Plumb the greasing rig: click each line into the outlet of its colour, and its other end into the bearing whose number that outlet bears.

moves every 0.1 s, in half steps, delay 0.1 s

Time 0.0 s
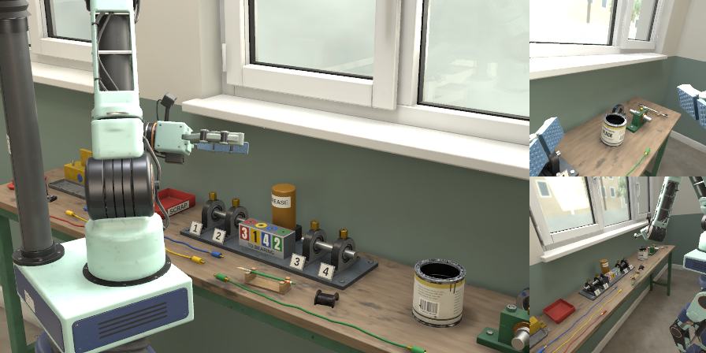C519 R490602612600506494497461408138e434520578

hold
B500501501
B499504502
B499508504
B498512506
B498516508
B497519510
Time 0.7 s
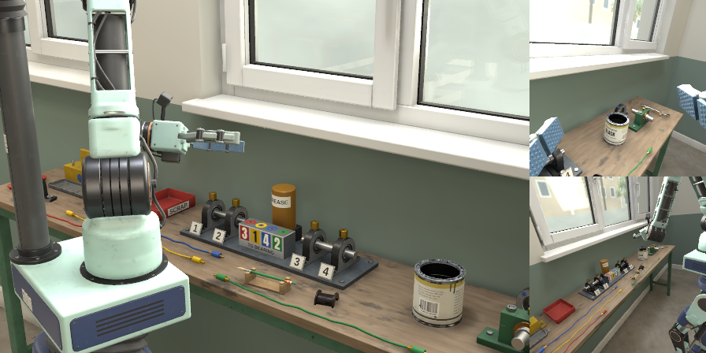C519 R487602615600506496499461408138e429520581

B496523512
B496526513
B496529515
B495531516
B494533518
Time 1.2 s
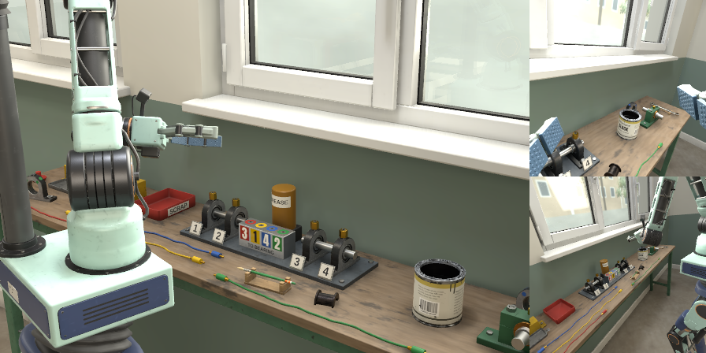C519 R473602628600506501503461408138e416520592

B494535518
B494537519
B494538519
B494538520
B494538520
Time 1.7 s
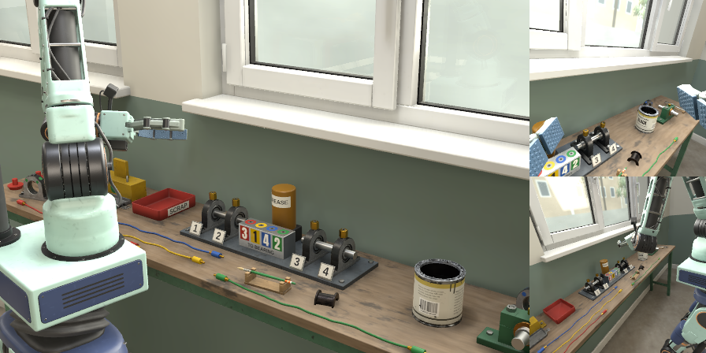C519 R451602644600506508510461409138e397520604

B494538520
B494537519
B494536519
B494534518
B494533518
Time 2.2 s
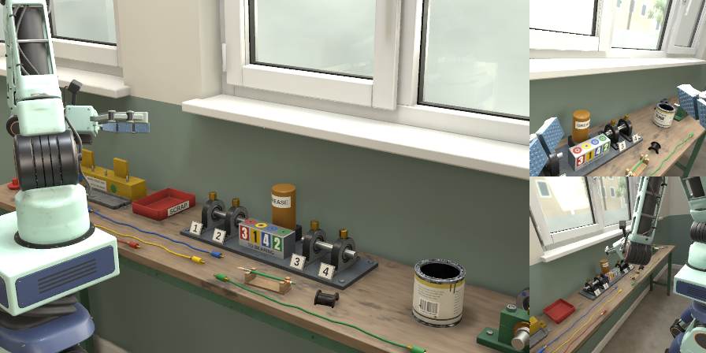C519 R428602660599506515516461410138e378520616

B495531516
B496528514
B496526513
B497522512
B497519510
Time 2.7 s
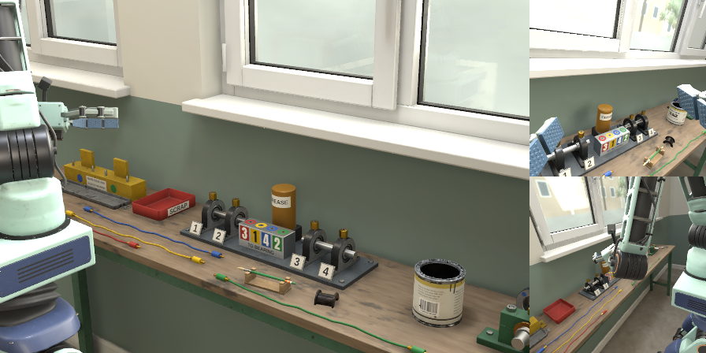C519 R409602671598506521521461411138e362520624

B498515508
B498511506
B499507504
B499504502
hold
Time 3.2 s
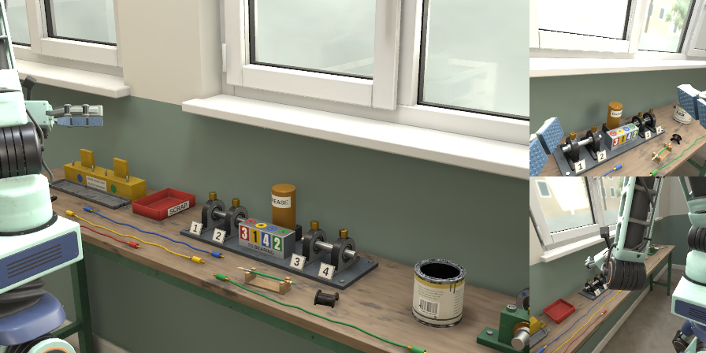C519 R401602675597506523524461411138e357520626

hold
hold
R500504500
R500514500e500514500
R500528500e501528497
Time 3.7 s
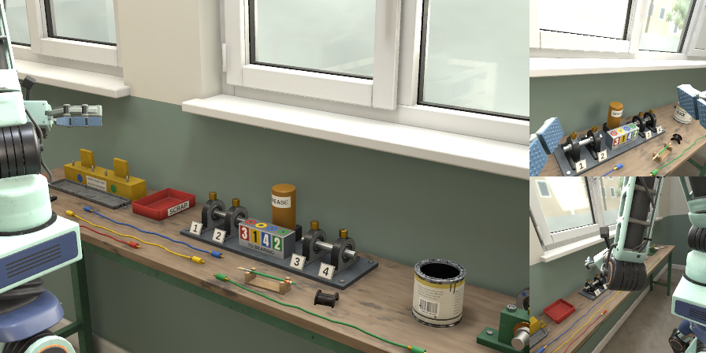C519 R401603675597506523524461411138e356521626

R500540500e500540500
R500548500e498546505
R500552500e497548510
R500548500e498544505
R500542500e500542500
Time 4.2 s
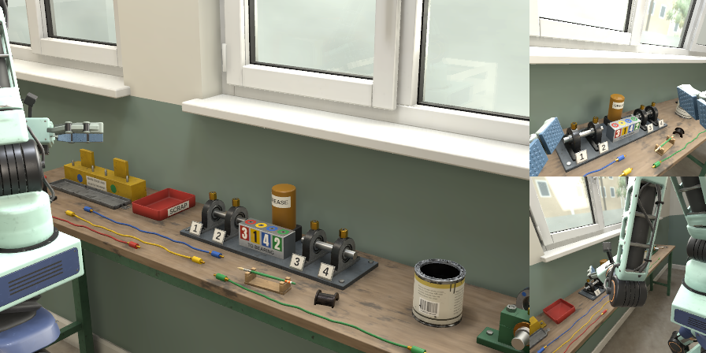C519 R401615675597506523524461411138e356533628

R500538500e501540497
R500540500e501540497
R500540500e499540498
R500540500e500540500
R500538500e502540499
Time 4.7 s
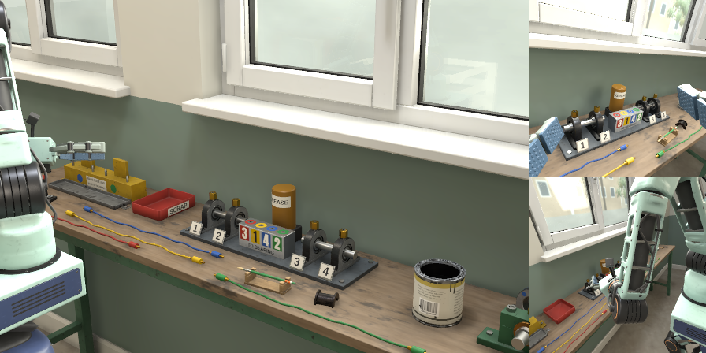C519 R401626675597506523524461411138e356544628

R500538500e502540499
R500538500e499540498
R500540500e499540498
R500538500e501540497
R500530500e506534492
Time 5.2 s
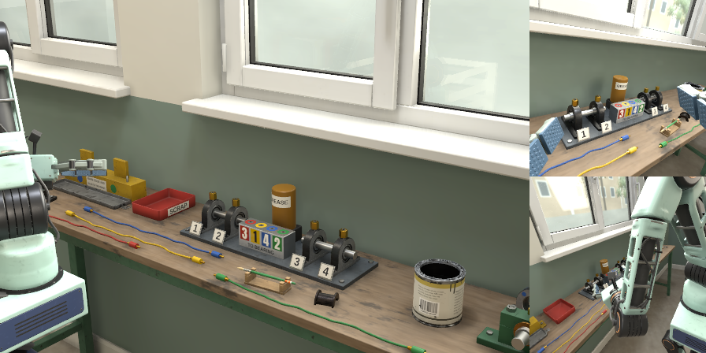C519 R401637675597506523524461411138e356555627

R500518500e505524490
hold
hold
hold
hold
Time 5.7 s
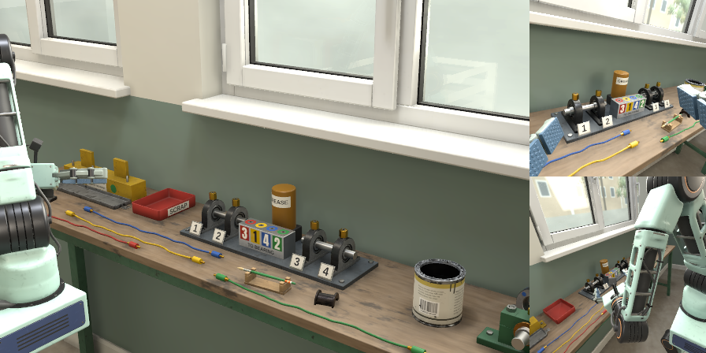C519 R401640675597506523524461411138e357558626

hold
hold
R503500501503502501500
R505500502508504504500
R510500505513508506500e515498506
R513498506516510509500e522498507
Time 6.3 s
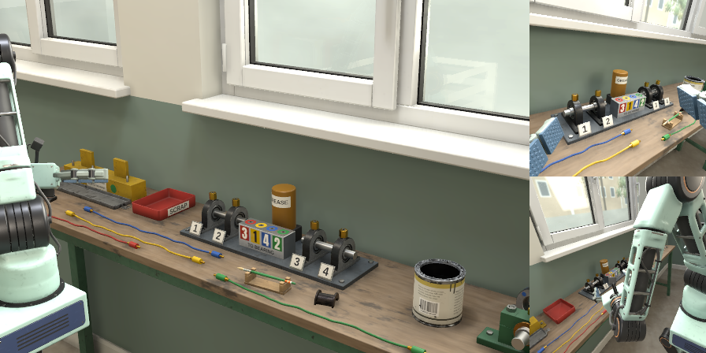C519 R402640675598508520522466408138e358558626

R517498507521514512500e525498506
R520496508525516512500e529498505
R525494510530518513500e534498505
R529492509534522513500e537496504
R533490510537524515500e539496503
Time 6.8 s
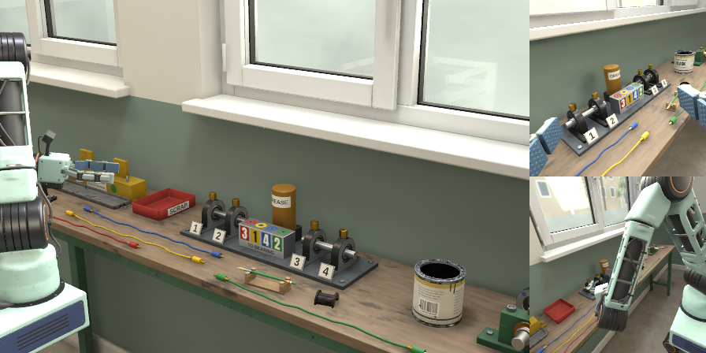C519 R408638678598516507508492401138e366557628

R537488510541526513500e542496500
R543484508544530512500e546496497
R545480508546532511500e549496494
R551476508549536513500e549494489
R554472504550536510500e548494485
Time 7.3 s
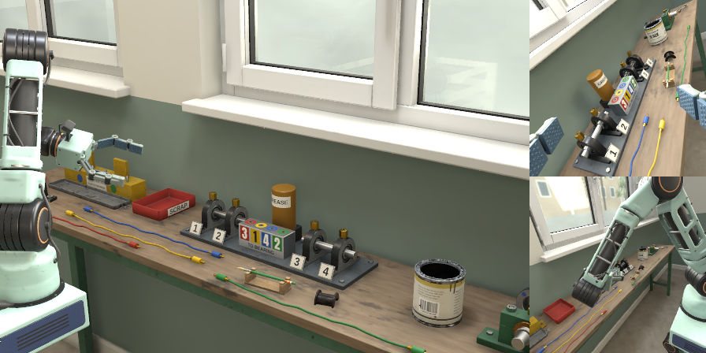C519 R421633680595529488478534408138e379556627

R558468501553538507500e549494483
R561466498554540504500e548494479
R564464495554542504500e545494476
R564460490554544502500e541494473
R567454485552544499500e539494472
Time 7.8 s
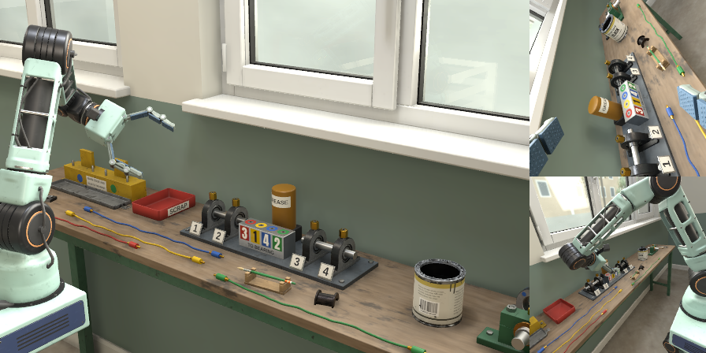C519 R437624679585545471447569452138e392554621

R566454481550544497500e536494469
R562454478547542496500e533494467
R561452475547542494500e529494467
R558454471545542495500e525494468
R557454470542540494500e520496467
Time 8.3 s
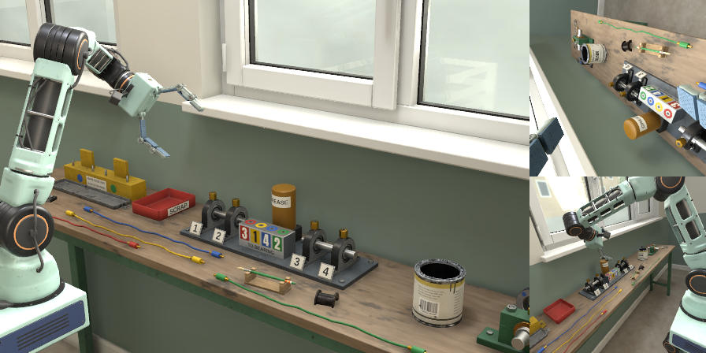C519 R454611672572558463441580511138e400553612

R553454469538538493500e517496469
R546458469535534492500e514496472
R540460469531532491500e512496475
R536464470527528493500e509498478
R531470474523524494500e508498480
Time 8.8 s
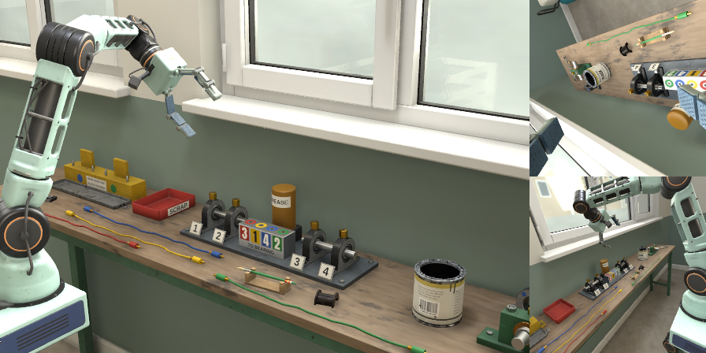C519 R467599664564567462456572553138e404552604

R526474476519522493500e506498485
R519480481515518495500e504498488
R512484485509512497500e503498490
R509490490506508498500e502500493
R505496496
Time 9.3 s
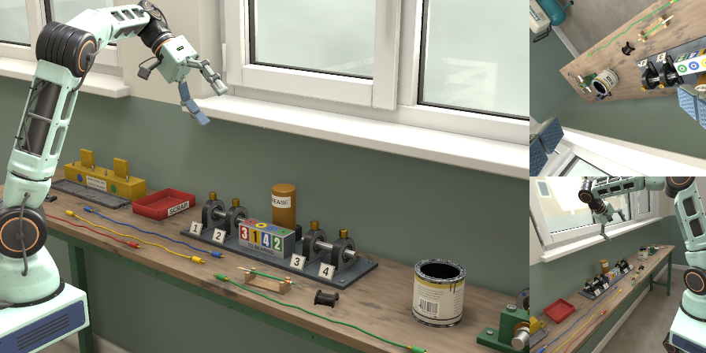C519 R472594659561570462468566568138e405551601

hold
hold
hold
R500502500
R504510499503502501500
R511528494506508506500
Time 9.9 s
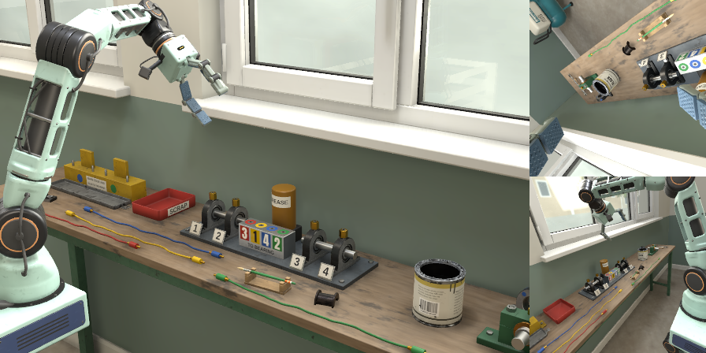C519 R472595659560570462468565569138e405551601

R519550487510512511500e532510493
R523568481513518514500e544514487
R527584474517524519500e553518482
R526596470521530524500e559524475
R524604464524536526500e564528465
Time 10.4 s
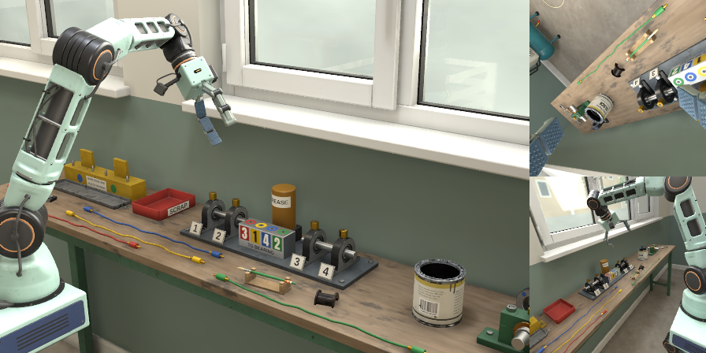C519 R478615653541583462474550583138e417555597

R516606461529542528500e568532453
R510604456531548529500e568536440
R504596456532552531500e564542429
R497586461533554533500e559546420
R492570465535556532500e550548413
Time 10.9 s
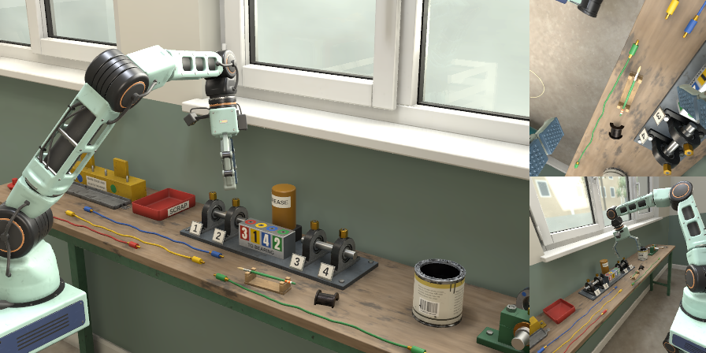C519 R481642642502598479507521598138e435566581

R491556467532558531500e539548406
R490540472531558529500e529548407
R493526479529554528500e518548411
R493514481526548527500e511546416
R497504484523542524500e503540425
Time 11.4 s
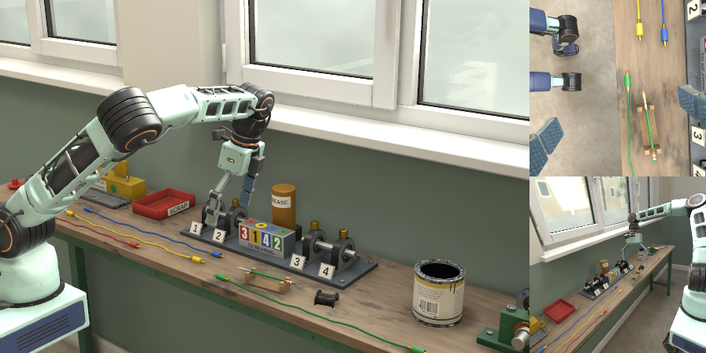C519 R478653635473595515553502585138e441579556

R499498485520536521500e499534437
R500496487516528516500e496528451
R501494491510520511500e496520465
R501496496506510506500
R500500500503504503500
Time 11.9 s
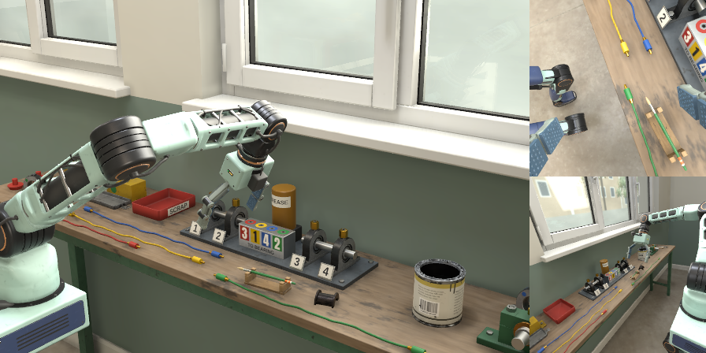C519 R478652632467588534572500570138e440585544

hold
R500500500
hold
R500502500500498500460
R500516500500498500460
R500532500498500501460
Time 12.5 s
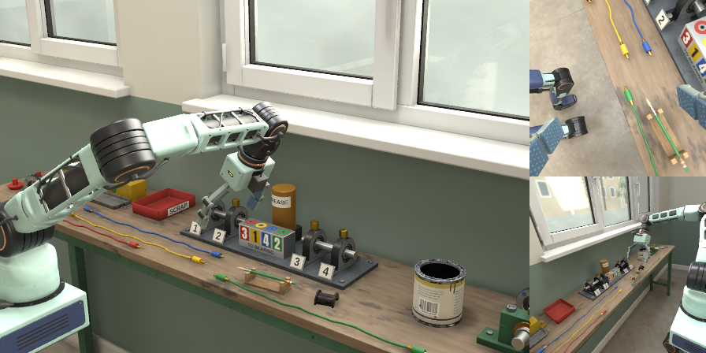C519 R478654632467588534572500570129e441586544

R500540500500500500460
R500542500500500500460
R500540500500500500460e509518495
R500540500500500500460e511520494
R500540500500500500467e509518497
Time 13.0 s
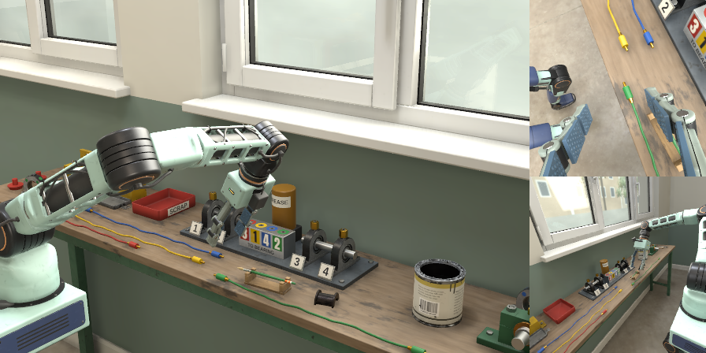C519 R478665632466588534571500570058e443590543

R500536500e508514497
R500522500e504508499
Re502502499
hold
hold
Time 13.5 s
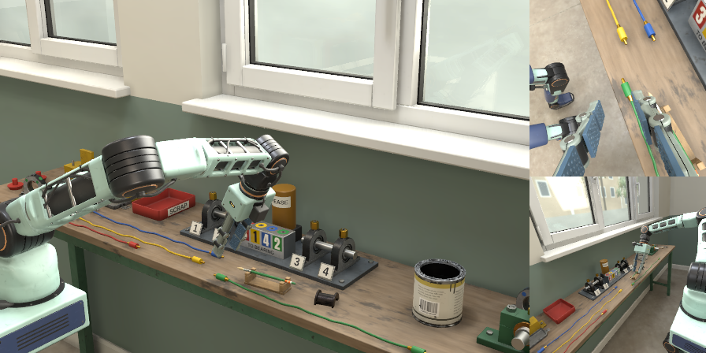C519 R478670632466588534571500570040e445592543

R496520506507500502491
R492544513515498506500
R489562518522498507500e520570472
R489566523524498509500
R489556518519500506500
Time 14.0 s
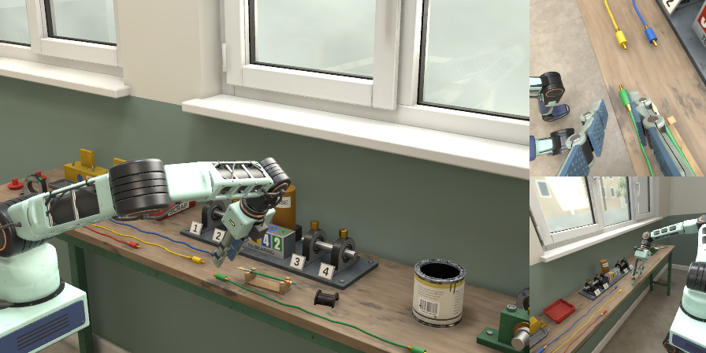C519 R476682635461580545570494571031e448605538

R492546513512500504500
R494538508506500500500
R498534505502500499500e508526499
R497520503498494501500
R498506501495488504500
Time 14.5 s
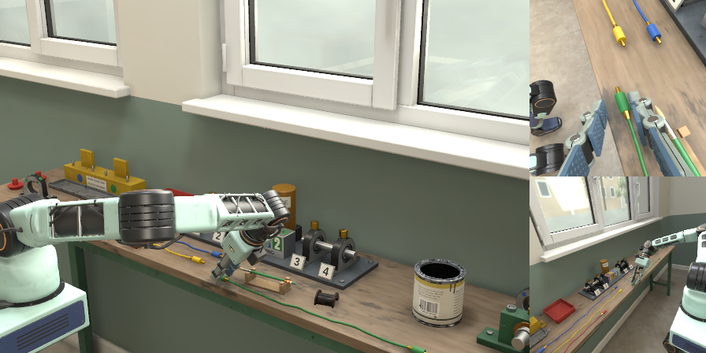C519 R474691638458577549569492572031e451613537

R499500498493484505500
R499500498493480505500
R499500498493480505500
R499500498495484504500
R500500500497492503500
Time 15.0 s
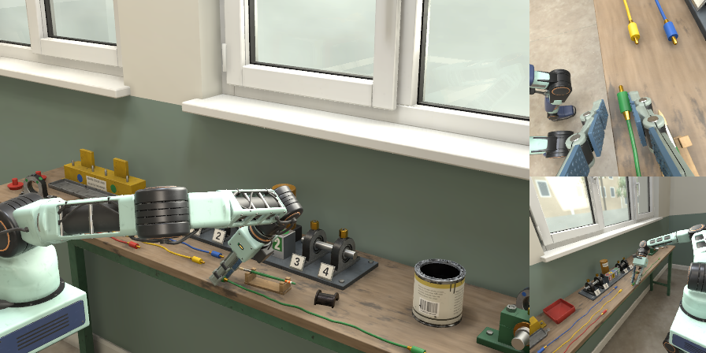C519 R474691637448577537557499582031e456614546

R500500500
hold
R500500500500500500469
R500500500
hold
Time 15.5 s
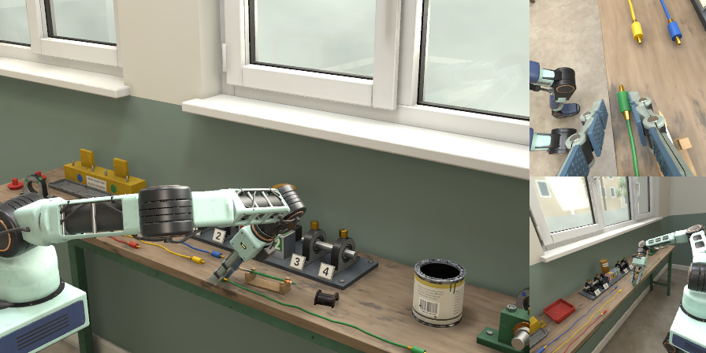C519 R474691637447577536556500583025e457614547

hold
hold
hold
hold
hold
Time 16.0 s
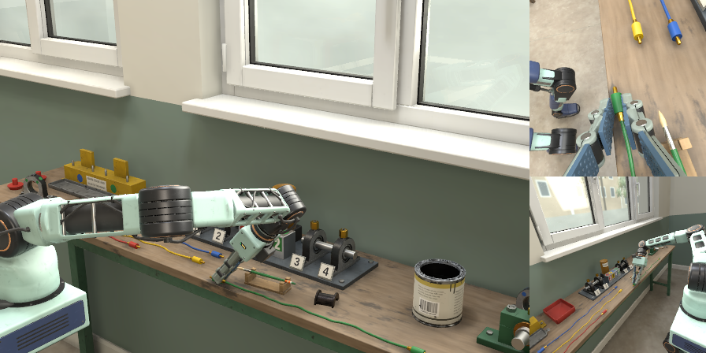C519 R474691637447577536556500583013e457614547

R499488503505496490500
R495476504512490479500
R493468505514486474500e476478468
R496466506516484473500
R496466506515484471500
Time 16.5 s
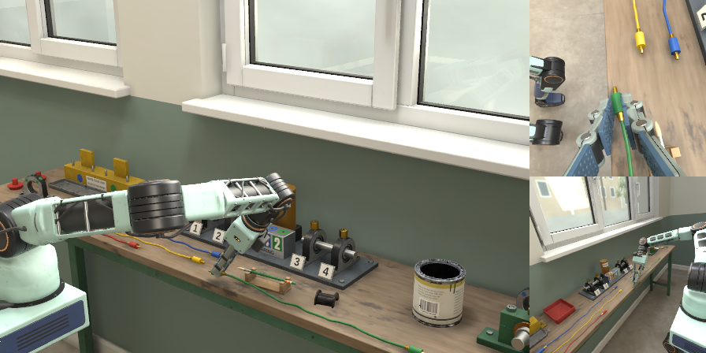C519 R473685638458582539546482587013e452609541

R494464506515484471500
R491464505515484469500
R493466505513482470500e473480471
R493466505513482470500e474484473
R496466506513482470500e474484475
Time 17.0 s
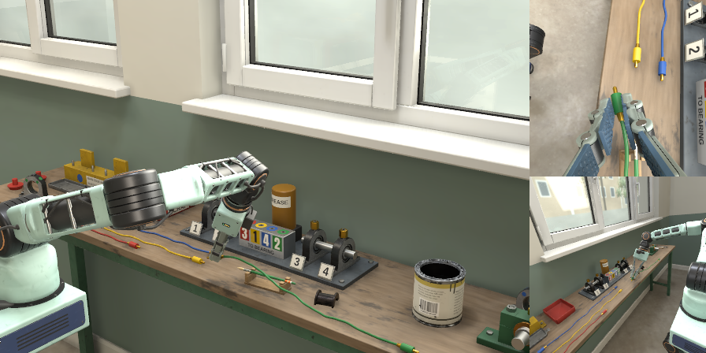C519 R471676640475586545523461589013e444603533

R496464506510482469500e472482476
R496464506510482467500e471482476
R495466504508482468500e471484478
R497466503508484470500e474488479
R501466502507484470500e474486479
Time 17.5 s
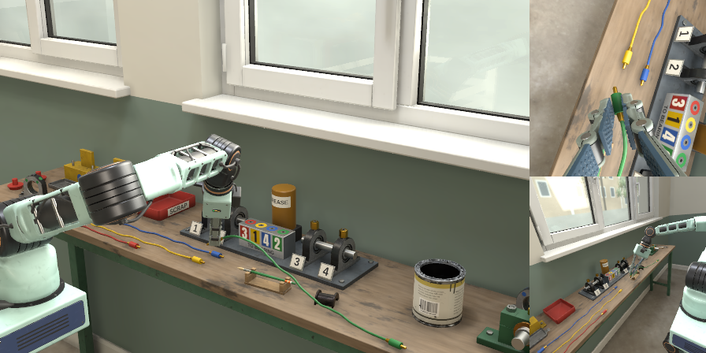C519 R470666642493587549494450587013e437598527

R501466502506482468500e473486482
R503466501505482466500e473488482
R504466499505482466500e472492480
R503466497503482467500e473492482
R506466498503484467500e473494482
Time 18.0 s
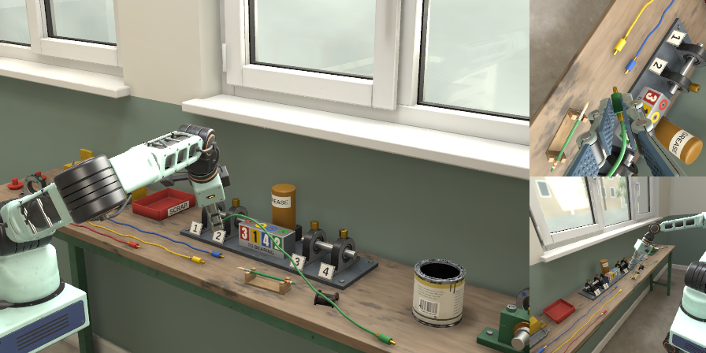C519 R471657641511584554465453581013e429595522

R509468497501484466500e475494483
R511468494501484466500e475496483
R512468492499484466500e475498483
R514468491499484466500e475500483
R518470492499486466500e478502484
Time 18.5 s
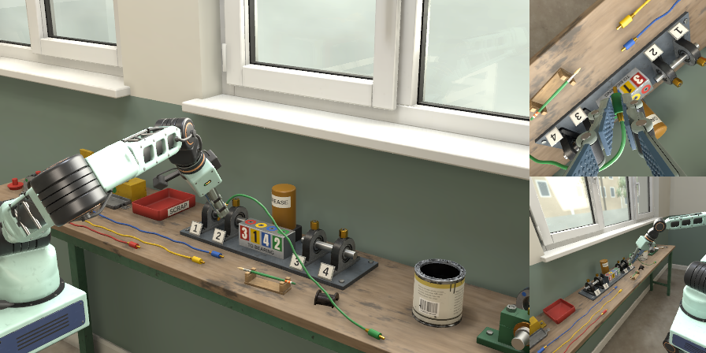C519 R474648640529577557440469573013e422593518

R521470493498486465500e480504486
R525474498496486465500
R531478504496486465500
R543490519495488466500
R554504534496490470500
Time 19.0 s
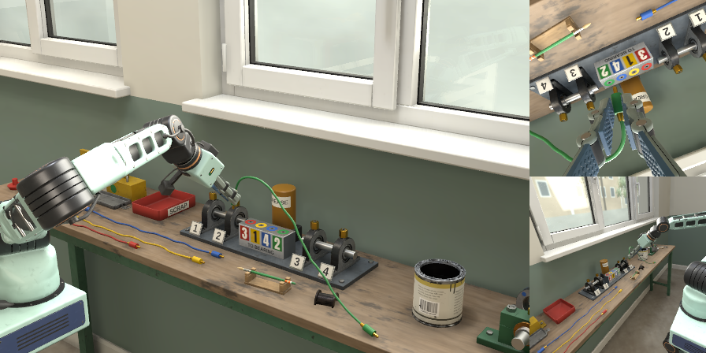C519 R482642641545567559424493565013e420593517

R563524554498494482500e555488549
R567540566e577500564
R567550572e584510570
R565552571e580520572
R558552563e571528564
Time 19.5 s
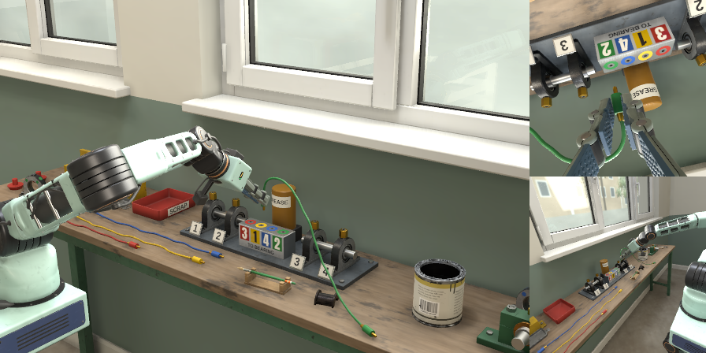C519 R500652658548564560422500562013e439594533

R547550551e556530552
R533550535e542534536
R520550521e531534523
R507532508e516522509
Re506508504
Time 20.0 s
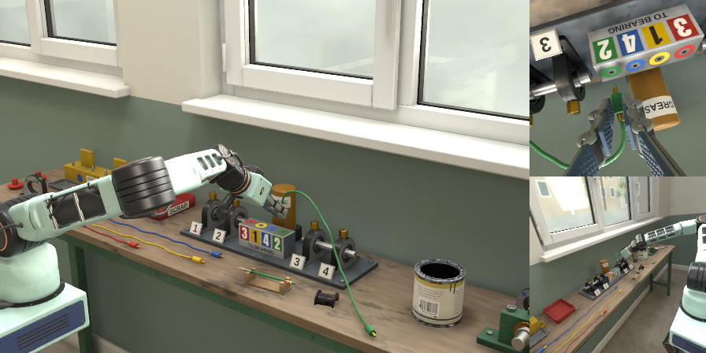C519 R508664667548564560422501562013e449601541

hold
R500500500
hold
hold
hold
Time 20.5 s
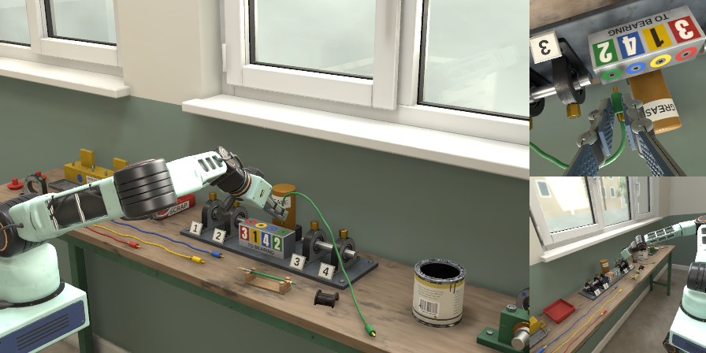C519 R507664667548564560422500563013e449601542

R503512501
R505522502
R503524503
R501518502
R500516500
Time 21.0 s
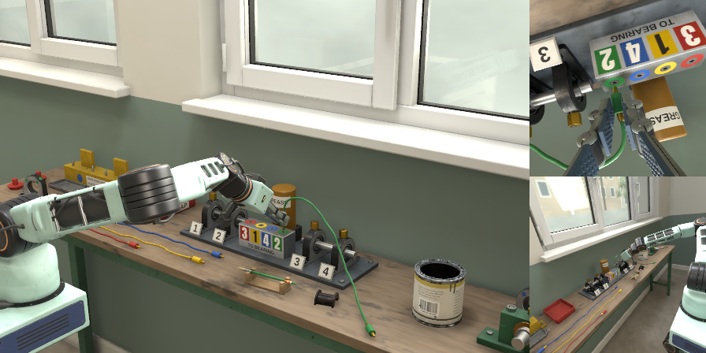C519 R508669667548564560422500563013e451604542

R500514500
R500508500
hold
hold
R500512500
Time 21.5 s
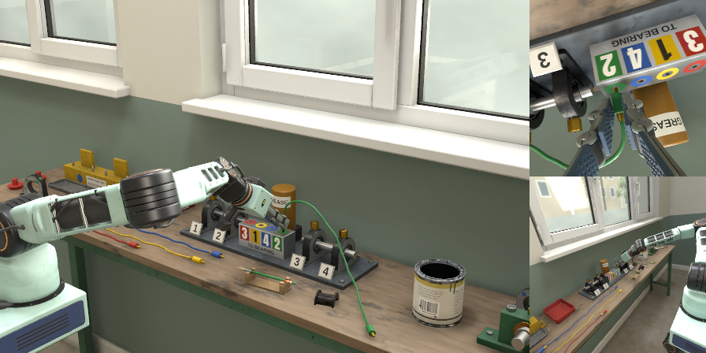C519 R508670667549564560422501563013e451606542

R500522500
R500528500
R500530500
R500530500
hold
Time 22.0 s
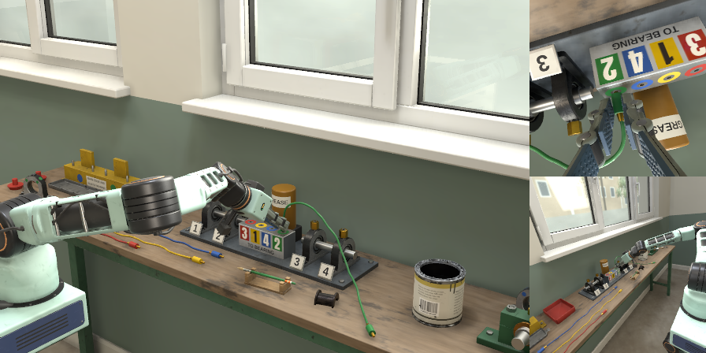C519 R508672667549562561422501562013e452609541

hold
hold
R502510499
R500500500
R500498500
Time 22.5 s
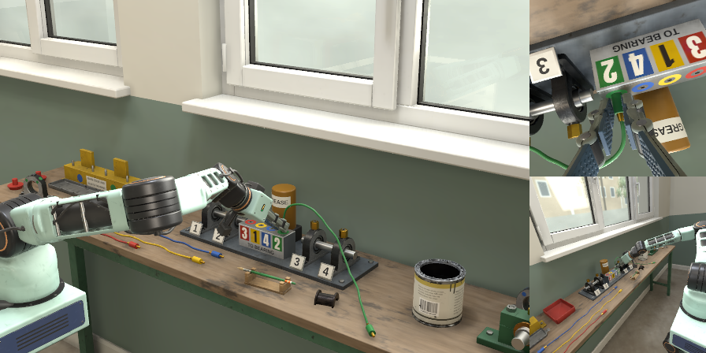C519 R508672667549563560422501562013e452608542

R500498500
hold
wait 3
R501496497
hold
hold
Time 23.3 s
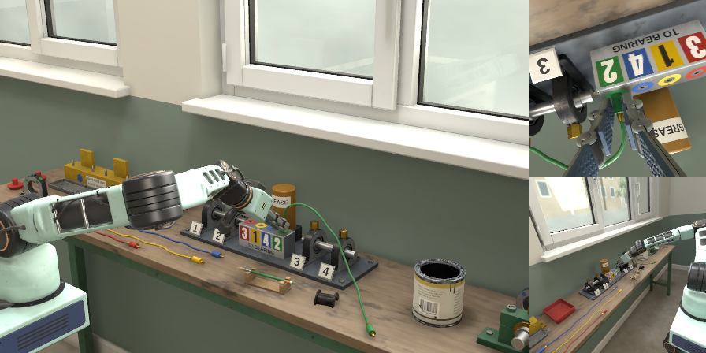C519 R508672667548564560422500562013e452607542

R501496497500500500510
hold
R499498498
hold
hold
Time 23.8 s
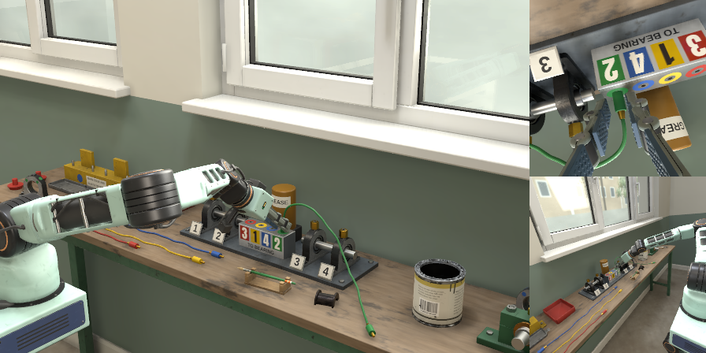C519 R508672667548564560422500562023e452606542

hold
hold
R500502500
hold
R501502502
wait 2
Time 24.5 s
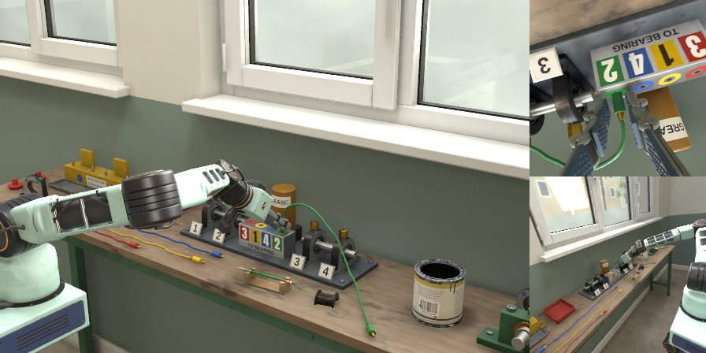C519 R508672667548564560422500562023e452606542

hold
R486484484
R476468468497500499500
R479456452491498499500e458450470
R493458443484496501517
R512462437475494502500
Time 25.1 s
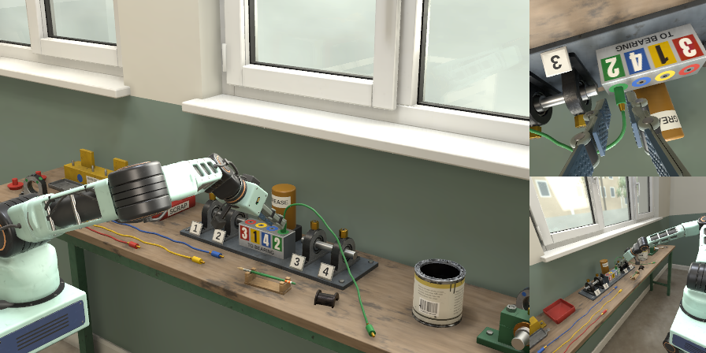C519 R504665659548567557421503562023e443596537

R528468435469490502500
R536472433463488502500e489476506
R538472434463488504500e499490509
R538474434463488504500e506492517
R539478436463486504500
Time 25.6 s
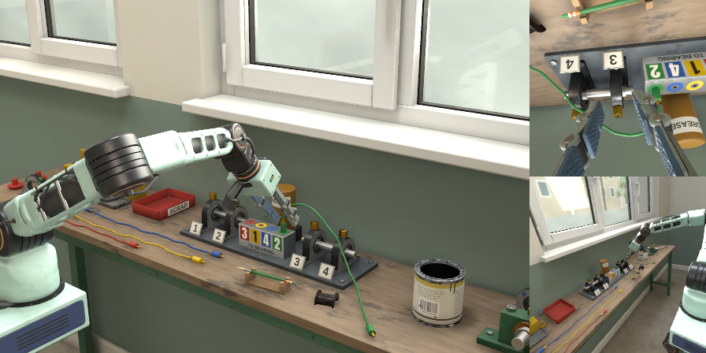C519 R513657641541583539416518551040e440589538

R541484435464486506500
R545490436464488506500
R546494437466486505500e524500538
R546498437467486507500e526506540
R550504438465486510500e531510546
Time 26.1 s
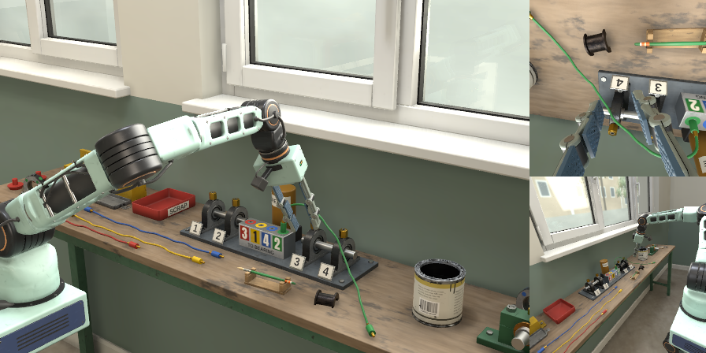C519 R524653623532594514409526531040e445589547

R553508439465486510500e533512552
R555512439465486510500e532516557
R555512439467486509500e534522560
R555514439465484510500e535528564
R554518441466484512500e535534570
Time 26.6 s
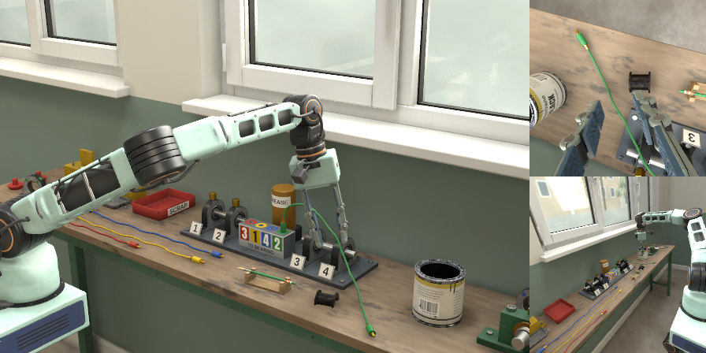C519 R538655606521597489403522511040e455594563

R552524444467486514500e533542577
R547532448469486513500e534550579
R540546456469484513500
R532558464469486515500
R525556474473488514500
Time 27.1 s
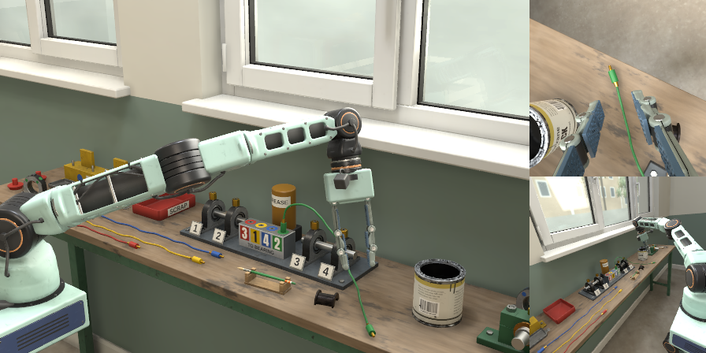C519 R550663593510593464401508492040e463609585

R519546483478490510500
R509526490
R505510496494498500500
hold
hold
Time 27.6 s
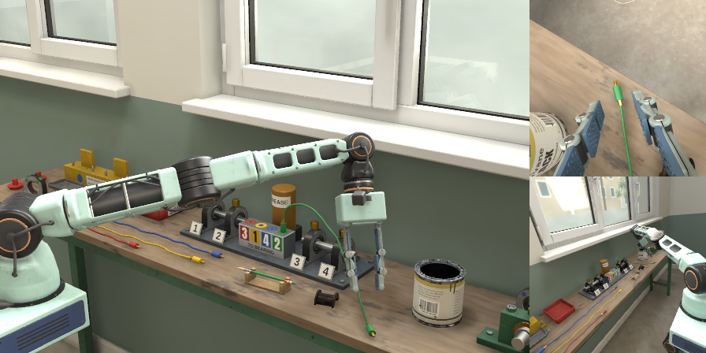C519 R553670589506588452401499486040e465619597

R503520497493500498490
R503538490486500496500
R506554485480498496500
R506558481477498495500
R504554486482500496500
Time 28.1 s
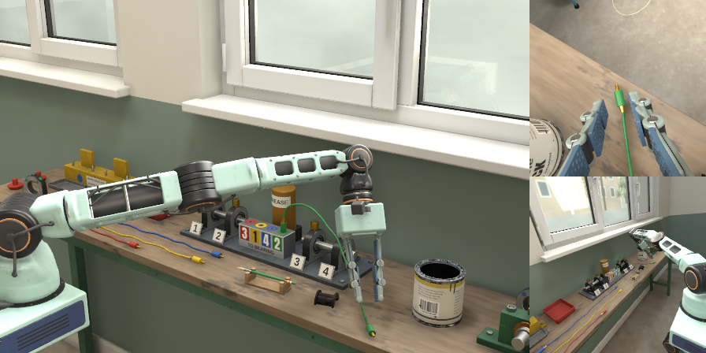C519 R554679587509581442401500485030e466623596

R502544489489500498500
R502534489
R502532493
R501518497500500500500
R500506500
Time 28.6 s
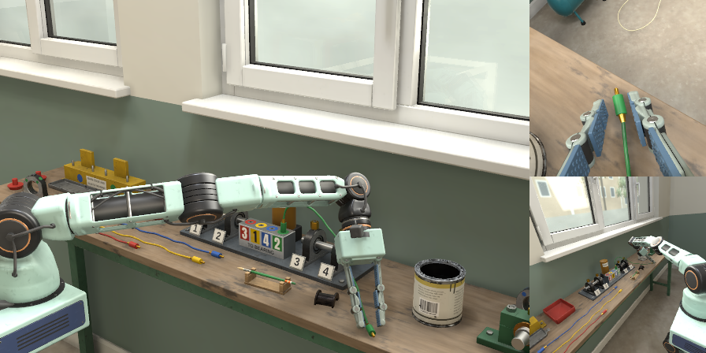C519 R554690584510577436401500485030e466628596

hold
R500500500500500500469
hold
hold
hold
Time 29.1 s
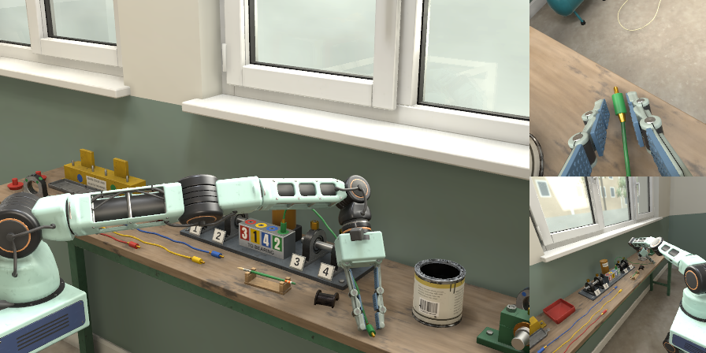C519 R554690584510576436401500485016e466628596

hold
hold
hold
hold
R500480506509502495500
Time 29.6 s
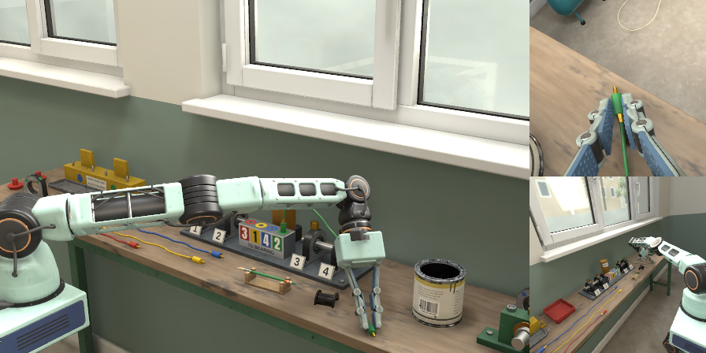C519 R554690584510576436401500485013e466628596

R498460513517504488500e502444440
R497440516526508484500
R496434520530508483500
R496430525533508484500
R494432525533510484500
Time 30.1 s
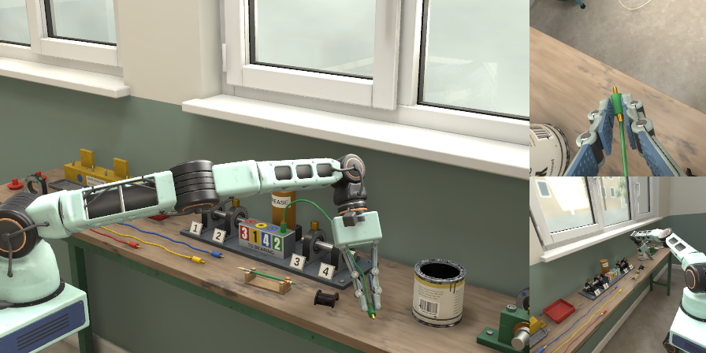C519 R554677588517586451402515492013e464610579

R493436528533510484500
R489440529533510484500e478456442
R486444532533510486500e476464443
R481448536534510488500e472466444
R476452540534510488500e473468446
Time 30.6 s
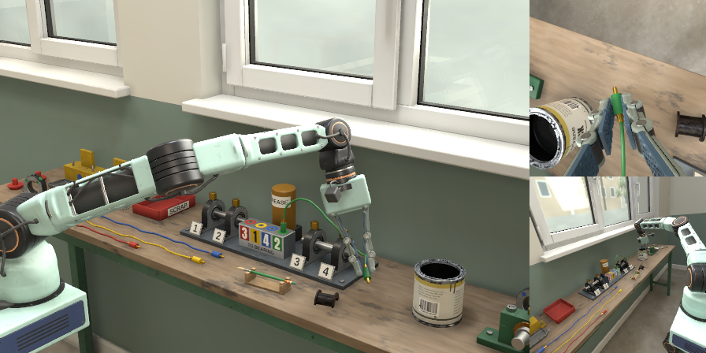C519 R551661596527594477405530508013e456598563

R473456543534510488500
R470460547535510490500
R466464550535510490500
R465466550535510492500
R461468552535510492500e470490451
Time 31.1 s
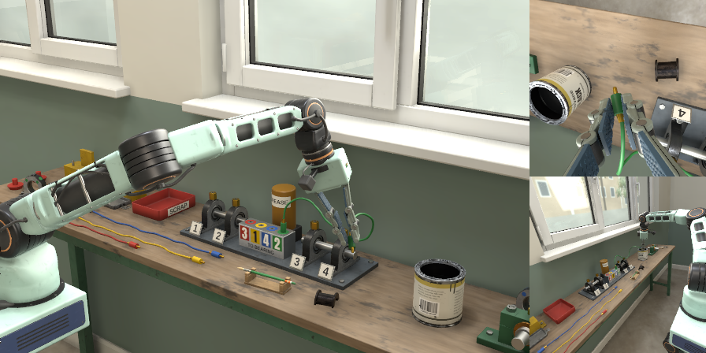C519 R543650609537593504410535527013e447590549

R461470554535510492500e473498452
R461470554534508495500
R461468552536508494500
R461468552536508494500
R461468552537508496500e476506462
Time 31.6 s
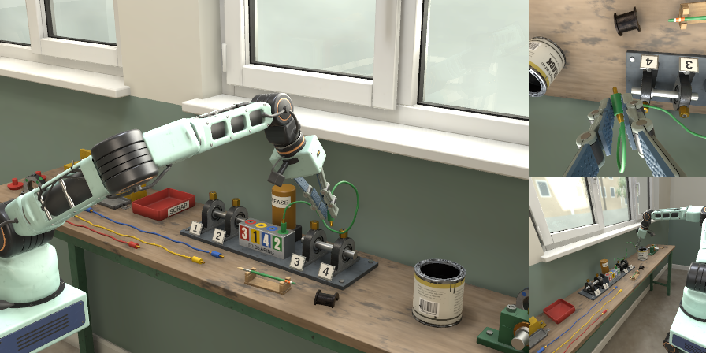C519 R532642623545584530416529546013e439588538

R461470554535506496500e479510465
R460470554535506496500e478506467
R455470558537506498500
R448472565537506498500
R442474571535504498500e477486489
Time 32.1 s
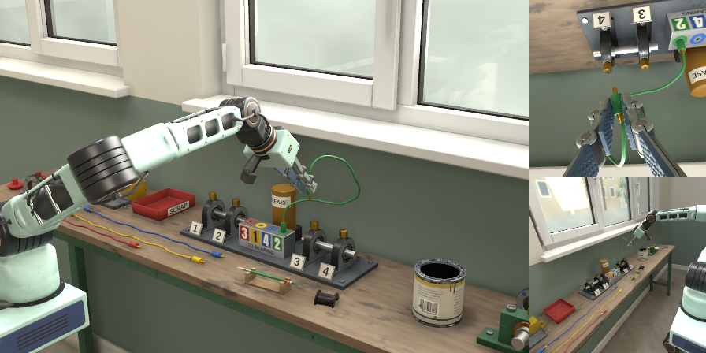C519 R520634639551568553420514559013e432588530

R433480576530504500500e478472503
R429488577523504500500e477454521
R424498579515500499500e479444537
R423506576506500500500e483444548
R422512574503500501500e493454553
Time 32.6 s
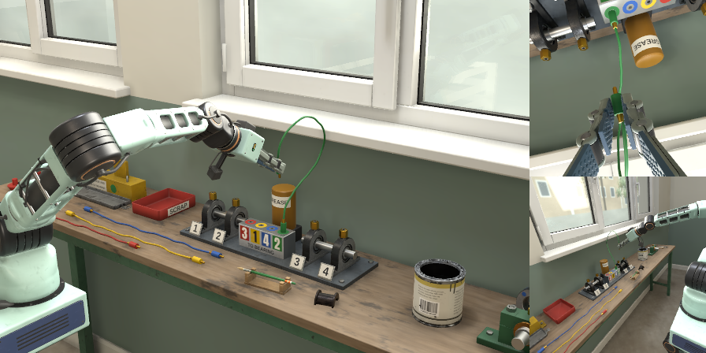C519 R501630660553555565422502563013e426575538

R424512573e507470551
R424514573
R426514572501500502500
R429520576499500503500
R438532579497498503500
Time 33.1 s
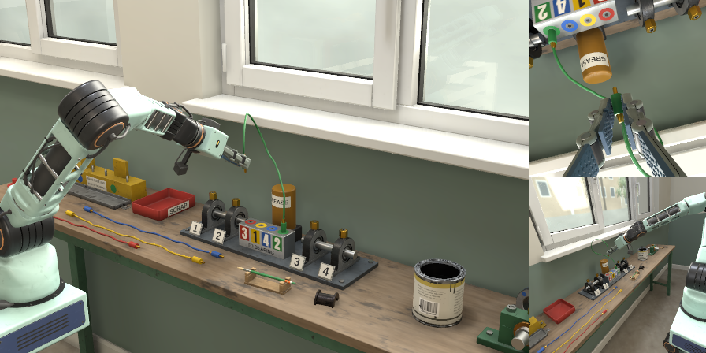C519 R481634680553554565422501563013e431570553

R464550578496498506500
R491566573492500507500
R508572559492500507500
R513566544492500507500
R516560526494500506500
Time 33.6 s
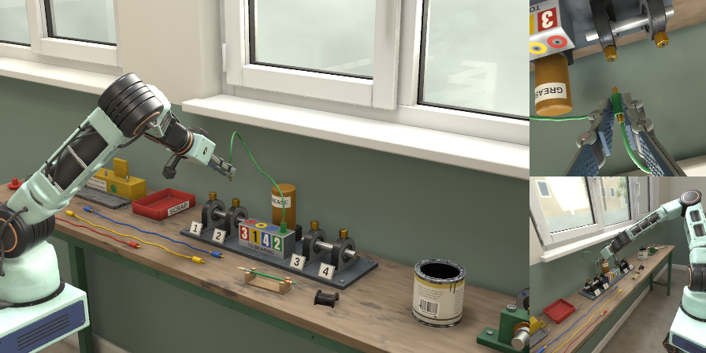C519 R475649699550561562422501563013e443575575

R512552517495500504500
R506530506497500503500
R503510501
hold
hold
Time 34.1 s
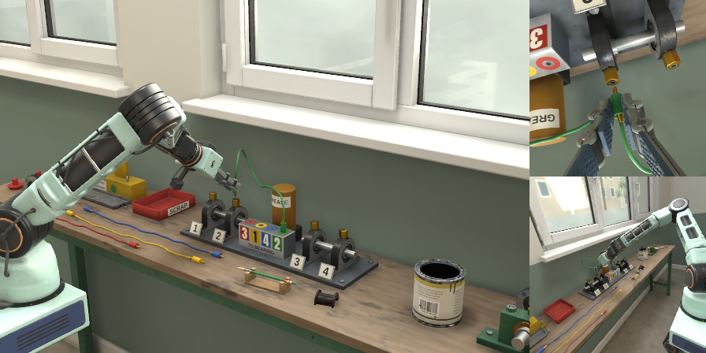C519 R477658702548564560422501563013e447578580

hold
hold
R500498500
R502496499
hold
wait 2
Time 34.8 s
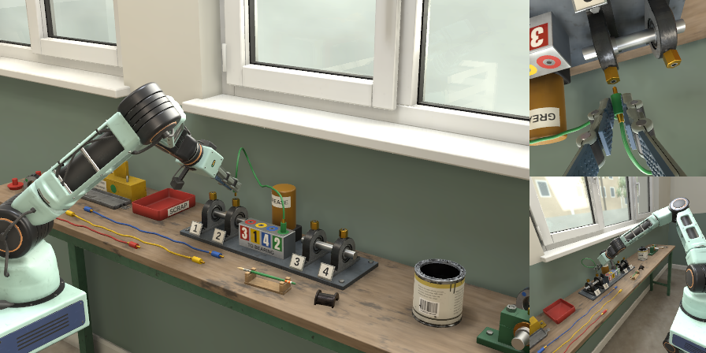C519 R477657702548564560422501563013e447578579

R500508500
R501516502
R501518502
R500514500
R499508498
hold
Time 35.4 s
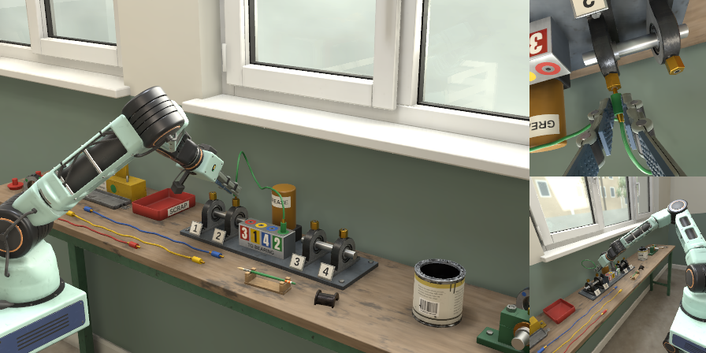C519 R477660703548564560422501562013e448580580

R500504500
hold
R500506500
R500512500
R500520500
R500528500
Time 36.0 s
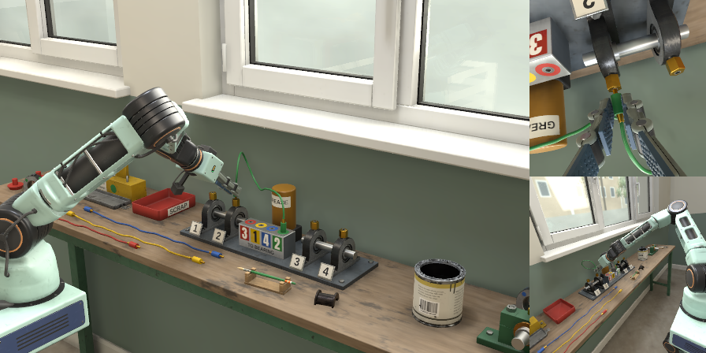C519 R477661703549564560422501562013e449581580

R500530500
R500530500
hold
hold
hold
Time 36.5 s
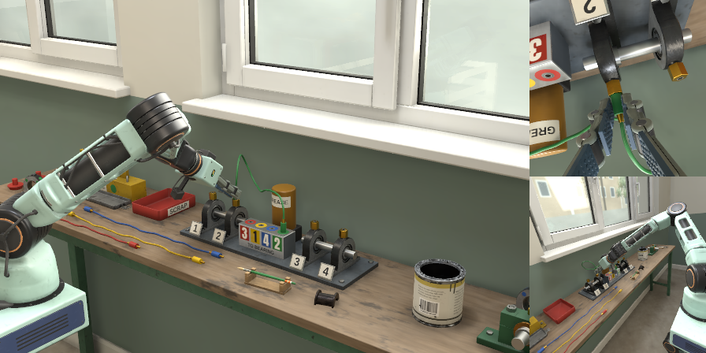C519 R477663703549562561422501562013e450583580

R500510500
R500500500
R500498500
hold
R500498500
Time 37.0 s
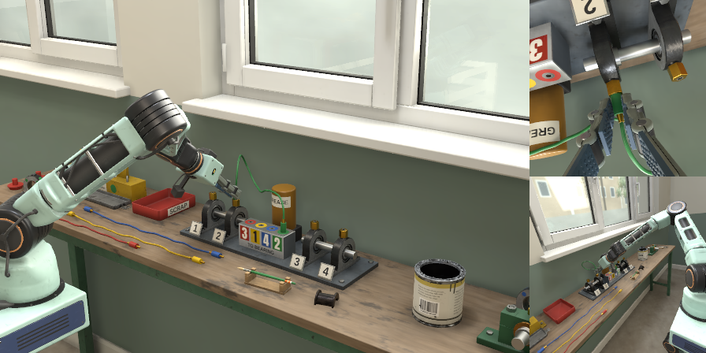C519 R477663703548564560422501562013e449581581

hold
R500498500500502500510
hold
R500500500
hold
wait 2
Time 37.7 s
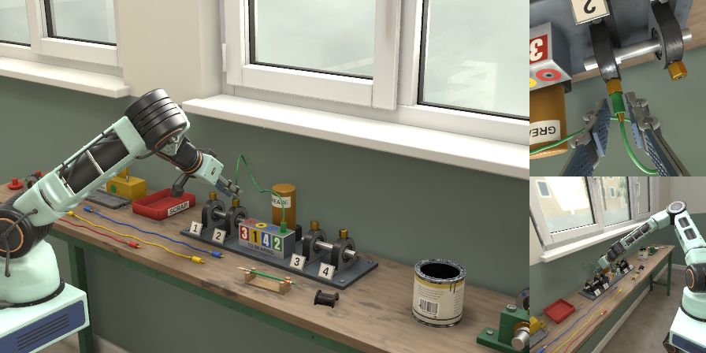C519 R477662703549564559422501563023e449581581

hold
hold
R500502500
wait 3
R488484485
R475470471499498498500
R467464461490494497500e460456470
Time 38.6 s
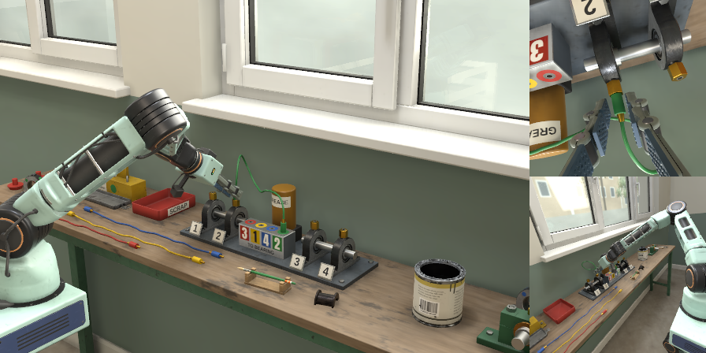C519 R476660701549564559422501563023e446578578

R469470460481490494517
R471476466473488490500
R475486471470484487500
R481492477468482488500
R484494478469482490500
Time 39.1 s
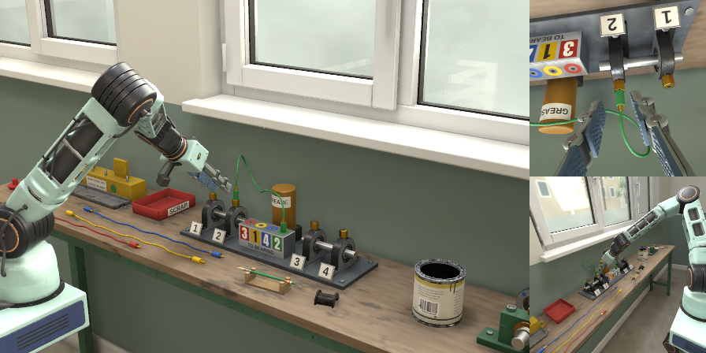C519 R468654691548571551417520552040e433565576

R482494479468482492500
R481494477468482492500
R482494479470482492500e496496508
R482494479470480492500
R484498478468480494500
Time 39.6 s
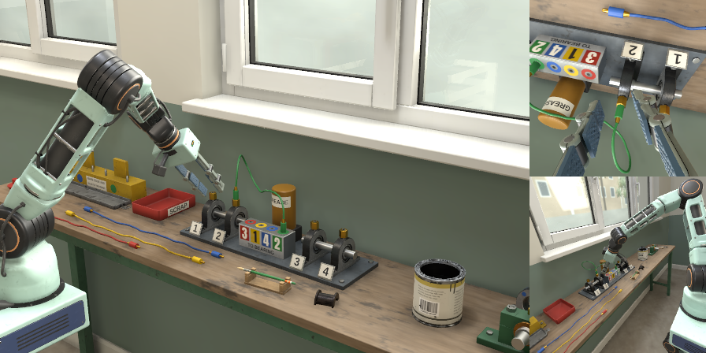C519 R463652685547580536412539528040e430563578

R485498480468480494500
R485498480469480496500
R485500480469480496500
R487502481470480498500
R488506483470478498500
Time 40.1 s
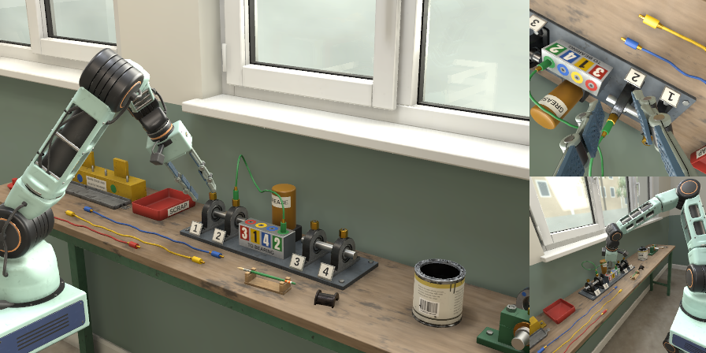C519 R459652679546587520412547498040e430563582

R491512486470478498500
R492518490470480500500e520516533
R496524495470480500500
R502528499471478502500
R503528503469478502500
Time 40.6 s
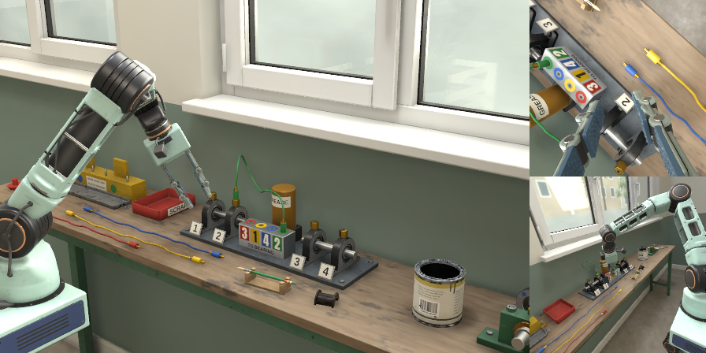C519 R457656677544590504415542468040e435567591

R504526505470478504500
R505526507472478504500
R506526506472478504500
R506526506472478505500e521536548
R507526508473478507500e520538546
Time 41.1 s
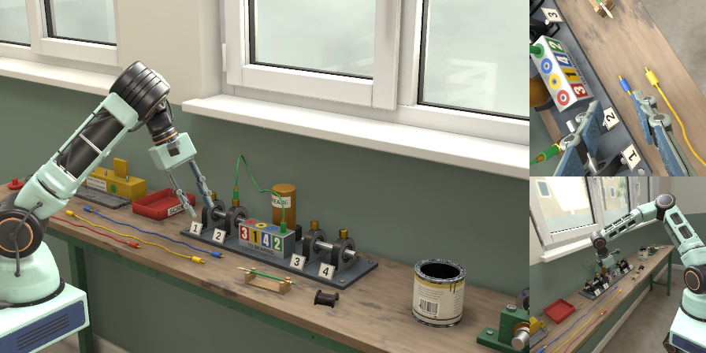C519 R458663678541590487424526441040e441575605

R507526508471478508500e516538547
R505524509473478507500
R505522507477480508500
R506518504481484507500
R503510503489492504500
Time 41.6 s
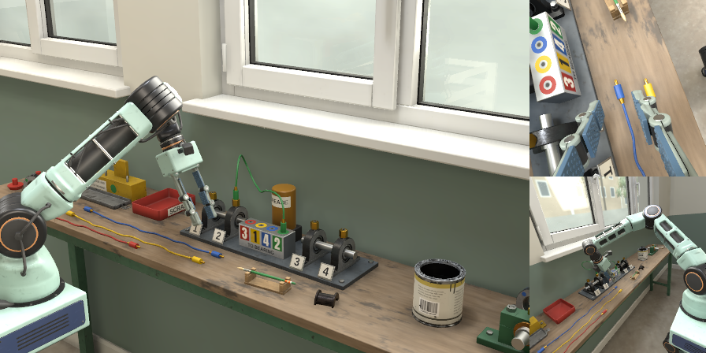C519 R460670680538588472436503423040e444584616

hold
hold
hold
R506518498495500493490
R513538494491498486500
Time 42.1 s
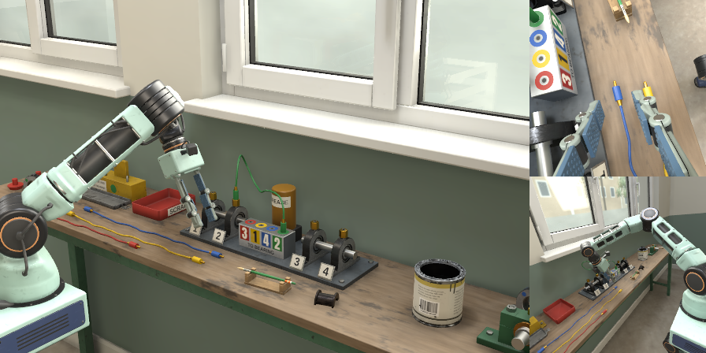C519 R461671680538587470437500422040e444585618

R516556492488498483500e502530535
R518560490487500481500e504540541
R516554490488500485500
R513542494493498492500
R509536495
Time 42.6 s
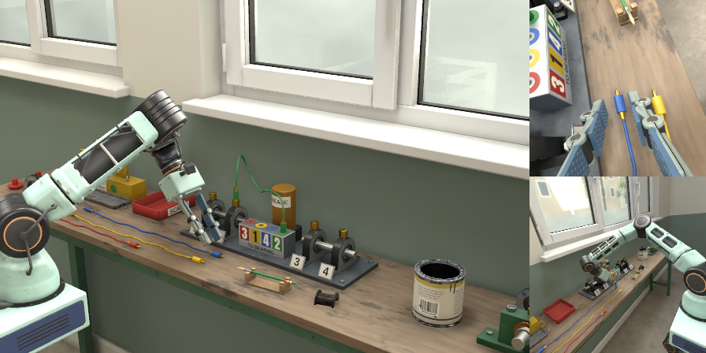C519 R465685678550577461438500421030e444593627

R505532496499500498500
R503518497
hold
hold
R500500500500500500469
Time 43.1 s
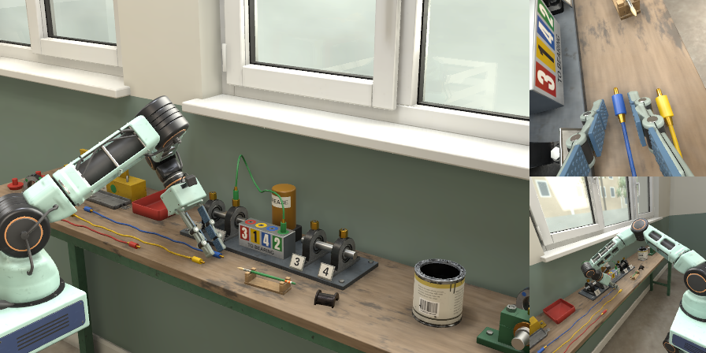C519 R466690677551576461438501421030e445595628

hold
hold
hold
hold
hold
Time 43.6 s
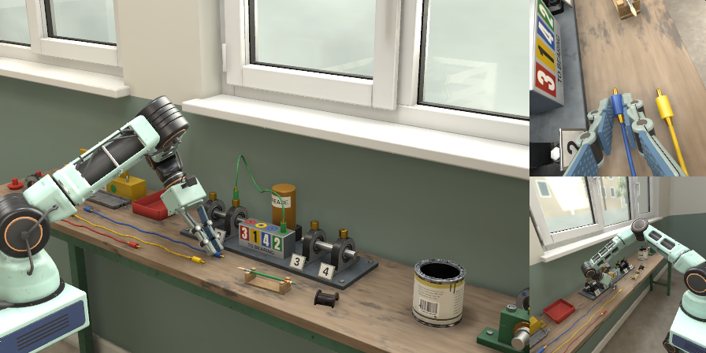C519 R466690677551576461438501421013e445595628

hold
hold
R501488497510506499500
R505474496521510495500
R509462495529514492500e504462452
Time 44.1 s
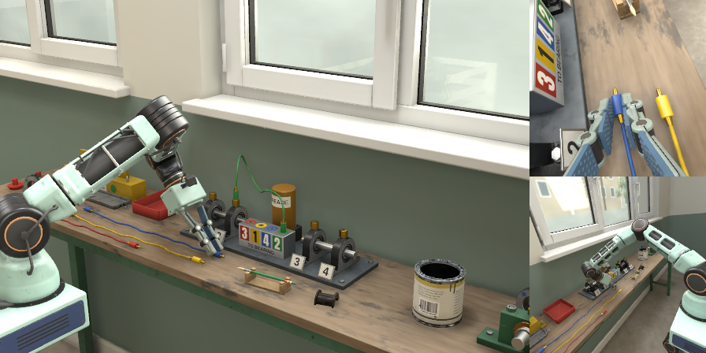C519 R466689677551578463436505423013e445592625

R509460495531516491500
R509460495532518493500
R506458494532518495500
R508458493532518495500
R509458495532518495500e493464443
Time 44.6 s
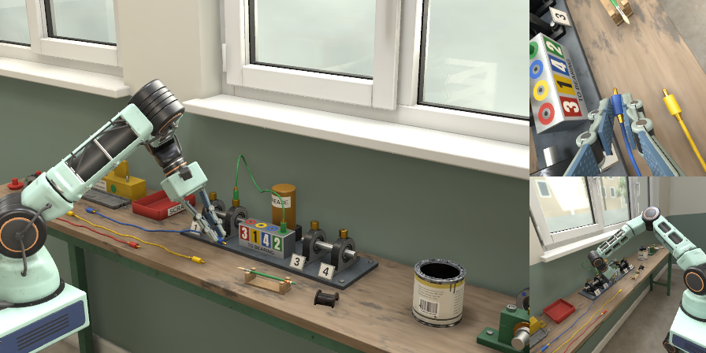C519 R468678675552583480427531439013e443580610

R509460495531520498500
R508462493531518498500
R508460493533518497500
R509460490534518499500
R511464488532518500500
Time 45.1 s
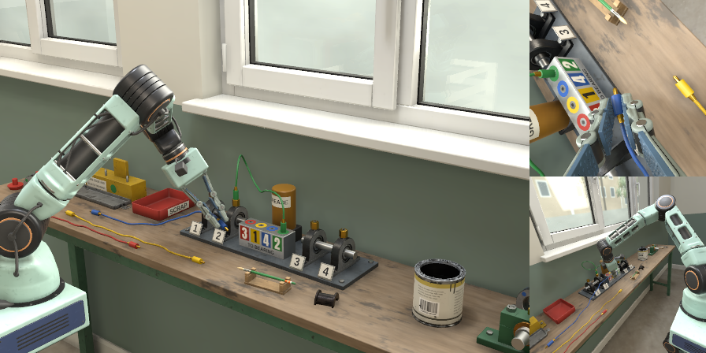C519 R470667674553585497420548465013e439570594

R510466486532518500500e480478437
R509466484532518501500
R511466482533518503500
R511468482531518504500
R510470480531520504500
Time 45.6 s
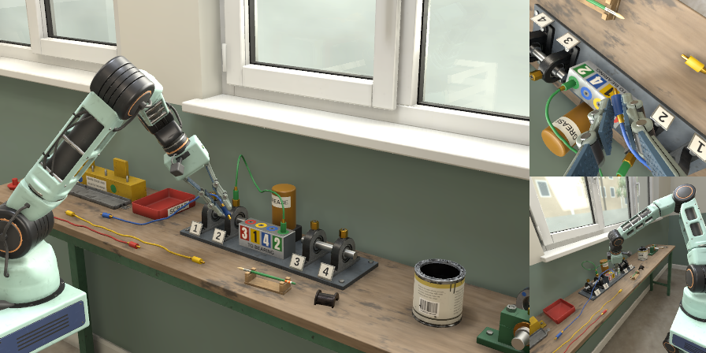C519 R473657669552584514416553495013e432565576

R509470478534518505500
R510470475534518505500e480502424
R512472473532518508500e485510425
R512474473532516508500e483512426
R510474469532516508500e482516424
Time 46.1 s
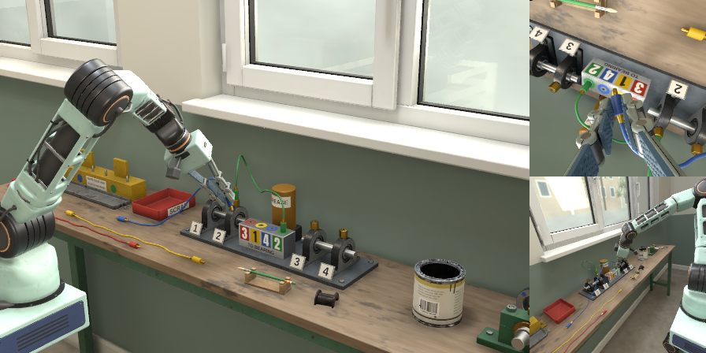C519 R476650662551580531414545525013e426565556

R512476466533516510500
R512478468531516510500
R513478470531516510500
R515478471532516512500
R518482473532514512500
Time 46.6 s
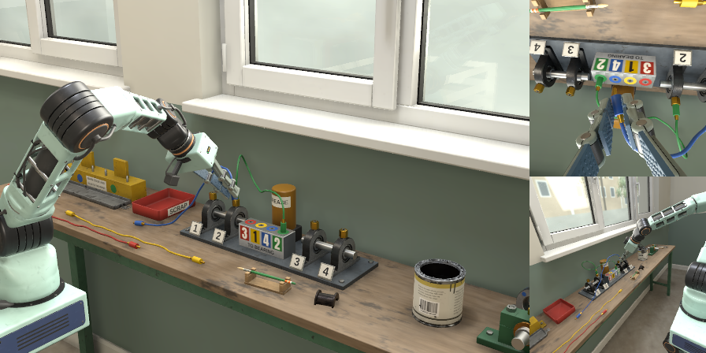C519 R479643654550573546417526549013e422573536

R523488481532514512500
R528498496530514513500
R540520524525510510500e537530502
R552542552517506507500e565526535
R554558570e580524561
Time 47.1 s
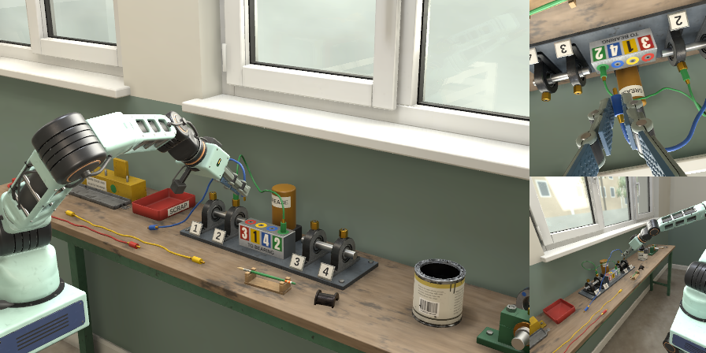C519 R487644654548565559421502562013e428582532

R550560571e583530569
R543558563
R535556553
R525554536
R516550522500500500500
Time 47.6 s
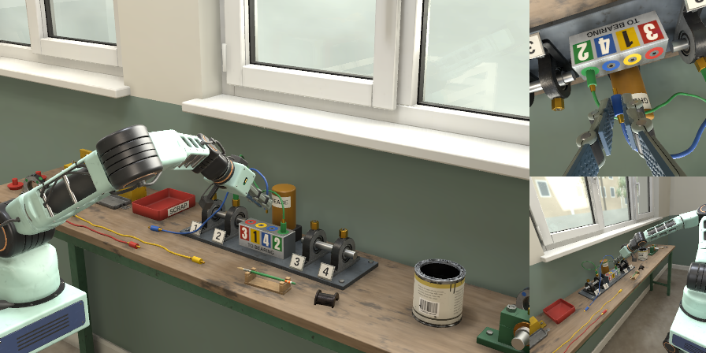C519 R499660671548564560422500562013e447591547

R508530510
hold
hold
hold
hold
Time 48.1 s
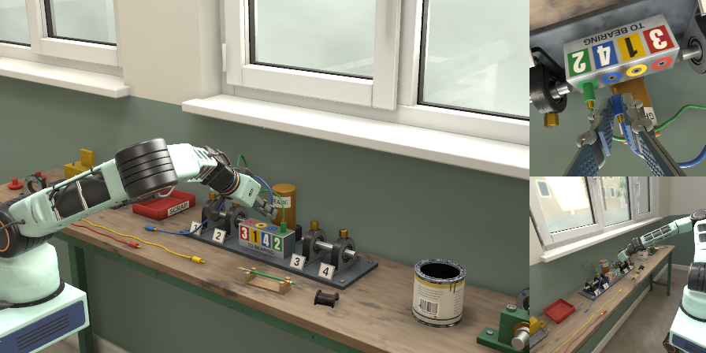C519 R501665673548564560422500563013e449595548

R500502500
R500510500
R500518500
R500518500
R500516500
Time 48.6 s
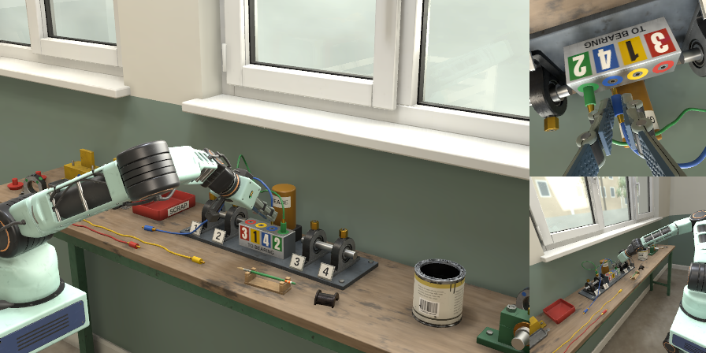C519 R501668673548564560422500562013e450597548

R500514500
R500512500
hold
hold
hold
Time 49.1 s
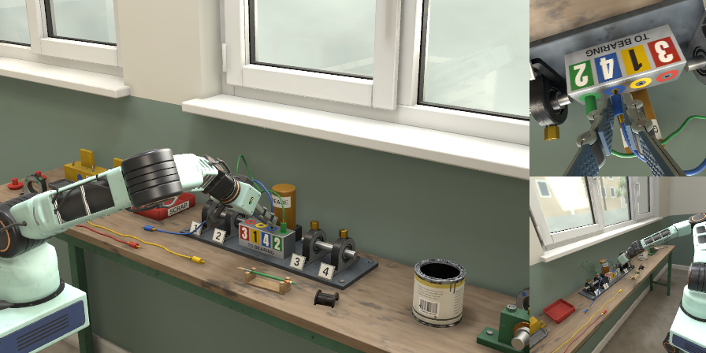C519 R501671673548564560422500562013e451599548

R500510500
R500520500
R500526500
R502528499
R503524501
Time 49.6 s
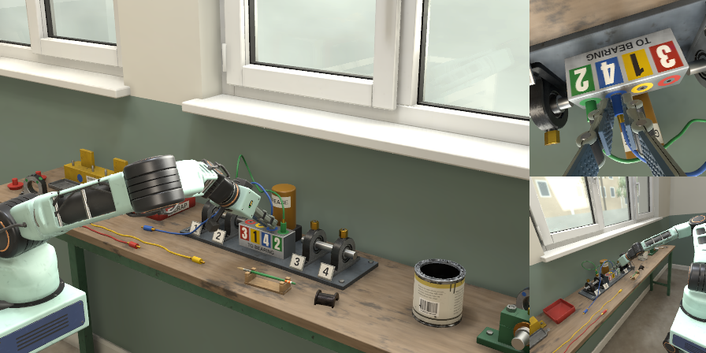C519 R501673673549562561422501562013e453603547

hold
hold
R502508499
R500498500
R500496500
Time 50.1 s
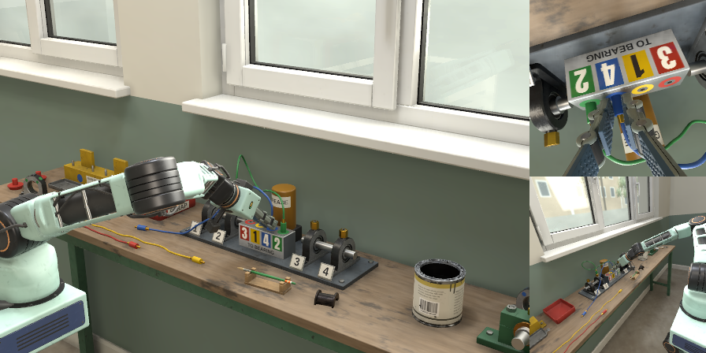C519 R501673673548563560422500562013e452601548

R500496500
hold
hold
R500496500500500500510
hold
hold
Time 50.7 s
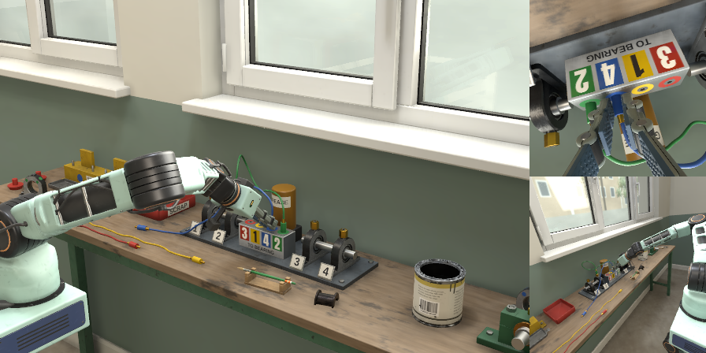C519 R501672673548564560422500562019e452600549

R499502498
hold
hold
hold
R488484485
R475468471501502502500
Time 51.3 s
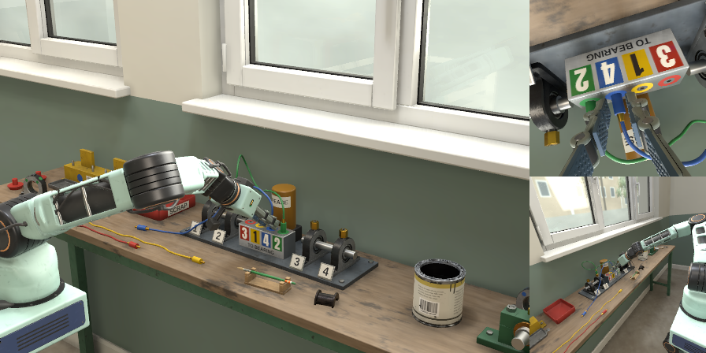C519 R501672673548564560422500562023e451599547

R458458470501504508500
R447458480501506516517
R438462498500508525500
R435470514500512532500e482460517
R436474522499514534500e495474523
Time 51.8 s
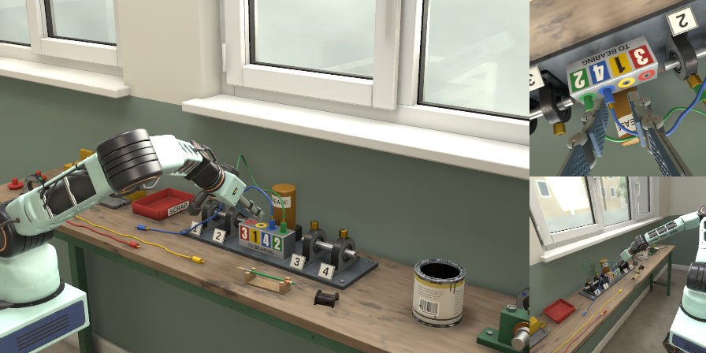C519 R488662668542570558427489567040e442586545

R434474523500516536500e498480524
R433476521499516534500e500484525
R436480522497516535500e505488528
R438482528497516535500e510492535
R438484530497516533500e511492538
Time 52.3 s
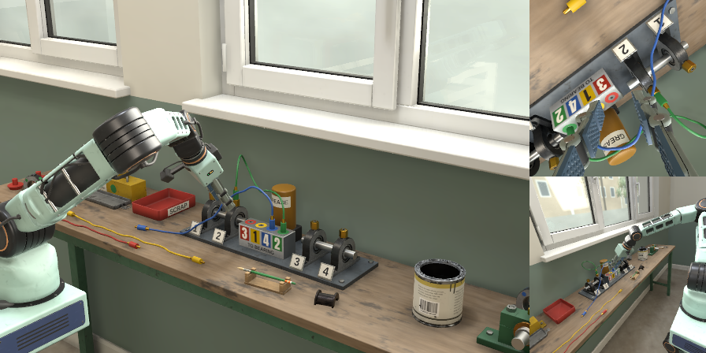C519 R470655674526582552445468578040e442582552

R442488533495516534500e513492544
R444492534494518532500e515494550
R445496538494518532500
R444498541492518532500
R447502544492520532500
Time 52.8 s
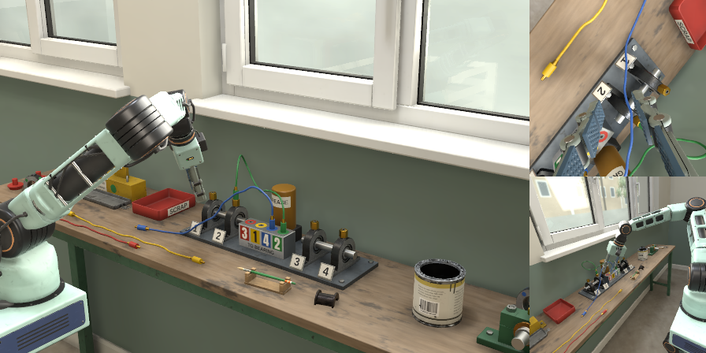C519 R454653683508589544471460587040e446580567

R448504546492520530500e514504565
R449506549490520531500e515510569
R450508551489518529500e514512571
R450510551489520529500e512512572
R450510551489520529500e510516573
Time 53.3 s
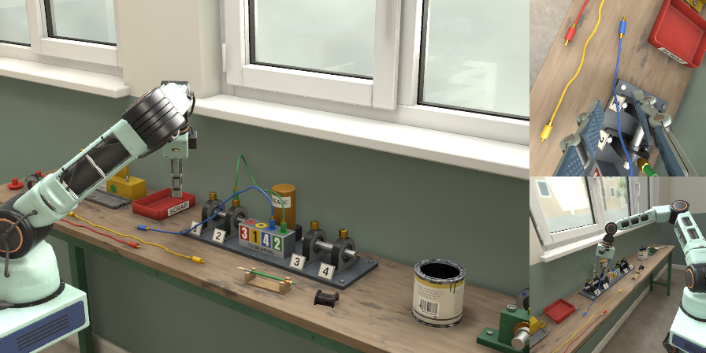C519 R440654697490593536499464593040e449581586

R452512551486520528500e508520571
R452516551485520529500e506524572
R456522545486520526500e507528568
R463530540486520526500
R467542533484520527500
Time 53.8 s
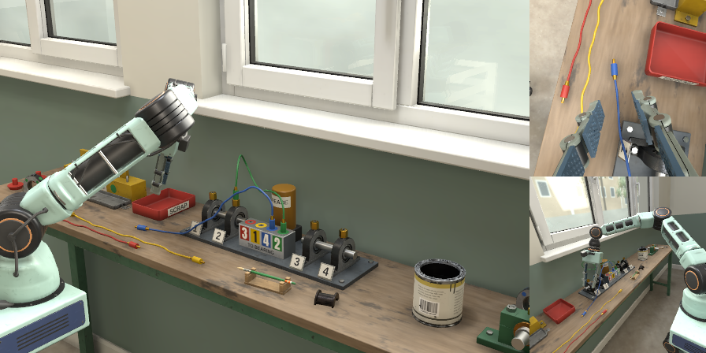C519 R427659710471592527525480595040e451589605

R474550528483520525500
R481548519486516520500
R488540513489512517500
R492522507e507526514
R499508503499502503500
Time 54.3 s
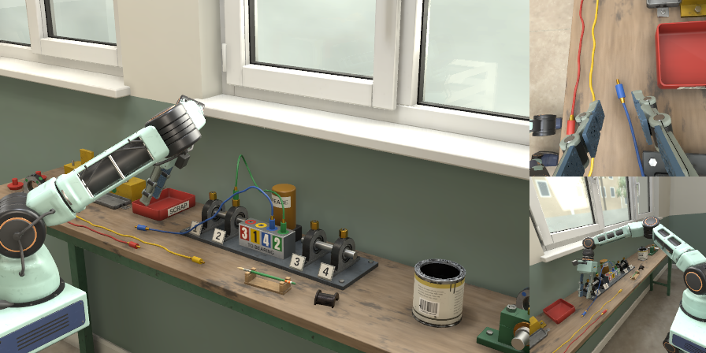C519 R421671716457588520541500591040e453598614

hold
hold
R495518504503500508490
R488540508507498514500
R486560509508498518500
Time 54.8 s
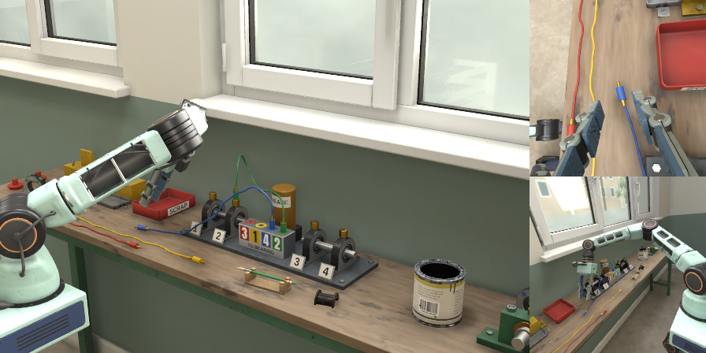C519 R420673716453586521541500591034e455603614

R484562510511498519500
R486554509508498516500e522568497
R490544508506500511500
R491536505504500505500
R492530503
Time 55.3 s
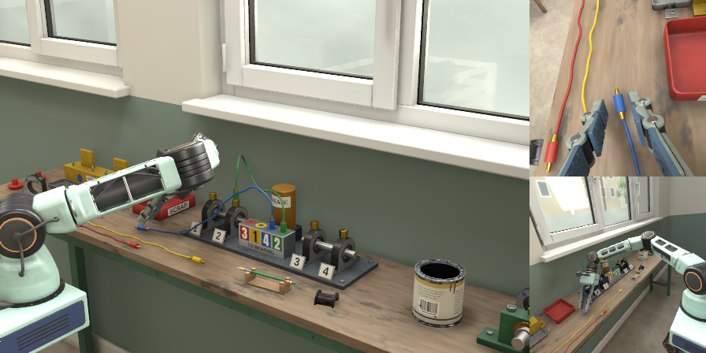C519 R417688719442577526540500592030e460617614

R496518501
R498508501
hold
R500500500500500500469
hold
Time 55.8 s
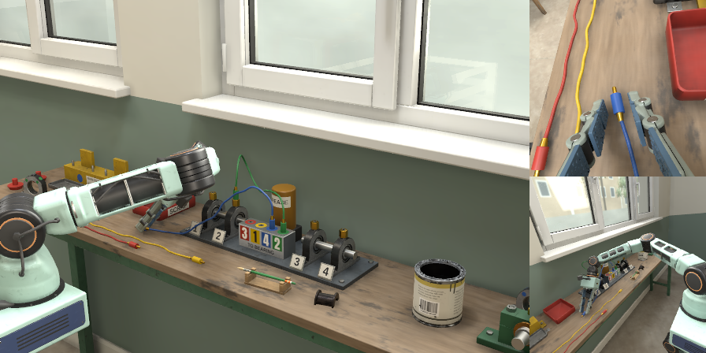C519 R416692719441577526540500592030e460619615

hold
hold
hold
hold
hold
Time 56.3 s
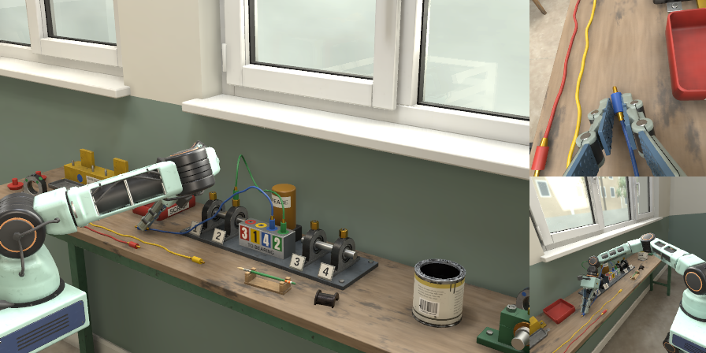C519 R416692719441577526540500592013e460619615

hold
R506482498506496492500
R511462496511492483500
R516446492517490475500e495446474
R518440492520488472500e493440467
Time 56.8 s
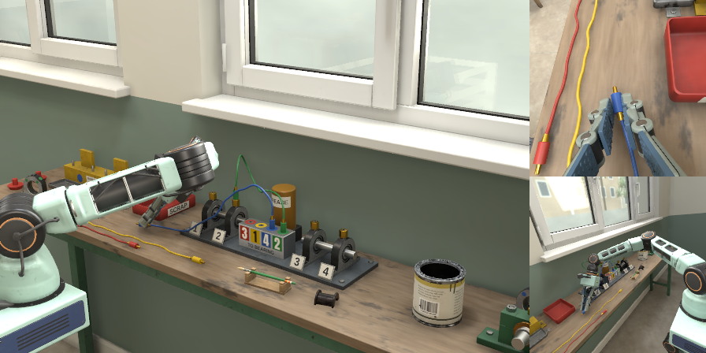C519 R418686718447580528536491593013e459611611

R518434492519486470500e489438468
R521436493517486471500
R524440490517486471500
R524444485517486469500
R528446482516484467500
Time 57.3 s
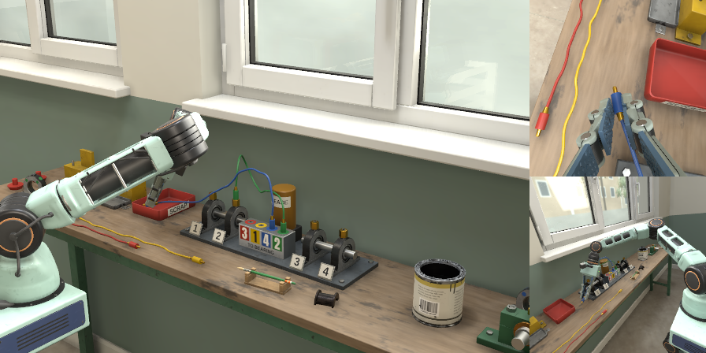C519 R424669716466586537517467593013e455594601

R531450481514484468500e484456459
R537454479513486470500e485464457
R538458474513486470500e482464453
R541460471512484466500e480462450
R542464468512486466500e480466448
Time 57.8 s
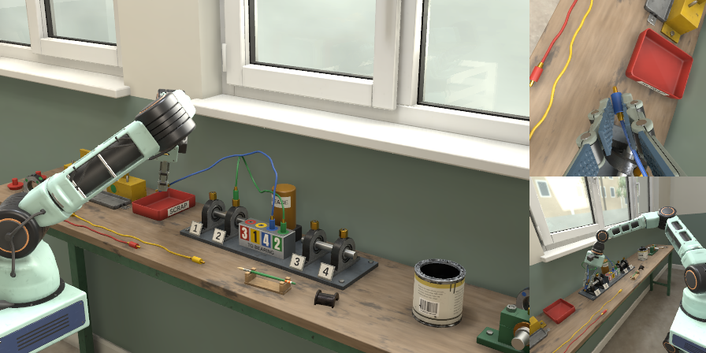C519 R433656710487588546492453588013e450583589

R546468467510486467500e479470446
R547470465509486465500e477474447
R551468463509486465500
R551470463507486466500
R551470463505486466500
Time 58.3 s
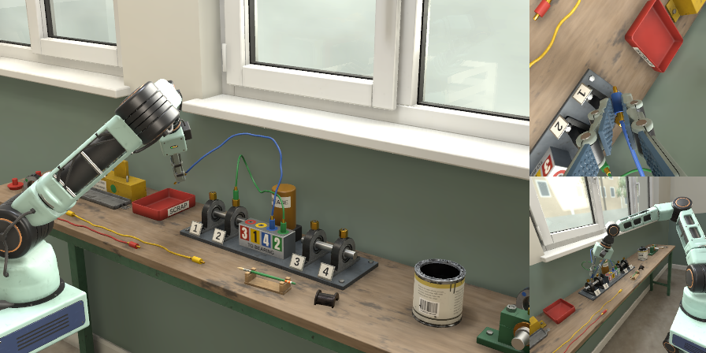C519 R446647700509584554464452580013e444576574

R549470464505486465500
R548470462505488465500e473486448
R548470462505488465500e473490448
R551470463505488465500e472490450
R551470463502488463500e471490453
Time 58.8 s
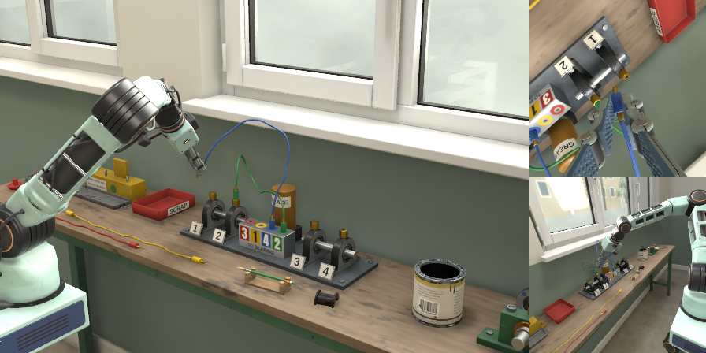C519 R459639690528575559441465572013e437572559

R552470461502490463500e471494453
R557470457501490461500e472498450
R566470452500490462500e475504447
R576472444500492464500e478514444
R583480440500494470500
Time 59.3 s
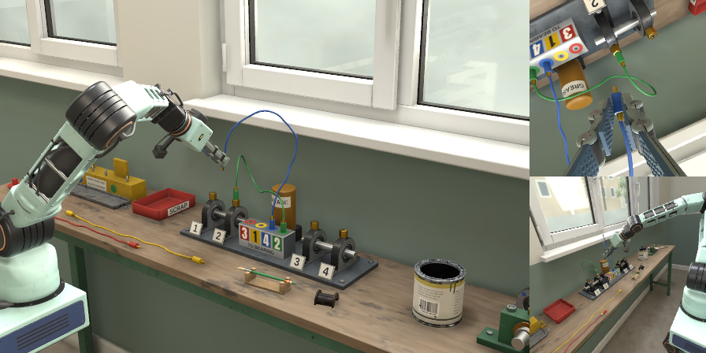C519 R475631678546562564425488565013e430573545

R588486438500496477500
R593496438499498485500
R593504438499500492500
R592508436
R592508436e519558464
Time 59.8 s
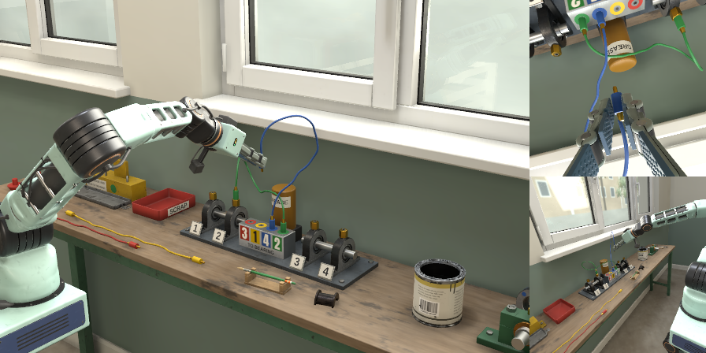C519 R500629661553555565422500563013e430583533

R592508436e524566466
R593512438
R594516442
R592524453
R589544475494502502500e546554518
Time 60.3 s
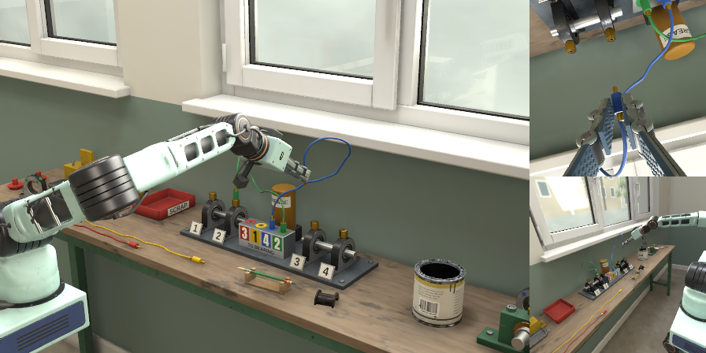C519 R525633644552555565422500562013e438601527

R580564500491502505500e556546538
R563572518492502507500
R546568524491502505500
R529560522493500505500
R516552516495500504500
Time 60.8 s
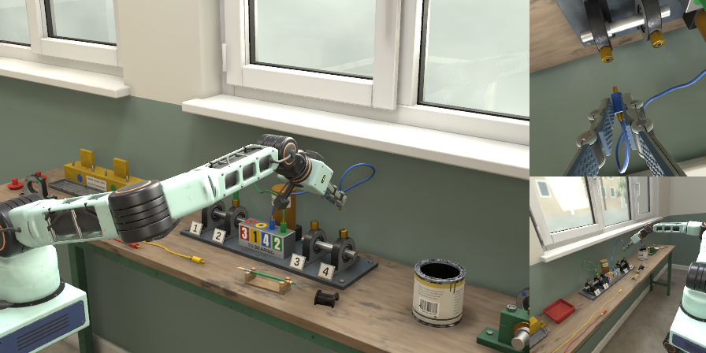C519 R543650646549562561422500563013e450610538

R507530508496502501500
hold
R498498501
hold
hold
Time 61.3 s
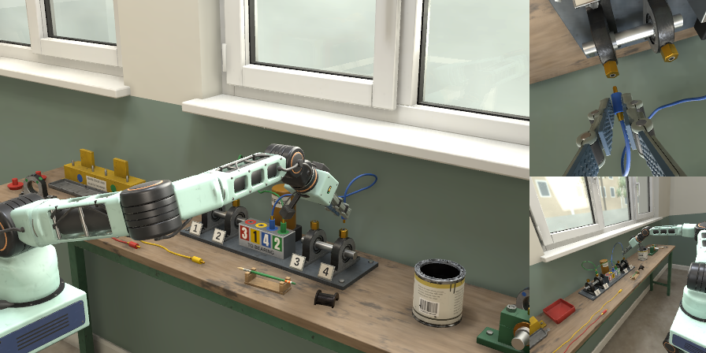C519 R544655647549564559422500563013e451610539

hold
R500510500
R498520501
R498522501e503516497
R500516500e503516497
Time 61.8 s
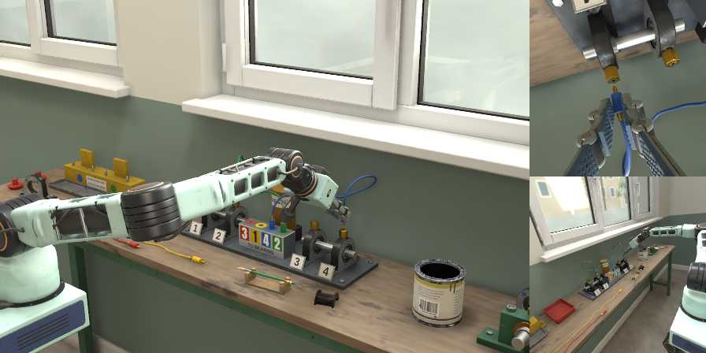C519 R544659647549564559422500563013e452612539

R500514500e501510497
R500512500e499504498
R500508500e500502500
hold
hold
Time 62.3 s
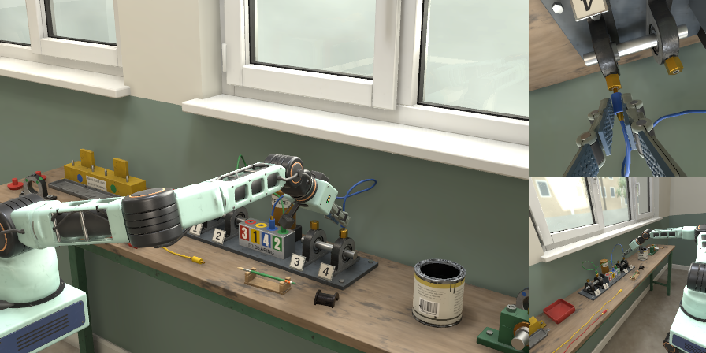C519 R544661647549564560422500563013e452614539

hold
R502510499
R502520499
R502526499
R500530500
hold
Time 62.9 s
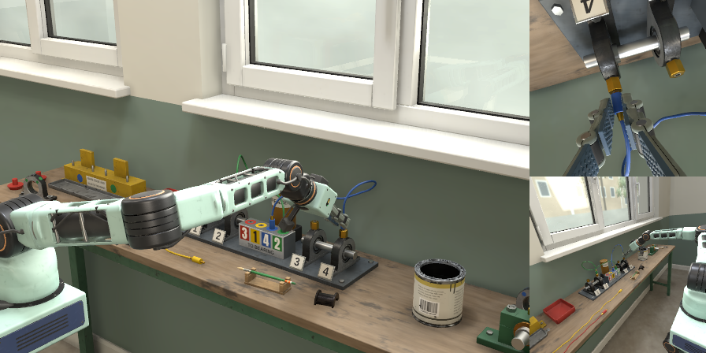C519 R544663648550562561422501563013e452614538

hold
hold
R502508499
R500498500
R499496498
R499496498
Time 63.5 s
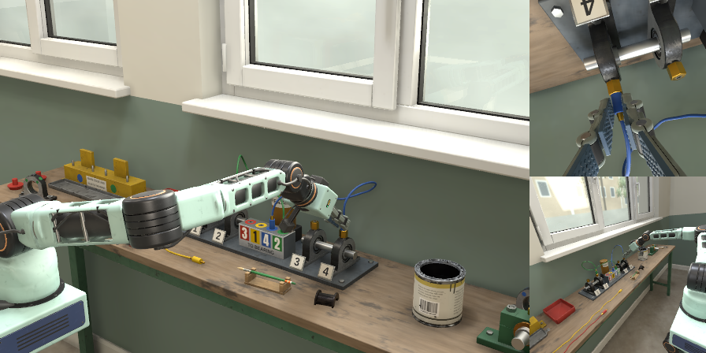C519 R544663648549564560422500563013e452614539

hold
hold
R499496498500500500510
R499498498
hold
hold
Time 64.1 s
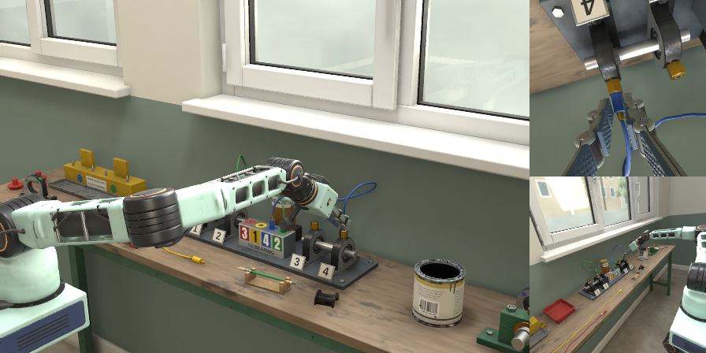C519 R544663647549564560422500563023e452614539

hold
hold
R488484485
R473468471
R455460467492496496500e467470465
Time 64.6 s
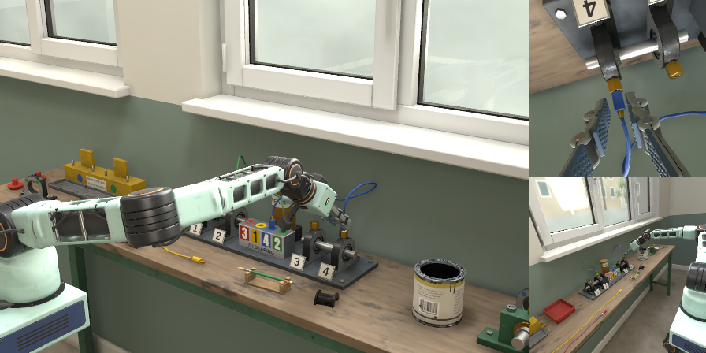C519 R541659644549564559422500563023e449611536

R443466477483492493517
R436476493476488491500
R434488504471484489500
R431494509469482490500
R431494509467482490500e482450517
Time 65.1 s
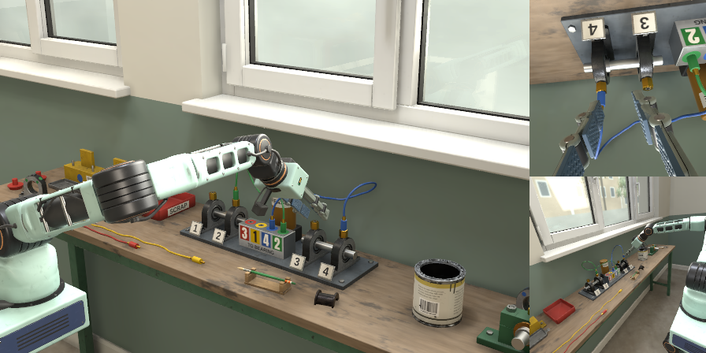C519 R524653642549572550417521551040e441596534

R432494511467480490500
R432496513468480492500
R434496512468482494500
R433498515468480494500
R434500517468480494500e493462536
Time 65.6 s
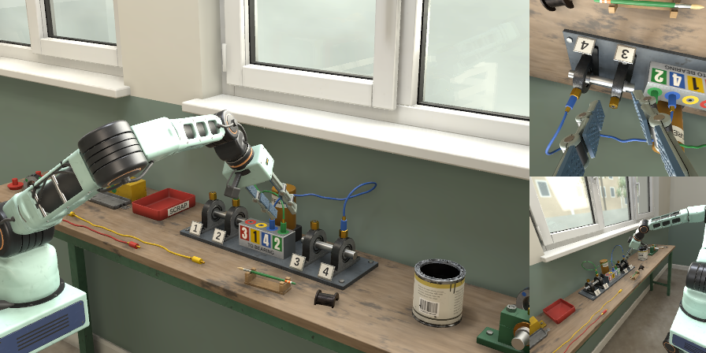C519 R506652645547581535412540526040e436583541

R437500520468480494500
R438502522469478496500
R436504522468478499500
R436506524468478499500
R437506526468478499500e503476558
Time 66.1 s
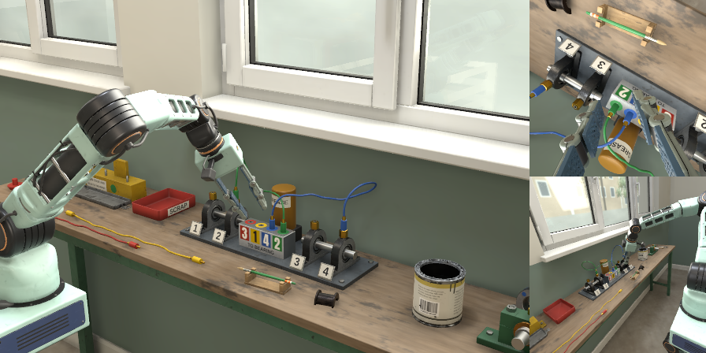C519 R488652651545587519412547495040e435573554

R440508527470478500500e506482559
R440508529470478500500e508484565
R440510529468478500500e510488571
R439510532469478502500
R441510531470478504500
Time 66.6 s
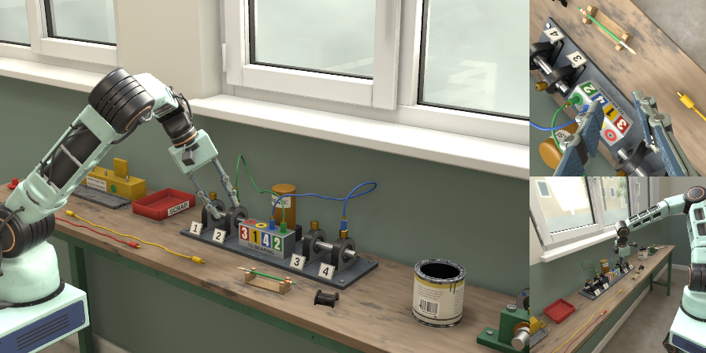C519 R472654659544590502416541464040e437569572

R441510531470478504500
R443512530470476506500e512508576
R445516530470476506500e514516576
R450522526470478506500e514520578
R452530525471478508500
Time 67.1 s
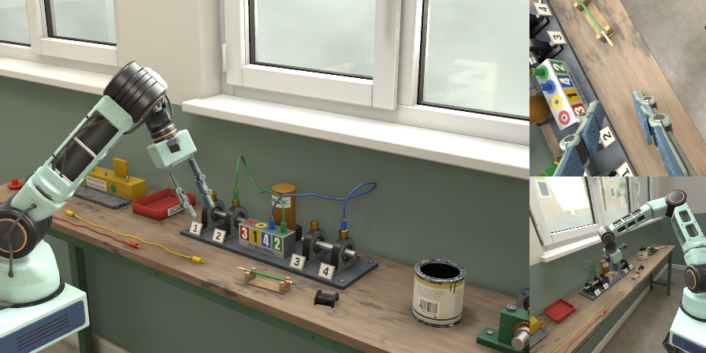C519 R456658667541590485425523438040e440571594

R462542519472478510500
R471552514474478509500
R477548512477482508500
R484538510483486506500e513534544
R491522505491492503500
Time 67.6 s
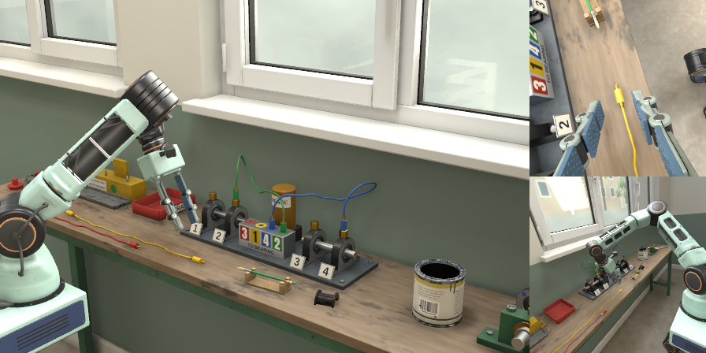C519 R449670672538588471437502422040e443580611

hold
hold
hold
R508518497496500495490
R513538495490500489500
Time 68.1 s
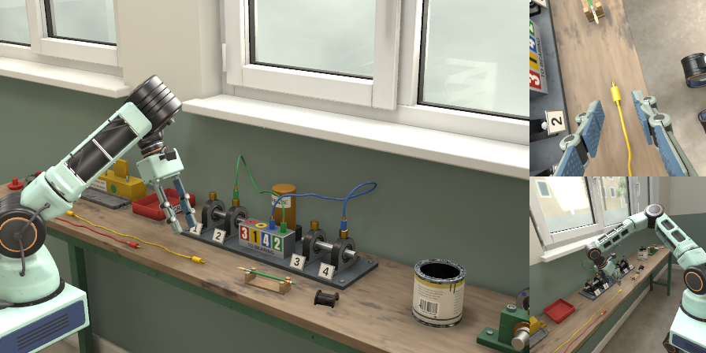C519 R449672671539587469438500422039e443581613

R518554496486498484500
R519556493487498481500e503538550
R516552492488500485500
R513544494493500492500
R508534497
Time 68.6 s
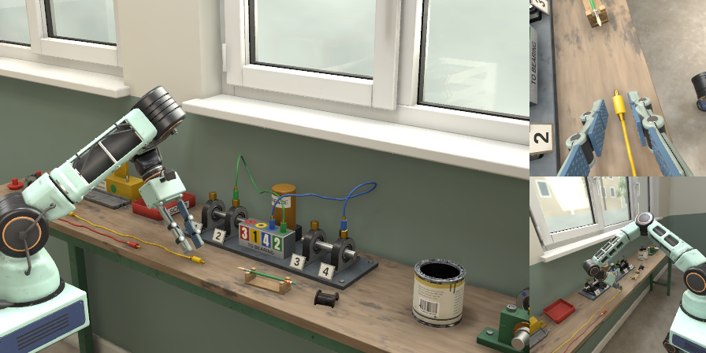C519 R453686670550577460438500421030e444590624

R505530496499500498500
R504518499
R502506499
hold
R500500500500500500469
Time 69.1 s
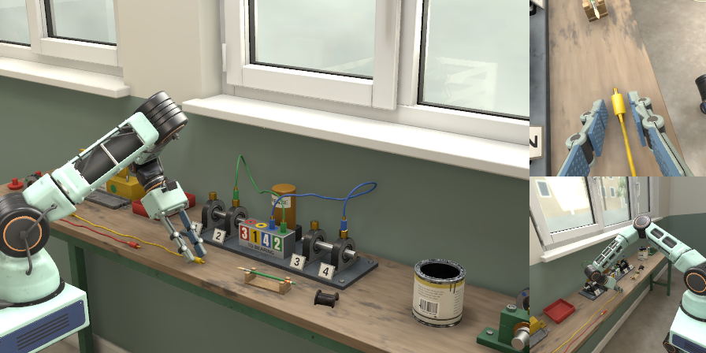C519 R454690669551577460438500421030e444592626

R500500500
hold
hold
hold
hold
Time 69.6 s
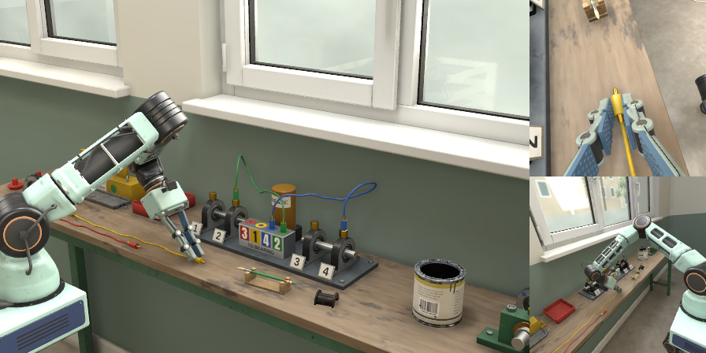C519 R454690669551576460438500421013e444592626

hold
hold
R502488499512506498500
R505476496521510495500e503472461
R506468494527514493500e502464451
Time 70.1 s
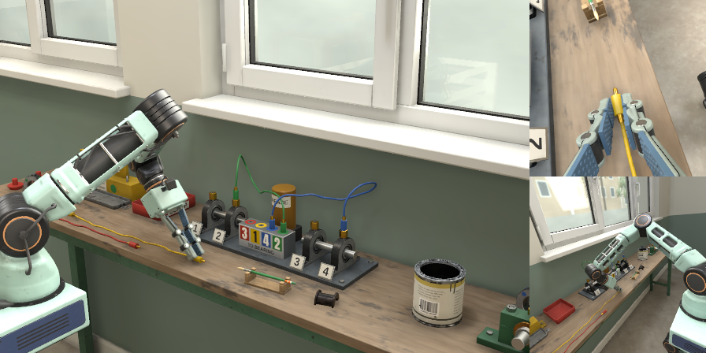C519 R455688669551579465436507424013e445589622

R507466495531516491500e497460448
R508464497532518493500
R507464495532518493500
R507464495530518496500
R507464495532518495500
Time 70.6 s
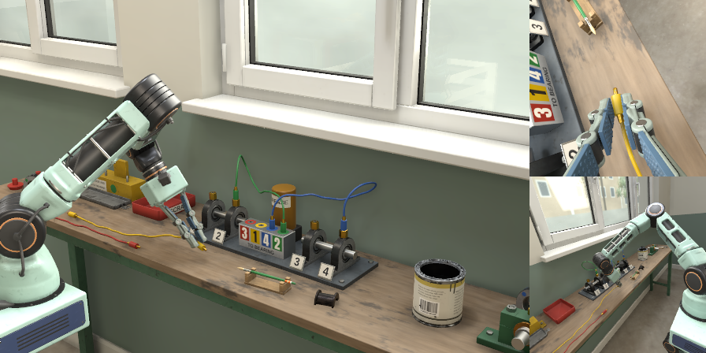C519 R456678668552583481426532441013e442578607

R509464495533520497500e488466441
R509464495531520498500e488470441
R509464495531518498500e483472440
R509466495531518498500
R511466494532518500500
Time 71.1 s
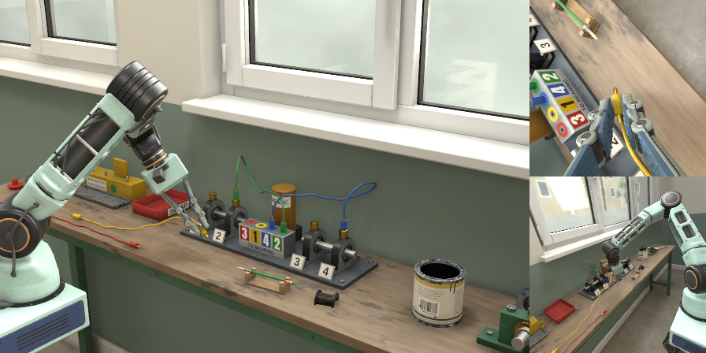C519 R459668666552585498419549467013e438569591

R511466494532518501500
R510466492532518501500
R512466492532518501500
R514468491530518502500e486494435
R513468489531518504500e490502434
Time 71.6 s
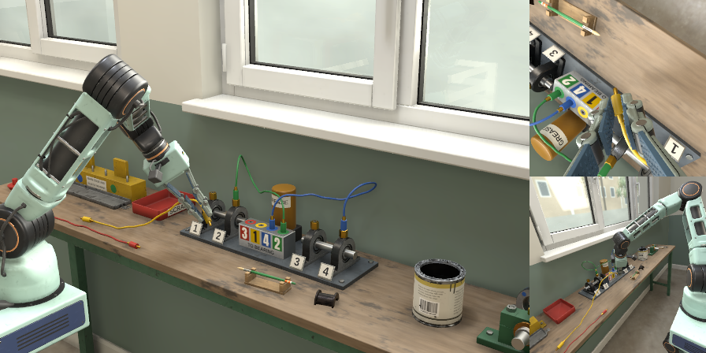C519 R462659664552584515415553497013e432564573

R513468489534520505500
R515470488534518505500
R517470488532516506500
R516472486532518508500
R518472485532518508500
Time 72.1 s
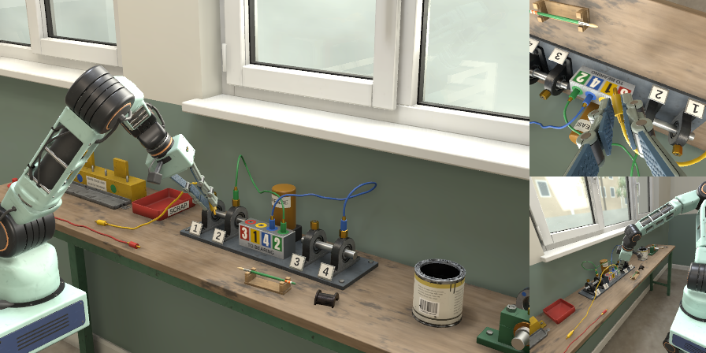C519 R466651661551580532414544527013e429567555

R520472485530516508500
R521474482531516510500
R522476484533516510500
R523478486533516510500
R524480490532514512500e502546444
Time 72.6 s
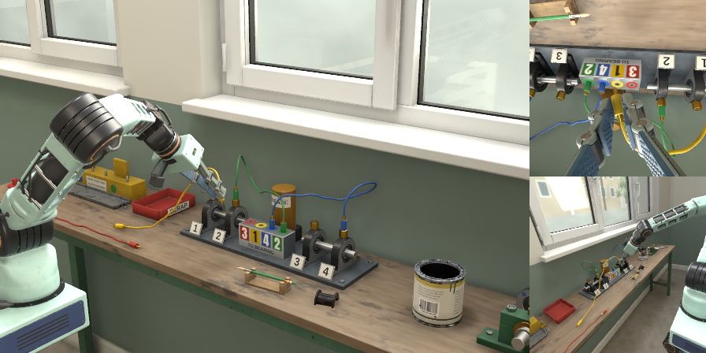C519 R471644656550573548417524551013e427576537

R530486496531514515500e510548454
R538496506530514513500e515542471
R545518531525512510500e537534504
R553538554517508507500e559530537
R555554568510504503500e572530560
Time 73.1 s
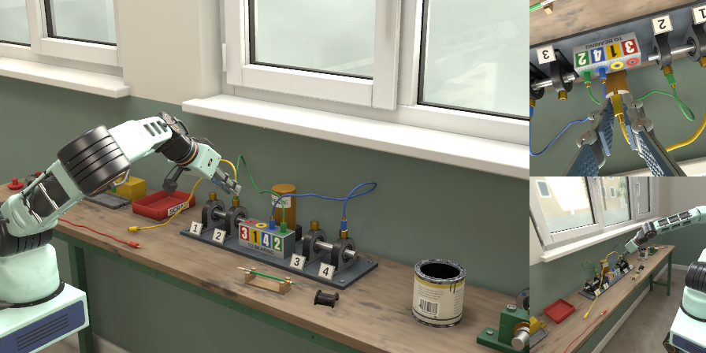C519 R482647662548565559422501562013e435587534

R550560571e574534567
R541560564
R535558551
R524554534
R515548520
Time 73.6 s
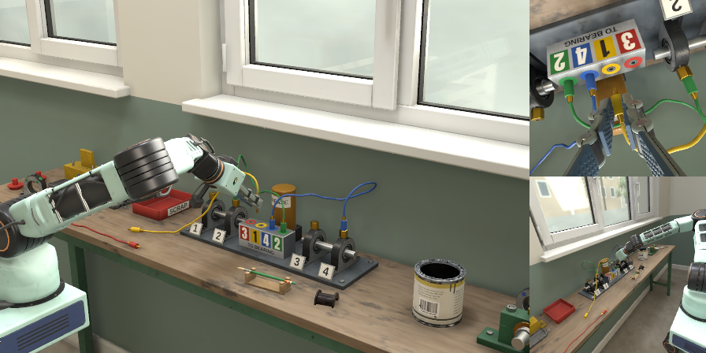C519 R493663677548564560422500563013e451597550

R505530509
hold
hold
hold
hold
hold
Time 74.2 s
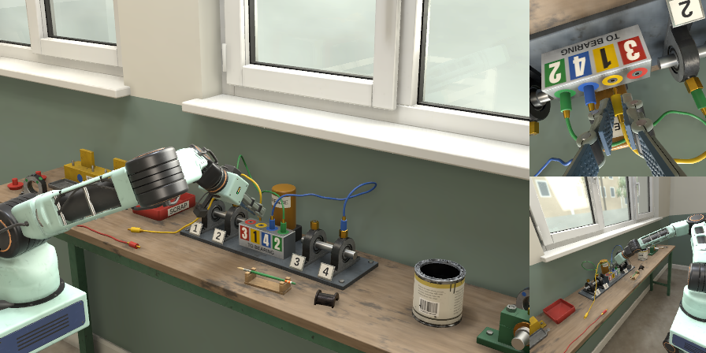C519 R493666678548564560422500563013e453599551

R502498499
hold
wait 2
R501508502
R501516504
R503516501
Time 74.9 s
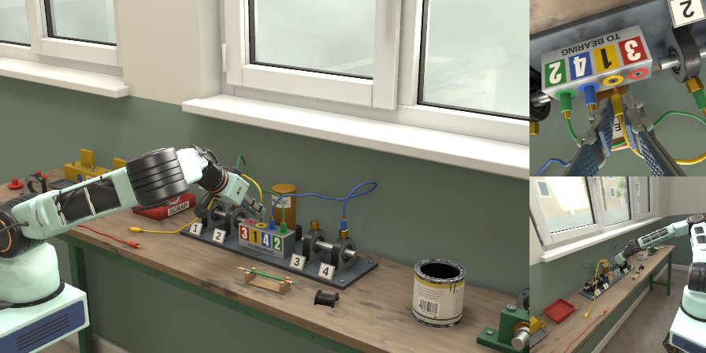C519 R494668678548564560422500563013e454601551

R500512500
R498512501
R501512502
hold
R500504500
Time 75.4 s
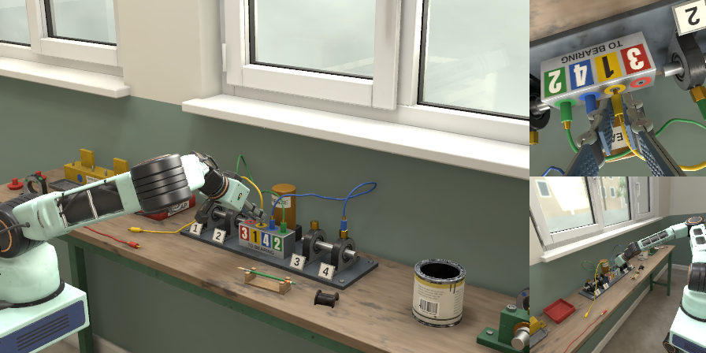C519 R494670679548564560422500563013e455603551

hold
hold
R500512500
R500520500
R500526500
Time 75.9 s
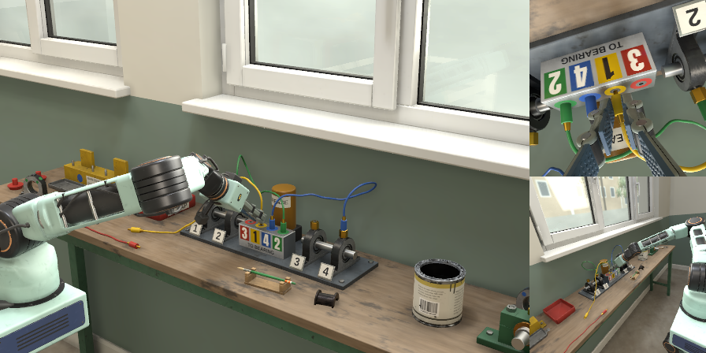C519 R494671679549563560422500563013e455604551

R500530500
R500530500
hold
hold
R502508499
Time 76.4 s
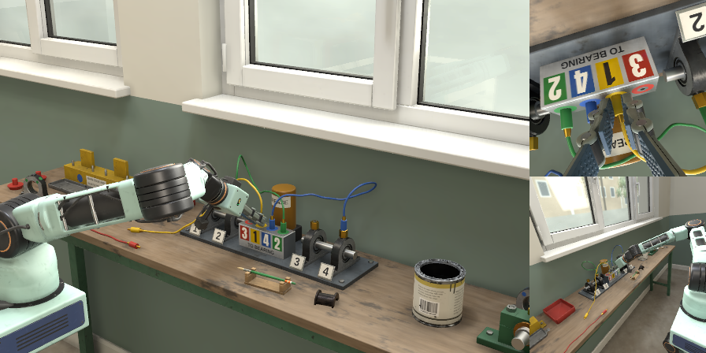C519 R494673679549562561422501563013e456607551

R500498500
R500496500
hold
hold
R500496500501500502510
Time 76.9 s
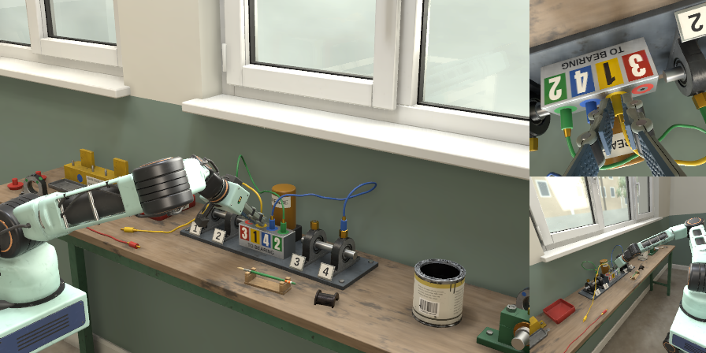C519 R494673679548564560422500563013e455604552

hold
R502500499
R502502499
hold
hold
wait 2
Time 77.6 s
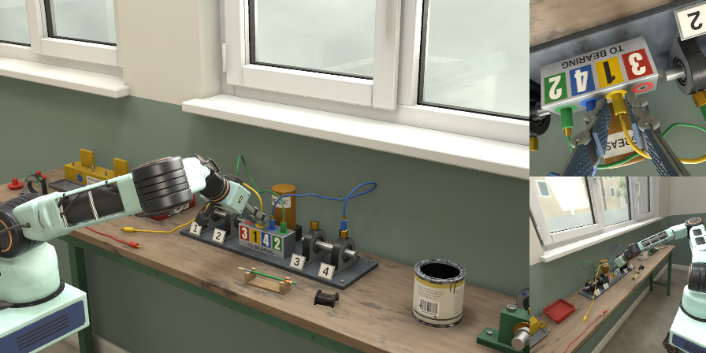C519 R494672679548564560422500563023e455604552

R498502501
hold
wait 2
R488484485
R473466471
R457456468500502506500e468462469
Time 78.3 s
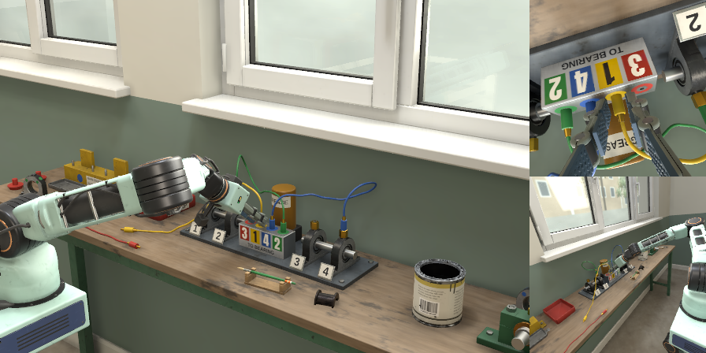C519 R492670677548564560422500563023e452601549

R447458480499506515517
R438464498497510527500
R432470513497512533500
R431472522495512535500
R431472522493514536500e502478535
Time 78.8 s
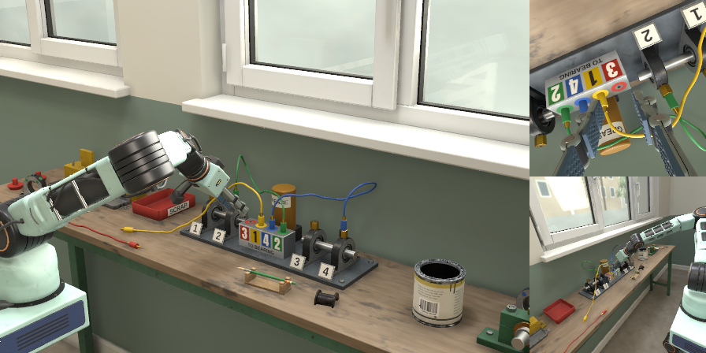C519 R476660675538574555429485569040e447589551

R430474524493514536500
R430478524493514536500
R433482527493514534500
R436486531493516534500e511492551
R437490532490516533500e515496556
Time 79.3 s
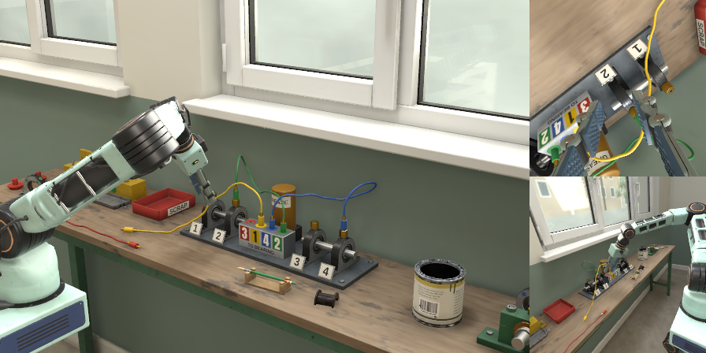C519 R458654681519587546447469579040e449585563

R436494535490516533500e513496561
R439498538490518531500e510498564
R440500540488518532500e511502568
R439504544488518532500e510504573
R442508546487518530500e509508573
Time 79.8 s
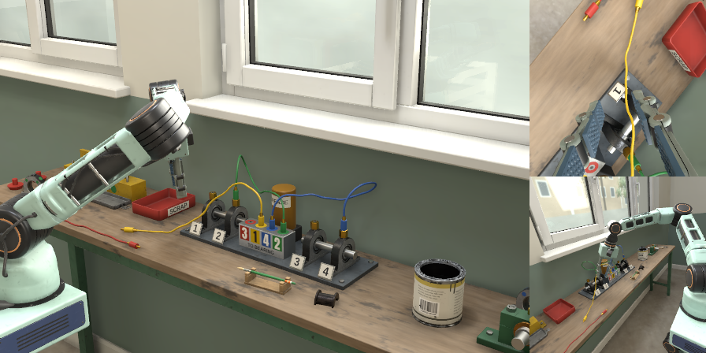C519 R441653692498594535472466590040e452584581

R442510546485518531500e507514574
R442510548485518531500e505518575
R442512548485518529500e503520575
R444514545484518527500e500524574
R449520541484518527500
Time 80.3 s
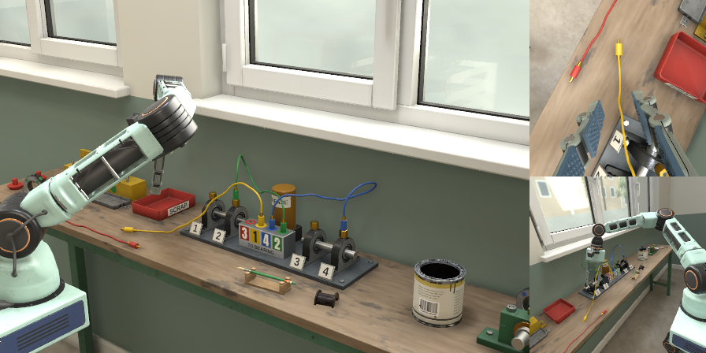C519 R425656704477594524497475597040e452589602

R454530537482518527500
R461542533479518526500
R469552526481516526500e506550555
R477550519484514520500e509550539
R485540512488510515500
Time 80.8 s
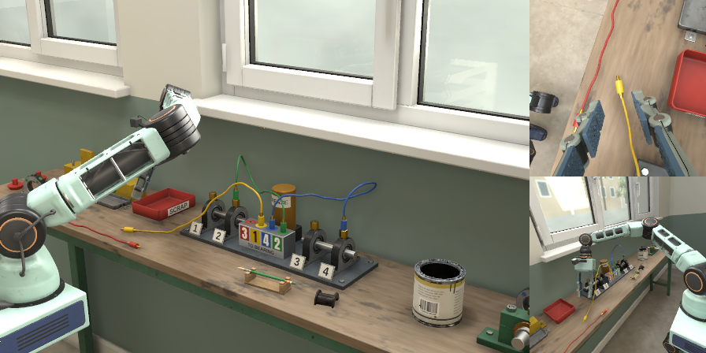C519 R414666713457590512517495598040e453601618

R492522507493506509500
R497508503
R500500500
hold
hold
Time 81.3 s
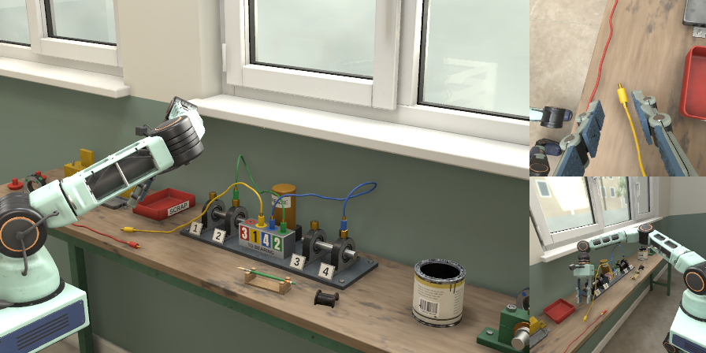C519 R412671714453588509521501598040e453604620

hold
hold
R502498499
hold
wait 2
R495520504503500508491
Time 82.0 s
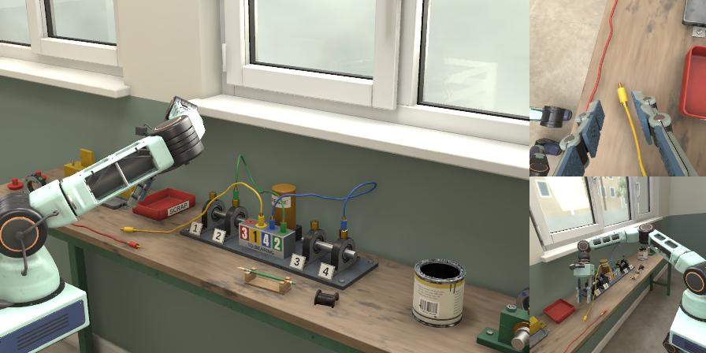C519 R412670714453588510521500598040e453603620

R489542506505500515500
R487560506505498520500
R484564508505498521500e520576504
R486556507504498518500e515568506
R489542506504500511500e509546501
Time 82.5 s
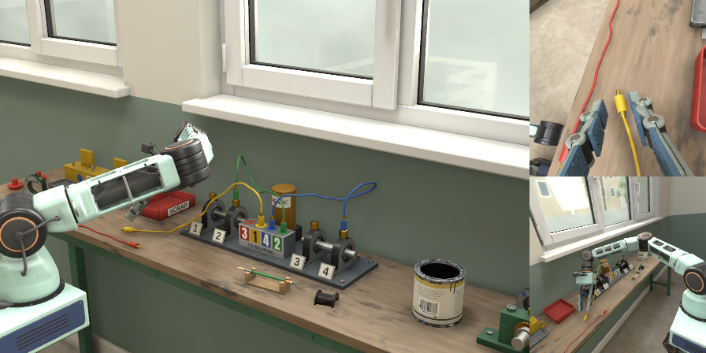C519 R409685716439578512519500598031e458619620

R491534503502500506500e503526503
R494532502e501520504
R496520501
hold
hold
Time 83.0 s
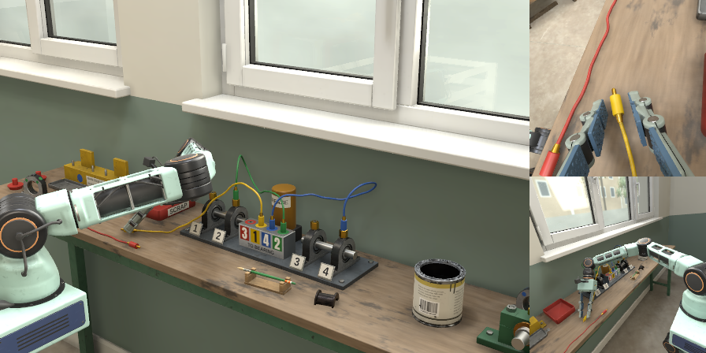C519 R407691717437577513519500598031e458624621

R500500500500500500469
hold
hold
hold
hold
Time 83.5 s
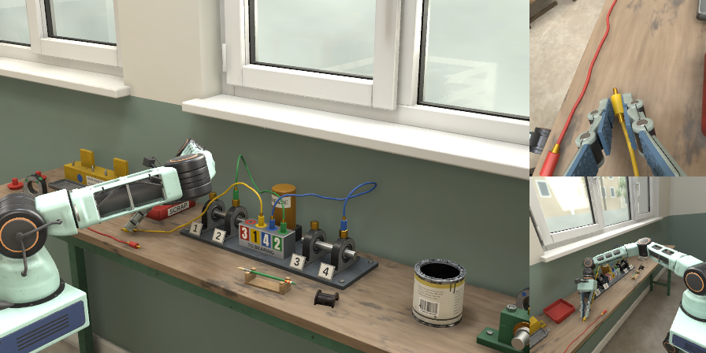C519 R407691717437577513519500598014e458624621

hold
hold
hold
R506484498506498492500
R509466497513494483500
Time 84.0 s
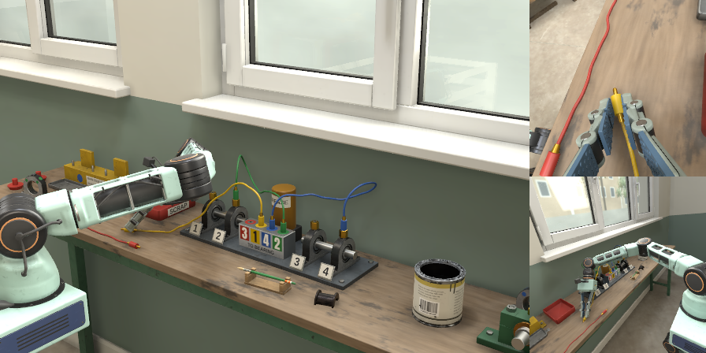C519 R408690717439578513519498598013e459622620

R512450498519490476500
R516444497521488474500e497442473
R518440496520486472500e495442472
R518442496518486473500e491442474
R520444495518486473500e488440472
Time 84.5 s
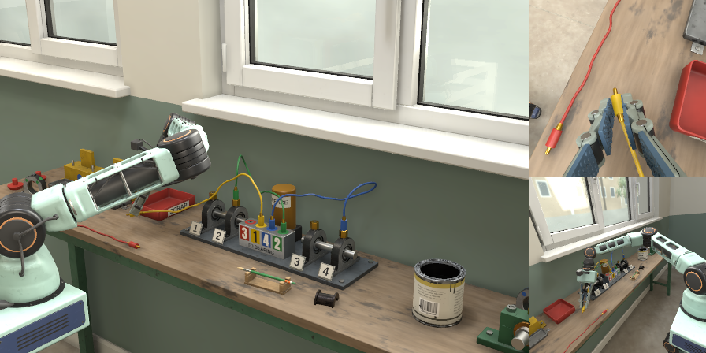C519 R412675716457587523504477597013e457606613

R523446494519486470500e487444469
R529450492517486471500
R530452490517486471500
R534456488515486469500
R540458486514486468500
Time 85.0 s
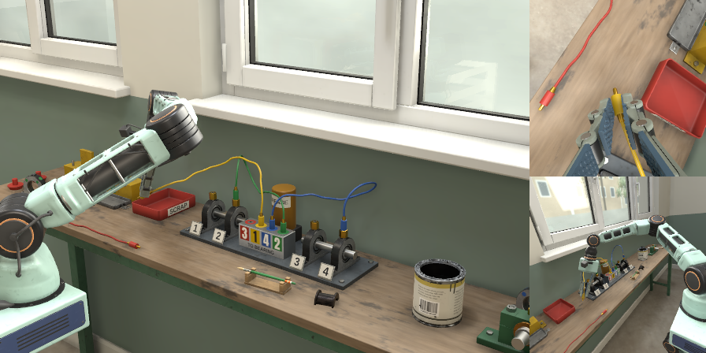C519 R420661713479592533483463591013e453591604

R542462486512486468500e488464460
R545464482512486468500e489468457
R547466482512486468500e487468456
R548468481512486468500e484470455
R549470483510486467500e484472459
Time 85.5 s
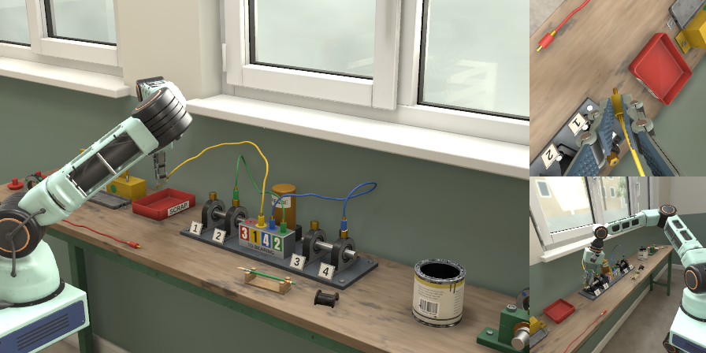C519 R432651709501590543459461582013e449582592

R550474487510486467500e484474465
R551478493509488465500e483476470
R550484497507488466500
R551492506507488464500
R553500513507488464500
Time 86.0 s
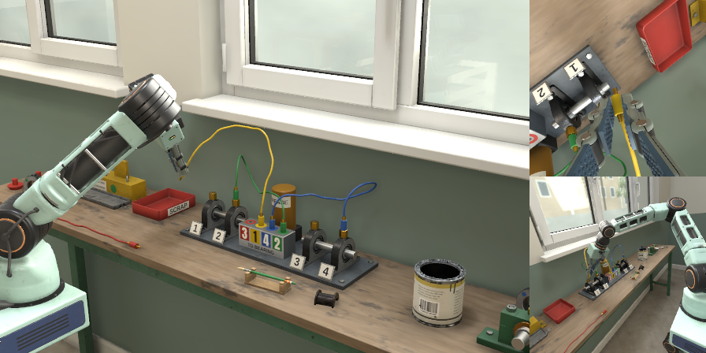C519 R446646707524582551438472573013e445576585

R553510520505488465500e492490507
R549518525505488466500e496496518
R543530525505490465500e497498527
R533536522503492465500
R520536516503492472500
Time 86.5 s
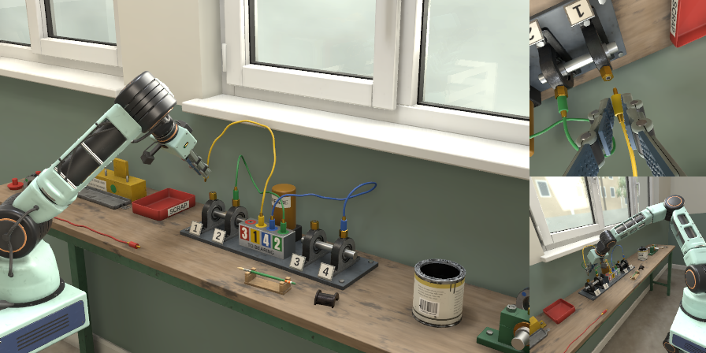C519 R459652713543569558425493565013e444575591

R510532511503494478500
R504520505502498487500
hold
hold
hold
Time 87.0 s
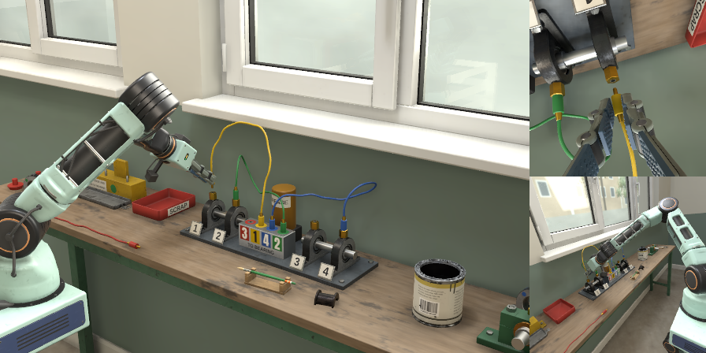C519 R460656715549564560422500563013e444576594

hold
R501508502
R501514502
R501516502
R500512500
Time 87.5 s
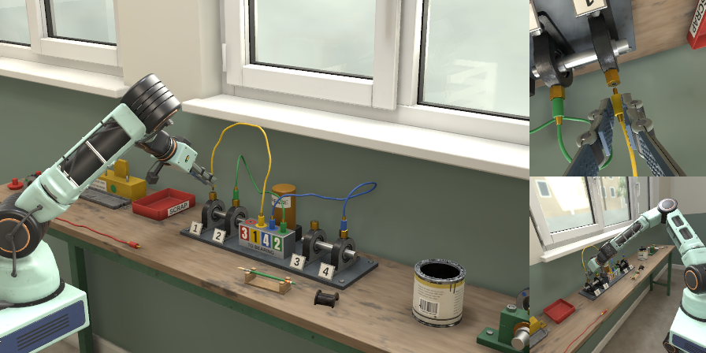C519 R460658715549564560422500563013e445577595

R500510500
R500510500
R500508500
hold
hold
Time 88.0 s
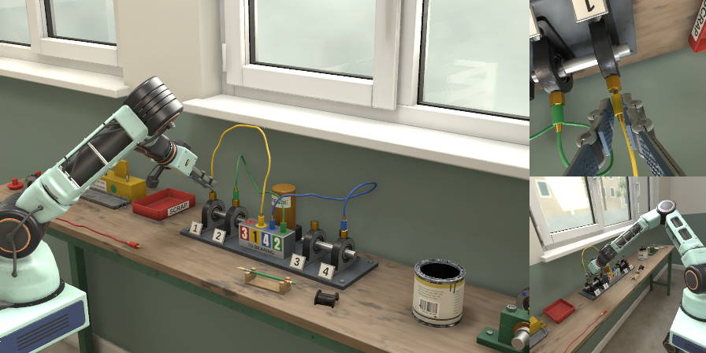C519 R460660715549563560422500563013e446579596

hold
R500512500
R500520500
R500524500
R500528500
R500526500
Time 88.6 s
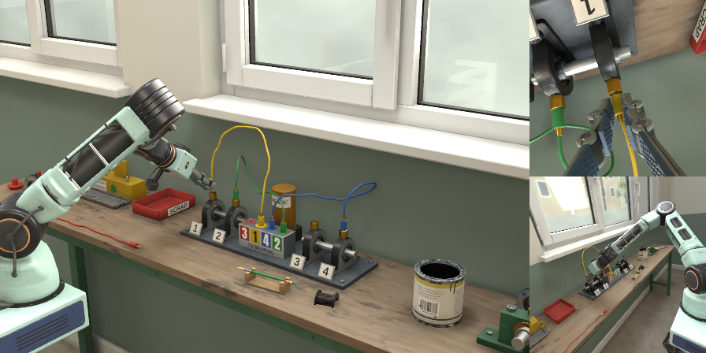C519 R460662715549562561422500563013e447580597

hold
hold
R500508500
R500498500
R500496500
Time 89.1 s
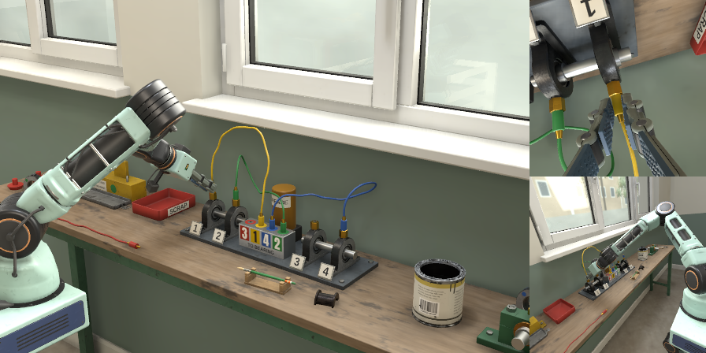C519 R460662715549563560422500563013e447580597

hold
hold
R500498500500500500510
hold
hold
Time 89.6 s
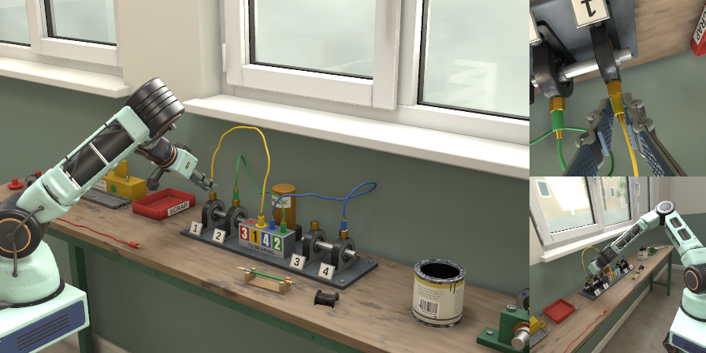C519 R460662715549564560422500563023e446579597

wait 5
R499502498
hold
hold
hold
R488484485
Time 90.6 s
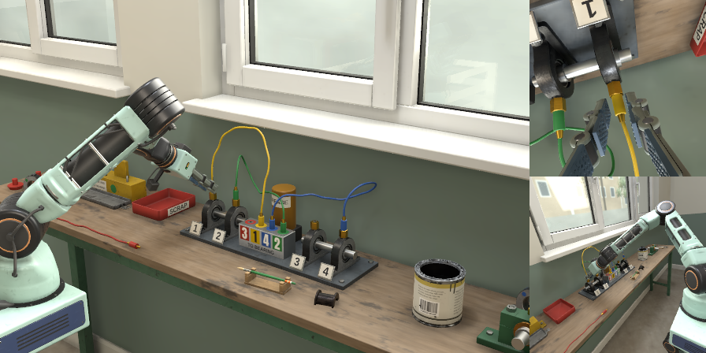C519 R460662715549564560422500563023e447579597

R475468471498498501500
R462462463490494497500
R457468466483492493517e458454483
R457476475475488490500e459460497
R459486480468484488500e462466511
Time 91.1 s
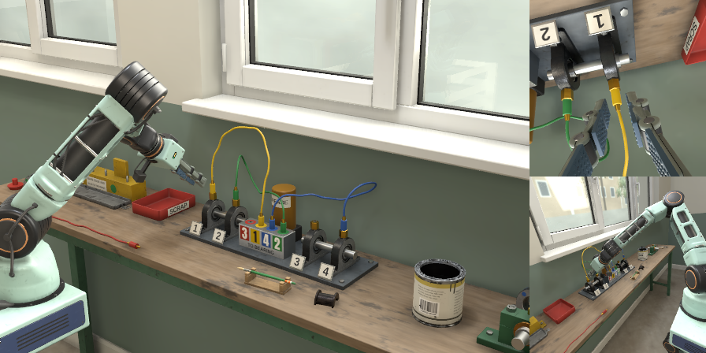C519 R451654707548568555419511558034e437568591

R459490487466482488500
R464492487469482490500
R464492487469482490500
R464494487467482490500
R462494488468480492500
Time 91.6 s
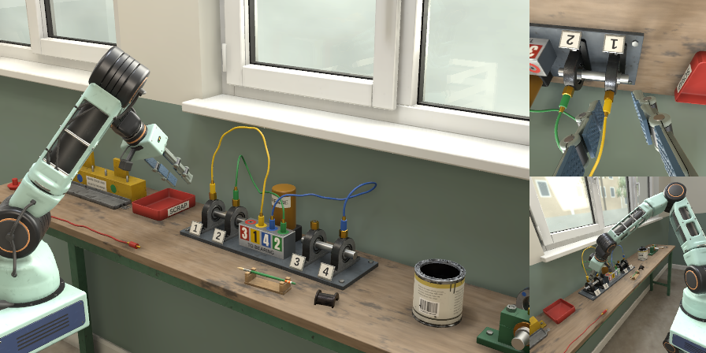C519 R440652703548578541413534536040e430563596

R463496490468480494500
R464498489470480493500e500506530
R463502492468480494500
R465502491469480496500
R463504492469480496500
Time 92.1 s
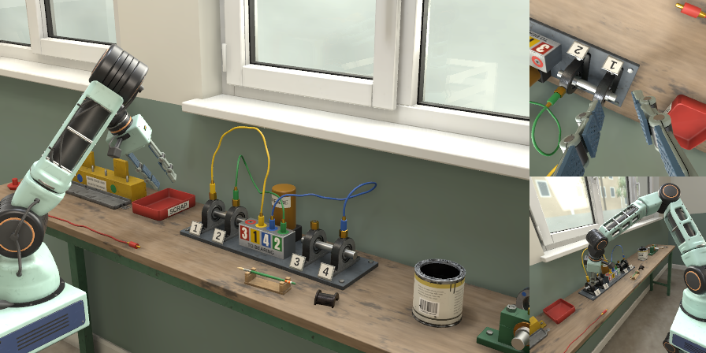C519 R430651700546585525411545507040e429564604

R463504492469478496500
R462506494470478498500
R463510496470478500500
R463512496470478500500
R465514495470478500500e500526549
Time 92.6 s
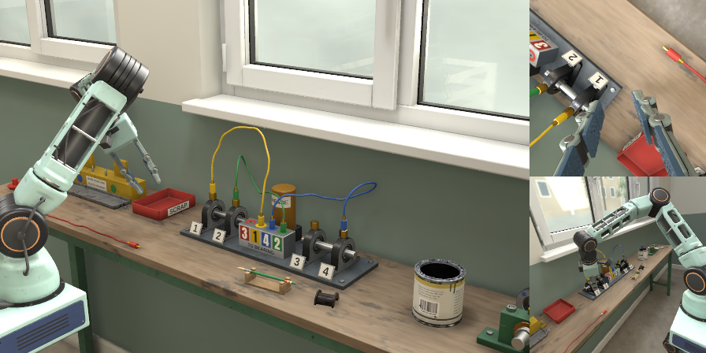C519 R420653699544589509414545476040e427567616

R465516497469478502500
R470518498469478502500
R469518496472478504500
R469522496472478504500
R473524497470478506500
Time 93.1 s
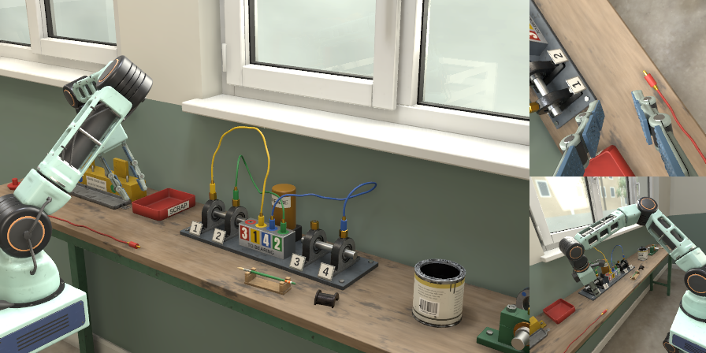C519 R411658697542591492421532447040e426575629

R476528498470476506500
R480530498473478507500e501540544
R480534498471478508500
R484536497472478510500e488532540
R487530498477480508500e481514530
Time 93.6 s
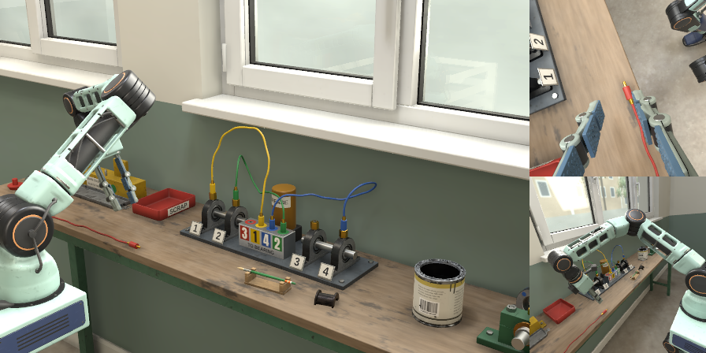C519 R405667697538589475433508426040e425585642

R489522498483486506500e484512522
R493514498491492503500e492510513
hold
hold
hold
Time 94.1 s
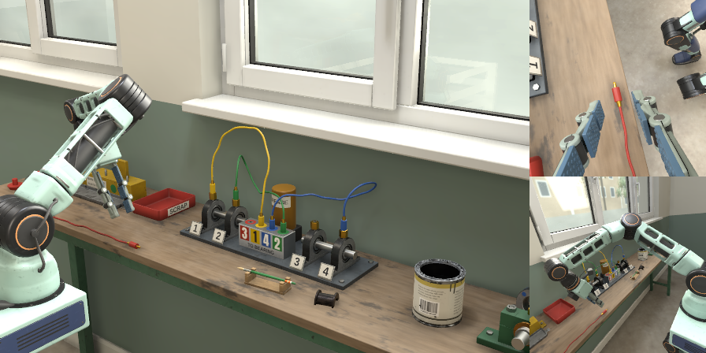C519 R404670697538588471439500421040e422587645

R506520500496500495490
R511542496490500489500e478516529
R515558495486502484500e467520539
R517562494485502482500
R514556493488500485500
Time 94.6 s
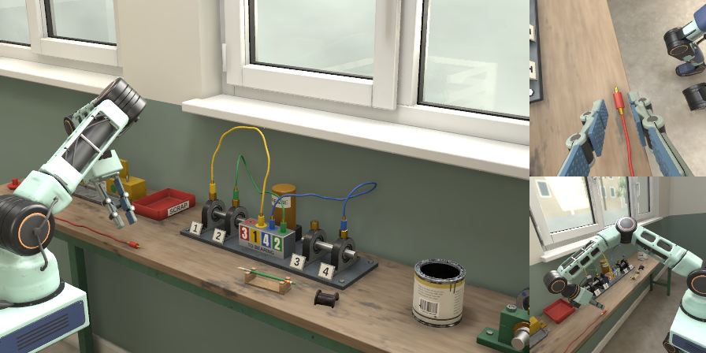C519 R407681696547580462438499422030e417592652

R513544494495498491500
R509534495499500496500
R507532495
R502520499
hold
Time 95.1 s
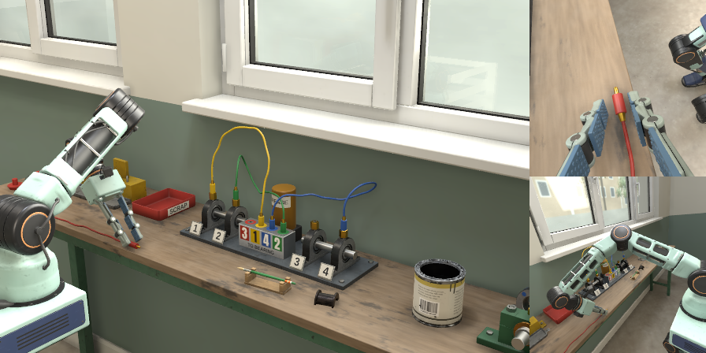C519 R409690694550577460438500422030e416597656

hold
R500500500500500500469
hold
hold
hold
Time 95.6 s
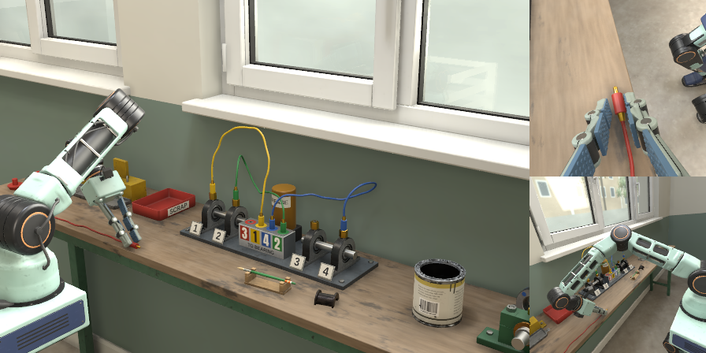C519 R409690694550577460438500422014e416597656

hold
hold
hold
hold
R503482497509504497500
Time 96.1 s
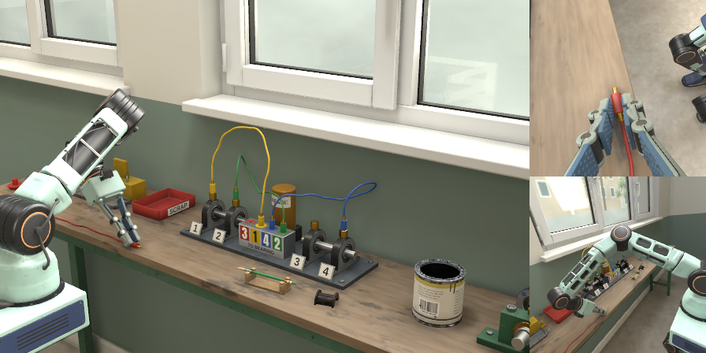C519 R409690694550577460438500422013e416597656

R508462493519510493500e512458468
R510448492527514493500e516444454
R512444492529516492500e511436447
R512440492532518493500e506434443
R514438491532520493500e502434438
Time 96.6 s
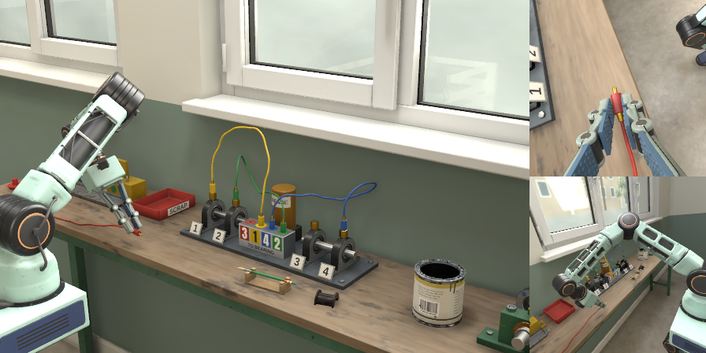C519 R412677692551582474429523433013e419582644

R516440490532520493500e499438435
R516442490532518493500e495438432
R517444488532518495500e492440429
R521446486533520497500e488442424
R524448485531520498500e484446419
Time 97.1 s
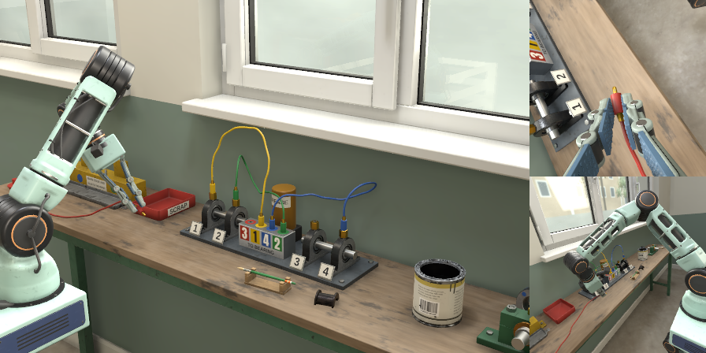C519 R416661689552585491421544457013e417565624

R528450484531520498500e477448417
R530454483532520500500e470450413
R533456480532518501500e460452410
R539458478532518501500e446452405
R540462475532518501500e416454411
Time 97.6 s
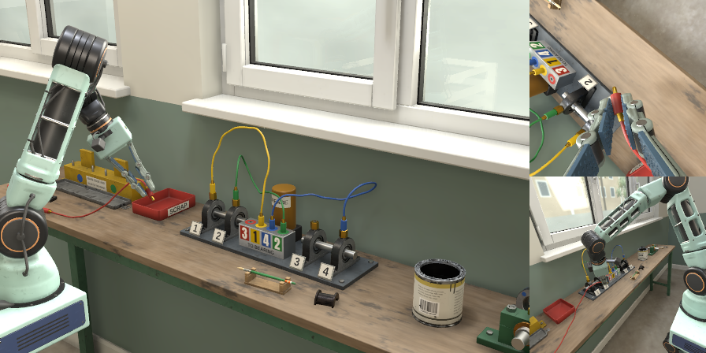C519 R425649684551585509416552486013e407552600

R533472480526516502500e411464432
R528480484522514501500e441480451
R526486484518512502500e491494456
R531484481520512502500e534506446
R540480475527514503500e560516428
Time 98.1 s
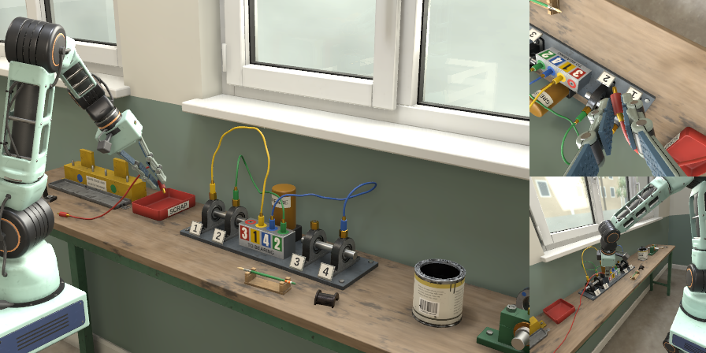C519 R433643679552583520414551508013e398547585

R546480469532516506500e565522414
R550480468532518508500e556526411
R550484468532518508500e542530413
R550488468532518508500e530532416
R551490465533518510500e523534414
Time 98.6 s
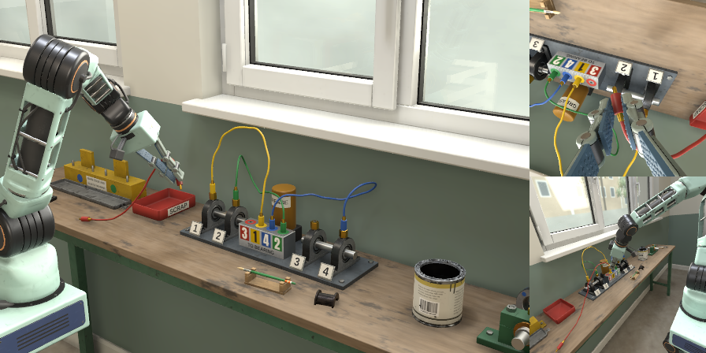C519 R446639670550578537415538536013e411555561

R551492465533518510500
R550494468533516510500
R552496467532516512500
R557502474532516512500
R566512488532514512500
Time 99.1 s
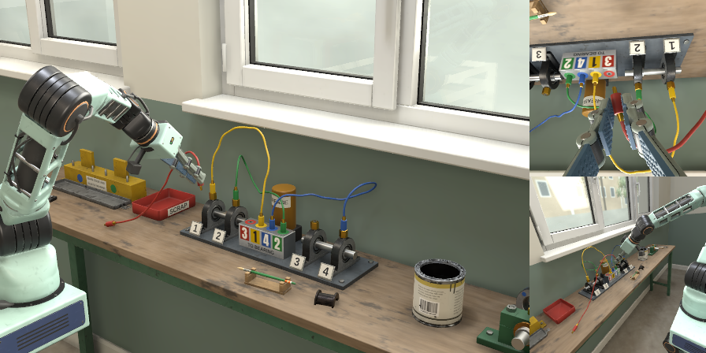C519 R461638662549570553419514557013e415565541

R570524507527512512500
R567542536518508509500e550510535
R561556561508504504500e576512567
R558560575503502501500e591524579
R551558573
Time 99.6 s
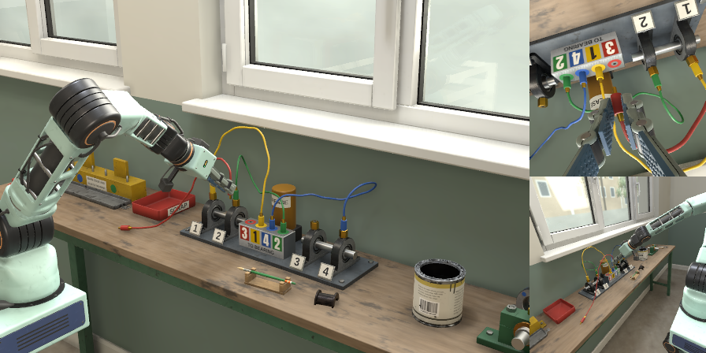C519 R479650672548565560422500563013e431571550

R543556563
R533556552
R523554535
R513544519
R505522507
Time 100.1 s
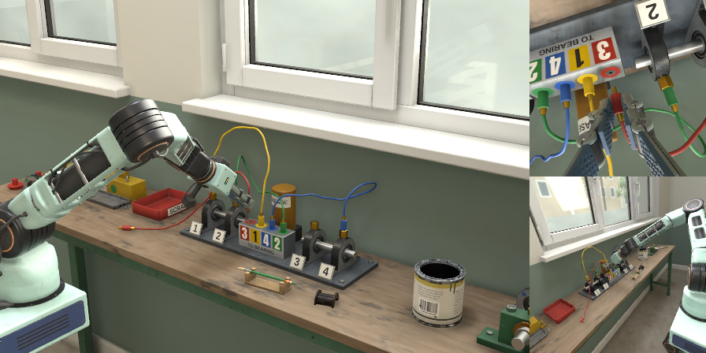C519 R487664684548565560422500563013e447583562

hold
hold
hold
hold
R503508501
R503518503
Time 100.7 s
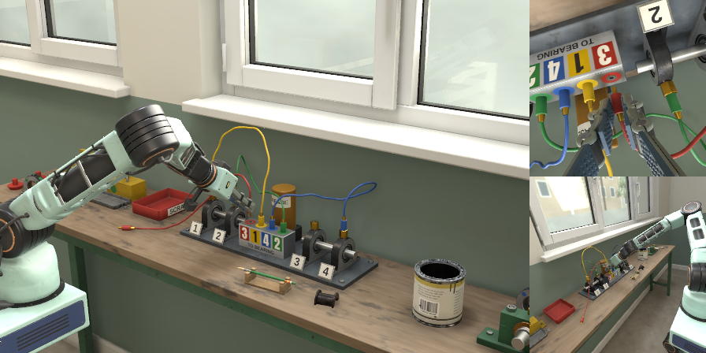C519 R487666684548565559422500563013e448584562

R503518501
R500514500
R500512500
R500512500
hold
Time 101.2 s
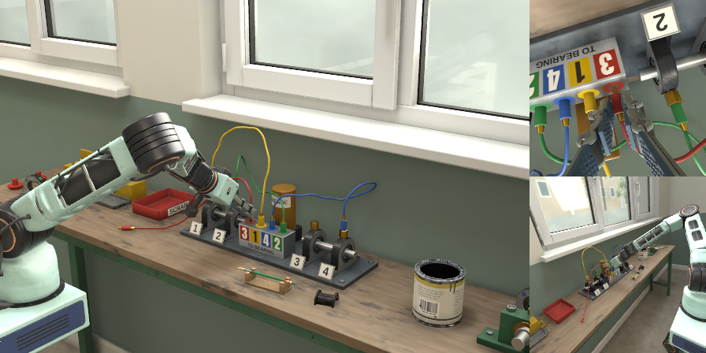C519 R487670685548564559422500563013e451588563

hold
hold
R500512500
R500520500
R500526500
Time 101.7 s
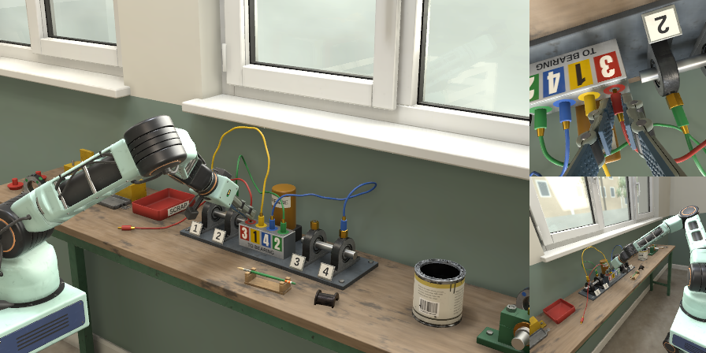C519 R487671685549564560422501563013e452590563

R500530500
R500528500
R500526500
hold
hold
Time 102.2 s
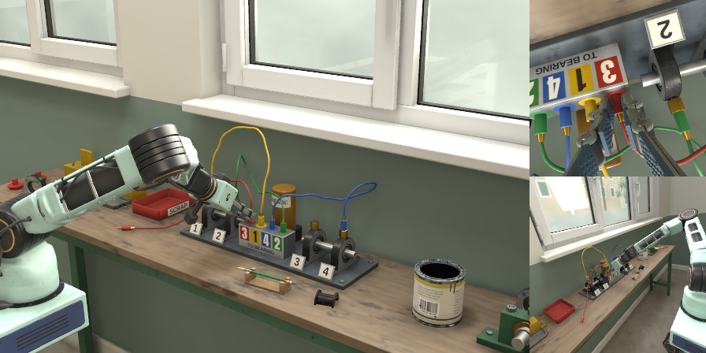C519 R487672685549562561422501563013e453593562

R500508500
R500498500
R500496500
hold
hold
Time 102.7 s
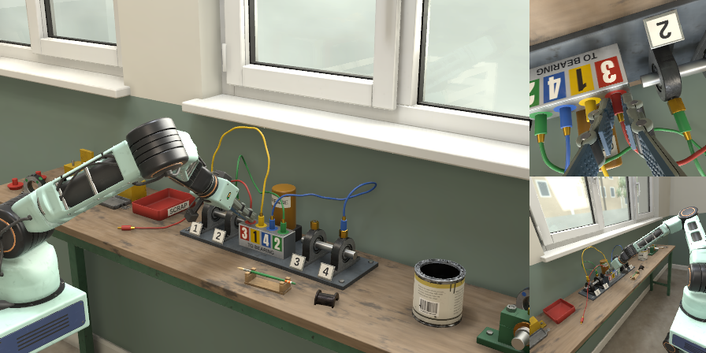C519 R487672685548565559422500563013e452590563

R500496500500500500510
R500498500
hold
hold
hold
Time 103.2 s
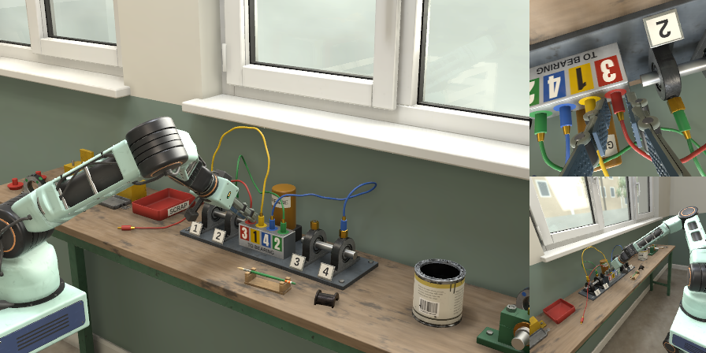C519 R487672685548565559422500563023e452590563

R500500500
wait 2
R488484485
R473466471501500502500
R455456469499502509500
R444458479497506516517
R434462498494508525500
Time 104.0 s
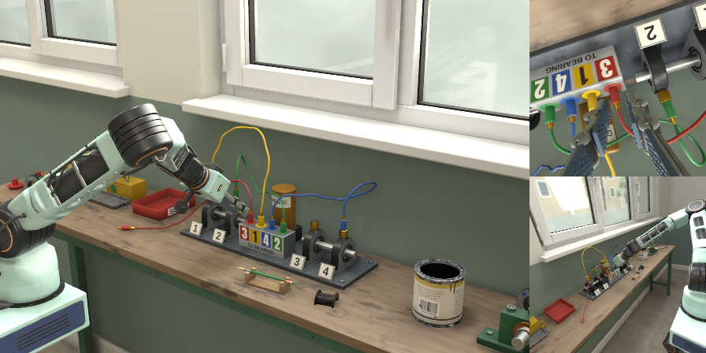C519 R479663679545568558424496564023e443579558

R431468514492510532500
R426470524492512537500
R426472524490512537500e500492525
R428474523489512536500e516506528
R429478527489512536500e521510537
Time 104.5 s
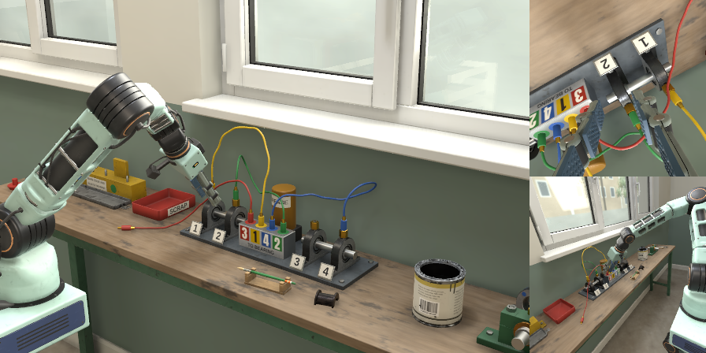C519 R459655684527584547436479574040e438571566

R430484531488512534500e521508548
R431488534487514534500e520510557
R435494538487514534500e519512566
R436498541486514532500e519514572
R439502544485516531500e518516576
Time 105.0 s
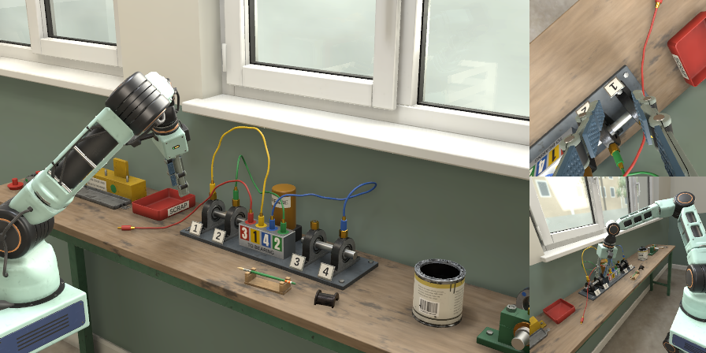C519 R441652693504594534455471584040e443574582

R440504546483516531500e516520581
R441510550483516531500e512526585
R442512552483516529500e509532588
R442512554481516530500e506536589
R444514553480516528500e503540588
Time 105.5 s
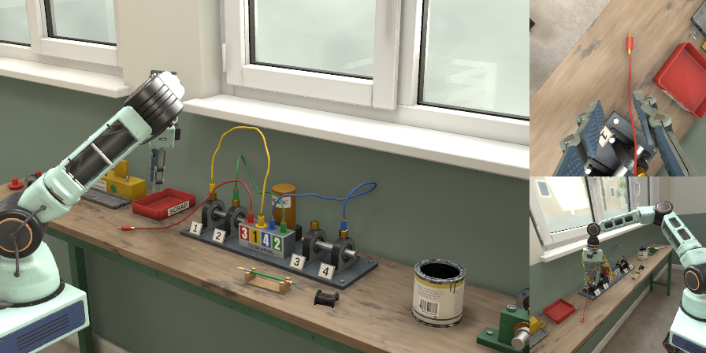C519 R424655707481596519477477594040e446581606

R447522548479516526500e500546585
R452530544479516526500
R460542537479516526500
R468552530479514526500
R476552521482512521500
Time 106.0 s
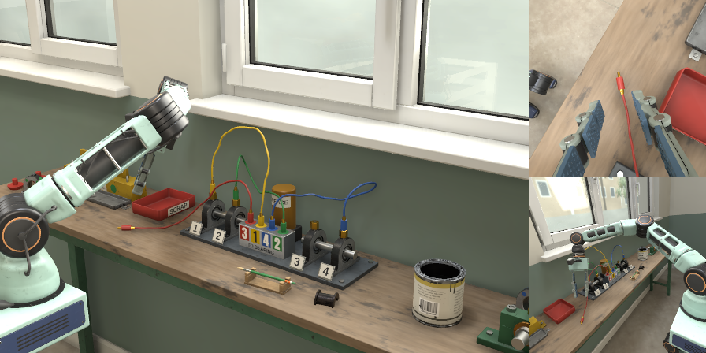C519 R412664718459591504495493600040e445595627

R484544514486510515500
R492524507493506509500
hold
R500500500
hold
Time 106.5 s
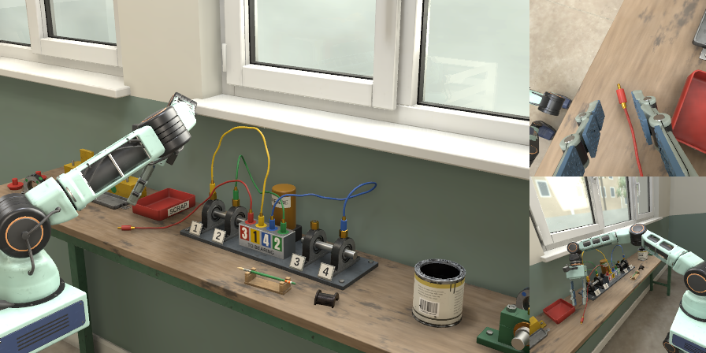C519 R410670720452588500500500600040e445601632

R500502500500500500490
R496520501500500506500e511524500
R490540501501498515500e518546504
R486558503501498521500e521562505
R484562503502498523500e518566509
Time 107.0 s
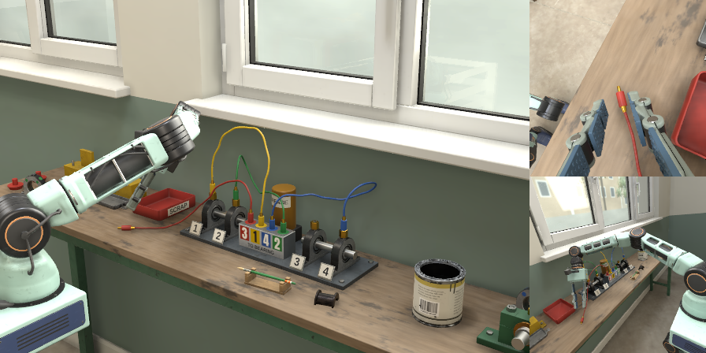C519 R408678720444583500499500600030e448610633

R486558503500498519500e511558509
R490546501500498511500e506544506
R492536501
R494530500501500502500
R496518499
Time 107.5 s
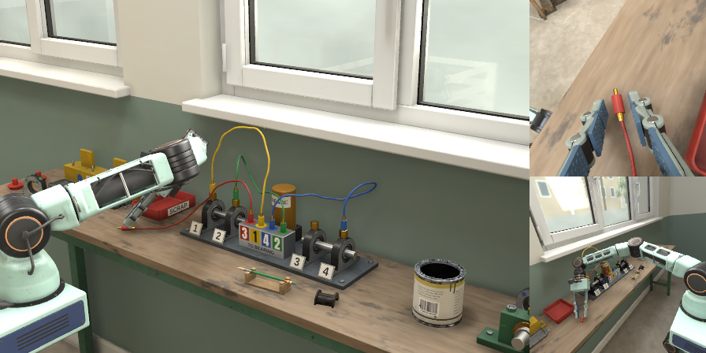C519 R405690721436577499497500600030e450621635

R497506499
R500500500
R500500500499500498469
hold
hold
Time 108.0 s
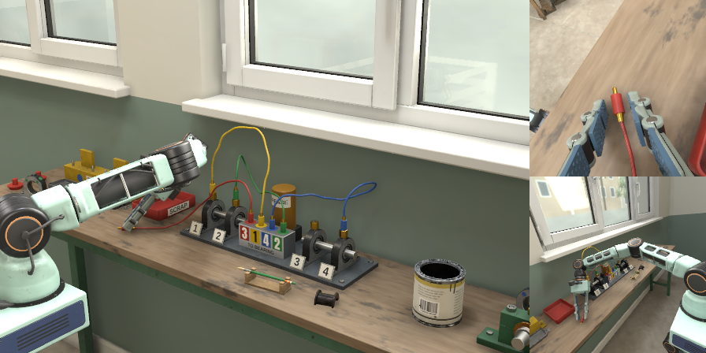C519 R405691721436577498497500600020e450621635

hold
hold
hold
hold
hold
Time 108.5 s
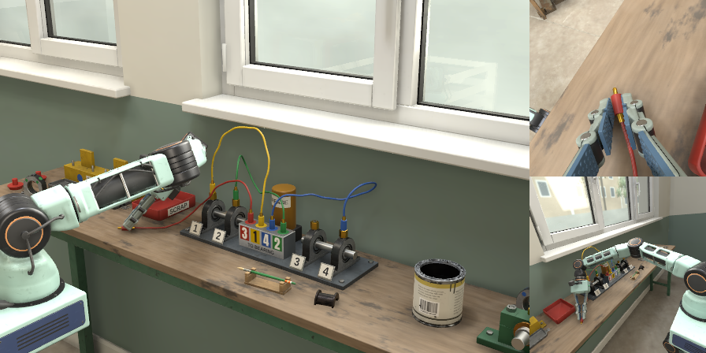C519 R405691721436577498498500600013e450621635

R506482500508498493500
R513462500516496486500
R517444500520494478500
R522438501521492476500e499432466
R522434501522490473500e496432465
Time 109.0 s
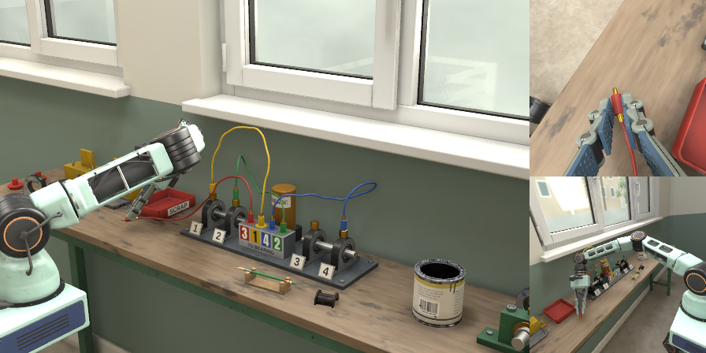C519 R408681721448585507492487599013e451608628

R523436498522490473500e493434462
R524438496522490471500e491434461
R527442493520490472500
R532444489520490472500
R535448486520488472500
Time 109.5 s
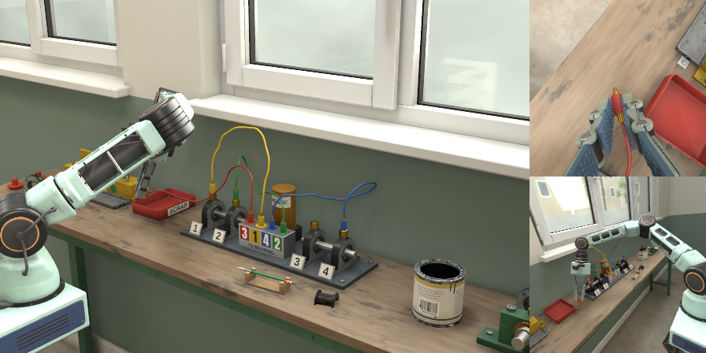C519 R416664720471593522477471593013e448590617

R538454481517488471500
R541456477517490471500e487452443
R543460472517490471500e485456438
R546462469517490469500e481456434
R546466469517490469500
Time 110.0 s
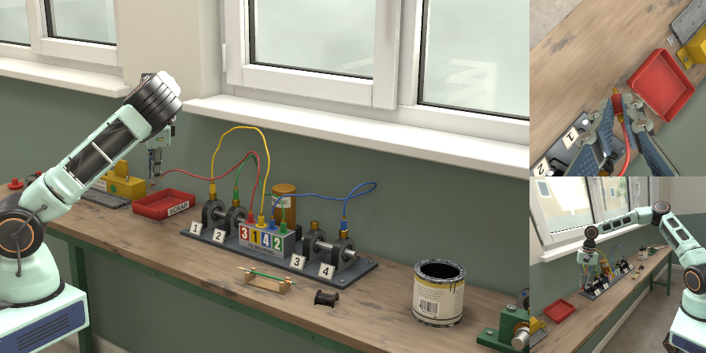C519 R427652713495593536458465584013e443577601

R550466466514490468500
R551468463512490468500
R551468463514490468500e472468431
R551468465514490468500e471472434
R553468463512490466500e465472436
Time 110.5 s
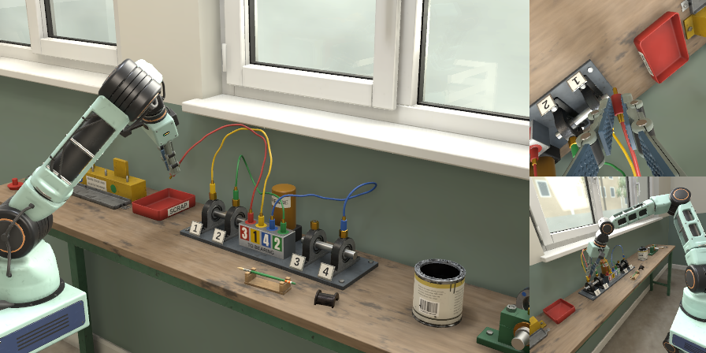C519 R441643703518585549440470574013e436567582

R551468463512492466500e462474439
R553468465512494466500e459476442
R555466462511494464500e457478443
R558466459509492465500
R565468454509494465500
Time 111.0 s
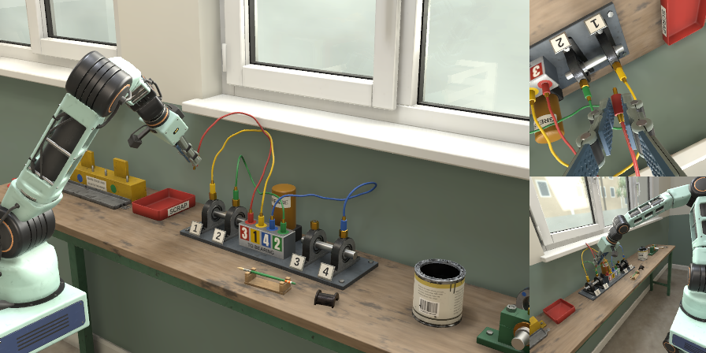C519 R456634693539570560427485566013e425561566

R573472449509494465500
R580478445507496470500
R587484440505498477500
R590494441503498484500
R591500439503500490500
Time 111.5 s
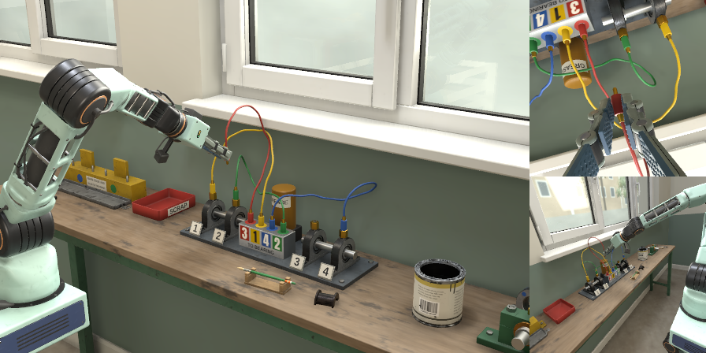C519 R478629677552556565422500562013e421564550

R590506441
R590510441
R590510441
R589510439
R591514445
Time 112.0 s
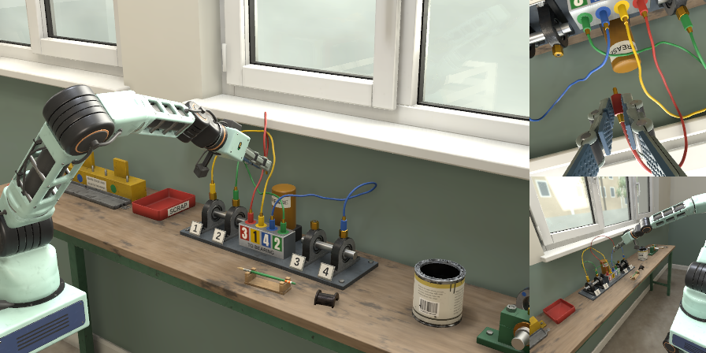C519 R502631661553555565422500563013e425574539

R593526457
R587548482495500504500
R574564506491502505500e567554523
R558570520491502505500e559540537
R542568524491502505500
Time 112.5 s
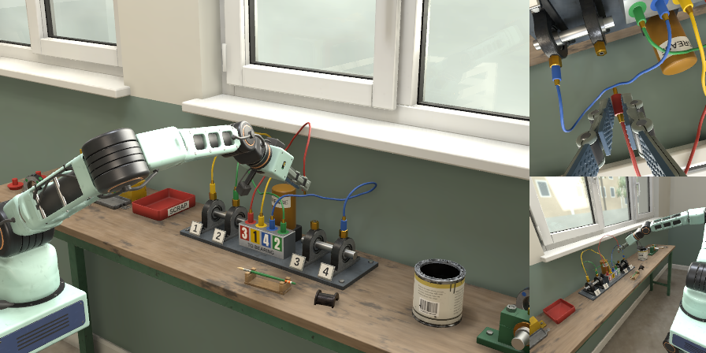C519 R523645658550559563422500563013e441590540

R526560521493500505500
R516548516495500504500
R506526506496502501500
R501508504
R498500501
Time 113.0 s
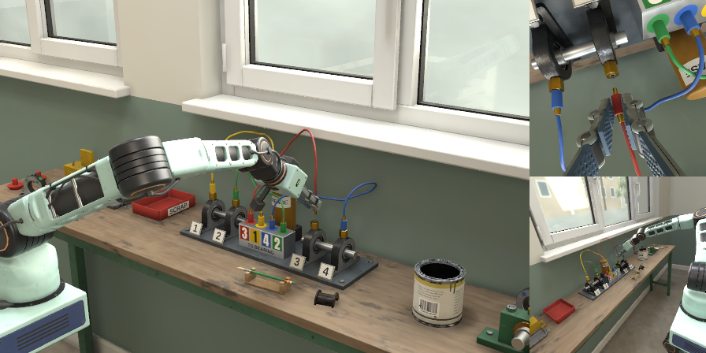C519 R528656661549564560423501563013e447592546

hold
R500498500500498500500
R500500500
R499508498
R497518499
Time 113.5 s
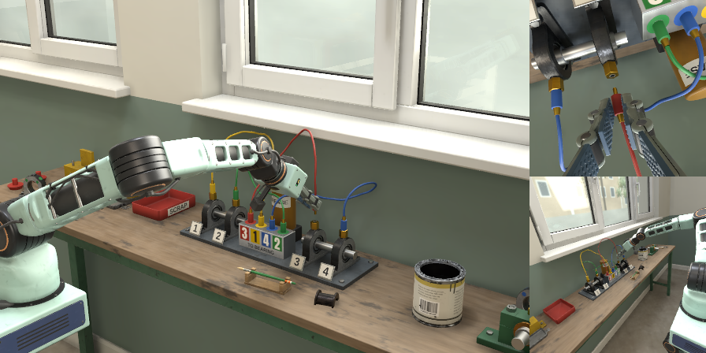C519 R527656661549564560422501563013e447593546

R498520501
R498516501
R498514501
R500512500e504510499
R500508500
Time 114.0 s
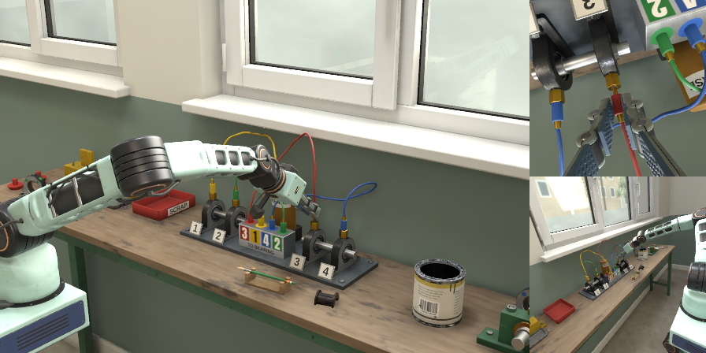C519 R527661661549564560422501563013e448594546

R500504500
hold
hold
R500512500
R500520500
R500526500
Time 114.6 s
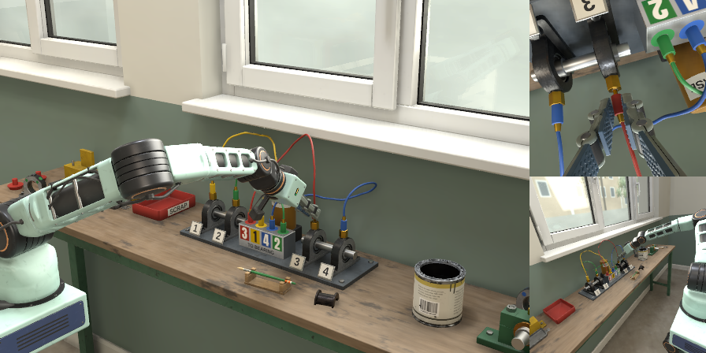C519 R527662661549563560422501563013e448594546

R500530500
R501530502
hold
hold
hold
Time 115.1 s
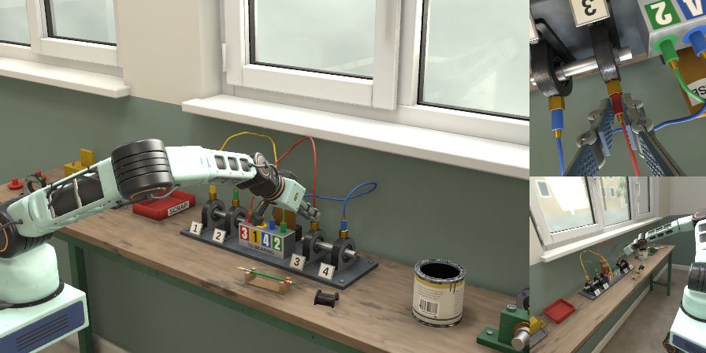C519 R527663661550562561422501562013e448595546

R500508500
R500498500
R500496500
hold
hold
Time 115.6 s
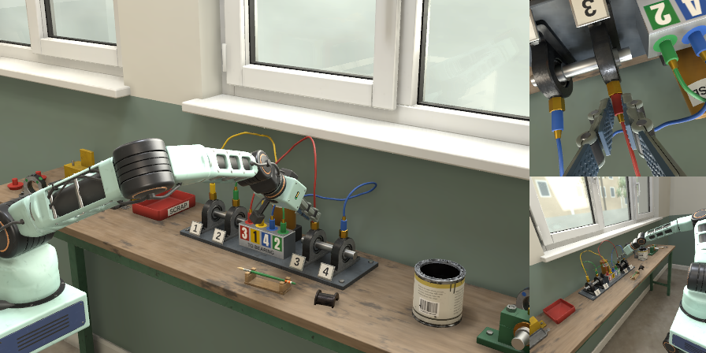C519 R527663661548564560422501563013e448594547

R500496500500500500510
hold
hold
R499502498
hold
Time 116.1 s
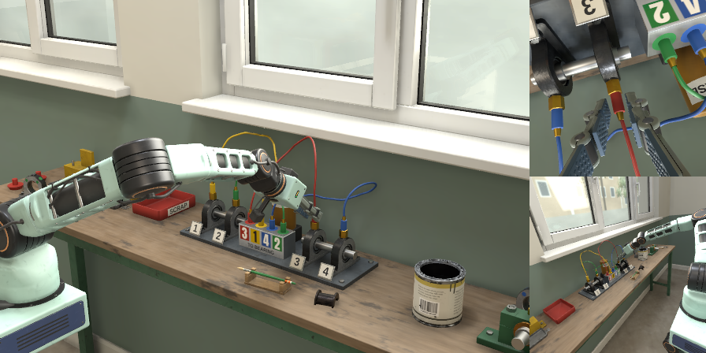C519 R527663661548564560422501563023e448594547

hold
hold
R489486487
R478472472
R467462461498500501500e465482459
R463462456497500503540
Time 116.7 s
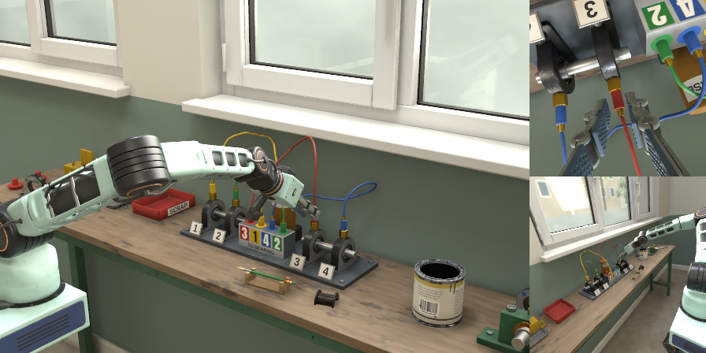C519 R524659657549564560422501563023e443591541

R455460444492500507540
R447460434489500510540
R443462429486498513540e449490450
R441464427484498514539e449494452
R440464425486498513500e448490459
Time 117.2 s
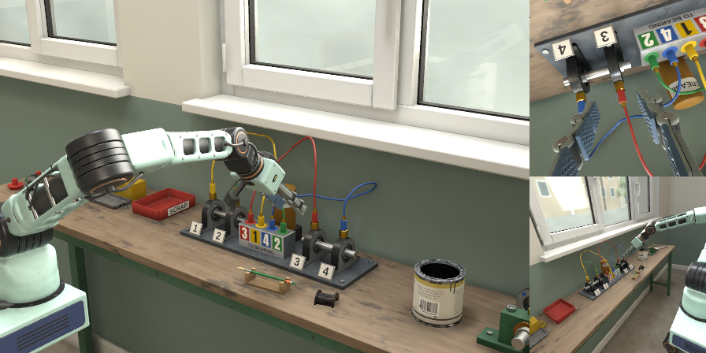C519 R510648640543573553422500563066e429586529

R443466429485498512500e450488465
R451470439487500511500e457492475
R460476452489500510500
R478488474
hold
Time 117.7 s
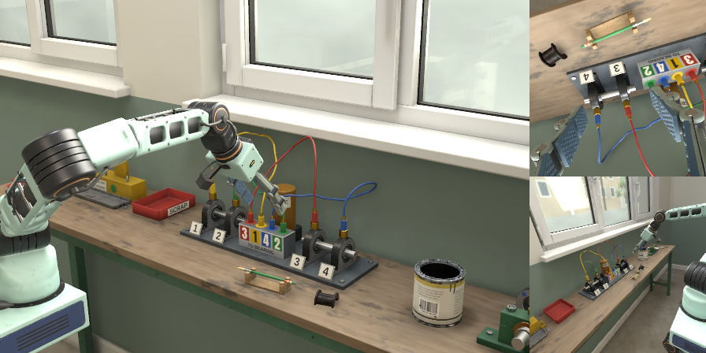C519 R497640623536582544422501563084e418583522

hold
R500500500
hold
hold
hold
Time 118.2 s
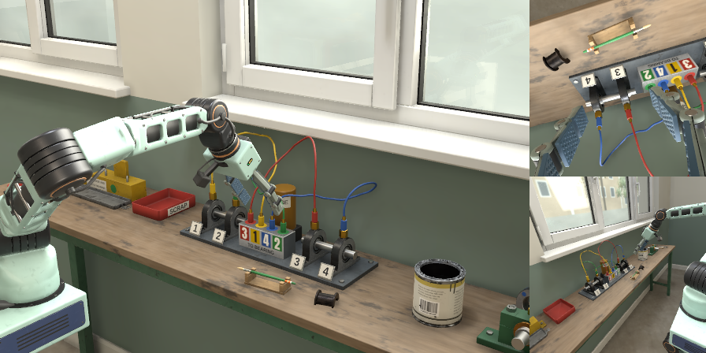C519 R497640623536582544422500563084e418584522

hold
hold
hold
hold
hold
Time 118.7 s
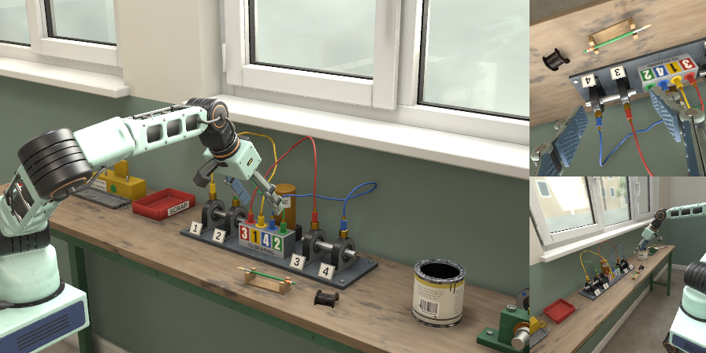C519 R497640623536582544422500563084e418584522

hold
hold
hold
hold
hold
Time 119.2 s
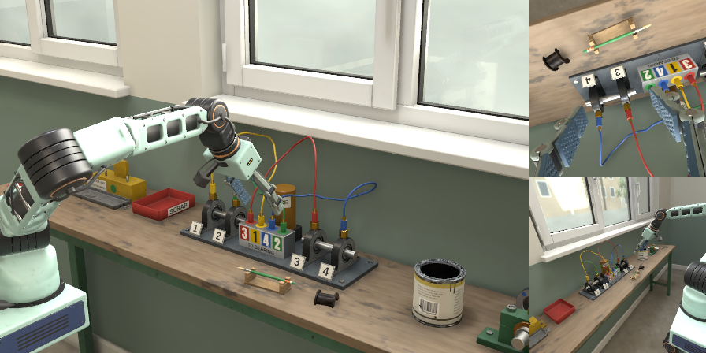C519 R497640623536582544422500563084e418584522

done
